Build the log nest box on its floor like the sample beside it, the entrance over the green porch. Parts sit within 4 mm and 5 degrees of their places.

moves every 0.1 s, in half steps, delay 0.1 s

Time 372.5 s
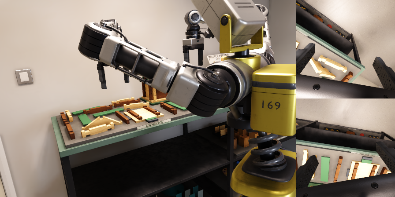C514 R551536512500600500434500425110e623485518 L465541470500600500434500425110e467498399

hold
R500494500 L500494500
R500480500e500482500 L500480500e500482500
R500464500e500464500 L500464500e500464500
R500454500e500454500 L500454500e500454500
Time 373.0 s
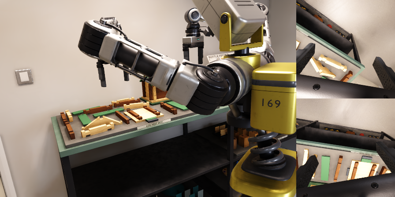C514 R551534512500600500434500425110e623483518 L464540470500600500434500425110e468497399

R500452500e500454498 L500452500e502454500
R500454500e500456498 L500454500e502456500
R500466500e500462502 L500464500e498462500
R500482500e501474504 L500482500e496474499
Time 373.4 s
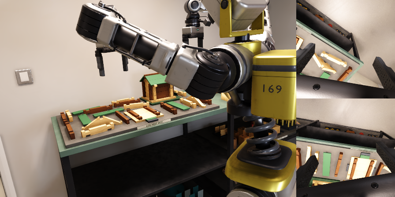C514 R551523512500600500434500425110e623473518 L465529470500600500434500425110e468487399

hold
hold
hold
hold
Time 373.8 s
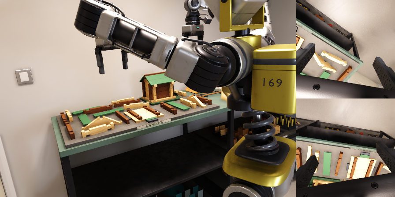C514 R551521512500600500434500425110e623470518 L464527470500600500434500425110e467484399

hold
B504500500
B514500500
B527500500
B539500500
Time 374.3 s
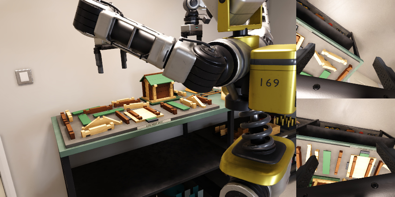C514 R549521514500600500434500425110e621470520 L462527472500600500434500425110e466484400

B549500500
B557500500
B562500500
B564500500
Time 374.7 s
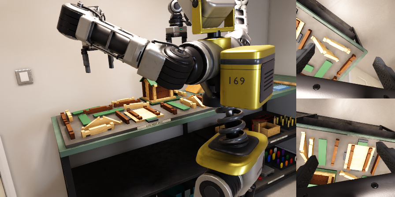C514 R534521527500600500434500425110e606470533 L448527485500600500434500425110e450484414

B563500500
B559500500
B552500499
B544500499
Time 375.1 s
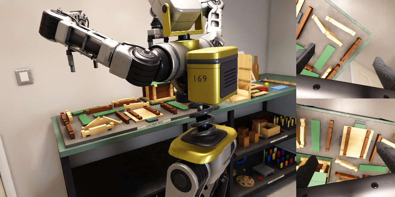C514 R513521545500600500434500425110e585470551 L427527503500600500434500425110e430484432

B534500500
B522500500
B509500500
B501500497
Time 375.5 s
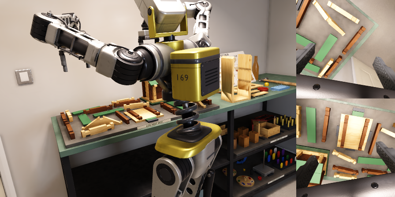C514 R501521556500600500434500425110e574470561 L415527514500600500434500425110e418484442

B499500490
B500500481
B500500473
R500500502 L500500502 B500500465
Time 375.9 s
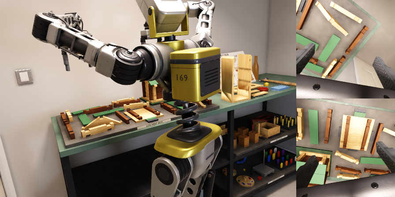C514 R506521557500600500431500428110e577470560 L417527518500600500431500428110e418484445

B500500458
L502498502 B501500451
B501500445
R502500500 B500500439
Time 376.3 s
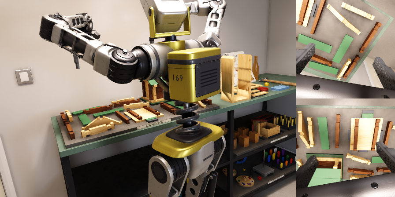C514 R517521558500600500423500436110e589470553 L425527530500600500423500436110e417484459

B500500433
L502500500 B500500429
B500500425
B500500422
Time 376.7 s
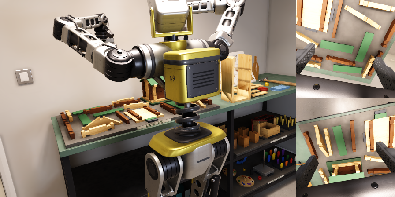C514 R537521558500600500412500452110e607470539 L442527549500600500412500452110e420484481

B500500419
B500500418
B500500417
B500500417
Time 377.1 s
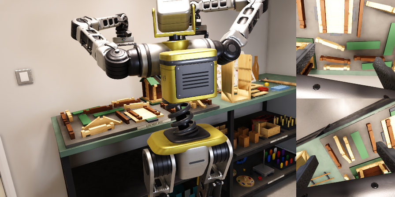C514 R564521552500600500402500478110e624470517 L470527569500600500402500478110e428484507

B500500418
B500500420
R500500500 B500500422
B500500425
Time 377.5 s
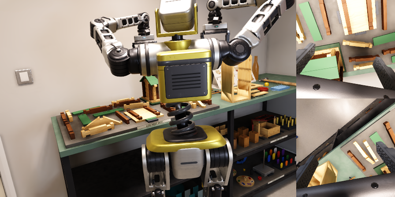C514 R586521540500600500400500502110e636470492 L499527580500600500400500502110e444484530

B500500429
B500500434
B500500440
B500500446
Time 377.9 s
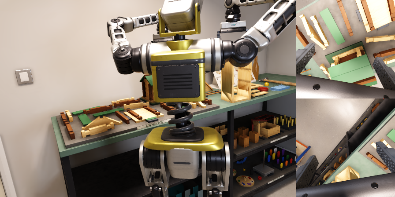C514 R601521528500600500402500521110e640470467 L522527583500600500402500521110e461484546

B500500452
B500500458
L498500500 B500500466
R498500502 B500500474
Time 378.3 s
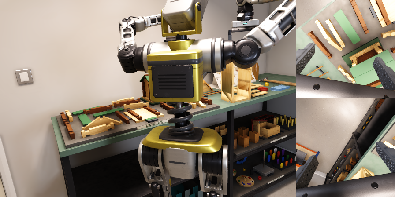C514 R611521515500600500407500537110e641470450 L542527582500600500407500537110e475484555

B500500482
L498500500 B500500490
L498500500
hold
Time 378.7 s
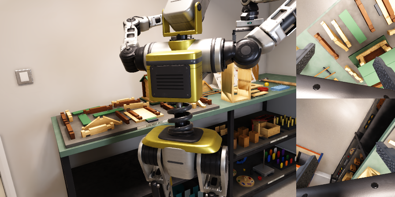C514 R613521511500600500409500541110e640470444 L548527581500600500409500541110e480484558

hold
hold
hold
L504528501502496500460
L510560503502488500460
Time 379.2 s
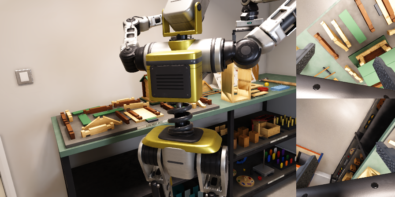C514 R613521511500600500409500541110e640470444 L548527581500600500409500541110e480484558

L515590504506472497460
L519608506510456497460
L519616506510450499469e514530512
L519616504510450499500e524528511
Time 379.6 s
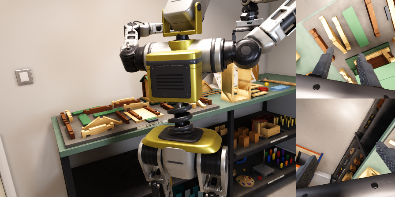C514 R613521511500600500409500541110e640470444 L550545582501600505402500522030e480490561

L519616506512448498500
L517616504512448500500
L515614504510452501500
L515608504508458501500
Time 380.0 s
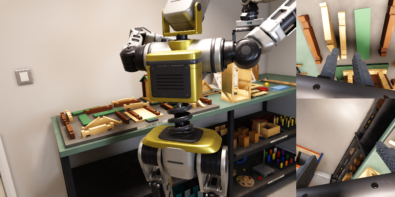C514 R613521511500600500409500541110e640470444 L554567583498599512401500488027e487497563

L511586505506472501500
L508562503
L504532499502498500500
hold
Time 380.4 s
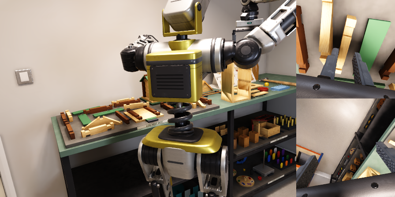C514 R613521511500600500409500541110e640470444 L557589584493599516407500463027e495506564

hold
hold
L500518502
L500538502e514516500
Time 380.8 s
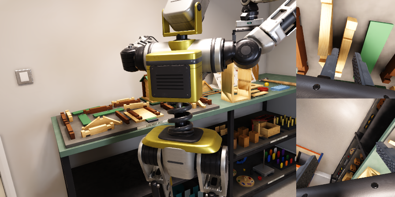C514 R613521511500600500409500541110e640470444 L557591584493598516407500463027e496507564

L502548500
L502544500
L500536498
L500524500
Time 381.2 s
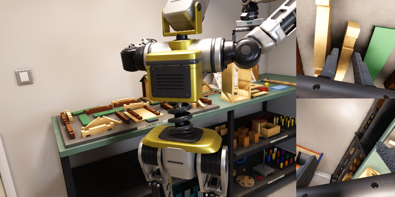C514 R613521511500600500409500541110e640470444 L557600584493598516407500463027e498512564

L500514502
L500508500
hold
hold
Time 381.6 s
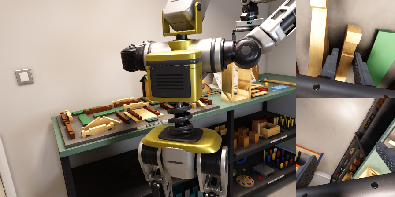C514 R613521511500600500409500541110e640470444 L557603584493598516407500463027e499514564

L500500500500500500481
hold
hold
hold
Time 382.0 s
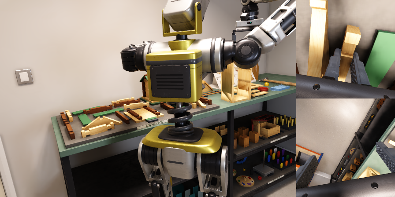C514 R613521511500600500409500541110e640470444 L557604584493598516407500463019e499514564

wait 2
L500474500
L496448501
L476444499500498500500
L449460497500490500500
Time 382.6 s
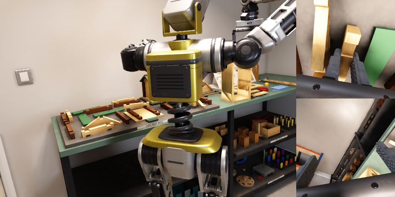C514 R613521511500600500409500541110e640470444 L557598584494598516407500463019e497511565

L417476495500464500500
L394486492500436500500
L386492491498420500500
L386496491498414500500e408502494
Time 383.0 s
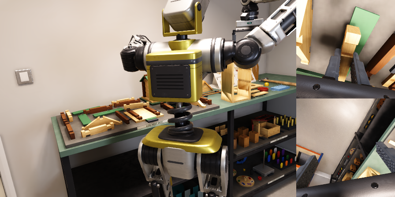C514 R613521511500600500409500541110e640470444 L541592583490598514420501441019e483504565

L388498491500412502500e404508489
L390498491500412502500e401520483
L389498489500412500500e402522475
L389500489500412500500e400520465
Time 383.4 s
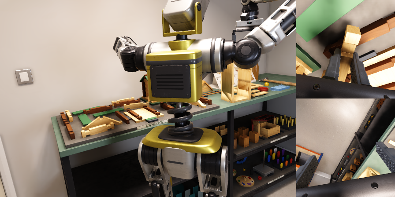C514 R613521511500600500409500541110e640470444 L516591581484599505472500404019e462506563

L389502489500414502500e401526457
L394504490498422502500
L410512492498450500500
L435514495500478500500
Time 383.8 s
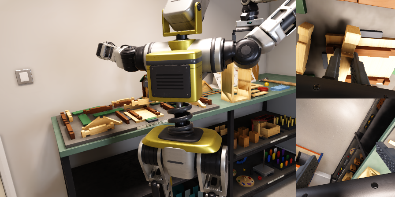C514 R613521511500600500409500541110e640470444 L495591579483598495528500404019e440511554

L465510497
hold
hold
hold
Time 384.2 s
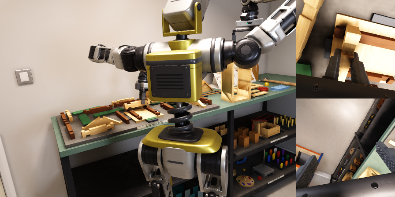C514 R613521511500600500409500541110e640470444 L483594578485599492544500410019e433513548

L502506502
L503514504
L503518504498500500500
L500520500
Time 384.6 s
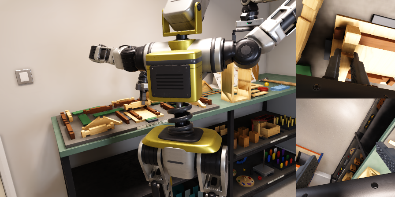C514 R613521511500600500409500541110e640470444 L484595578484598492544500410019e434513549

L500520498500500500500
L500518500
L500514502e498514500
L500510500
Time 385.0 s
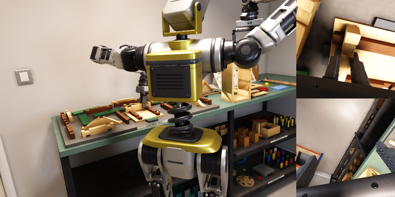C514 R613521511500600500409500541110e640470444 L484599578485598492544499410019e435515550

L500506500
hold
hold
hold
L500502500500500500510
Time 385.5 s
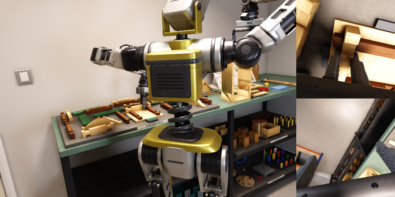C514 R613521511500600500409500541110e640470444 L484600578485598492544499410019e435516550

hold
hold
hold
L500484500
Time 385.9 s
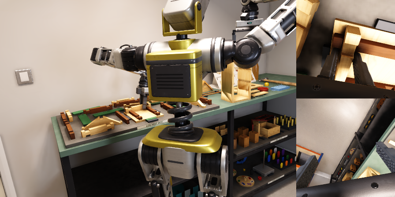C514 R613521511500600500409500541110e640470444 L484601578484598492544500410029e435516550

L500458500
L493434511
L482420531502500498500
L468424559506500497510
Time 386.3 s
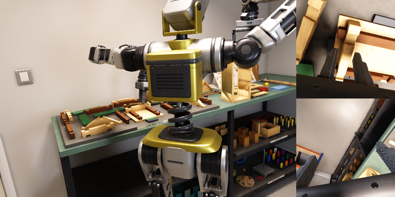C514 R613521511500600500409500541110e640470444 L483590580485599492544500410029e433515548

L455438583510500497500
L447456598509500495500
L442474607511502494500
L440496609513502494500
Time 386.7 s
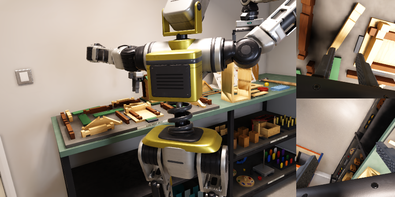C514 R613521511500600500409500541110e640470444 L472578598489599498544504410039e431512546

L440516609513500494500
L441534605513500494500e534506530
L445548600511502494500
L453550587510502497500
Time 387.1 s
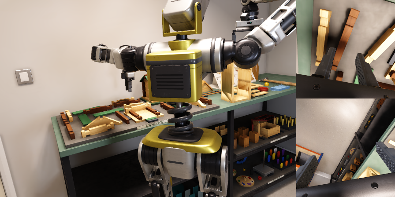C514 R613521511500600500409500541110e640470444 L460582621493600507544509410039e436513550

L466548561506500499500
L480534535
L494518515
hold
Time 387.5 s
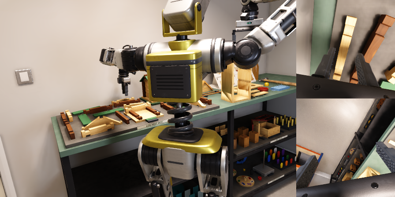C514 R613521511500600500409500541110e640470444 L453590632495599510544511411039e445519557

L500502500502500500500
hold
hold
L500518502
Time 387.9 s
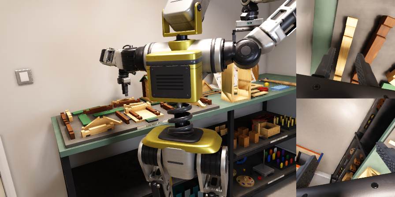C514 R613521511500600500409500541110e640470444 L453591632495599511543512411039e445519557

L501538504
L501548506
L499546506
L499538504
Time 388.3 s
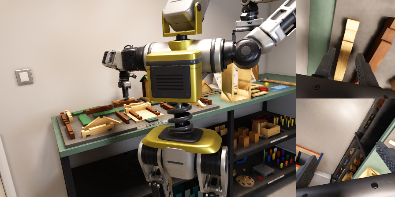C514 R613521511500600500409500541110e640470444 L453599633495599511544512411039e448522558

L498526502
L498514502
L500506502
hold
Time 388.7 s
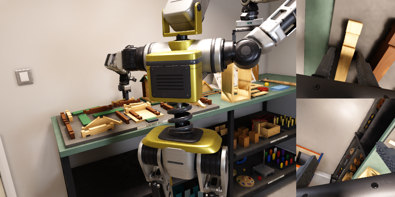C514 R613521511500600500409500541110e640470444 L453604634495599511544512411039e451526559

hold
L500500500500500500470
hold
hold
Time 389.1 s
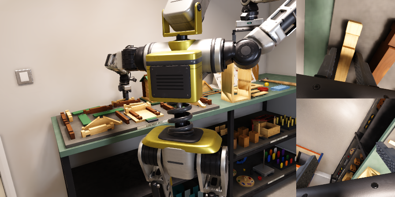C514 R613521511500600500409500541110e640470444 L453604634495599511544512411020e451527560

hold
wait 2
L501468494
L506432485
L516406466
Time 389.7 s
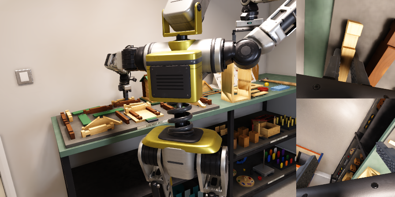C514 R613521511500600500409500541110e640470444 L453602634495599511543512411019e449525559

L527398446496500499500
L538412422
L547434403494500499500
L554458390494500497500
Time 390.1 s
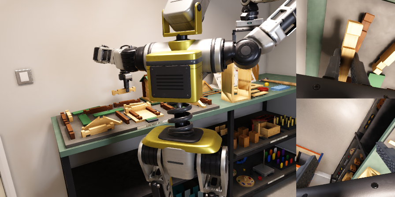C514 R613521511500600500409500541110e640470444 L459582623495599510543511411019e436514551

L559478383494500497500
L561494381494500497500e462502459
L560504379494500497500
L560516379494500497500
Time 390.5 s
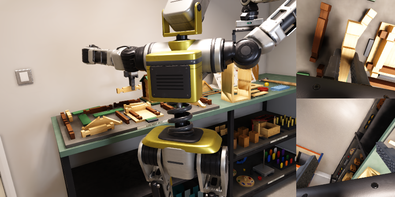C514 R613521511500600500409500541110e640470444 L469576601497600507543508410019e425514540

L559526381494500497500
L559536385494500497500
L557544387494500497500
L556550390494500499500
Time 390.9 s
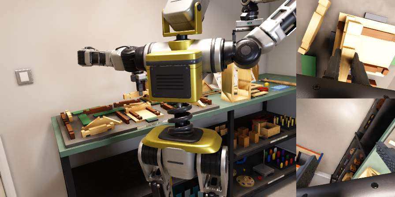C514 R613521511500600500409500541110e640470444 L483580573499600504544504410019e422516536

L553552396494500499500e524500529
L541548418e524500531
L527540444e520502526
L514524470
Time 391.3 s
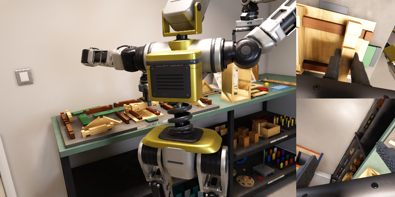C514 R613521511500600500409500541110e640470444 L494591552500600501543501410019e426517541

hold
hold
hold
hold
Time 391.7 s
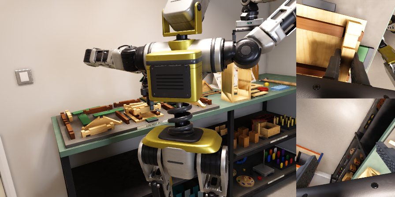C514 R613521511500600500409500541110e640470444 L496594548500600500544500410019e428517543

L498506502498500498500
L498514502
L498520500
L500520500
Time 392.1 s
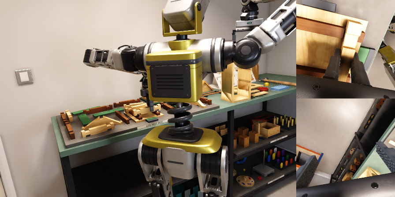C514 R613521511500600500409500541110e640470444 L496596548501600499544499410019e427517543

L500520500
L500518500
L500514502
L500510500
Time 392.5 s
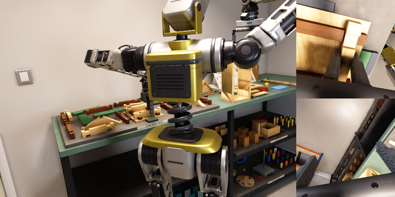C514 R613521511500600500409500541110e640470444 L496600548501600499543499410019e429519544

L500504500
hold
hold
L500500500500500500510
hold
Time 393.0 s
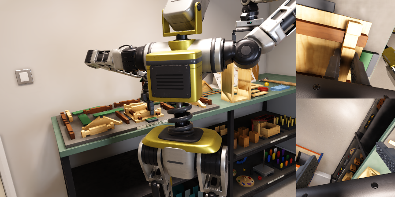C514 R613521511500600500409500541110e640470444 L496601548501600499544499410019e429519545

hold
hold
L500486500
L500460500
L492444515
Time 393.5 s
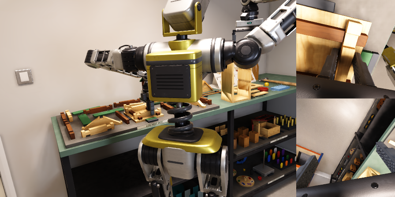C514 R613521511500600500409500541110e640470444 L496601548501600499544499410029e429519544

L479444539
L463456568500502500507
L448472592500504500500
L442486607500506500500
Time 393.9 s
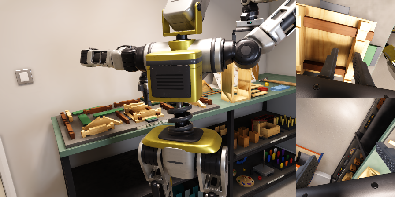C514 R613521511500600500409500541110e640470444 L493590554501600500543499410029e423517538

L438494609500506502500
L438500609500506502500
L438504609500506500500e517492518
L440504611502508500500e522486525
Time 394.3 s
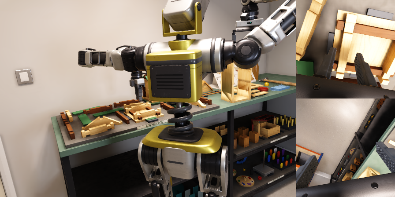C514 R613521511500600500409500541110e640470444 L480587576501600499540499408036e422517537

L440504611502508502500
L440508609502506502500
L440510609502506502500
L448514596
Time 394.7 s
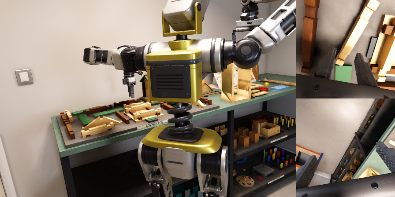C514 R613521511500600500409500541110e640470444 L465588603501600499535499406036e428515544

L463518572
L478516543
L490508517
L499502504
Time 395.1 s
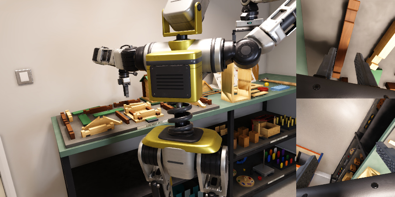C514 R613521511500600500409500541110e640470444 L456591619500600499533499406036e438517552

hold
hold
L500520500
L500538500
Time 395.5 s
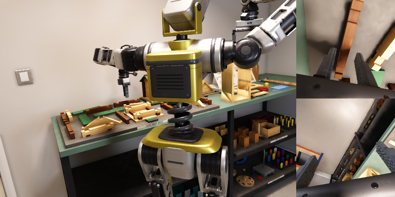C514 R613521511500600500409500541110e640470444 L456591619500600500533500406036e438517552

L502548500
L502546500
L500536500
L498526500
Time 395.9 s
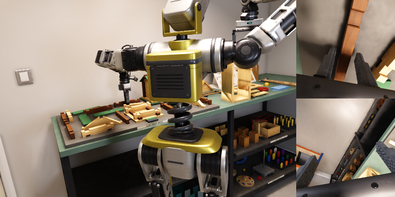C514 R613521511500600500409500541110e640470444 L456600619500600500533500406036e440520554

L500516500
hold
L500502500
L500500500502502500473
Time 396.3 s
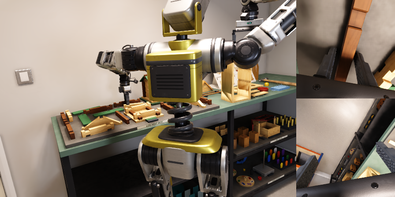C514 R613521511500600500409500541110e640470444 L456604619500600500533500406036e441522554

hold
L500500500500500500500
hold
hold
L500500500
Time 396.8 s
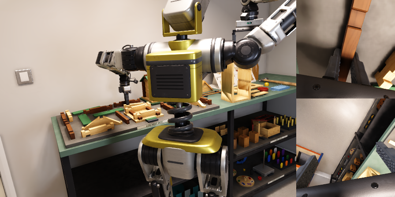C514 R613521511500600500409500541110e640470444 L456604619500600500533500406019e441522554

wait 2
L502478488
L506456471500504500500
L512442440500526500500
L521440412498548500500
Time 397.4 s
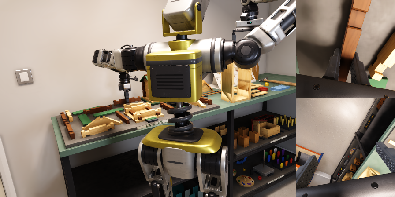C514 R613521511500600500409500541110e640470444 L457598615500600501529501404019e437520552

L527442398498568500500
L534448393500580500500
L546458393498584500500
L561470399498584500500
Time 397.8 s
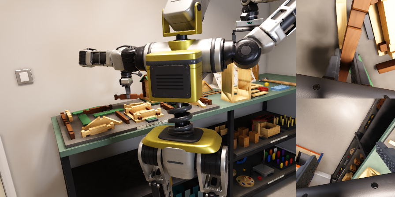C514 R613521511500600500409500541110e640470444 L464586593500600501478501402019e423517537

L579488411498584500500
L593502423498582500500e515490520
L600516434498578500500e534482542
L597524443498568498500
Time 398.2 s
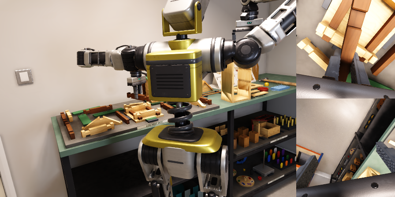C514 R613521511500600500409500541110e640470444 L481584575499600501426500433019e421517535

L577528457498544498500
L553528471498520500500
L526518484
L509506495500500498500
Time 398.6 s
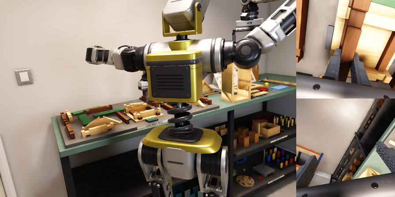C514 R613521511500600500409500541110e640470444 L496590566499600500410499457019e430515545

hold
hold
L500506502
L501512504
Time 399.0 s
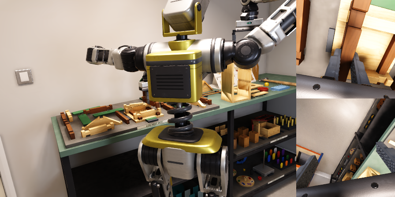C514 R613521511500600500409500541110e640470444 L497590566500600500410500456019e430515546

L501518504
L500522502
L500520498
L500518500
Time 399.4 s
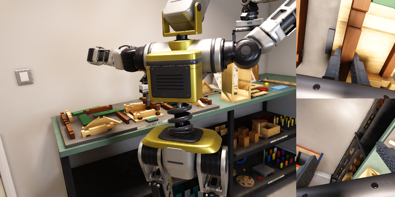C514 R613521511500600500409500541110e640470444 L497595567500600500410500456019e431516547

L500514500
L500510500
hold
hold
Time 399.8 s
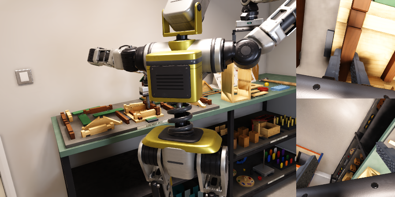C514 R613521511500600500409500541110e640470444 L497597567500600500410500456019e432517547

hold
L500502500500500500510
L500502500500500500509
hold
hold
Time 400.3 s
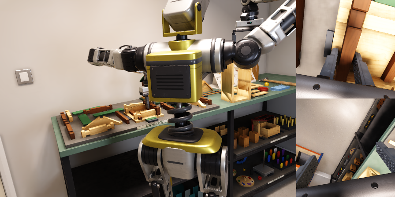C514 R613521511500600500409500541110e640470444 L497597567500600500410500456028e432517547

L500488500
L500470500
L500456500500494500500
L500456498500484500500
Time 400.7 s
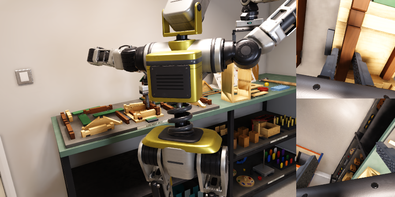C514 R613521511500600500409500541110e640470444 L497594567500600500410500456028e431516547

L502462500500478500500
L500474500498478500500
L500484500498484500500
hold
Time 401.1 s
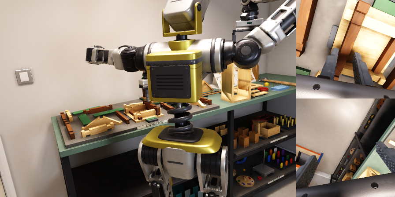C514 R613521511500600500409500541110e640470444 L497587566500600500416500446028e430515545

L500500500
hold
hold
B500500504
B500500515
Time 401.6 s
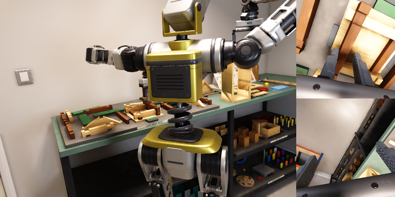C514 R613521511500600500409500541110e640470444 L497586567500600500419500442028e430514545

B500500530
R498500502 L498500500 B500500545
B500500557
L498500498 B500500566
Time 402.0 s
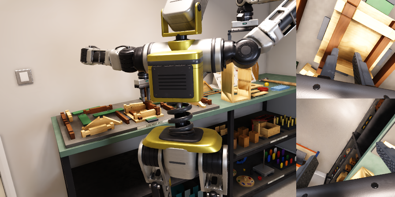C514 R610521516500600500406500535110e641470453 L490586564500600500423500437028e423514537

R498500500 B500500570
B500500569
B500500565
B500500558
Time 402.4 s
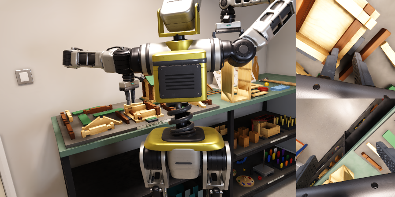C514 R596521532500600500401500516110e639470477 L469586555500600500437500423028e409515514

B500500547
R502500500 B500500533
L500500502 B500500517
R504500499 L502500502
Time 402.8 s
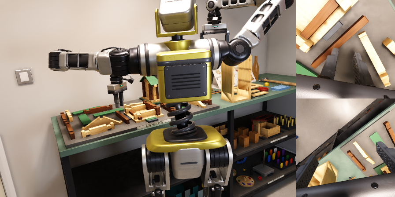C514 R582521542500600500400500499110e635470493 L454586543501600500451500413028e402515496

hold
hold
hold
L494500501500498500500
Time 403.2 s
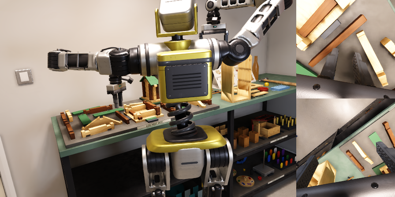C514 R582521543500600500400500498110e635470493 L453586543500600500452500413028e402515495

L468500500500486500500
L437502498500470500500
L421504499500444500500
L421504499500422500508
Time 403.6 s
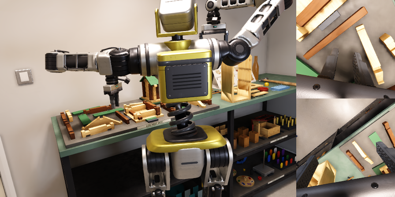C514 R582521543500600500400500498110e635470493 L449586543500600500458500409028e400516490

L421502500500412500500
L421502499500410502500
L423502498500410502500
L423502500500410500500
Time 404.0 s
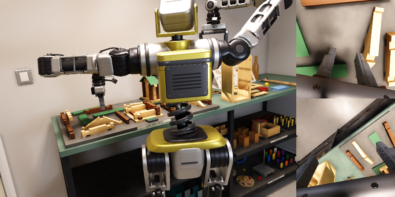C514 R582521543500600500400500498110e635470493 L431586543501600500515500401036e398518479

L423504500500410500500
L423504498500412502500
L423502498500412502500
L423502498500410500500
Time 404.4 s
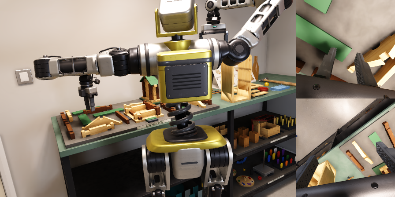C514 R582521543500600500400500498110e635470493 L413587542500600500579500438036e397520473

L423504500500410500500
L421504500500412502500
L419506499500414502500
L417508499500420500500
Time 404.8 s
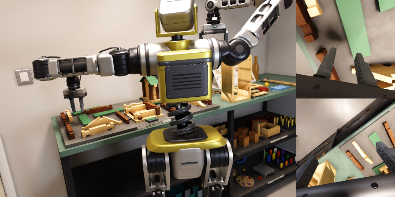C514 R582521543500600500400500498110e635470493 L398588542501600500600499493036e397520471

L423514500500444500500
L437518500500472502500
L466512499
hold
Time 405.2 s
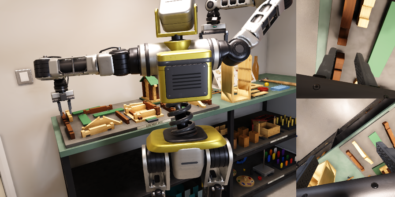C514 R582521543500600500400500498110e635470493 L379591542500600500590500543036e397520474

L500500500500500500500
hold
hold
L498518502
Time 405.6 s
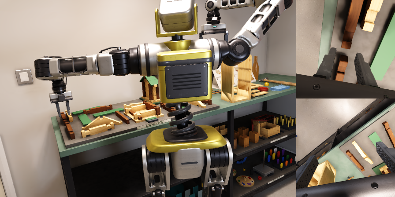C514 R582521543500600500400500498110e635470493 L378591542500600500590500543036e397520474

L499538504
L500548502
L500546500
L500536498
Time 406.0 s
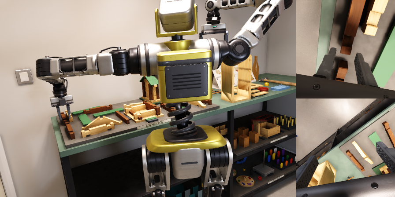C514 R582521543500600500400500498110e635470493 L378598542500600500590500543036e397520476

L502524500
L500514500
L500508500
hold
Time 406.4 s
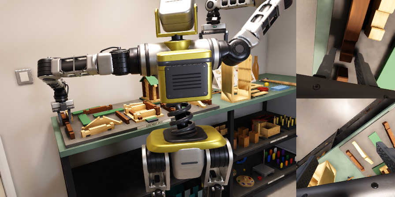C514 R582521543500600500400500498110e635470493 L378603542500600500590500543036e398521478

L500500500
L500500500500498500473
hold
L500500500500500500500
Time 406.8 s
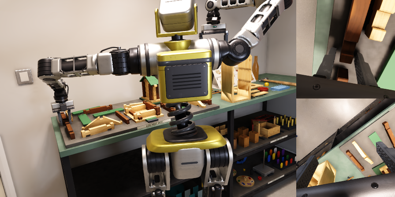C514 R582521543500600500400500498110e635470493 L378604542500600500590500543036e398521478

hold
hold
hold
L500472500
L502442500
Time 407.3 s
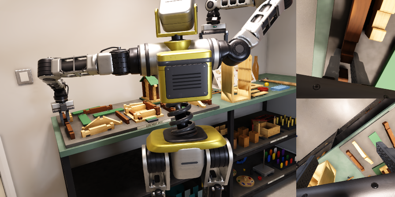C514 R582521543500600500400500498110e635470493 L378604542500600500590500544019e398521478

L516424500
L538422499
L572436494
L602456490
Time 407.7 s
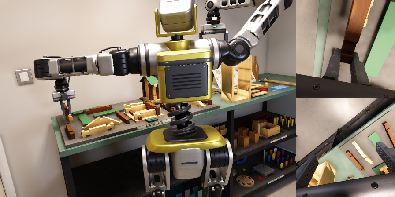C514 R582521543500600500400500498110e635470494 L384588542500600501590500544019e397520473

L618476490
L624490491
L626500489
L626506489
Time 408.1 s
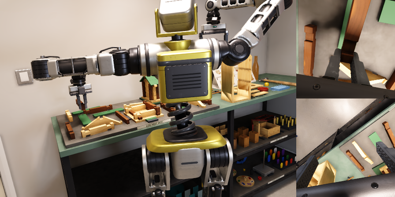C514 R582521543500600500400500498110e635470494 L409583540499600500590501544019e397519469

L626508491
L628510491
L626508489e507496564
L626508489e511494579
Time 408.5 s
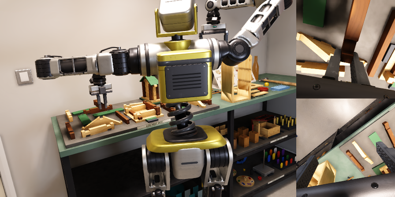C514 R582521543500600500400500498110e635470494 L433584538499600500590500544019e397520476

Re500500500 L626508491e520494592
L624510491e530498603
L622510490e543500609
L615514488e555504608
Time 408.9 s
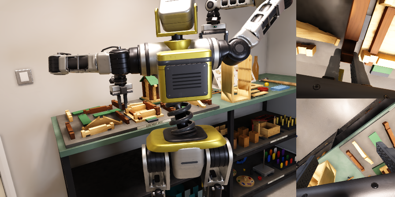C514 R582521543500600500400500498110e635470494 L460586536500600500590500544019e402518496

L592518492
L564518495
L532510498
L510504499
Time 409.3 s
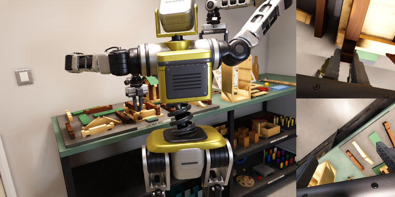C514 R582521543500600500400500498110e635470493 L480590534500600500590500544019e412520515

hold
hold
L500506502
L500514502500500502500
L500518500
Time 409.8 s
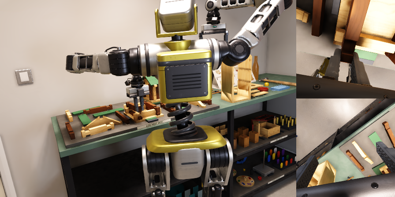C514 R582521543500600500400500498110e635470493 L482590534500600500590500544019e413521516

L500520500
L500520500
L500518498
L500514498
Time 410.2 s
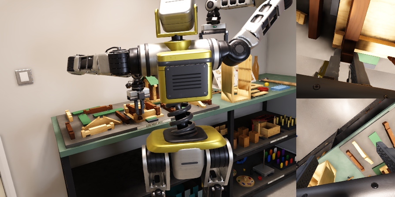C514 R582521543500600500400500498110e635470493 L482595534499600501590500544019e414523517

L500512498
hold
hold
hold
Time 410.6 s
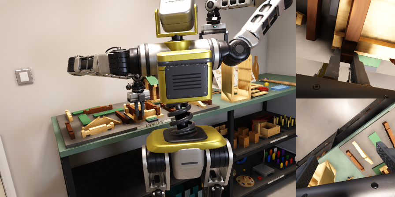C514 R582521543500600500400500498110e635470493 L482597534499600502590500544019e414524517

L500502500498500498510
L500502500498500498509
hold
L500500500498500500500
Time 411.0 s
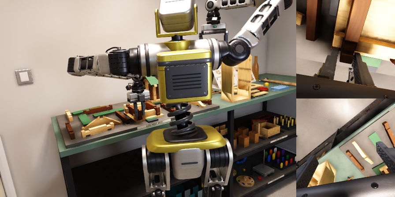C514 R582521543500600500400500498110e635470493 L482597534499600501590500544028e414524517

L500486500
L500460500
L498444512500504500500
L496446531500508500500e498468502
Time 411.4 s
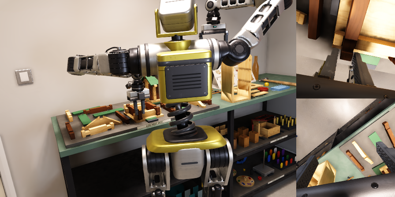C514 R582521543500600500400500498110e635470493 L482593534499600500590501544028e414522517

L493460555502526500500e503472504
L490476576504556501500e510482511
L489490584506574501508e514492514
L489496584508582501500e514496514
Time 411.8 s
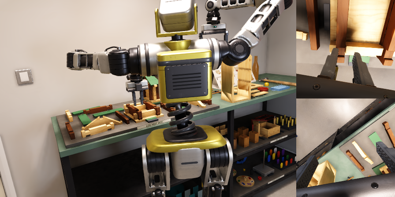C514 R582521543500600500400500498110e635470493 L480585545499600502597500523028e415517517

L489502582508584499500e510500511
L491504582508584497500
L491506580508582497500
L491506580508582497500
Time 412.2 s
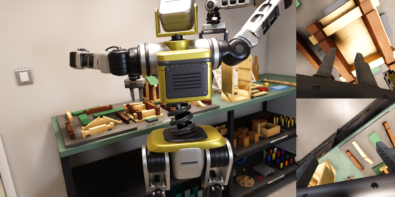C514 R582521543500600500400500498110e635470493 L478584563503600507593500463036e417517520

L493508580505584495500
L493510580505584493500
L493510580505582493500
L491512582505580493500
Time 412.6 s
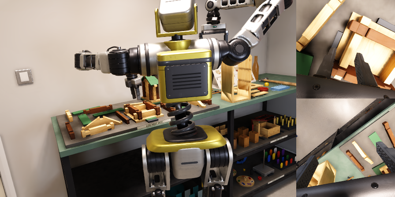C514 R582521543500600500400500498110e635470493 L476586581511599506555499416036e422520525

L490516576503562496500
L490520562502534498500
L493518541502514500500
L496508519
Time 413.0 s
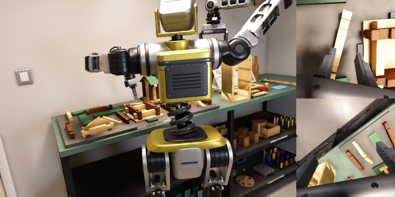C514 R582521543500600500400500498110e635470493 L474589595517599502515499401036e432524532

hold
L500500500500500500500
hold
hold
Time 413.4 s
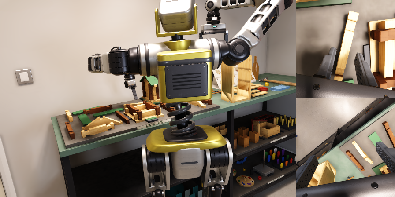C514 R582521543500600500400500498110e635470493 L474591599517599502512500401036e434525533

L500518500
L500538500
L500548500
L500546500
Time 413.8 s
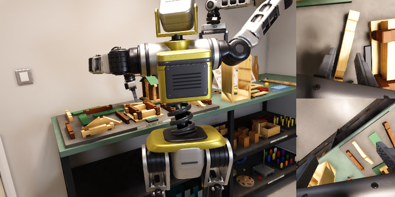C514 R582521543500600500400500498110e635470493 L474595599517598502512500401036e435527534

L500536500
L500524500
L500514500
L500508500
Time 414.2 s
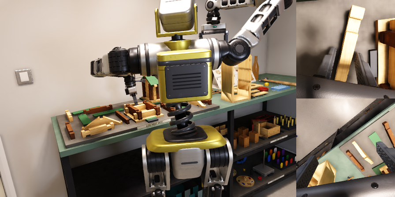C514 R582521543500600500400500498110e635470493 L474603599517599502512500401036e436531534

hold
hold
L500500500500500500473
hold
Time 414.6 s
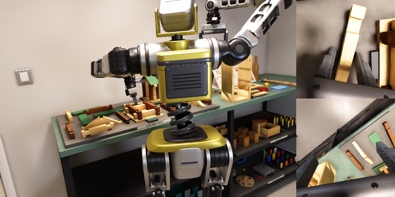C514 R582521543500600500400500498110e635470493 L474604599517599502512500401036e436531534

hold
hold
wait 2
L500472498
L501444496500498500500
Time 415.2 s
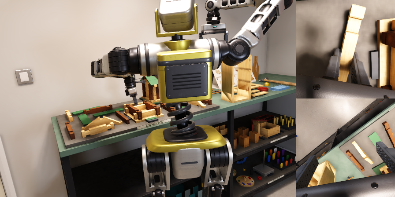C514 R582521543500600500400500498110e635470493 L474604599517599502512500401019e436531534

L503428490500490500500e477454493
L503432477500482500500e470456488
L505442463500478500500
L507456449500474500500
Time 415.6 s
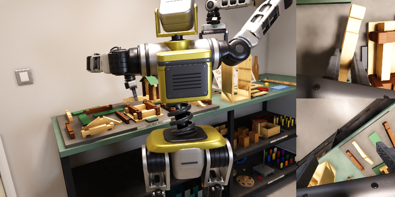C514 R582521543500600500400500498110e635470493 L474590596517599503519500402019e431523532

L509474432500470500500
L511488420500470500500
L512502428498478498500
L509512446498488498500
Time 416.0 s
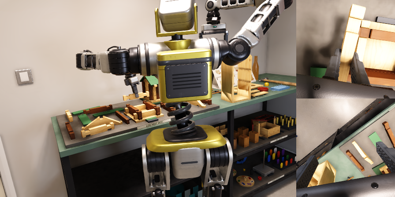C514 R582521543500600500400500498110e635470494 L476584582515599508539501408019e421519524

L504512471
L503506490
hold
hold
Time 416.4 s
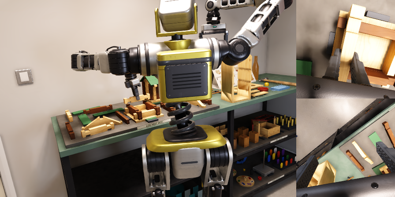C514 R582521543500600500400500498110e635470494 L477585575516598508544500410019e418519521

hold
hold
L498506502
L498514502
L500520500498500500500
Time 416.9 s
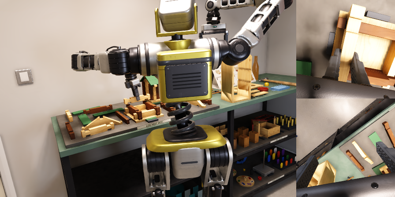C514 R582521543500600500400500498110e635470494 L477587575516598508544500410019e418520521

L500520500
L500520500
L500518500
L500514500
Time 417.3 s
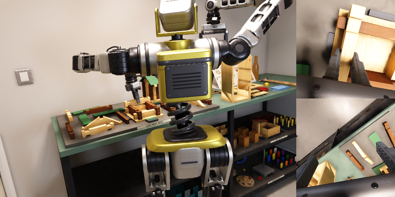C514 R582521543500600500400500498110e635470494 L477591575516599507544499410019e419521522

L500510500
hold
hold
L498502498500500500510
hold
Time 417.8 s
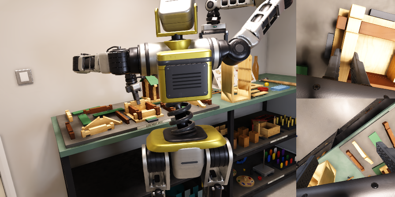C514 R582521543500600500400500498110e635470494 L478592575516599507544499410019e419522522

L500502500
hold
L500496500
L500474500
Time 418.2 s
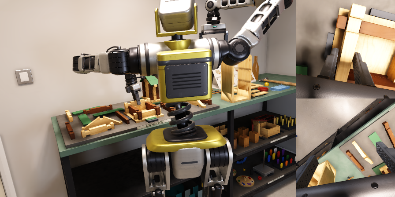C514 R582521543500600500400500498110e635470494 L477593575516599507544499410029e419522522

L496450501
L476444499500498500500
L447452499500492500500
L415468497500476500500
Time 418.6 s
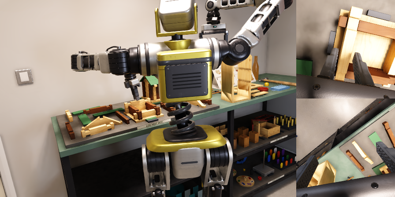C514 R582521543500600500400500498110e635470494 L475584575516599507544500410029e417519520

L391484499500458500507e456488439
L379496498500446500500
L377504498500438500500
L377510498500436500500
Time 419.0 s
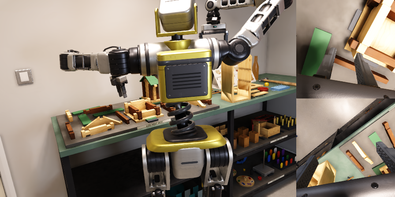C514 R582521543500600500400500498110e635470494 L453580575513598512567500426036e408517508

L377512498500436502500
L376512496500438502500
L376512496500438500500
L376512496500436500500
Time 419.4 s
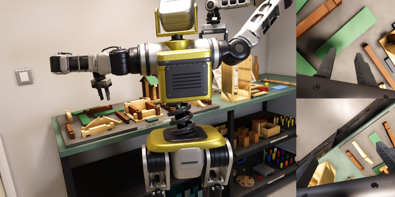C514 R582521543500600500400500498110e635470493 L427582574506598516594500465036e402519497

L376512496500436502500
L376512496500438502500
Re500502500 L376514496500438502500e501498504
L380516496500446500500
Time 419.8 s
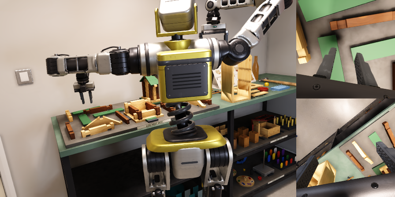C514 R582521543500600500400500498110e635470493 L400585573498598517599500513036e401520492

L389516499500458500500
L413520498500474502500
L439520498
L469514498
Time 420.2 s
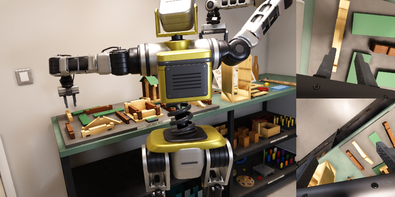C514 R582521543500600500400500498110e635470493 L376589572493599516590500544036e402521496

hold
hold
hold
hold
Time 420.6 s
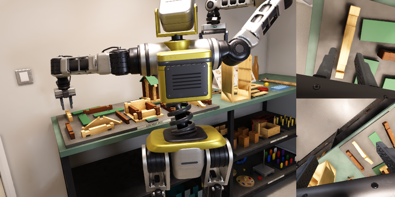C514 R582521543500600500400500498110e635470494 L372590572492598516590500544036e403521498

hold
L500520502
L502540502
L502548500
L500546500500498500500
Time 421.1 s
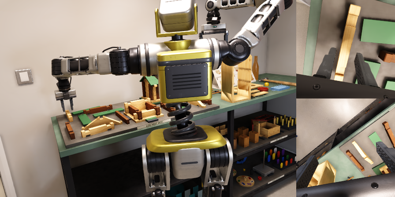C514 R582521543500600500400500498110e635470494 L372595572492598516590500544036e403523499

L500538500
L500526500
L500514500
L500508500
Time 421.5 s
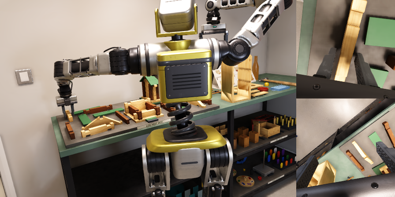C514 R582521543500600500400500498110e635470494 L372603572492598516589500545036e404526501

hold
hold
L500500500500500500473
hold
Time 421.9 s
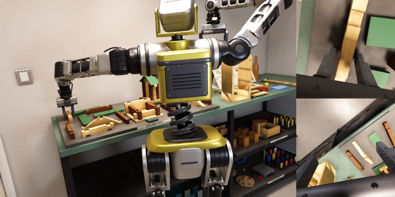C514 R582521543500600500400500498110e635470494 L372604572492598516589500545036e405527501

hold
hold
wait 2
L512470496
L529442494500504500500
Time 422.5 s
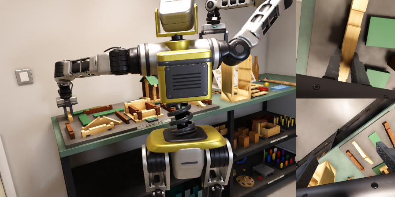C514 R582521543500600500400500498110e635470494 L372604572492598516589500545019e405527501

L563430486500516500500
L594434477500528498500
L614444475500542498500
L622452474498552500500
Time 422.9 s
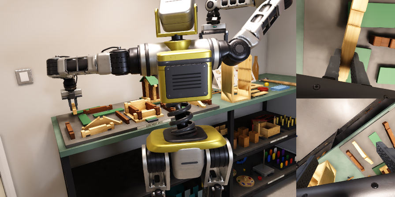C514 R582521543500600500400500498110e635470494 L385591569494598517594500534019e400521491

L626460473498558500500
L627466471500558498500
L627474471500558498500
Re500500500 L629478471498558498500e501490506
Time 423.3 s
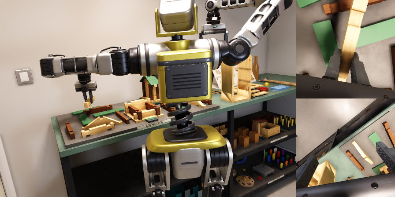C514 R582521543500600500400500498110e635470494 L412581563500598518600501495019e398519483

L631486470498558498500
L631492470500558498500
L631500470500560498500
L631504470500558498500
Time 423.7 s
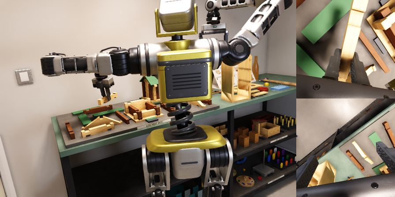C514 R582521543500600500400500498110e635470494 L440578557508598516588501453019e399518486

L631510468498558500500
L629514469500556500500e532496576
L625518469500548498500e539496581
L617522472500538498500e548498584
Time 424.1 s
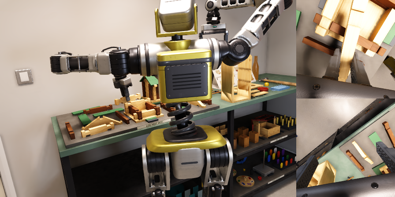C514 R582521543500600500400500498110e635470494 L468580550513599511560501420019e404518500

L594524477500524498500e546510573
L567522485e537510551
L533514492500502498500e519508524
L510506497
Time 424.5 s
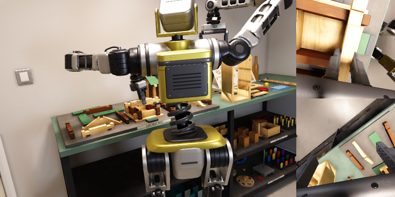C514 R582521543500600500400500498110e635470494 L487584546516598508544500410019e413519516

L500500500
hold
hold
hold
L498508500
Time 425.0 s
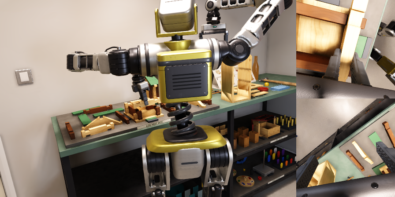C514 R582521543500600500400500498110e635470494 L490585545516598508544500410019e414519517

L498514498
L498520498
L498522498
L500520500
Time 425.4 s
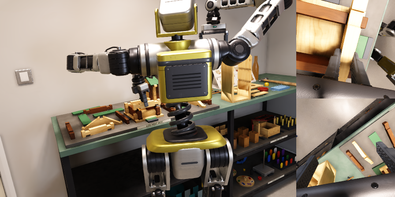C514 R582521543500600500400500498110e635470493 L490587545516598508544500410019e414521517

L500518500
L500514500
L500510500
hold
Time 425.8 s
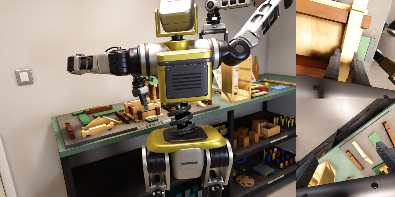C514 R582521543500600500400500498110e635470493 L489592545516598508544500410019e414522517

hold
hold
L500500500500500500510
hold
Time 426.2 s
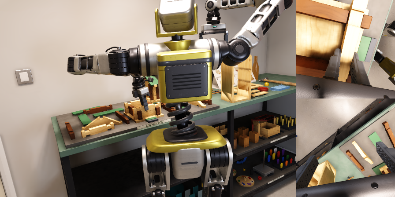C514 R582521543500600500400500498110e635470493 L489593545516598508544500410019e414523517

hold
hold
L500486500
L500458500
L487436510
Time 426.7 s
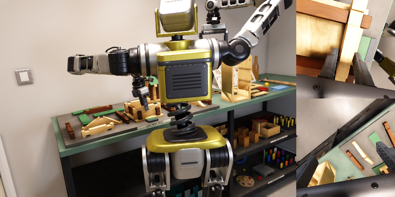C514 R582521543500600500400500498110e635470493 L489592545516598507544500410029e414522517

L467430523
L441438540498500502500
L417452558497498504500
L404468565497500506507e482480470
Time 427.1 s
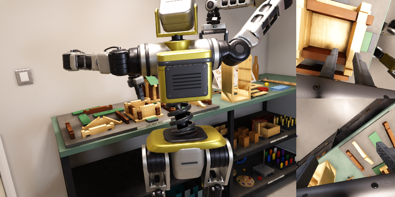C514 R582521543500600500400500498110e635470494 L482578550515599507544500410029e410517512

L398480568497500508500
L396490570497500508500
L396500570497500508500
L398512568497500508500
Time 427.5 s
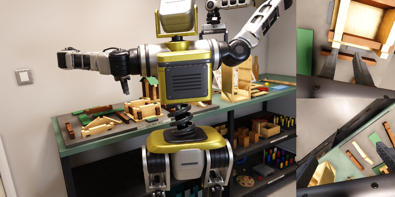C514 R582521543500600500400500498110e635471493 L461573564511599505544500410029e408514507

L400522568497500508500
L400534568497500508500
L400542566497500508500
L404548563497500508500
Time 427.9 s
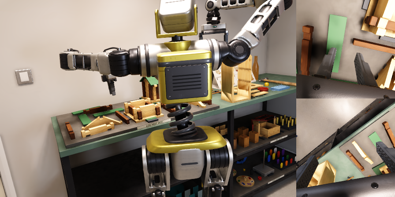C514 R582521543500600500400500498110e635471493 L439577579505600502545499410036e410516511

L410550563497500508500
L423550555
L445546540501502504500
L467532525
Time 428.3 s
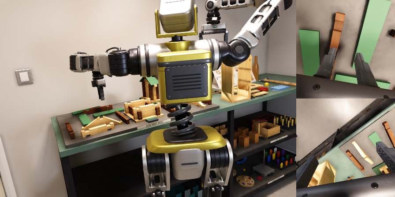C514 R582521543500600500400500498110e635471493 L421585590501600499545499411036e417521521

L487516512
hold
hold
hold
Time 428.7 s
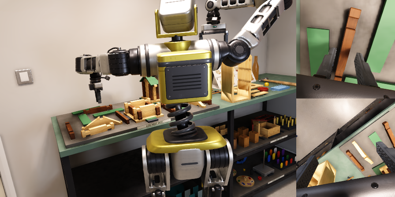C514 R582521543500600500400500498110e635471493 L415591595500600500544499410036e421524524

hold
hold
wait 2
L502520502
L502538500
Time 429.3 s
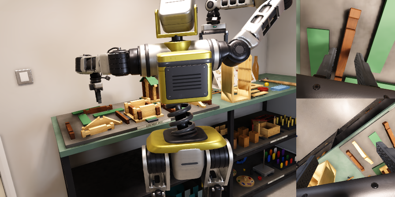C514 R582521543500600500400500498110e635471493 L415591595500600500544500410036e421524524

L502548500
L500546500
L500536500
L500524500
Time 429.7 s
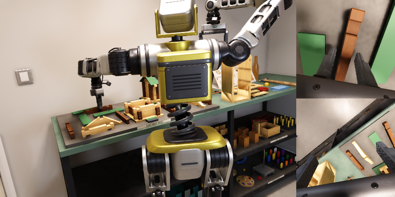C514 R582521543500600500400500498110e635471493 L415601595500600500544500410036e423528525

L500516500
L500508500
hold
hold
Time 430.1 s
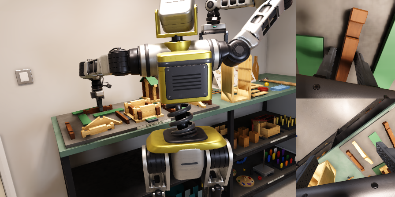C514 R582521543500600500400500498110e635471493 L415604595500600500544500410036e424530526

hold
L500500500500500500473
hold
hold
hold
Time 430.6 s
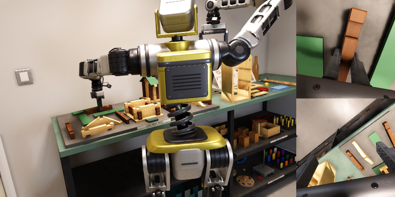C514 R582521543500600500400500498110e635471493 L415604595500600500544500410019e424530526

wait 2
L508470497500498500500
L519440493500494500500e476460483
L548424485500476500500e471448480
L579424475500456500500
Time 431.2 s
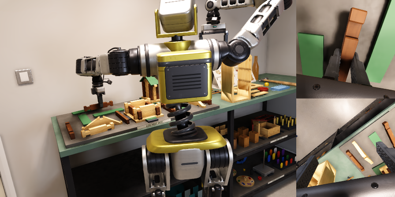C514 R582521543500600500400500498110e635471493 L418596594500600500548500412019e421526524

L599430469500440500500
L606440466500430500500
L610452465498426500500
L614460464498424498500
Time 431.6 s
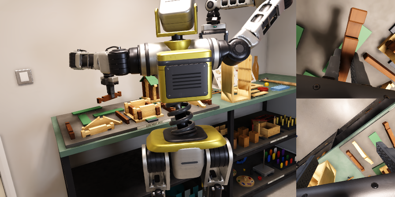C514 R582521543500600500400500498110e635470494 L440581587499600501582501442019e416517519

L618470464500424498500
L620482462500424500500
L620494462500422500500e535486532
L620504462500424498500e541486535
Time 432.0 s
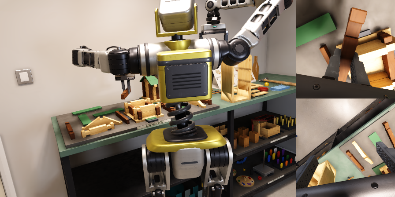C514 R582521543500600500400500498110e635470494 L465576579499600500600501495019e419514522

L618514464500432498500e547496538
L610520465500442500500
L587524472500462500500
L558524482500482498500
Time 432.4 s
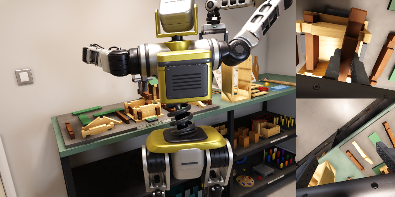C514 R582521543500600500400500498110e635471493 L490579572499600500592501540019e430513531

L529516490
hold
L500500500
hold
L500502502
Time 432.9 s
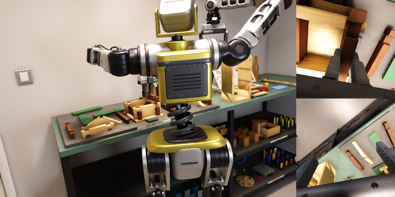C514 R582521543500600500400500498110e635470493 L495582570500600500590500544019e434514534

L500506500
L498514498
L498518498
L500520500
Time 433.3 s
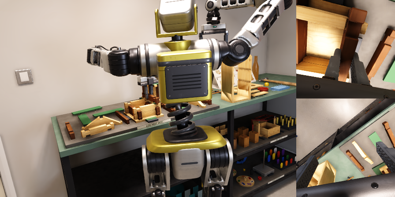C514 R582521543500600500400500498110e635470493 L495584570500600500590500544019e434515534

L500520500
L500518500
L500514500
L500510500
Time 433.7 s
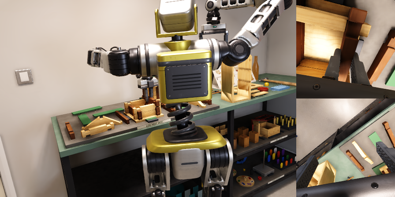C514 R582521543500600500400500498110e635471493 L495588570500600500590500544019e434517534

hold
hold
L500502500500500502510
L500502500500500502509
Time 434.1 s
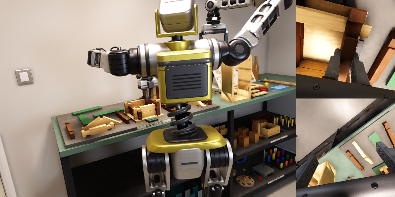C514 R582521543500600500400500498110e635470493 L495589570500600500590500544021e434518534

hold
L500500500
L500484500
L500456500
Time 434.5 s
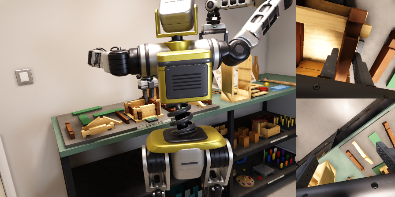C514 R582521543500600500400500498110e635471493 L495589570499600500590501544028e435518534

L492438499500502500500
L480436499500506500500
L460454499500508500500
L439478496500512500500
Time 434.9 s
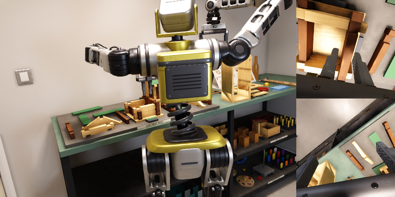C514 R582521543500600500400500498110e635470493 L493578569499600500591501542028e432513532

L433506495500512500500
L443528498500510500500
L466530499498506500500
L486516500
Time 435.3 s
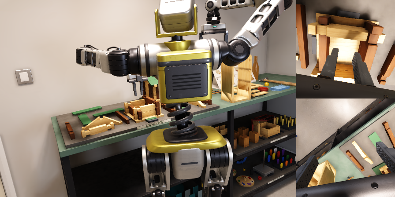C514 R582521543500600500400500498110e635471493 L480578569500600501594500535028e423513526

hold
hold
hold
B500500504
B500500515
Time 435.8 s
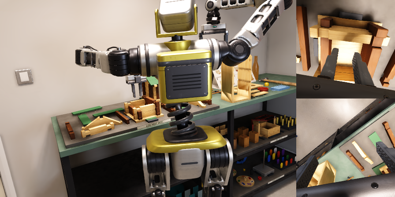C514 R582521543500600500400500498110e635471493 L478580569499600500594501534028e422514525

B500500530
L498500498 B500500546
R498500500 B500500558
R498500500 L498500498 B500500566
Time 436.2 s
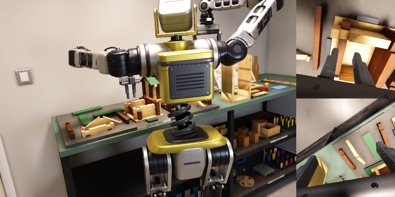C514 R573521548500600500401500487110e632471502 L467580563499600500590501544028e417514516

R498500500 B500500569
B500500569
B500500565
L500500500 B500500557
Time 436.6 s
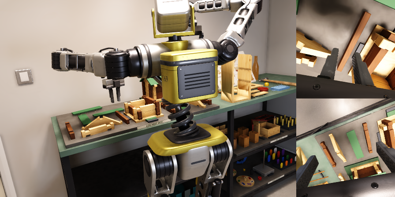C514 R553521556500600500405500467110e620470523 L447580548500600500579500561028e407514492

B500500544
B500500530
L502500502 B500500514
R504500499 L503500504
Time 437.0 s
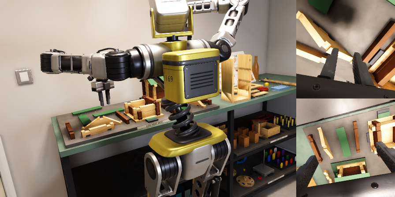C514 R541521558500600500410500456110e610470535 L436580537500600500571500570028e404514475

hold
hold
R498500500
hold
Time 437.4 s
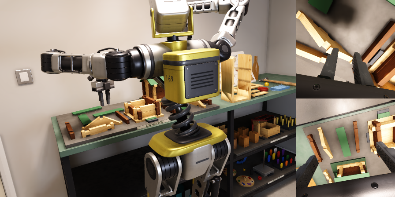C514 R542521558500600500410500456110e610471535 L437580538500600500571501570028e404514475

hold
hold
L476504487500504500500
L448510471500508500508
L419516456500514500500
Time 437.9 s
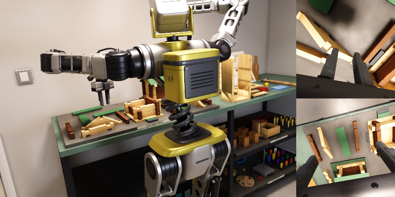C514 R542521558500600500410500456110e610470535 L435580537499600500572501569028e403514473

L404518448500522500500
L398520443500526500500
L398522443500526500500
L402524445500524500500
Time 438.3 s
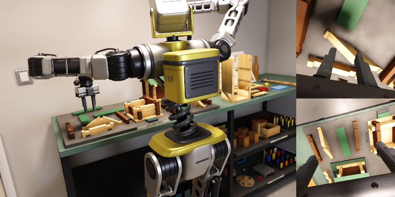C514 R542521558500600500410500456110e610470535 L415584526500600500581500558036e398517457

L406526448500522500500
L426526460500516500500
L450524472e497502478
L474514487e501498490
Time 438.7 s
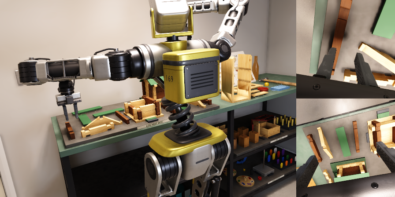C514 R542521558500600500410500456110e610470535 L397589516500600500589500546036e397519445

Le500498498
hold
hold
L500518502
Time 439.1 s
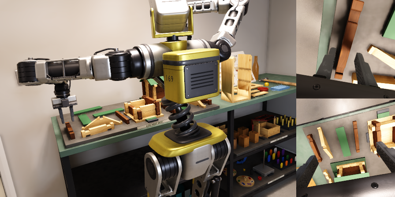C514 R542521558500600500410500456110e610470535 L393591514500600500589500545036e397519444

L502538502
L502548502
L500546500
L500536500
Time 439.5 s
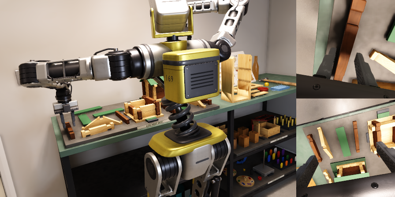C514 R542521558500600500410500456110e610470535 L393599514500600500589500545036e397521445

L500524500
L500514500
L500508500
hold
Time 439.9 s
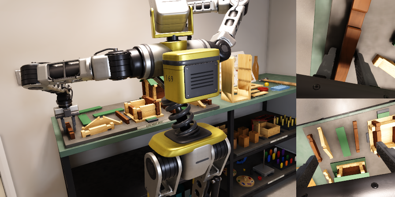C514 R542521558500600500410500456110e610470535 L393604514500600500589500545036e398523447

hold
L500500500500500500473
hold
hold
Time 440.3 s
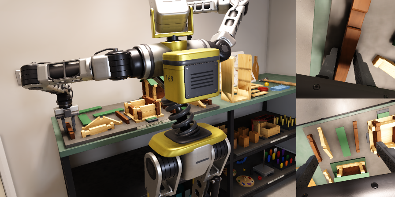C514 R542521558500600500410500456110e610470535 L393604514500600500589500545031e398523447

hold
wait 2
L502470502
L509440505
L530418514
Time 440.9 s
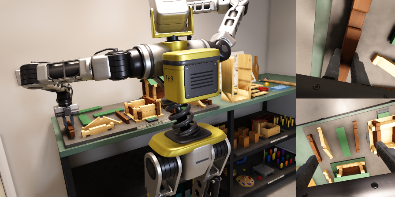C514 R541521558500600500410500456110e610470535 L393602514500600500589500545019e397523446

L554412527
L574420539e503472534
L589434545e505468552
L597450549e509474563
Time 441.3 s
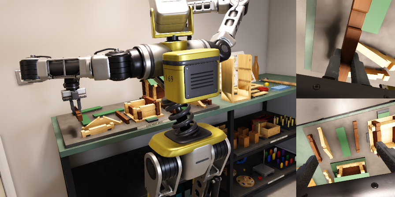C514 R542521558500600500410500456110e610470535 L406582521500600500589500545019e398517449

L602460551500502500500e511484569
L604470553e516488577
L606480554e523484582
L606490554
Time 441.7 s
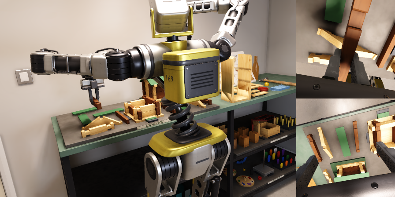C514 R542521558500600500410500456110e610470535 L428574532499600500590501544019e400513463

L606498554
L606508554
L606516554
L604522553
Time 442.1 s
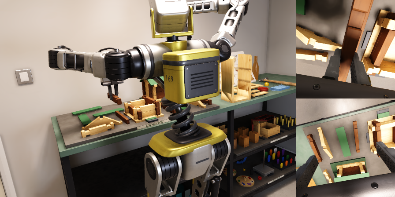C514 R542521558500600500410500456110e610470535 L451575544500600500590501544019e408512483

L597526549
L576528538
L550528526
L524518513
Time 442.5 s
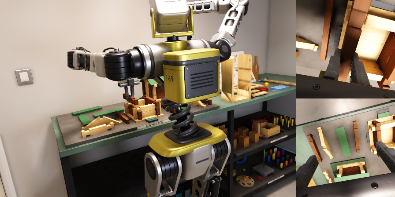C514 R542521558500600500410500456110e610470535 L470580553500600500590501544019e421515499

hold
hold
hold
hold
hold
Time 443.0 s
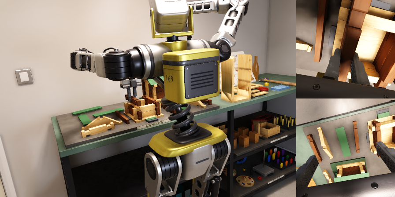C514 R542521558500600500410500456110e610470535 L472582554500600500590500544019e424516502

hold
L498498498
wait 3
L500508500
L500514500
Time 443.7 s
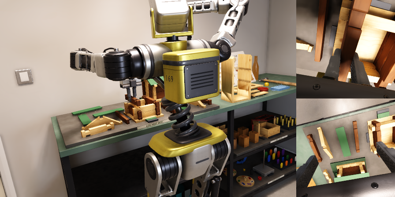C514 R542521558500600500410500456110e610471535 L472582554500600500590500544019e424516501

L502518500
L502520500
L500522500
L500518500
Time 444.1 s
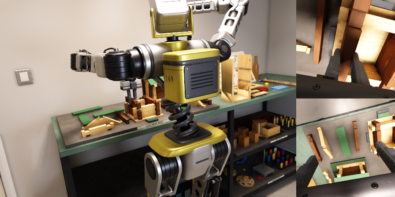C514 R542521558500600500410500456110e610471535 L472585554500600500590500544019e424518502

L500514500
L500510500
hold
hold
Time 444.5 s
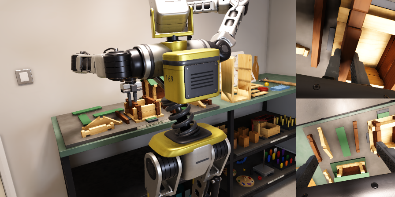C514 R542521558500600500410500456110e610471535 L472589554500600500590500544019e424520502

hold
L500500500500500500510
L500500500500500500509
hold
hold
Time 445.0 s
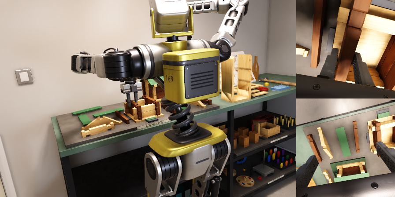C514 R542521558500600500410500456110e610470535 L472589554500600500590500544028e424520502

L500484500
L500456500e497468496
L488432487500506500500e486456486
L469424466502520502500
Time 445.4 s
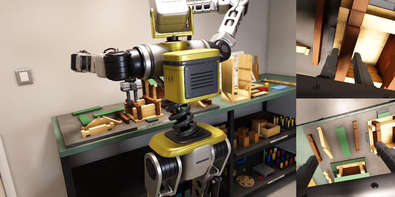C514 R542521558500600500410500456110e610471535 L472585554500600500590500544028e424517502

L446436445504542501508
L427458425506568501500
L420482414508584501500
L420502412510590499500
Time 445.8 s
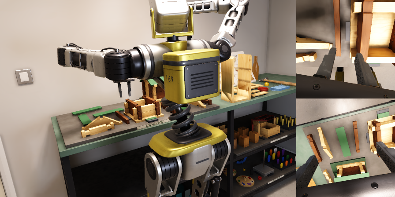C514 R542521558500600500410500456110e610471535 L463572545499600503597500522036e412510489

L422522412510590497500
L424540413510590497500
L426554417507590495500
L431562421507586493500e487528377
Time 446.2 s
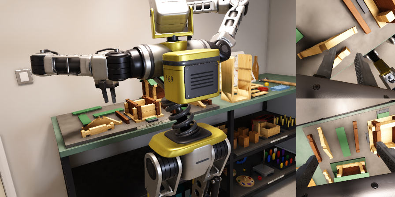C514 R542521558500600500410500456110e610471535 L446574526505599510591500457036e399515460

L441564433505566495500e497518404
L457556451502536498500
L474540471500516500500
L488518489
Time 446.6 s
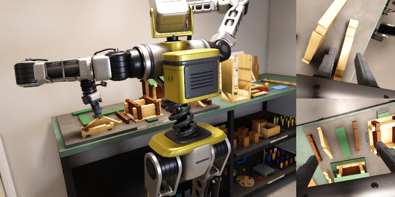C514 R542521558500600500410500456110e610471535 L432588509515598509554500416036e398520439

hold
hold
hold
hold
L502518500
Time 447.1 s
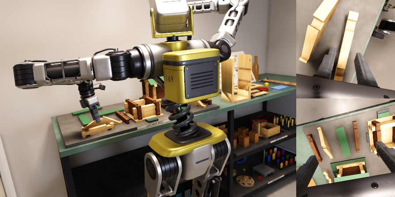C514 R542521558500600500410500456110e610471535 L430591508515598509552500415036e398521437

L502538500
L500548500
L498546500
L500536500
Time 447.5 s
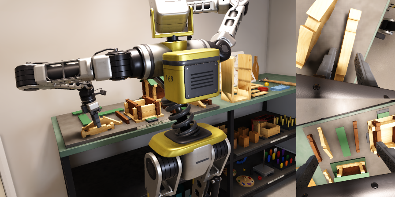C514 R542521558500600500410500456110e610471535 L430598508515599509552500415036e398522439

L502524500
L500514500
L498508500
hold
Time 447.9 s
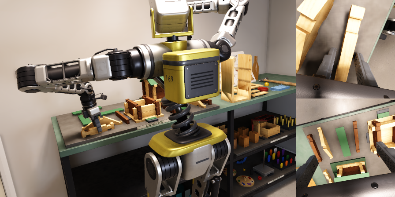C514 R542521558500600500410500456110e610470535 L430603508515599509552500415036e398524440

hold
L502500500500500500473
hold
hold
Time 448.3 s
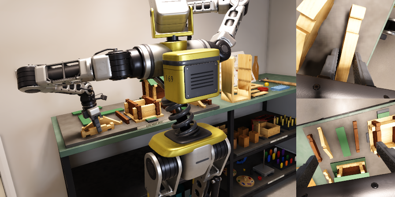C514 R542521558500600500410500456110e610470535 L430604508515599509552500415019e398524440

hold
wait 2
L503470506
L510440517
L528424541
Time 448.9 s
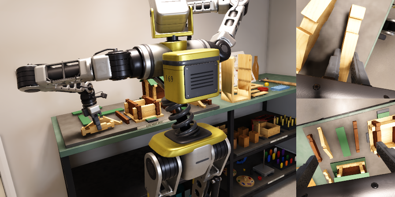C514 R541521558500600500410500456110e610471535 L431601509515598509552500415019e398524440

L547420564500502500500e500476575
L557426581500504500500e505472598
L560436589500506500500e514472605
L565446592
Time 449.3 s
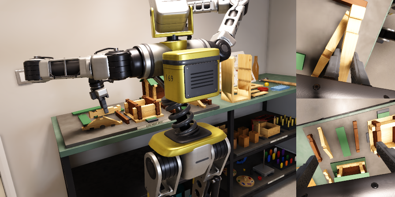C514 R542521558500600500410500456110e610470535 L441583523515599509551500414019e398519453

L567454594500504500500
L569464596500504500500
L570474600502506500500
L570488602502506500500
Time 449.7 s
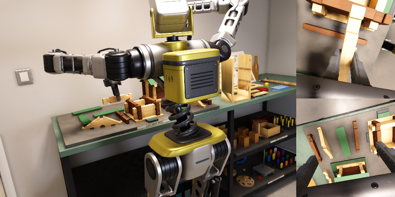C514 R542521558500600500410500456110e610471535 L456574544515599508548500412019e405515478

L572498601
L570508600502504500500
L565516594502504500500
L550522574
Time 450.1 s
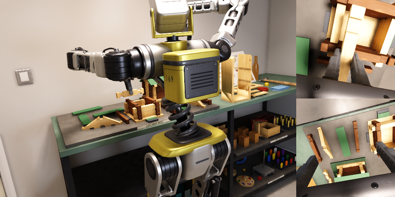C514 R542521558500600500410500456110e610470535 L471574566515599507544499410019e421515499

L535524552
L516516526
L503506508
hold
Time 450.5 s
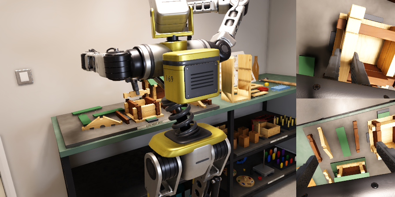C514 R542521558500600500410500456110e610471535 L478577575515599507544500410019e433518509

hold
L500508500
L500514500
L500520500
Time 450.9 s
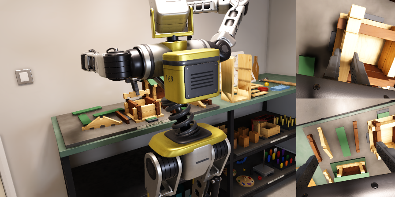C514 R542521558500600500410500456110e610471535 L478579575515599508544500410019e433519509

L500522500
L500520500e502504502
L498518500e500502500
L500514500
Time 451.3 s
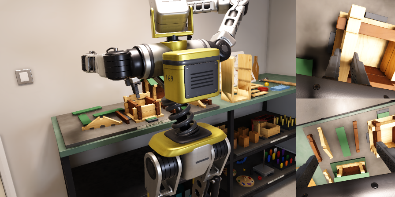C514 R542521558500600500410500456110e610470535 L477583575515599508544500410019e433520509

L500510500
hold
hold
hold
L500502498500500500510
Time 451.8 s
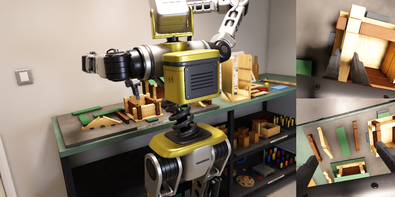C514 R542521558500600500410500456110e610471535 L477584575515599508544500410019e434521509

hold
L500502500
hold
R518502498500500500460 L500486500
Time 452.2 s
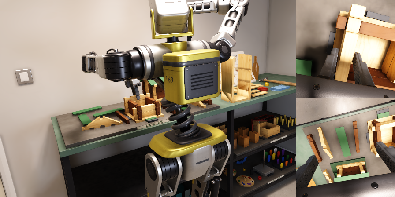C514 R542521558500600500410500456110e610471535 L477585575515599508544500410029e433521509

R548504494500500500460 L500460500
R581504489502500502460 L497438492500498500500
R607506486504500503466 L491430479498494500500
R607508486506498503500 L481440466498486500500
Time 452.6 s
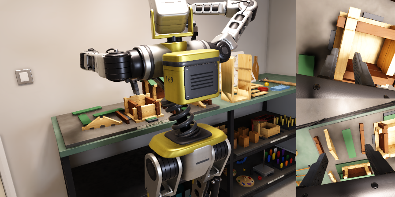C514 R554522556499600501410500456056e619477532 L477575574515599508545500411029e432517508

R587508488506498501500 L476462459498476502500
R569506491506498499500 L472480455499470504500
R563504491506500501500 L472486453496470503500
R552504493504500501500e525560489 L479488462496474503500
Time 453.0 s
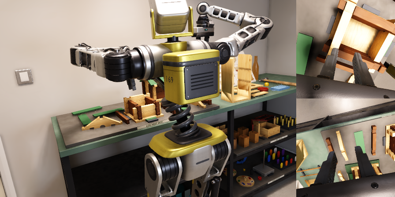C514 R572523554497600506411500455036e634498528 L472568565512599509561500421029e425511502

R536502497e517522479 L486494474498482502500
R524500499502500498500e513506478 L489500479498486500500
R520502497502500500500e513504474 L487502482498488500500
R522502497e514504472 L489500481498488502500
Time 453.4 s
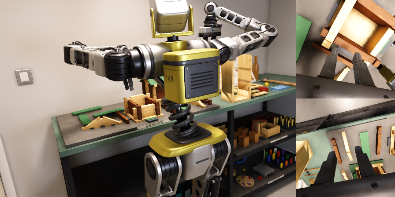C514 R580524553496600508411500455036e638507525 L468567559510599509571500430029e420509497

R524500497502500502500e512504472 L491498481498486502500
R522502497e513508474 L489500481498486500500
R520502497502498500500e512498468 L487500482498488500500
R522502497502498500500e511490460 L489500481498488502500
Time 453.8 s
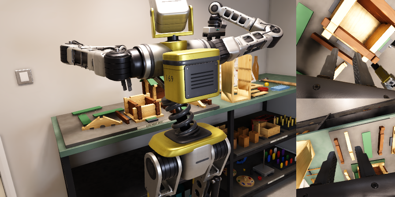C514 R584524553495599509411500455036e641508519 L466566555508599509578500437029e417508494

R522502497502500502500e510488456 L489500481498488502500
R522502497502500502500e509492460 L489500481498486500500
R528502498504500501500 L487500476498482500500
R561508500506500503500e509480402 L470504445496462503500
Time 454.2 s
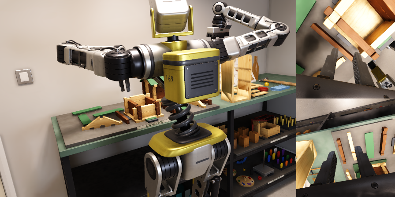C514 R589525552494599511411500454036e643506511 L464566551506599509584500446029e415507491

R595516503509498505500e503470358 L452508412492440503500
R598526521513498504500e495478386 L443510391490426503500
R575536548513498504500e497498450 L440512387490424501500
R533548580513498504500e504512518 L441514391490428501500
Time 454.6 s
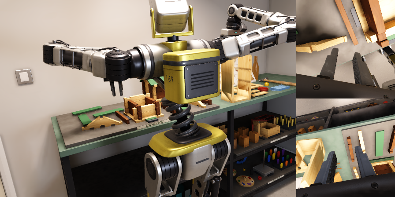C514 R607529555490598518412500453036e644502487 L454568531501600505599500488029e406506478

R494554602513498504500 L446512396490436499500
R460552608513498506500 L456512413494458499500
R442550607513498506500 L467508434496482501500
R434548606513498506500 L481504464
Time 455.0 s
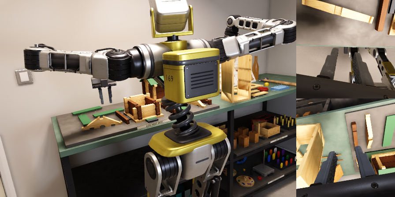C514 R605540576485595526412500452036e645504497 L443571511500600501596499527029e399508456

R432548606513496506500 L492502489498498500500
R430546606513496506500
R429546604513498508500
R429546604513498508500
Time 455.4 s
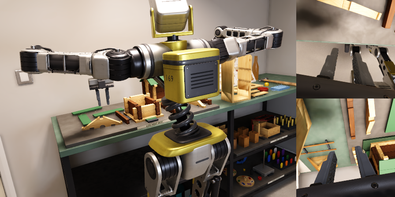C514 R591550598480592534414500449036e642511518 L441571508500600500596500528029e398510450

R429546604513498508500
R427546605513498508500
R427546603513498508500
R429548602513498508500
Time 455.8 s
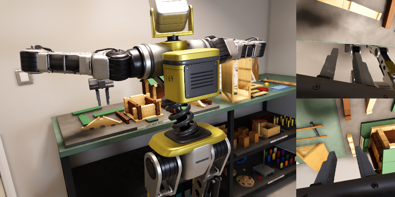C514 R578559618475588541415500448036e633522537 L441571508500600500596500528029e398510451

R431550602513498508500e428546566
R431554600513498508500e421544561
R430558598511498507500e411540558
R435568589509500505500
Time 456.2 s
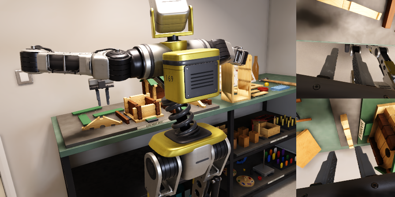C514 R563571642469582549416500446036e617532551 L441571508500600500596500528029e398510451

R444574578507500505500
R459574552
R473564528
R487540510
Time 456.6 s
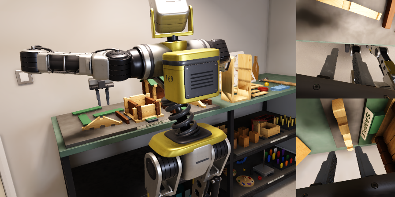C514 R554584656467579551416500446036e598540560 L441571508500600500596500528029e398510451

R494516503
hold
hold
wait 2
R496520497
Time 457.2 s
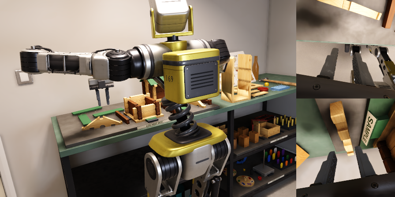C514 R552589657467579552416500446036e595542561 L441571508500600500596500528029e398510451

R495538495
R497546496
R500544500
R500536500
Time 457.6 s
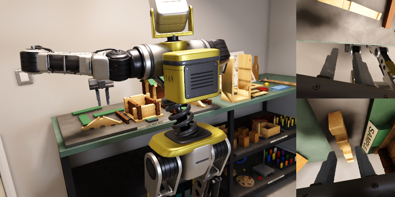C514 R552596657467579552416500446036e593544560 L441571508500600500596500528029e398510451

R500526500
R500516500
hold
hold
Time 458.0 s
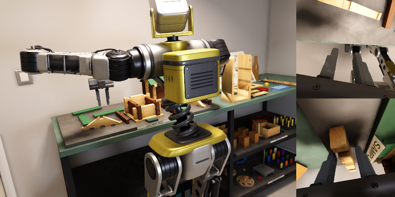C514 R552602657467579552416500446036e591547560 L441571508500600500596500528029e398510451

R500500500500500500473
hold
hold
hold
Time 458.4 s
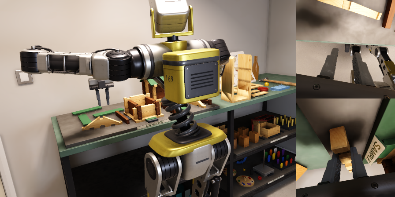C514 R552602657467579552416500446019e591547560 L441571508500600500596500528029e398510451

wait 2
R500470500
R502442500
R507432493
R511442480
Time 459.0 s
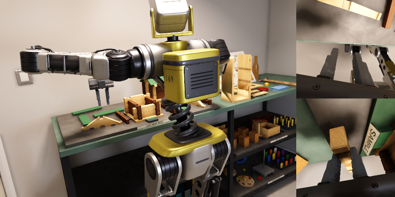C514 R552594657467579552416500446019e593544560 L441571508500600500596500528029e398510451

R530456454e581478471
R548468425
R562472405
R563472399
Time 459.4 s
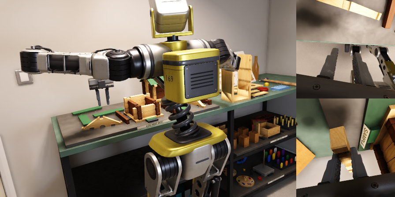C514 R560585645467579552416500446019e609540555 L441571508500600500596500528029e398510451

R561470397
R555472396500496500500
R527474389500488500500
R496476381498480500500
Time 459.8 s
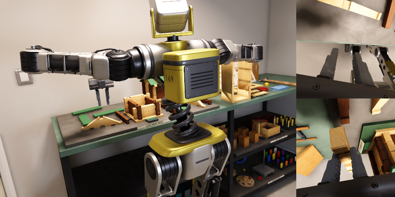C514 R572579622466579552417501445019e631528538 L442571508500600500596500528029e398510451

R470480379498464500500
R452484381498452502500
R436486385498446502500
R427484391500444500500
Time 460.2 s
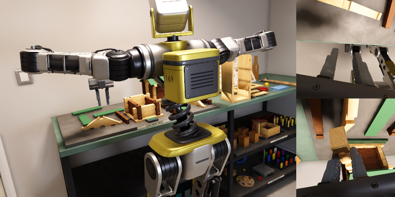C514 R565575596453579540435500424019e639514526 L441571508500600500596500528029e398510451

R416484398500444500500
R407486408500444502500
R400488417498444502500
R395486423500444500500
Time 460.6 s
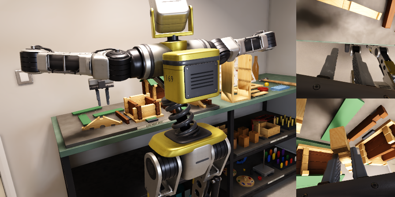C514 R546572575441579518471500404019e639514526 L441571508500600500596500528029e398510451

R390486432500444500500e444582580
R389488438500446500500
R387492443500446500500
R388496446498448502500
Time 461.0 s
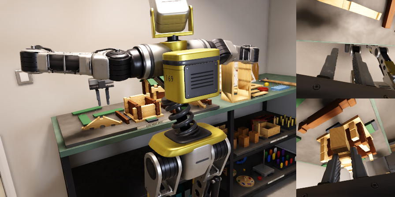C514 R523569560440579492513500401019e628530542 L441571508500600500596500528029e398510451

R390506450500454502500
R399518453500464502500
R427532465500480500500
R457540482500492500500
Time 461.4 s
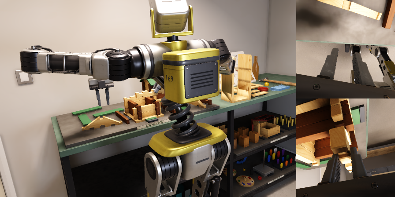C514 R500572550445579474543500410019e603544556 L441571508500600500596500528029e398510451

R483528492e488508502
hold
hold
hold
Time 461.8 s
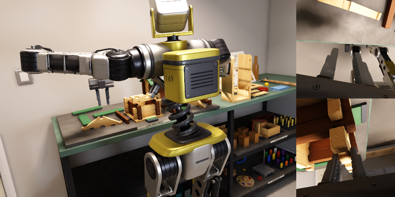C514 R497576548445579473544500410019e598547558 L441571508500600500596500528029e398510451

R500506500
R500514500
R500520500
R500520500
R500520500
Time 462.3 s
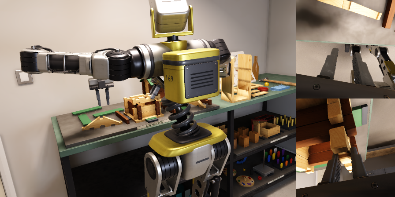C514 R497579548445579473544500410019e598548557 L441571508500600500596500528029e398510451

R500518500
R500514500
R500508500
R500504500
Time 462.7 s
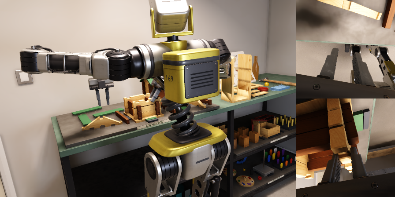C514 R497583548445579473544500410019e598549556 L441571508500600500596500528029e398510451

hold
hold
R500500500498500500510
R500500500498500500509
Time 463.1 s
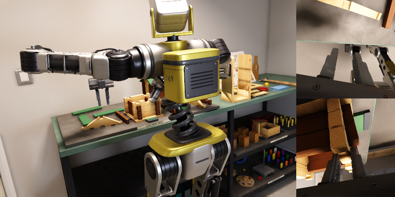C514 R497583548445579473544500410024e598550556 L441571508500600500596500528029e398510451

hold
hold
R500486500
R500462500
R508448511502506498500
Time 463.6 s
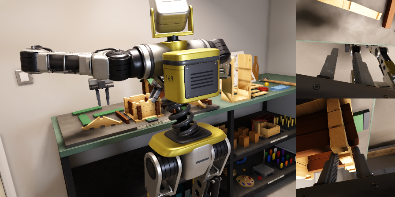C514 R497582548445579472544499410028e598549556 L441571508500600500596500528029e398510451

R522450527503518492500
R534460542506538485508
R539476547507560477500
R541494547504574469500
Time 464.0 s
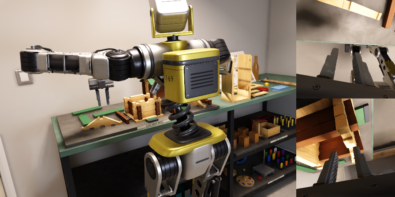C514 R501572554446582482530499405036e601543558 L441571508500600500596500528029e398510451

R543508547500578468500
R542520545496578468500
R539530537492578469500
R537536531486578472500
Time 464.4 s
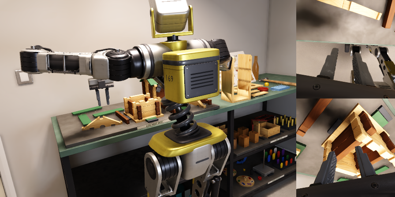C514 R510573564465593509475499403036e600539560 L441571508500600500596500528029e398510451

R534540528482578474500
R533542524479578477500
R531544518477576479500e480508505
R526546515480562485500e490512499
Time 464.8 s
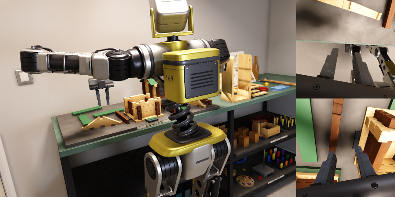C514 R517580569487599511430499428036e594542561 L441571508500600500596500528029e398510451

R520546515487540492500e499516494
R514538512494520497500
R507518505498508498500
hold
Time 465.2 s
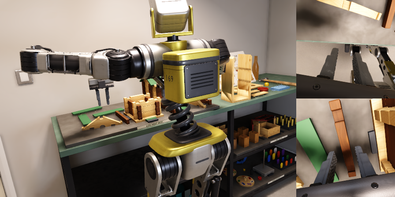C514 R522591573500600500408500462036e593544561 L441571508500600500596500528029e398510451

hold
hold
R498518500
R498538500
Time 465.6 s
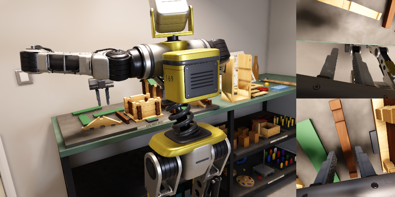C514 R522591573500600500407500463036e593544560 L441571508500600500596500528029e398510451

R498548500
R498544500
R500536500
R500526500
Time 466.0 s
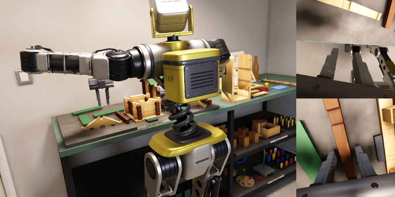C514 R522601573500600500407500463036e593548559 L441571508500600500596500528029e398510451

R500514500
R500506500
R500502500
hold
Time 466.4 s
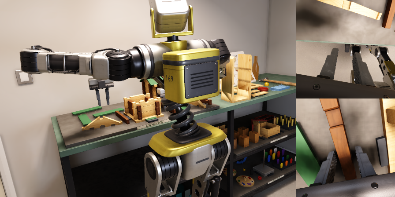C514 R522604573500600500407500463036e593549558 L441571508500600500596500528029e398510451

R500500500500500500473
hold
hold
hold
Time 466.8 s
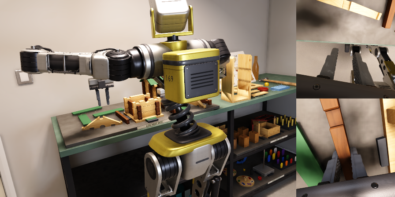C514 R522604573500600500407500463019e593549558 L441571508500600500596500528029e398510451

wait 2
R498468498
R492436499500498500500
R477408495500496500500
R462394489500494500500
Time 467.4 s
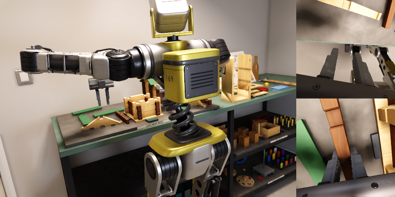C514 R521597573500600500407500462019e592547560 L441571508500600500596500528029e398510451

R448392487500494500500e444442532
R437404484500494500500e442416534
R431434483500494500500e435428525
R431466481e433454513
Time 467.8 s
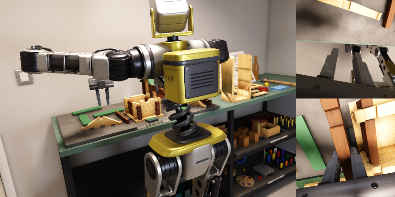C514 R509573570500600501409500457019e581535566 L441571508500600500596500528029e398510451

R439500482498498500500e444478505
R452520488e458500500
R475520493
R492508497
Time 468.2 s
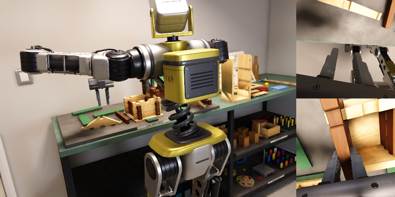C514 R497574566500600499410500456019e569529567 L441571508500600500596500528029e398510451

hold
hold
R498506502
R498514502502500500500
R498518500
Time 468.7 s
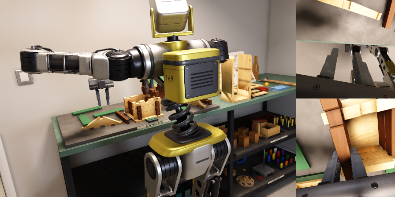C514 R496574566500600499410500456019e568530567 L441571508500600500596500528029e398510451

R500520498
R500520500
R500518502
R500514502
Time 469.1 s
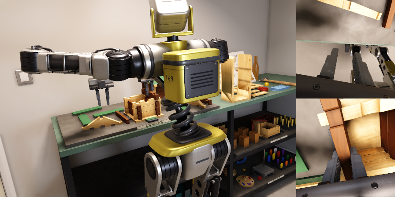C514 R496578566500600500410500456019e568532567 L441571508500600500596500528029e398510451

R502510500
hold
hold
hold
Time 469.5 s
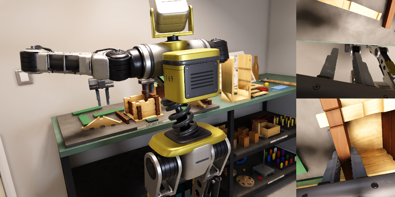C514 R496581566500600500410500456019e568533567 L441571508500600500596500528029e398510451

R500500500500500500510 L483500482
R500496500500500500509 L465500464
R500472498 L451500448
R504444501 L444500441
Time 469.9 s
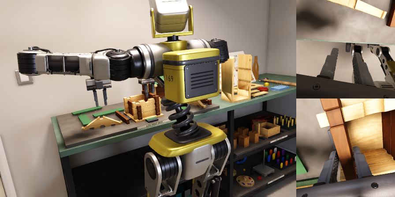C514 R496581567500600500410500456029e568533567 L439571505500600500596500528029e398511444

R526434513 L450498446
R556440527 L464498460
R586458541 L481500480
R606476550500500500508
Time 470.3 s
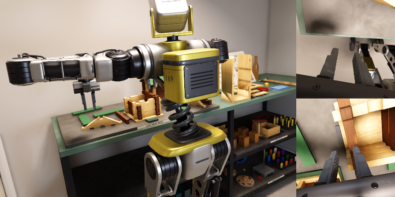C514 R502568569500600500410500456028e573528568 L428571493500600500596500528029e400516427

R614492553e607492482
R616504553e603494474
R614516553e593494469
R614524553
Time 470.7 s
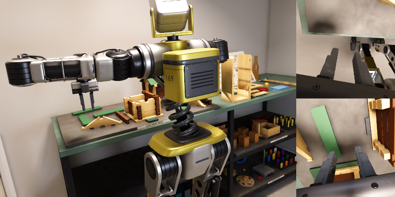C514 R523565579499600501410500456036e595526564 L427571493500600500596500528029e400516426

R612532554
R610542552
R605550548
R603556549
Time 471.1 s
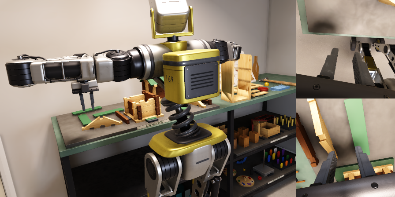C514 R548571591500600500410500456036e613526556 L427571493500600500596500528029e400516426

R599560547
R593560544
R573554535
R550544524
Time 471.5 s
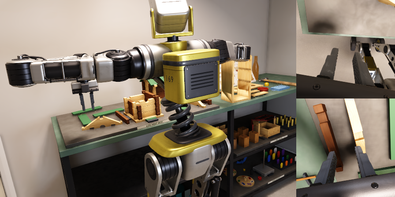C514 R572585602500600500410500456036e621528549 L427571493500600500596500528029e400516426

R524524511
hold
R500500500
hold
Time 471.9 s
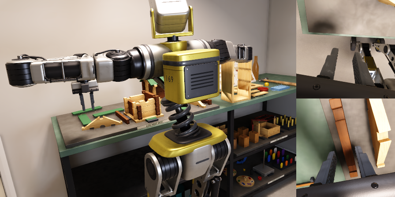C514 R579591605500600500410500456036e622529548 L427571493500600500596500528029e400516426

R500502500
R498518498
R496536499
R498546498
R500546500e493506505
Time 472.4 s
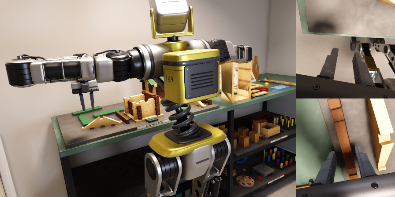C514 R579594605500600500410500456036e622530548 L427571493500600500596500528029e400516426

R500538500
R498524500
R500514500
R500506500
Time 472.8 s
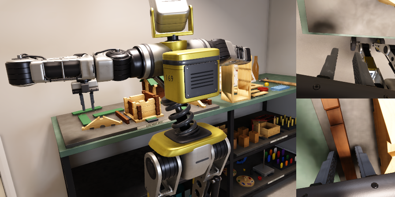C514 R578603605500600500410500456036e621531549 L427571493500600500596500528029e400516426

hold
hold
R500500500500500500473
hold
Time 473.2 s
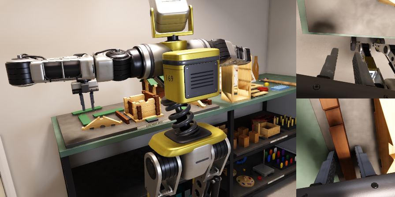C514 R578604605500600500410500456036e620532549 L427571493500600500596500528029e400516426

hold
hold
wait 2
R498468500
R494434497
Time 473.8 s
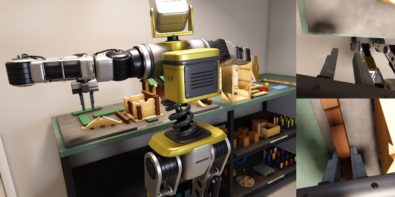C514 R578604605500600500410500456019e620532549 L427571493500600500596500528029e400516426

R476408489
R455398478
R431404469
R414420459
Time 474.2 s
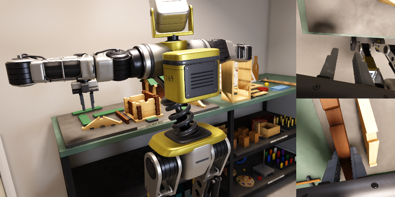C514 R573586602500600501410500456019e622528548 L427571493500600500596500528029e400516426

R401438453e460490534
R395452452
R390462450
R388470448
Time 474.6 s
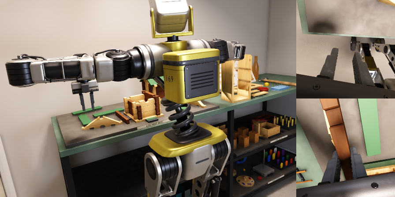C514 R553571593500600501410501456019e614526555 L427571493500600500596500528029e400516426

R388478446
R386484447e416500536
R386490447e408496533
R386494447
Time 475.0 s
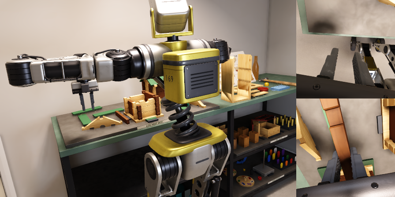C514 R528566581500600501410500456019e597526563 L427571493500600500596500528029e400516426

R386502445
R386506445
R386512447
R386516449
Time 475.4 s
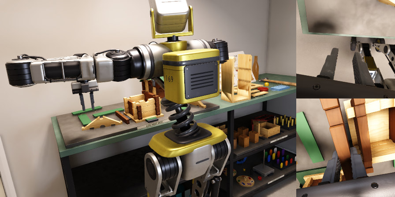C514 R504566569500600500410501456019e574527568 L427571493500600500596500528029e400516426

R390520448e393502484
R397524451e400502477
R416526461500498502500e420504476
R442524474
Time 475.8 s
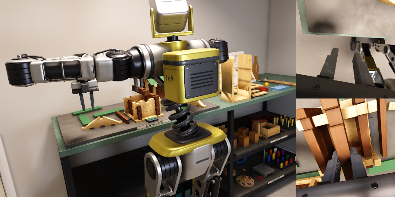C514 R480570558501600500410501456019e550527564 L427571493500600500596500528029e400516426

R472514488
hold
hold
R500500500
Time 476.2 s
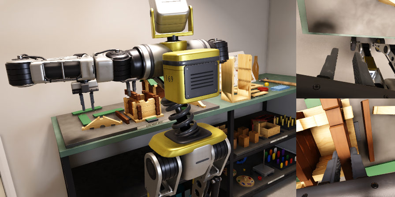C514 R472574554500600500410500456019e543529562 L427571493500600500596500528029e400516426

R500502500
R500506502
R498512502
R498518502500502500500
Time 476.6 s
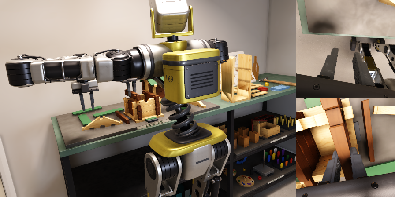C514 R472574554500600500410500456019e543529562 L427571493500600500596500528029e400516426

R500522500
R500520500
R500516500
R500512500
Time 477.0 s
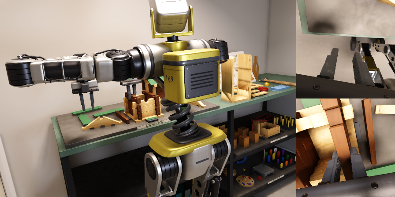C514 R472579555500600500410500456019e543531561 L427571493500600500596500528029e400516426

R500510500
R500506500
hold
hold
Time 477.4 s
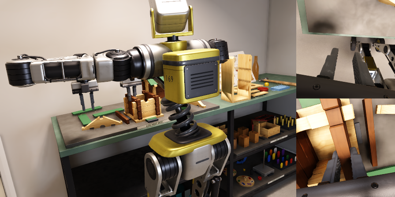C514 R472581555500600500410500456019e543532561 L427571493500600500596500528029e400516426

R500500500500500500510
R500500500500500500509
hold
hold
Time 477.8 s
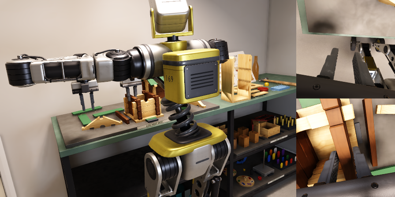C514 R472581555500600500410500456028e543532561 L427571493500600500596500528029e400516426

R500486500
R500460500
R515442504
R538436515
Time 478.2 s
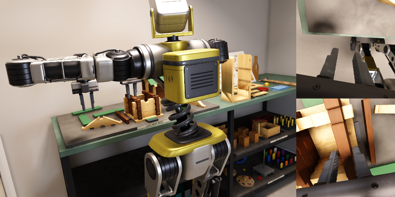C514 R472575555500600500410500456028e543531561 L427571493500600500596500528029e400516426

R568444527
R594460538500498498500e593466528
R609476542500498498508e608466524
R613486543e617482515
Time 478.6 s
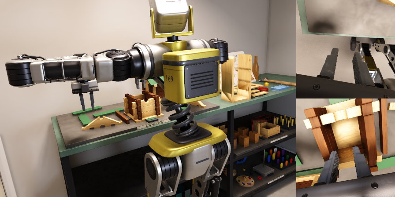C514 R488565561500600501410500456028e556524566 L427571493500600500596500528029e400516426

R615496543498498500500e618496504
R615504545 Le502498498
R613512545500498498500
R613520543500498498500
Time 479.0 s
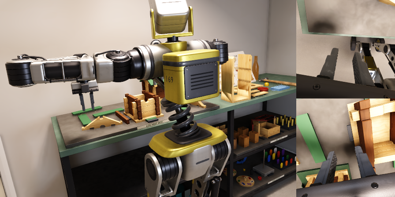C514 R510564570499600500411499455036e581522567 L427571492500600500596500528029e400516426

R611528544500498498500
R609532544500498500500
R607538542500498500500
R606544540
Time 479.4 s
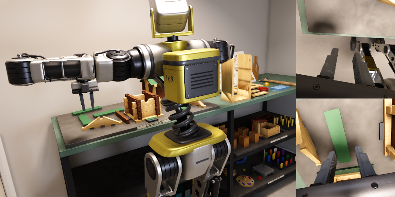C514 R534569579500600500411500453036e603524561 L427571493500600500596500528029e400515426

R604548540500498498500
R600550539
R585548533
R562542524
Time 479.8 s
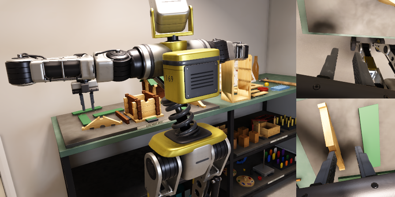C514 R559581589500600499412500452036e619526551 L427571493500600500596500528029e400515426

R536530515
R515514506
hold
hold
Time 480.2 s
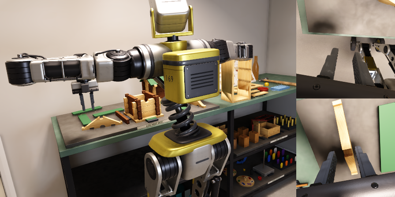C514 R566586591500600500412500452036e623526548 L427571493500600500596500528029e400515426

hold
R498522500
R496546501
R498558500
R500554500
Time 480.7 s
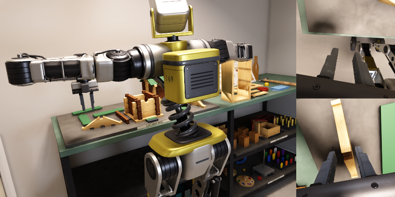C514 R565591591500600500412500452036e622528548 L427571493500600500596500528029e400515426

R500544500
R500530498e496502503
R500518500
hold
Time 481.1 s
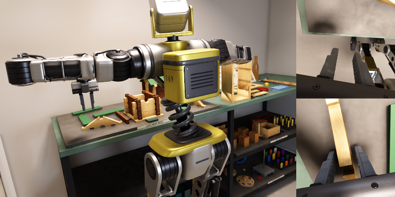C514 R565601591500600499412500452036e621530548 L427571493500600500596500528029e400515426

R500504500
R500502500500500500473
R500500500
hold
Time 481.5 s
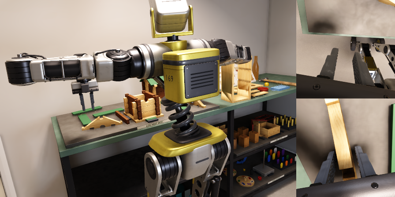C514 R565602591500600500412500452031e621530549 L427571493500600500596500528029e400515426

hold
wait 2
R496470499
R490438497502496500500
R469414494500482500500
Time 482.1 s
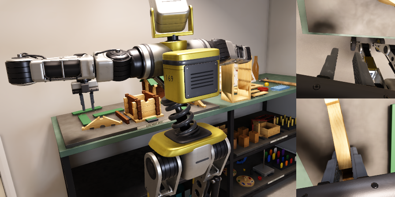C514 R565600591500600500412500452019e621530549 L427571493500600500596500528029e400515426

R446406489498466500500
R424412488500452500500
R409424484500442500500e443484544
R399436481500436500500
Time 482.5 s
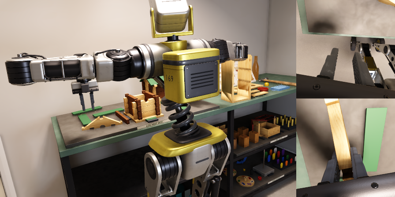C514 R554581589500600500425500433019e617527553 L427571493500600500596500528029e400515426

R395444482500436500500
R390454480500436500500
R386462481500436500500
R384472481500438500500
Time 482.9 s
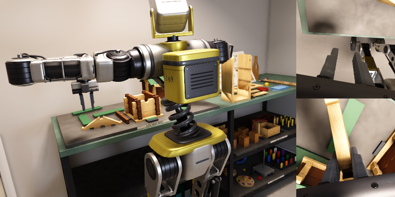C514 R535569586500600500459500409019e599524563 L427571493500600500596500528029e400515426

R382480480500438500500
R382490478500438500500e391484515
R380498480500438502500
R382506480500444502500
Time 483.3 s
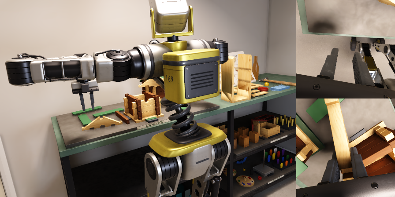C514 R506564581501600500512500401019e576521568 L427571493500600500596500528029e400515426

R390512480500456500500
R415518485502474500500
R442522490502490502500
R471516496
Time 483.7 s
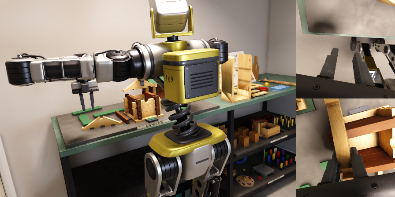C514 R483566576502600500543499410019e553521566 L427571493500600500596500528029e400515426

hold
hold
hold
R500506500
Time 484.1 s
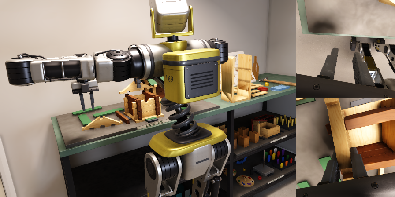C514 R480568576501600501544500410019e550522565 L427571493500600500596500528029e400515426

R498514500
R498520500
R500522500
R500520500500500502500
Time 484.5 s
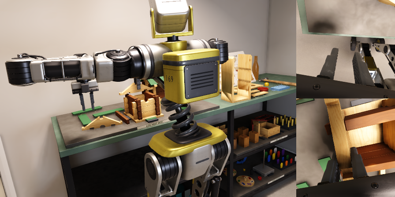C514 R479570576501600501544500410019e550523565 L427571493500600500596500528029e400515426

R500518502
R500514500
R500510500
hold
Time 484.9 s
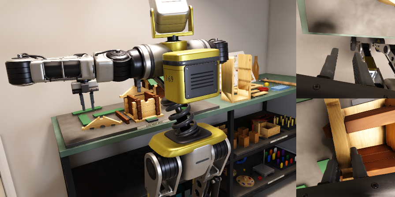C514 R479574576500600501544501410019e551526565 L427571493500600500596500528029e400515426

R500502500
hold
hold
R500502500498500500510
R500502500498500500509
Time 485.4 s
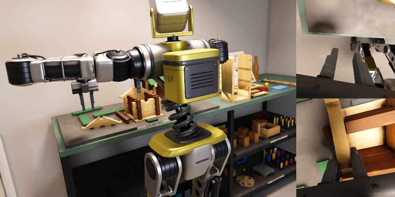C514 R479575576500600501544501410019e550526565 L427571493500600500596500528029e400515426

hold
R500498500
R500484500
R500460500
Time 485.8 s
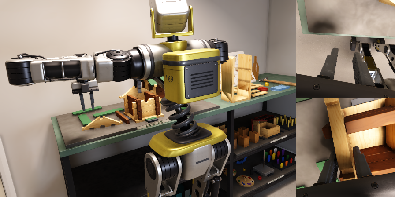C514 R479575576500600500544500410028e550526565 L427571493500600500596500528029e400515426

R500436500500508500500e500460502
R502420500500522500500
R510424499500530500500
R517444494500528500500
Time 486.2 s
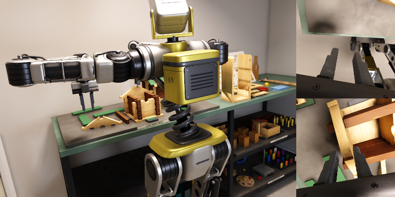C514 R480560576500600500534500406028e550519565 L427571493500600500596500528029e400516426

R518470496500520500500
R510488499500510500500
hold
hold
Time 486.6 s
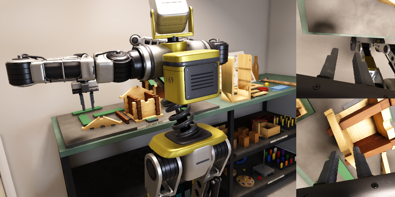C514 R483555575500600500522500403028e553516566 L427571493500600500596500528029e400516426

hold
B500500503
B500500511
B500500524
R498500498 L500500498 B500500537
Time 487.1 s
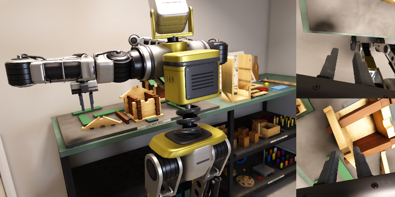C514 R481555575500600500524500403028e551515566 L426571491500600500596500529029e400516424

B500500549
R498500498 L498500498 B500500558
R498500498 L498500498 B500500566
L500500498 B500500571
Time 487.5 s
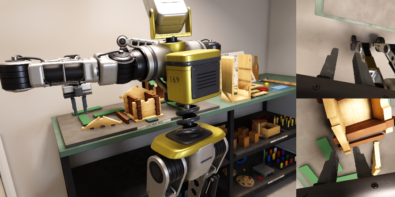C514 R465555567500600500537500407028e536516568 L423571477500600500591500542029e406516406

B500500575
B500500576
B500500575
B500500571
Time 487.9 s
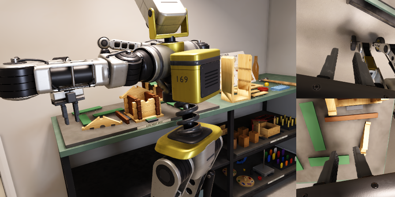C514 R440555548500600500559500419028e511516567 L421571450500600500577500564029e421516381

B500500566
B500500559
B500500549
B500500538
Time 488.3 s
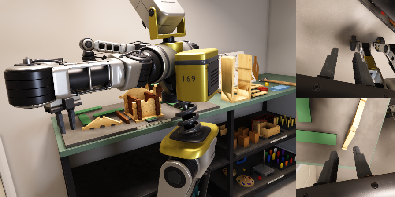C514 R425555531500600500572500431028e489515561 L424571431500600500565500576029e439516361

R500500502 L500500502 B500500526
B500500513
R503500504 L498500502
hold
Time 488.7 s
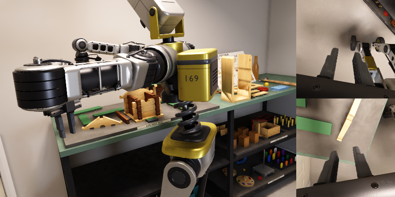C514 R420555522500600500578500437028e481515558 L427571423500600500558500581029e447516354

hold
hold
R502504500500502500500
R506524503500512500500
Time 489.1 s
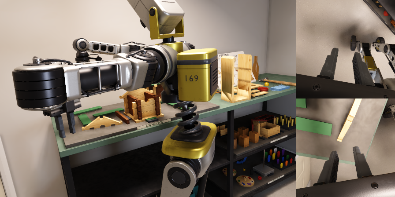C514 R420555523499600500578500437028e481516558 L427571423500600500559500581029e447516354

R513548506500524500508
R521572507500544500500
R525588509500562500500
R527594508500570498500
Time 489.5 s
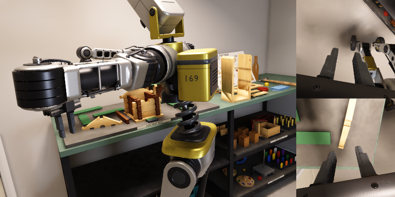C514 R423564524499600500564501424036e483521561 L427571423500600500558500581029e447516354

R525588509500566498500
R519572506500542500500e518530514
R511554505500520500500e513520508
R504528501
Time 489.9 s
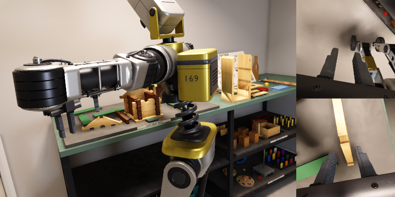C514 R428584526500600500525500403036e488531565 L427571423500600500558500581029e447516354

hold
hold
hold
R500522502
R500544502
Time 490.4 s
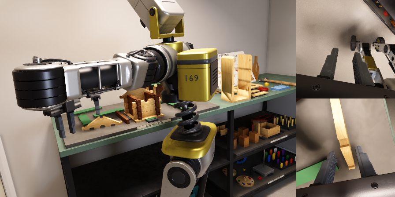C514 R428586526500600500523500403036e489532565 L427571423500600500558500581029e447516354

R502556502
R500554500
R500544500
R500532500
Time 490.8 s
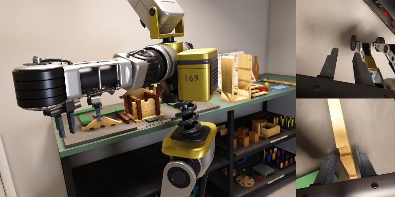C514 R429597526501600500523500403036e489538564 L427571423500600500558500581029e447516354

R500518500
R500508498
hold
R500500500
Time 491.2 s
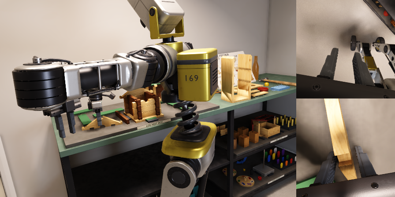C514 R428602526500600500523500403036e489540564 L427571423500600500558500581029e447516354

R500500502500500500473
hold
R500500500
hold
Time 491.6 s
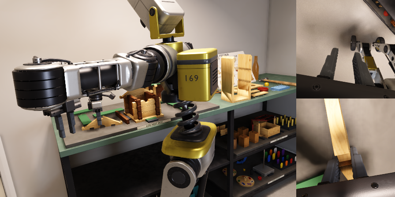C514 R429602526500600500523500403019e489540564 L427571423500600500558500581029e447516354

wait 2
R500468500
R502432500
R508400503498498500500
R517386506500494500500e507444521
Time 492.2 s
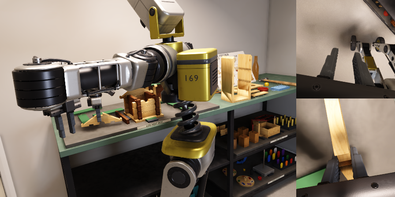C514 R428597526500600500523500403020e489537565 L427571423500600500558500581029e447516354

R530382510500490500500e516440526
R546388514500490498500e526446531
R569404521500490498500
R588424526500490500500
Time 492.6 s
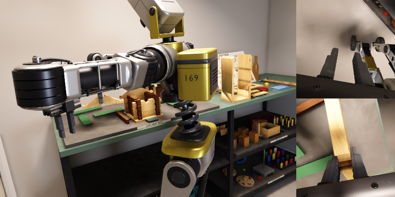C514 R434573528500600500528500404020e493525571 L427571423500600500558500581029e447516354

R603446533500488500500e582460552 Le500498500
R614468535500488498500e598464551
R620492534499490496500
R622512534499490496500
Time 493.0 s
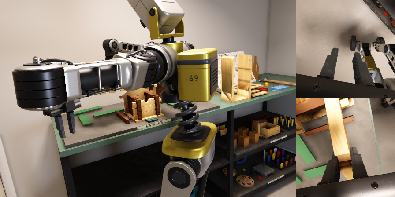C514 R456557535499600500537501407020e510517581 L427571423500600500558500581029e447516354

R618528535500490498500
R609540534500492498500
R584542525
R555538517500498498500
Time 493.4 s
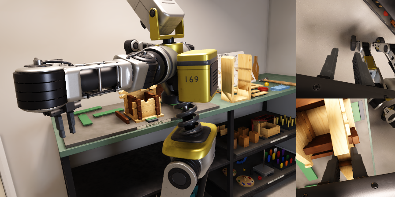C514 R481562542500600500543500410020e536520588 L427571423500600500558500581029e447517354

R527524506
hold
R500500500
hold
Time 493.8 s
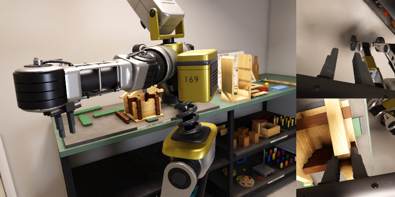C514 R489568544501600500544500410020e545522588 L427571423500600500558500581029e447517354

Re502490500 Le500486500
R498506500
R498516500
R500522500
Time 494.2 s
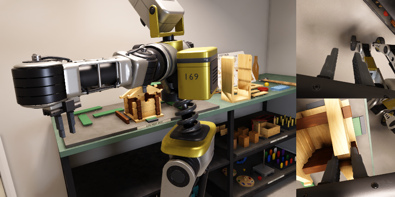C514 R489569544501600500544500410020e545520588 L427571423500600500558500581029e447515354

R500520498
R500518500
R500518500
R500514500
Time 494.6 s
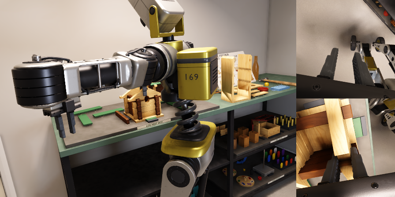C514 R488573544501600500544500410020e546522588 L427571423500600500558500581029e447515354

R500510500
hold
hold
hold
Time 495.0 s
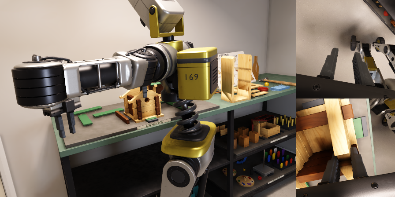C514 R488575544501600500544500410020e546523588 L427571423500600500558500581029e447515354

R500500500500500500510
R500500500500500500508
hold
hold
R500486500
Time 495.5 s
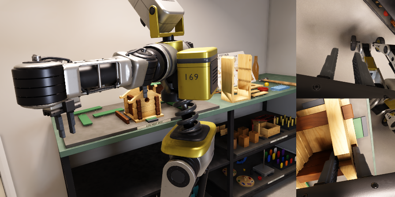C514 R488575544501600500544500410028e546523588 L427571423500600500558500581029e447515354

R500462500
R500438500
R500424500500502502500
R490430517498508502500
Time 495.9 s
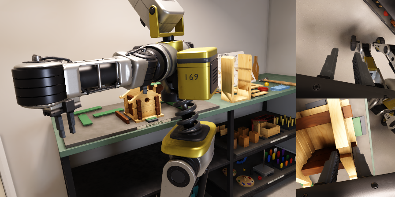C514 R489567544500600500544500410028e545521588 L427571423500600500558500581029e447515354

R474448544499514504500
R464474565499512504500
R463500570498506502500
R469524557
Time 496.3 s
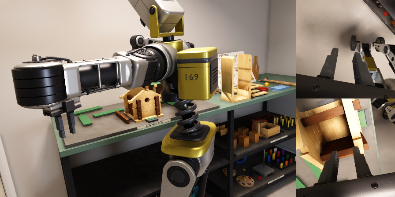C514 R484556552498600499537500407028e546518588 L427571423500600500558500581029e447515354

R480544535
R492542515
R499522506
hold
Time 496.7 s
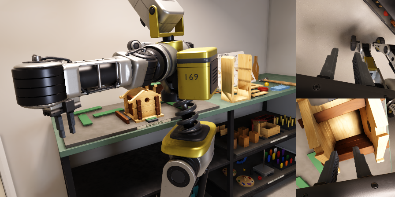C514 R479563561498600499537499407028e547520588 L427571423500600500558500581029e447515354

hold
hold
B500500503
B500500511
B500500524
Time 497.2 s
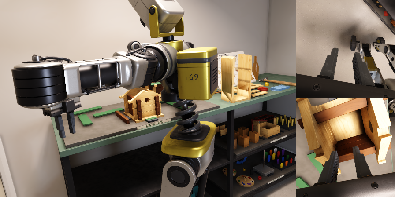C514 R479563561497600499537500407028e547520588 L427571423500600500558500581029e447515354

R498500498 B500500538
L500500498 B500500549
B500500558
R500500498 B500500566
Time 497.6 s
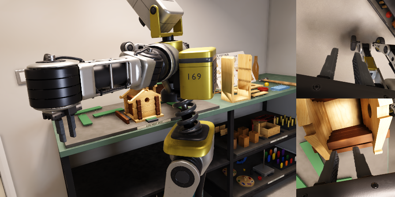C514 R468563555497600499546500411028e533521589 L431571413500600500549500587029e459515346

B500500572
L502500498 B500500575
B500500576
L500500500 B500500574
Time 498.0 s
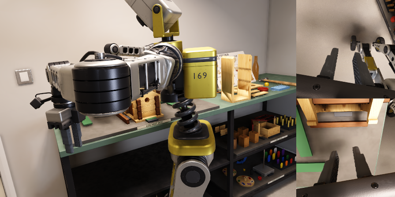C514 R449563541498600498564500423028e505521587 L443571393500600500530500595029e484515334

B500500571
B500500565
B500500557
B500500547
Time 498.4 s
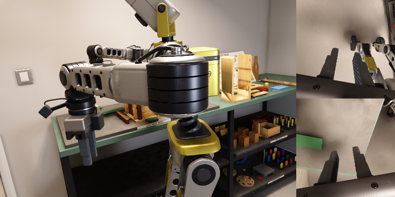C514 R433563522498600498579500439028e478521579 L459571376500600500509500600029e512515327

B500500536
R500500502 L498500502 B500500524
B500500511
R500500502
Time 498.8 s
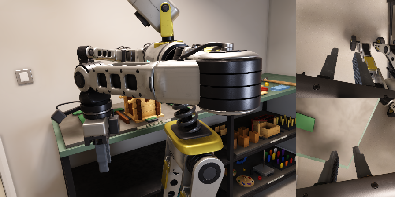C514 R427563511499600498585500448028e464521573 L469571369500600500497500600029e527515327

R500500502
hold
hold
R490508532500502500507
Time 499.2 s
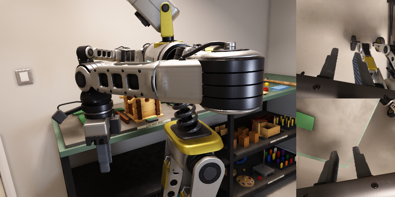C514 R426563511499600498586500448028e464520573 L469571369500600500497500600029e527515327

R479518565498504500517
R470526593496510503500
R464532610496514503510
R461534618497518504500
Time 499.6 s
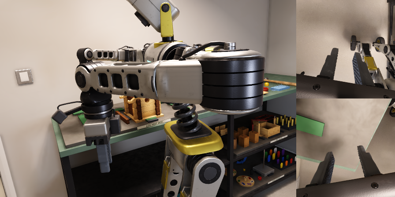C514 R422567523498600496584500445045e472520577 L469571369500600500497500600029e527515327

R462534620497520504509
R462534620495520505500
R460534620495520505500
R460532620497520504500
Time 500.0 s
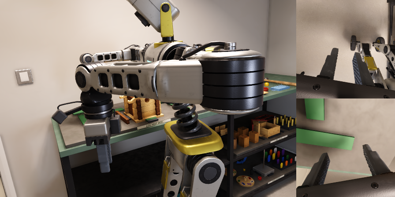C514 R415573545495600494576500435064e483519581 L469571369500600500497500600029e527515327

R459532618497520506500
R459534618497520506500
R459536616497518506500
R461536612497516504500
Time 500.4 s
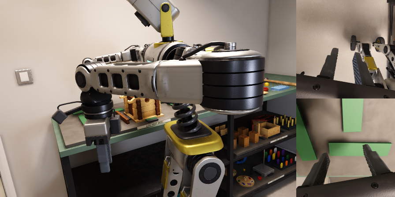C514 R407580571490599491566499425064e483520581 L469571369500600500497500600029e527515327

R462536606499514504500
R469536585501510504500e442518477
R476534560
R484518532500502502500
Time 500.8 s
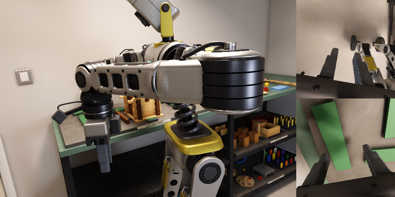C514 R399588596486599490557499418064e473524577 L469571369500600500497500600029e527515327

hold
hold
hold
hold
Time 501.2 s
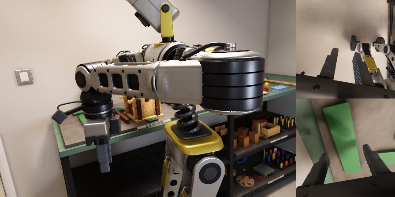C514 R397592602485598490556500417064e468526575 L469571369500600500497500600029e527515327

hold
R504504501
R507510505
R504524503
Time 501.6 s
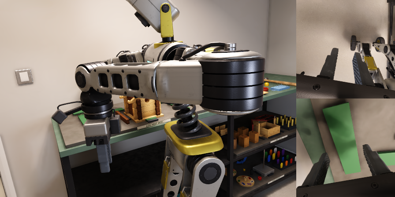C514 R397593602485598490556500417064e468526575 L469571369500600500497500600029e527515327

R500538500
R500544498
R500540500
R500530500
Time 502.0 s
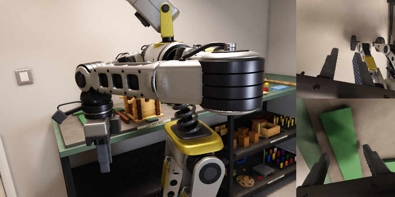C514 R397600602485598490556500417064e467528574 L469571369500600500497500600029e527515327

R500522500
R500512502
R500506500
hold
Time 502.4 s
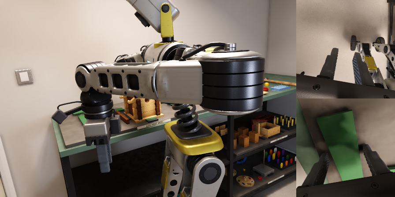C514 R397605602485598490556500417064e465531573 L469571369500600500497500600029e527515327

hold
hold
R500500500500502500472
hold
hold
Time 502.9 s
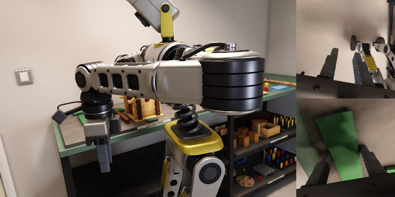C514 R397605602485598490555500417055e466531573 L469571369500600500497500600029e527515327

hold
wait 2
R500480488
R502460469
R506448443
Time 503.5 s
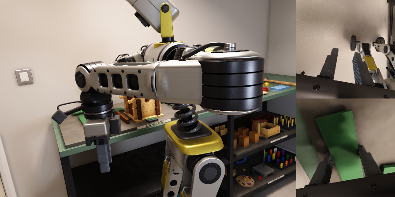C514 R397602600485598490555500416047e467530574 L469571369500600500497500600029e527515327

R511446418
R511444400
R512444391
R513444387
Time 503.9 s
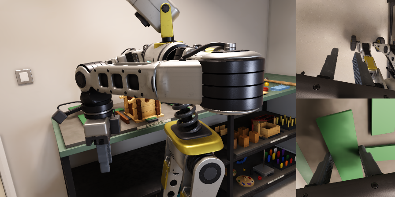C514 R399592585485598491555501416047e478523579 L469571369500600500497500600029e527515327

R513446385
R511446386
R511448388
R513448385
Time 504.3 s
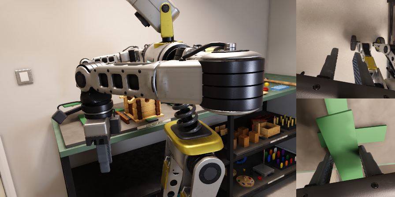C514 R402578558485598491555501416047e481521581 L469571369500600500497500600029e527515327

R513448387500498498500
R511446388e456496486
R511446388
R511446389
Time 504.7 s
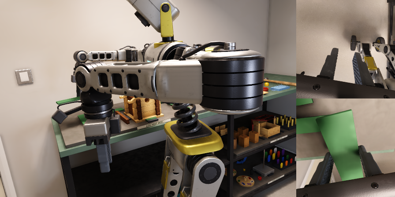C514 R405568537486599491555501417047e475521578 L469571369500600500497500600029e527515327

R512450393
R510456412
R507464434
R503478465
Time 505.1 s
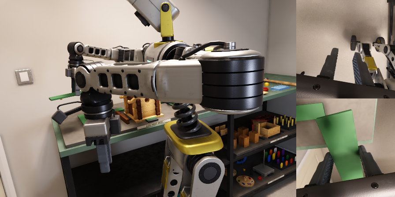C514 R408556513486599491555501417047e462520572 L469571369500600500497500600029e527515327

R500492488
hold
hold
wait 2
B500500497
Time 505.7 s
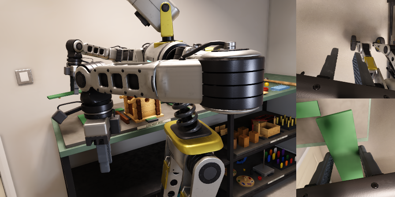C514 R408555510486599491556500417047e459520569 L469571369500600500497500600029e527515327

B500500492
B500500485
B500500477
B500500470
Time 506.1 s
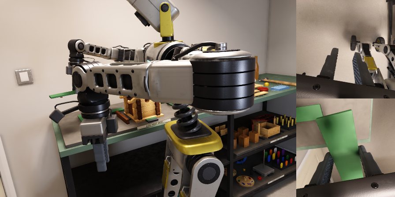C514 R410555514485599491553500415047e462520571 L466571371500600500500500600029e524515327

R502500502 B500500464
L498500502 B500500458
B500500452
B500500446
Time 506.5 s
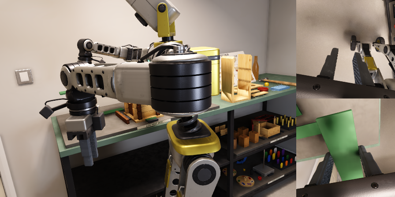C514 R416555525485599493544500410047e474520577 L458571378500600500510500600029e510515328

B500500440
R500500502 B500500436
R500500502500502500500 B500500432
B500500428
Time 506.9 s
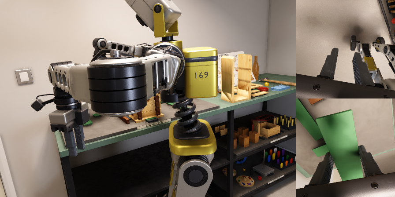C514 R429555544484599495528500404047e496520585 L444571391500600500527500596029e487515333

B500500424
B500500421
B500500419
B500500417
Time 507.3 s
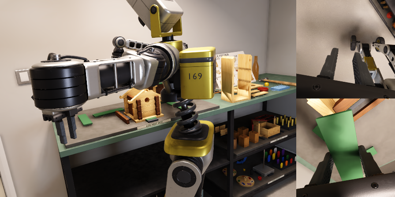C514 R455555566483599500501500400047e526520589 L430571415500600500551500586029e459515345

B500500416
B500500416
B500500416
B500500416
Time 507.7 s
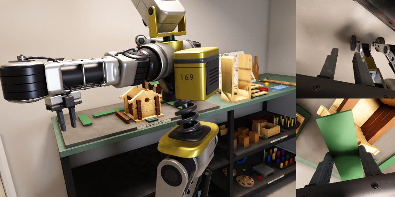C514 R484555581483599504476500403047e559520585 L422571441500600500571500570029e433515366

B500500418
B500500420
B500500422
B500500425
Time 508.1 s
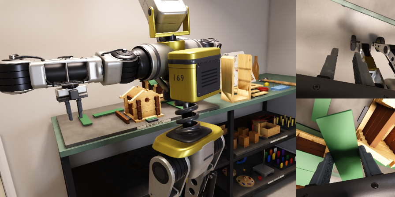C514 R516555588485599508453500412047e589520573 L421571467500600500586500551029e413515392

B500500429
B500500433
B500500437
B500500442
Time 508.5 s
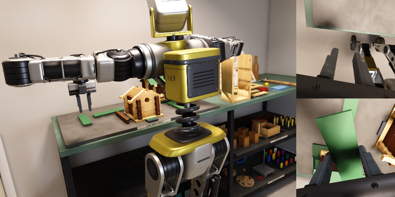C514 R544555587487599511435500424047e613520557 L426571489500600500595500531029e402515419

B500500448
B500500454
B500500460
R498500500 B500500466
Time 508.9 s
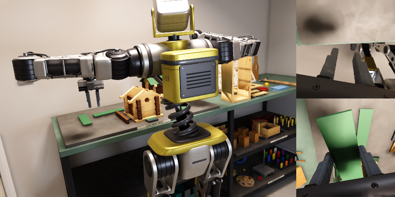C514 R563555583489599513424500435047e628520542 L432571504500600500599500516029e397515439

B500500472
B500500479
L498500498 B500500487
R498500500500498500500 B500500494
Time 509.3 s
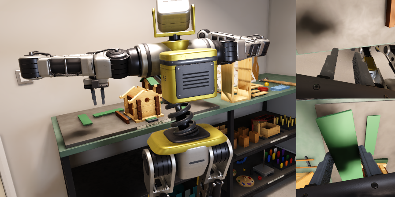C514 R572555580490599514420500440047e635520533 L435571511500600500600500509029e396515451

hold
hold
hold
hold
R469506494498502502500
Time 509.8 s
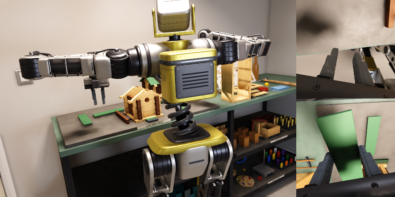C514 R573555580490599514420500440047e635520532 L436571512500600500600500508029e396515452

R436512486495502507500
R404518479490506515500
R383520473485510522500
R375520470481512527500
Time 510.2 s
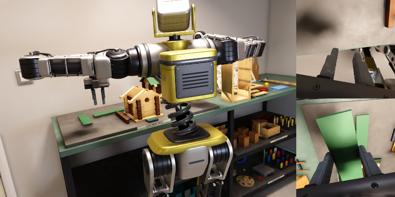C514 R561557577485598510419493442047e630521537 L436571512500600500600500508029e396515452

R373520471482512529500e449518539
R373522473482512531500
R373520473484512530500
R377522474486512530500
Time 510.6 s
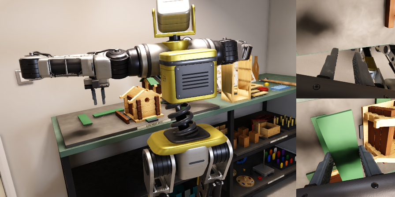C514 R533562571466594499418469452047e618526546 L436571512500600500600500508029e396515452

R384524475490510528500
R409524480494506517500
R436522486497504508500
R467512492
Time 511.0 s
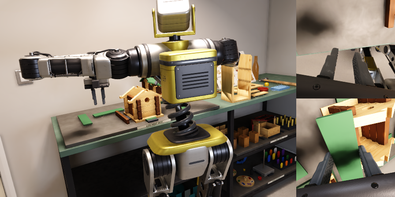C514 R511566566450586494422452461047e606534551 L436571512500600500600500508029e396515452

hold
hold
R502500502
hold
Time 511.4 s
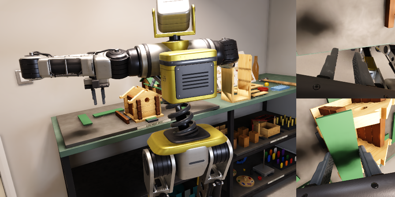C514 R505568564448585494422450462047e603535552 L436571512500600500600500508029e396515452

hold
R498506500
R494512499500498500500
R492514497
R491514495
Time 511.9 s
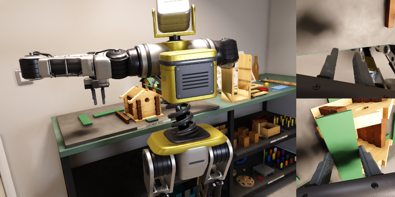C514 R504570564448585494422450462047e602536552 L436571512500600500600500508029e396515452

R493514495
R493514495
R494510497
R496508499
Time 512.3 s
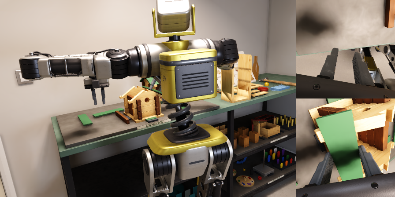C514 R503573563448585494423450462047e601537552 L436571512500600500600500508029e396515452

hold
hold
R500502500500500500511
hold
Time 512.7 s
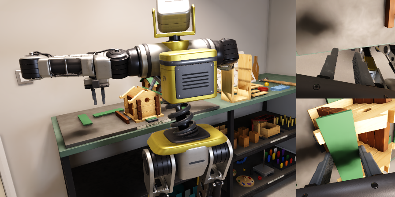C514 R502574563448585494423450462047e601538552 L436571512500600500600500508029e396515452

hold
hold
R502496502
R513484508
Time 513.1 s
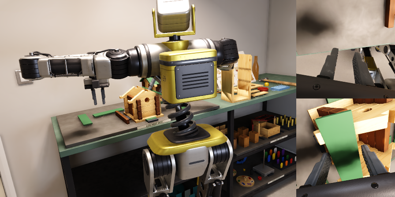C514 R502574563448585494422450462058e601538552 L436571512500600500600500508029e396515452

R531474518500500498506
R559492536502498484500e526474497
R586520555504496469500e518468500
R600540565504494455500
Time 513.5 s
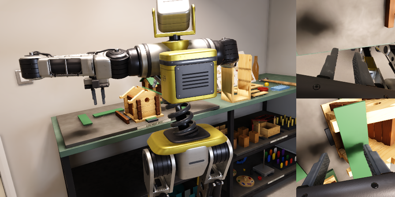C514 R512572569455589495419457460064e604535552 L436571512500600500600500508029e396515452

R604552567507494447500
R593558560509494448500
R575562548508496455500
R551562532506498469500
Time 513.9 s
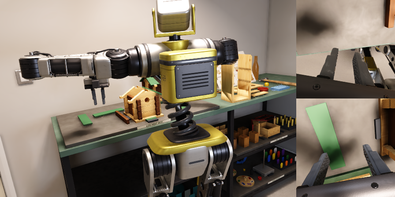C514 R532583583489599498411490455064e604530553 L436571512500600500600500508029e396515452

R526556517504498485500
R511534507
R502512502500500498500
hold
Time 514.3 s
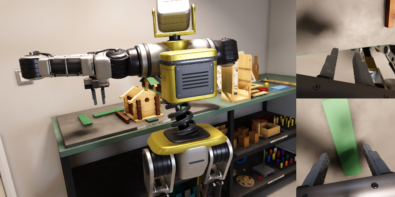C514 R538592586500600500411500454064e602533553 L436571512500600500600500508029e396515452

hold
R500518500
R500538500
R500548498
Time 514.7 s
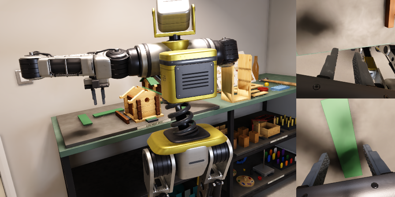C514 R538595586500600500411500455064e602534553 L436571512500600500600500508029e396515452

R500546500
R500538500e496510499
R500526500
R500514500
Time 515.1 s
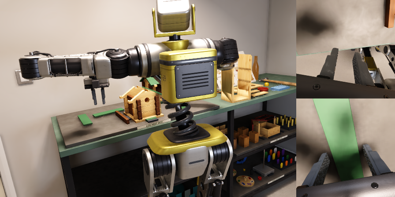C514 R538604586500600500411500454064e601538552 L436571512500600500600500508029e396515452

hold
R500502500
R498500500500500500472
hold
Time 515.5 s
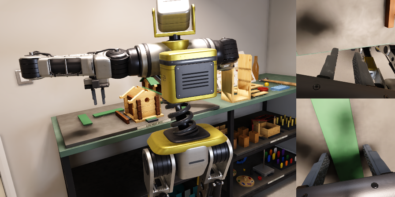C514 R538605586500600500411500454064e600538552 L436571512500600500600500508029e396515452

hold
hold
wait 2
R498468498
R489434495501500504500
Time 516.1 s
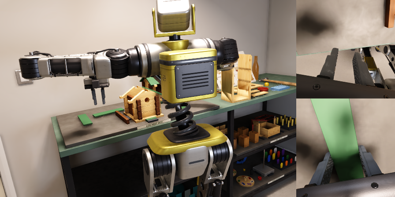C514 R538605586500600500411500454047e600538552 L436571512500600500600500508029e396515452

R468412484496500513500
R444404471489500522500
R421406464484500528500
R408412458482502531500e473482512
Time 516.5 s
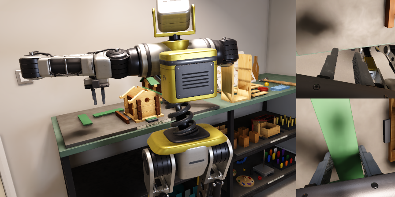C514 R529586582488599495412487455047e601533553 L436571512500600500600500508029e396515452

R399422453482502531500e463484513
R394428450484500532500
R394432450484500532500
R399440453486500528500
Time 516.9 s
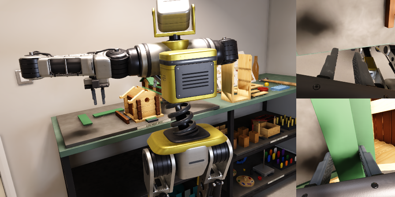C514 R507569571466592483417462459047e593530556 L436571512500600500600500508029e396515452

R416458461491502519500
R438478472
R468492486
R491498495
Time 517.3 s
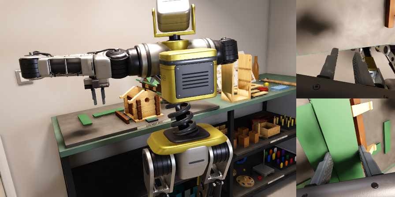C514 R490561563456587478422450462047e583531557 L436571512500600500600500508029e396515452

hold
hold
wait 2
R496506499
R494512497500498502500
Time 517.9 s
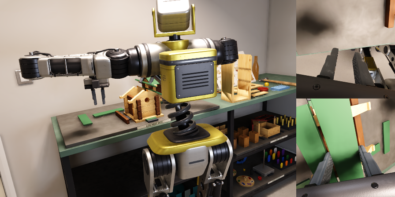C514 R490561563455587478422450462047e582531557 L436571512500600500600500508029e396515452

R494516497
R494516497500500500500
R492514497
R492512497
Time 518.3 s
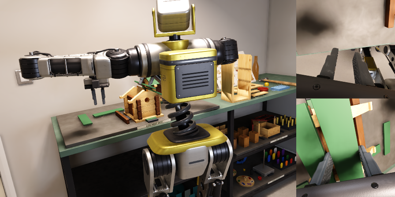C514 R489563563455586478423450461047e582532557 L436571512500600500600500508029e396515452

R496510497
R498508498
R498504498
hold
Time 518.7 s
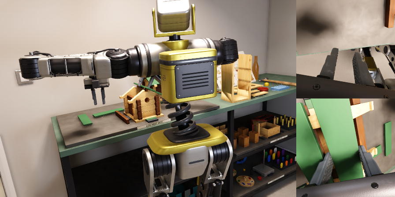C514 R488566562455587478422450462047e581534557 L436571512500600500600500508029e396515452

hold
hold
R500500500500500500510
R500500500500500500504
hold
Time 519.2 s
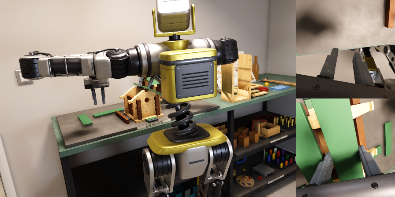C514 R487566562455587478422450461049e581534557 L436571512500600500600500508029e396515452

hold
R502496502503500494500
R504490503509500481500
R506488503511500476500
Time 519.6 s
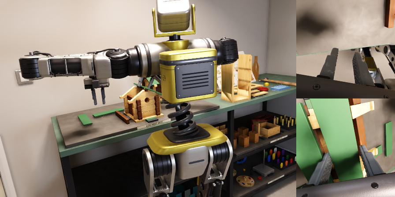C514 R488566562457588478422452461051e580533557 L436571512500600500600500508029e396515452

R506490503509500479500
R507496505506500487500e486472504
R509502505503500494500
R513506506
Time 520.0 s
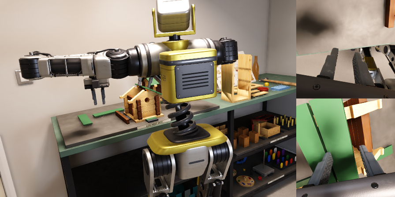C514 R489564563470594484416466458051e575526558 L436571512500600500600500508029e396515452

R515508506
R515506506
R511494505
R504488503
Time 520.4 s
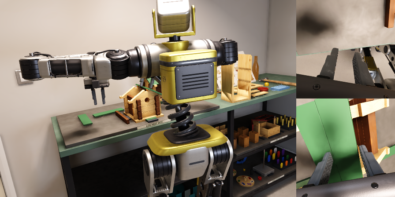C514 R492566564471595485415467458051e577526558 L436571512500600500600500508029e396516452

hold
hold
hold
R528490496 L479510525500496500510
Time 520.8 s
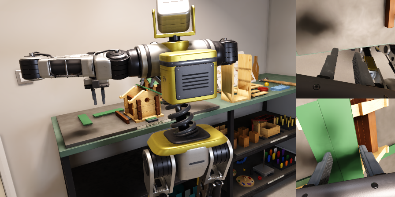C514 R492564565471595485415467458051e578526558 L436571512500600500600500508029e396516452

R559482492502506498500 L455522553500490500528
R593482489503520492500 L438534577500482500500
R613488483506534485500 L425540591500476500507e502488558
R624492477505544479500 L420542598500472500500e505490570
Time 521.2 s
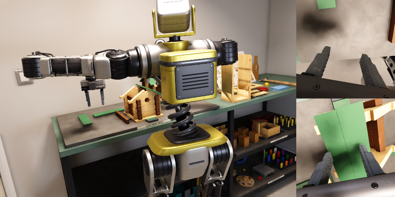C514 R501562563472595487413469461051e589524558 L429574520500600500599500513057e396515457

R626494475503546477500 L418544598502470502500e510494575
R628496475501548478500 L420546596502470502500
R628496473501548476500 L424546593502474502500
R628496473499544476500 L439542575502482502500
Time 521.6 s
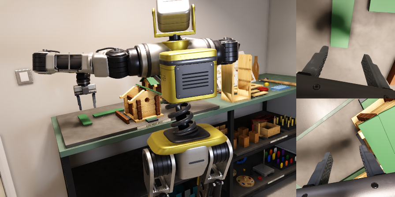C514 R531560558485599499401485494051e609520552 L410585543500600499593500536063e398514474

R620496474497540480500 L457536552
R596496477496526486500 L479522527
R568496483497512492500 L495508509
R537498491 L498500500500498500500
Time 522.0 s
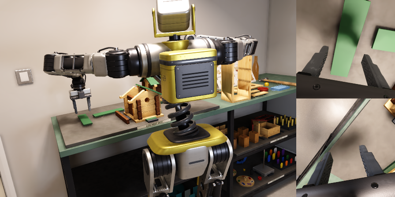C514 R555559553498600501402498522051e626519541 L400592554500600500590500544063e402517485

hold
hold
hold
L502520502
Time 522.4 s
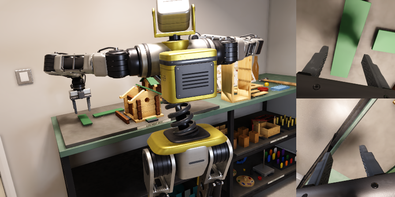C514 R560558552500600500403500523051e630518538 L400592555500600500590500544063e402517485

L504538503
R500500500 L503548504
L500546502
L500536500
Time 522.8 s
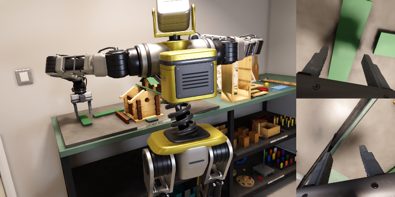C514 R560559552500600500403500523051e629518538 L400599555500600500590500544063e403520487

L500526500
L500514500
L500506500
L500502500
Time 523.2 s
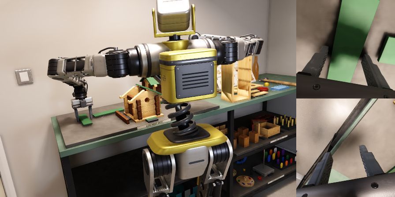C514 R560558552500600500403500523051e629518538 L400605555500600500590500544063e403523489

hold
L500500500500502500472
hold
hold
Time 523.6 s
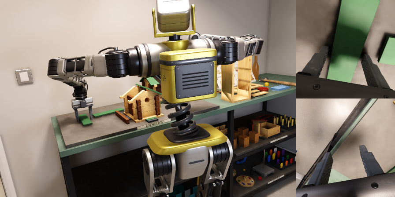C514 R560558552500600500403500523051e630518538 L400605555500600500590500544052e403523489

hold
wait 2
L516476498
L538452497502500498500
Re500500502 L574436494507498489500e488468473
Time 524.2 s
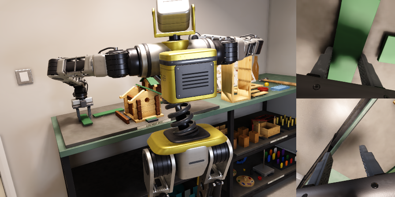C514 R560559552500600500403500523051e630518538 L402604555500600500590500544047e403522488

L604432492511500476500e485472464
L620430492514500470500e487482465
L624432491514500468500e490486469
L626434491514500466500
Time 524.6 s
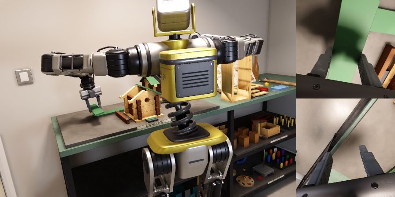C514 R560559551500600500403500523051e630518538 L422589554514599508589484543047e400516481

L628432493516500466500
L628436493516500468500
L622440494514500470500
L600458495507500479500
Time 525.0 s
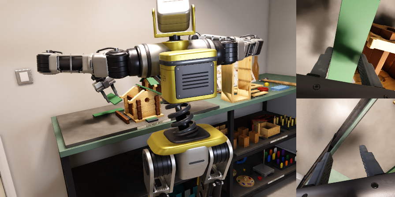C514 R560558552500600500403500523051e629519538 L449575552536591519582459540047e399515477

L574478498503502490500e507486521
L540492501e507492519
Le501498504
L500500498
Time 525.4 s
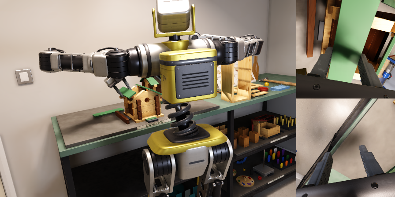C514 R560558552500600500403500523051e629519538 L466569551545587522578450538047e400513480

hold
L500500502
L503506504
L506514503
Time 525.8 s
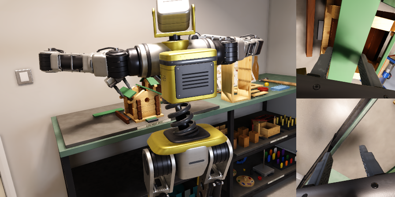C514 R560559552500600500403500523051e629519538 L466569551545587522578450538047e400513480

L508516503
L508514503
L506514503
L506514503
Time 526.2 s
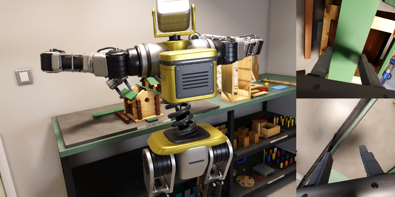C514 R560558552500600500403500523051e629519538 L467572552545587521578450538047e401514482

L504510503
L504506503
L502504502
hold
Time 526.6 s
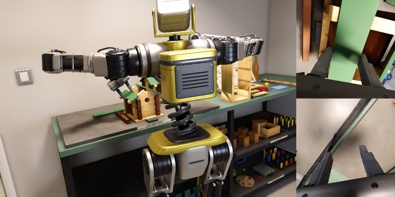C514 R560558552500600500403500523051e629519538 L468574553545587522578450538047e401515484

hold
L500502500500500500511
hold
hold
hold
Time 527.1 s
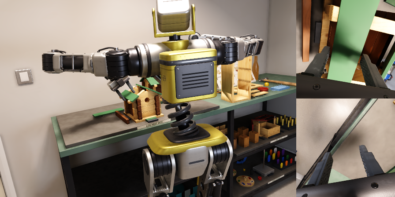C514 R560559552500600500403500523051e629519538 L468574553545587522578450538058e401515484

L494488499
L480470499
L459460512499512504506
L440462534496536513500
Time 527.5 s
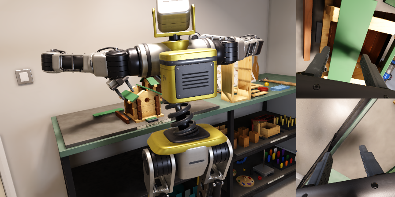C514 R560559552500600500403500523051e629519538 L467572552545587522578450538058e401514482

L432474550494558519500
L433488553495574525500
L432508551500582528500
L434528549504584530500e550496574
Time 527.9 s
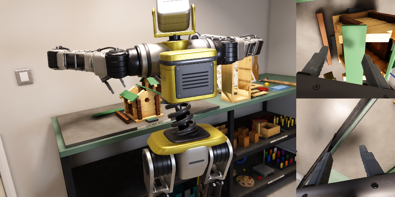C514 R560559552500600500403500523051e629519538 L452566562538593503592462506064e406512493

L436546549508582529500e549502564
L440556548514582528500
L446566546518582526500
L451574541521582523500
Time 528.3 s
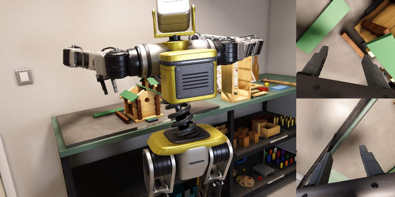C514 R560559552500600500403500523051e629519538 L439574572516598491584482448064e416513507

L464576533519566518500
L479570521512540511500
L489552510507518505500
L494524503
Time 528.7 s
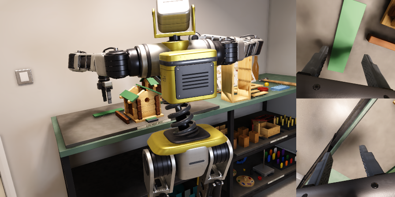C514 R560558552500600500403500523051e629519538 L431589579501600499552499415064e419519510

hold
hold
L500500502
hold
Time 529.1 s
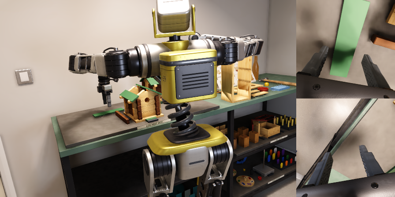C514 R560558552500600500403500523051e629519538 L431592579500600501550501413064e419521510

hold
L502520500
L504538501
L502548502498500500500
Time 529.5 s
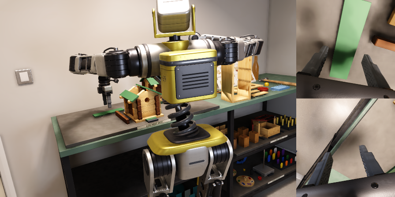C514 R560558551500600500403500523051e629519538 L431595579500600501550501413064e419522510

L500546500
L500538498
L500526500
L502514500
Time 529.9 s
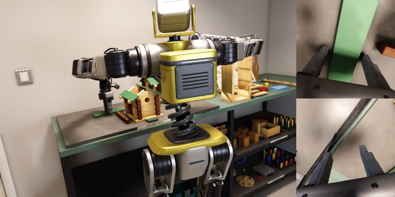C514 R560558552500600500403500523051e629519538 L431604580500600500550500413064e421526512

L500506500
L500502500
hold
L500500502500500500472
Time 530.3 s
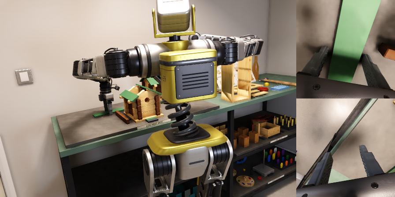C514 R560558552500600500403500523051e629519538 L431605580500600500550500413064e421528512

hold
L500500500
hold
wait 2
L500468498
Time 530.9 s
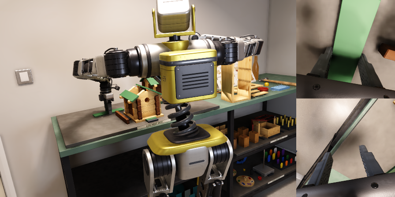C514 R560558552500600500403500523051e629519538 L431605580500600500550500413047e422528512

L504432497498492498500
L513400492493468493500
L524388485484444486500
L537386477481428480500e493448493
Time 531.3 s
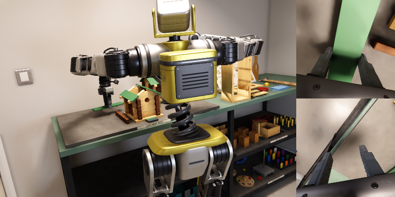C514 R560558552500600500403500523051e629519538 L432593579502600498559497419047e419522511

L553394471481420478500
L568404465485418476500
L581416461490418473500
L591432455494418471500
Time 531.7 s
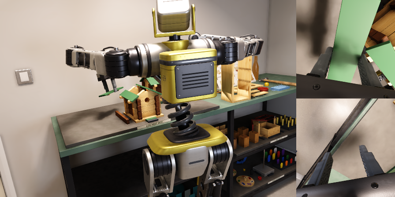C514 R560559552500600500403500523051e629519538 L443569573521597492591477465047e416512507

L599448452498418470500
L604472452502420471500e459492437
L603494454504430473500e471492449
L586512464504456481500
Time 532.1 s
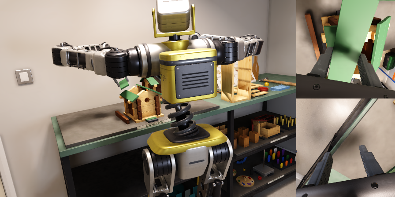C514 R560558552500600500403500523051e629519538 L464558563541591511588458521047e407509494

L564520477503480492500
L535516489
hold
hold
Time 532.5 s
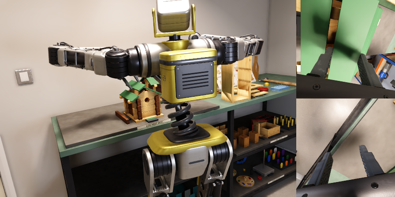C514 R560559552500600500403500523051e629519538 L478561557545587522578450538047e406508492

hold
L496494499500500498500
L494488497498502498500
L498492498
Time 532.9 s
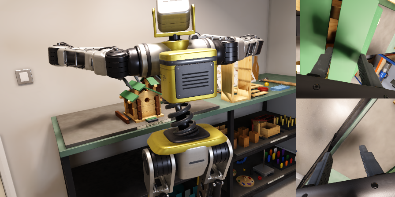C514 R560559552500600500403500523051e629519538 L478560557545587521578450538047e405508491

L502502502
hold
hold
hold
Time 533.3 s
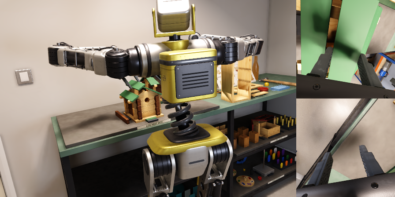C514 R560559552500600500403500523051e629519538 L477560557546587520578450538047e405508491

L502506502
L506514503
L509516505
L507514505
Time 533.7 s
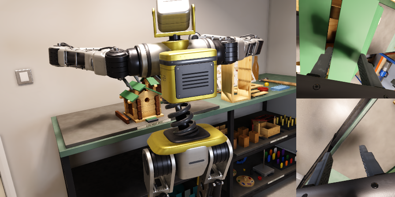C514 R560558552500600500403500523051e629519538 L478561557546587520578450538047e406509492

L506514503
L506514503
L506510503
L504506501
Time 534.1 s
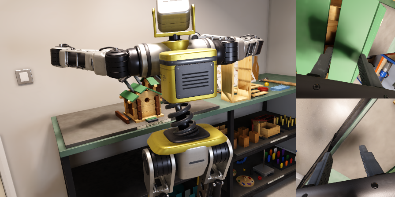C514 R560558552500600500403500523051e629519538 L480565558546587520578450538047e407510494

L502504500
hold
hold
L500502500498500500510
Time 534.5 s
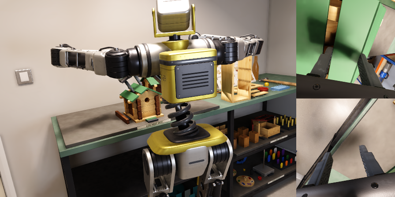C514 R560558551500600500403500523051e629519538 L480565559545587521578450537047e407510494

L500502500498500500504
hold
hold
L500496498497500504500
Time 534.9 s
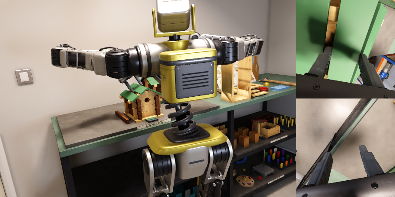C514 R560559552500600500403500523051e629519538 L480566559545587521578450538051e407510494

L498492498490500517500
L496490499489500524500
L496492499491500521500
L494496497494500515500
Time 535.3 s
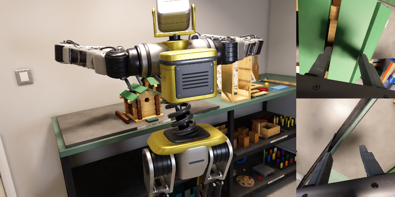C514 R560559552500600500403500523051e629519538 L480564558534593515583463540051e410507498

L489502495497500506500
L487508494
L485510492
L487504494
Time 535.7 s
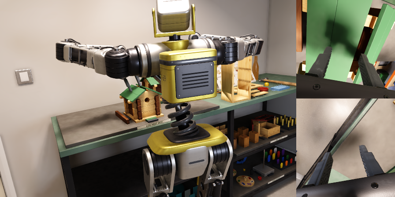C514 R560558552500600500403500523051e629519538 L477565557530595513585467541051e411505499

L491494495
L494488497
hold
hold
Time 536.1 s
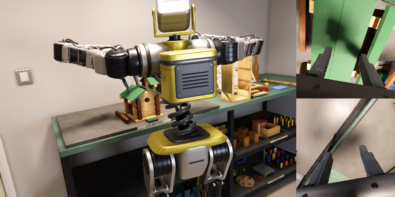C514 R560558552500600500403500523051e629519538 L475564556530594513585467541051e409505497

hold
hold
L491472495
L481446492
L474442505
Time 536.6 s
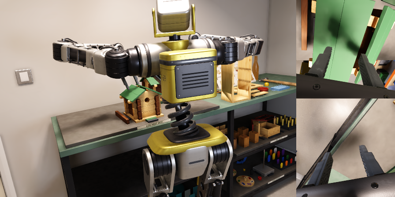C514 R560559552500600500403500523051e629519538 L475562556530595513585467541051e409504496

L471454526
L462464562e517484520
L454470591
L450470606
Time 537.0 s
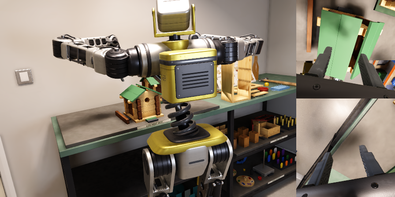C514 R560558551500600500403500523051e629519538 L466550564530594513585467541051e410501496

L450472608
L453476597
L458488580500504502481
L466512547503520504500
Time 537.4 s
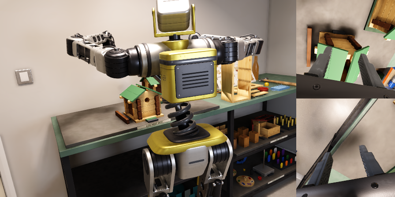C514 R560559552500600500403500523051e629518538 L456544586530594512585467541049e420501508

L472534518505542507500
L477542497507562509500
L486540486509576509500
L489538481511582509500
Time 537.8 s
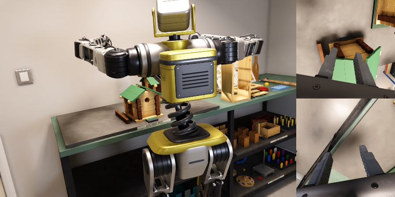C514 R560558552500600500403500523051e629518538 L450551589529596505595471507032e426505515

L491536479511584509500
L491536479513584506500
L493536479512582502500
L493534479512582500500
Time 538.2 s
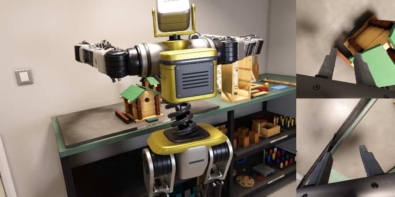C514 R560558552500600500403500523051e629518538 L449559585524597497582478447032e426509515

L493534479514584498500
L495534478514584496500
L495534478511584494500e491512491
L495534480511584492500
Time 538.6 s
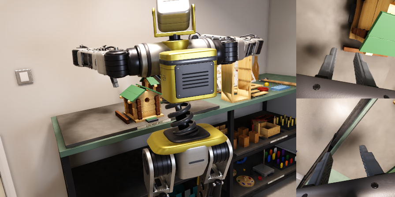C514 R560558552500600500403500523051e630518538 L447566580522597492535484408032e423513513

L495534480511584490500
L495536480509584491500
L495536480507582489500
L496536482504582487500
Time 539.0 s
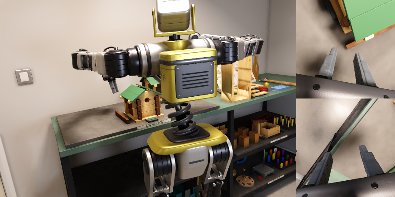C514 R560558552500600500403500523051e630519538 L446574576521596485473491404032e422517513

L496536482502584488500
L496538482500582488500
L496542482498576488500
L494548487499556490500
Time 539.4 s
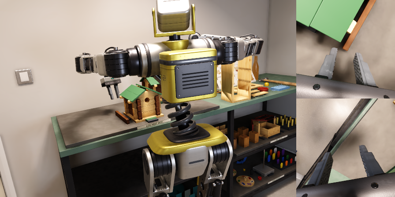C514 R560558552500600500403500523051e629518538 L445581572519595475427497432032e424522515

L497550490499534494500
L497532494500514498500
L500510498500504500500
hold
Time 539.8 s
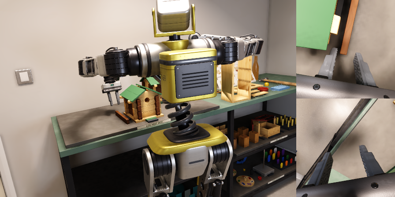C514 R560558552500600500403500523051e629519538 L445590570515594469410500456032e427526516

hold
L502518502
L502538502
L502548500
L500546500
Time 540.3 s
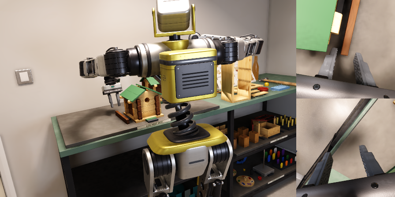C514 R560558552500600500403500523051e629519538 L445594570515594469410500456032e428528517

L500536500
L500524500
L500514500
L498508500
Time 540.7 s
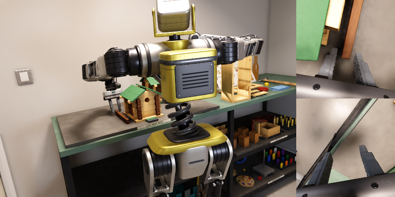C514 R560558552500600500403500523051e629519538 L445602570515594469410500456032e430532517

hold
hold
L502500500500500500475
hold
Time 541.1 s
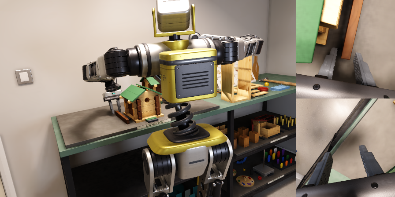C514 R560558552500600500403500523051e629519538 L445603570515594469410500456032e430533517

hold
hold
hold
hold
L500478500
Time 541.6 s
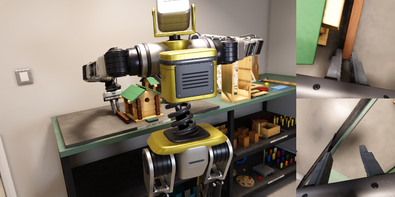C514 R560558552500600500403500523051e629519538 L445603570515594469410500456015e430533517

L498456498
L491448493
L483456482500496500500
L464474460500476500500
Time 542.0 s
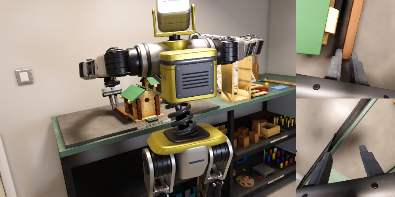C514 R560559552500600500403500523051e629519538 L444595569515594470410500456015e427529516

L446492441500452500500e420488430
L436506432500438498500e418494414
L439512436500436498500e429498409
L453520448498456498500
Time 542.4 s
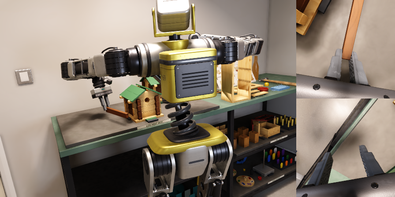C514 R560558552500600500403500523051e630518538 L434593558523594476428500431015e412526502

L469522466498478500500
L485516482
hold
hold
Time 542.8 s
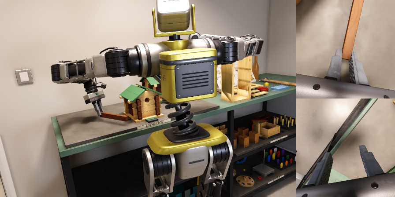C514 R560558552500600500403500523051e630518538 L427597550528594481445500417015e405527491

hold
L498512502
L498524502
L500526500
L500522500
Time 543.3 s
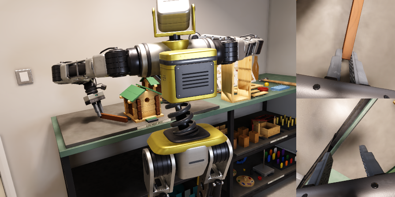C514 R560558552500600500403500523051e629518538 L426599550528594481444500417015e406528492

L500514500
L500508500
L500504500
hold
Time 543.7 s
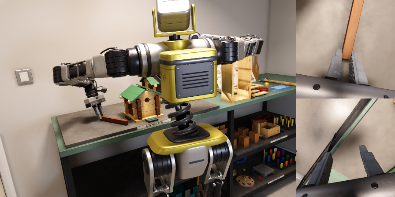C514 R560558552500600500403500523051e629518538 L426603550528594481444500417015e406530492

hold
L500500500500500500511
hold
hold
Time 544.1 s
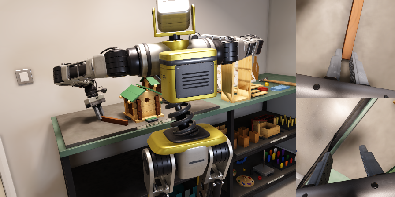C514 R560558552500600500403500523051e629518538 L426603550528594481444500417026e406530492

hold
L500496500
L500476498
L503456496502500500506
L522448485507500507500
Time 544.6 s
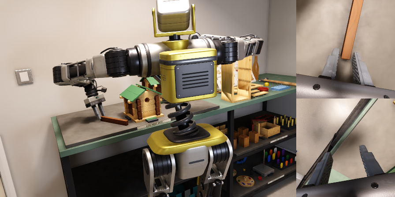C514 R560559552500600500403500523051e629518538 L426602550528594481444500417026e406529492

L545450472513500518500
L559456462518500530500
L567464455523500537500
L561478459520500530500
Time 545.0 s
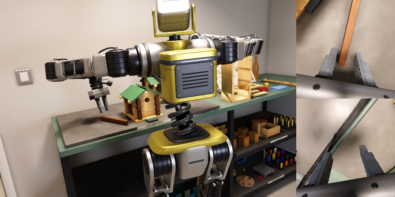C514 R560559552500600500403500523051e629518538 L433591546519597487444500417032e401523484

L548492467512500517500
L528502480505500507500
hold
hold
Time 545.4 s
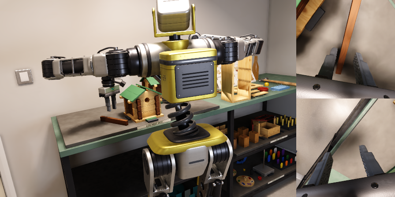C514 R560559552500600500403500523051e629518538 L445588538500600500444500417032e400521482

hold
L502520500
L504538497e503510506
L502548498e503508508
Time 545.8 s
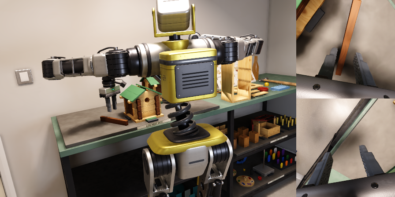C514 R560558551500600500403500523051e629518538 L445589538500600500444500417032e401522482

L500546500e503512506
L500536500
L500524500
L500514500
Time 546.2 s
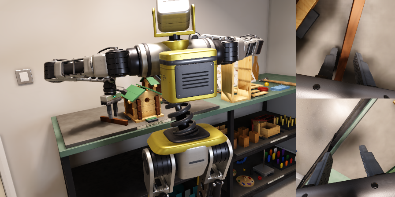C514 R560558552500600500403500523051e629518538 L445599538500600500444500417032e401525484

L500508500
hold
hold
L500500500500500500475
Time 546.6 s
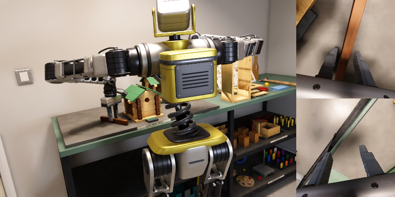C514 R560559552500600500403500523051e629518538 L445601538500600500444500417032e402525484

hold
hold
hold
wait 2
L500470502
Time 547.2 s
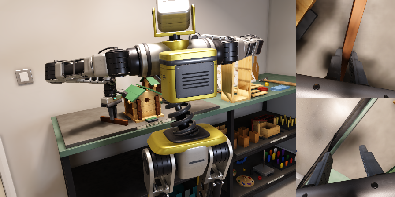C514 R560559552500600500403500523051e629518538 L445601538500600500444500417015e402525484

L502438502500502500500
L509408505500510500500
L515392508500520500500
L526386517498526500500
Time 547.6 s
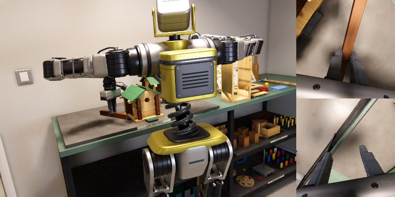C514 R560558552500600500403500523051e629518538 L446592538500600500443500418015e401521483

L539390523498528500500e517456538
L555400531500528500500e527452551
L566410538500530500500
L577424546500530500500
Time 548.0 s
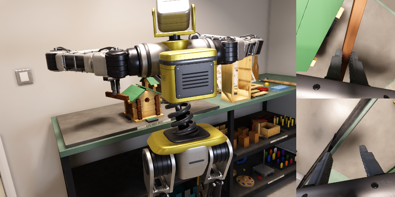C514 R560559552500600500403500523051e629519538 L454565543500600500427500432015e404512490

L586438551500528500500
L594464554500526500500
L594488554500524498500
L574508542502516498500
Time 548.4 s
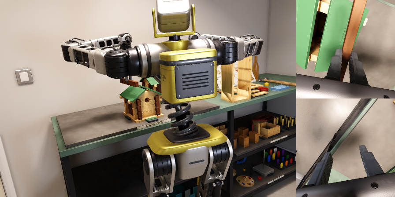C514 R560558552500600500403500523051e629519538 L472552553500600500414499450015e418505507

L548518530502506500500
L522516513
L507506505
hold
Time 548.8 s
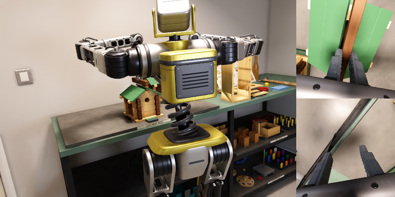C514 R560558552500600500403500523051e629519538 L484554560500600500410500456015e428506516

hold
L500506500
L500514500
L500522500
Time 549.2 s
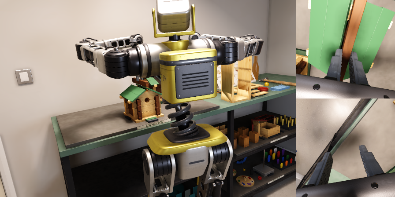C514 R560558552500600500403500523051e629519538 L484555560500600500410500456015e428506516

L500524500
L500524498e498506500
L500522500e498500498
L500516500e500502500
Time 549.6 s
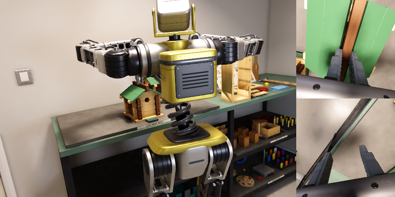C514 R560558552500600500403500523051e629519538 L484560560500600500410500456015e427508516

L500510500
hold
hold
hold
L500500500500500500510
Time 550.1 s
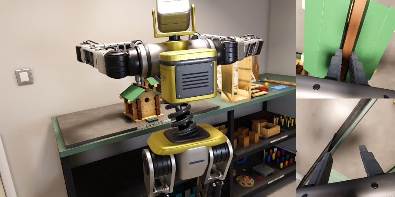C514 R560558552500600500403500523051e629519538 L484562560500600500410500456015e427509516

L500500500500500500507
hold
hold
L499486496
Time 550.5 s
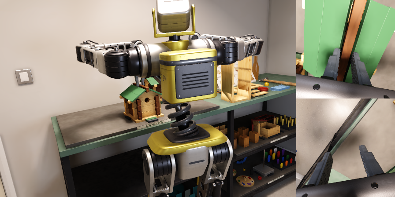C514 R560558552500600500403500523051e629519538 L484562560500600500410500456022e427509516

L498462488
L493446467500500500520
L487446437
L482452408500500500530
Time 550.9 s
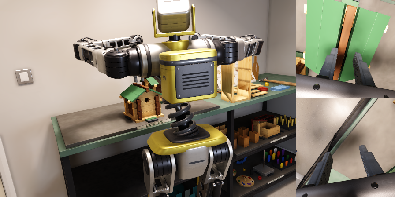C514 R560559552500600500403500523051e629519538 L484556557500600500410500456030e425506514

L481460386
L479466374
L477470372e451480434
L479478386
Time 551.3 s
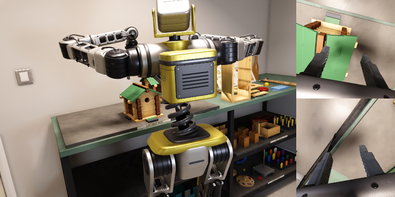C514 R560559552500600500403500523051e629519538 L479546531500600501410501456060e415502503

L483484407
L490490441
L497496474
hold
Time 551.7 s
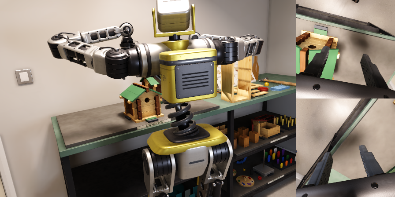C514 R560559551500600500403500523051e629519538 L476542514500600501410501456060e408499492

hold
hold
hold
hold
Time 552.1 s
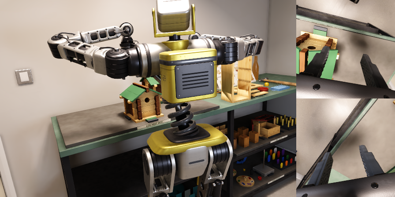C514 R560559552500600500403500523051e629519538 L476542514500600500410500456060e408499492

hold
hold
hold
hold
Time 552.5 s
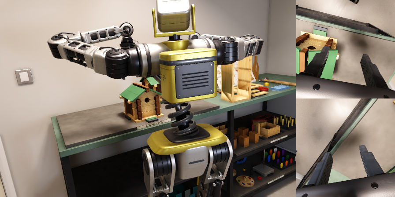C514 R560558552500600500403500523051e629519538 L476542514500600500410500456060e408499492

hold
hold
hold
hold
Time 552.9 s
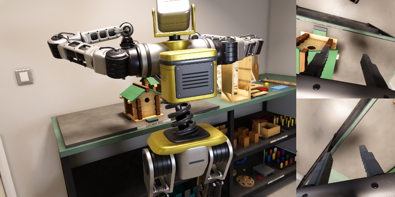C514 R560558552500600500403500523051e629519538 L476542514500600500410500456060e408499492

done
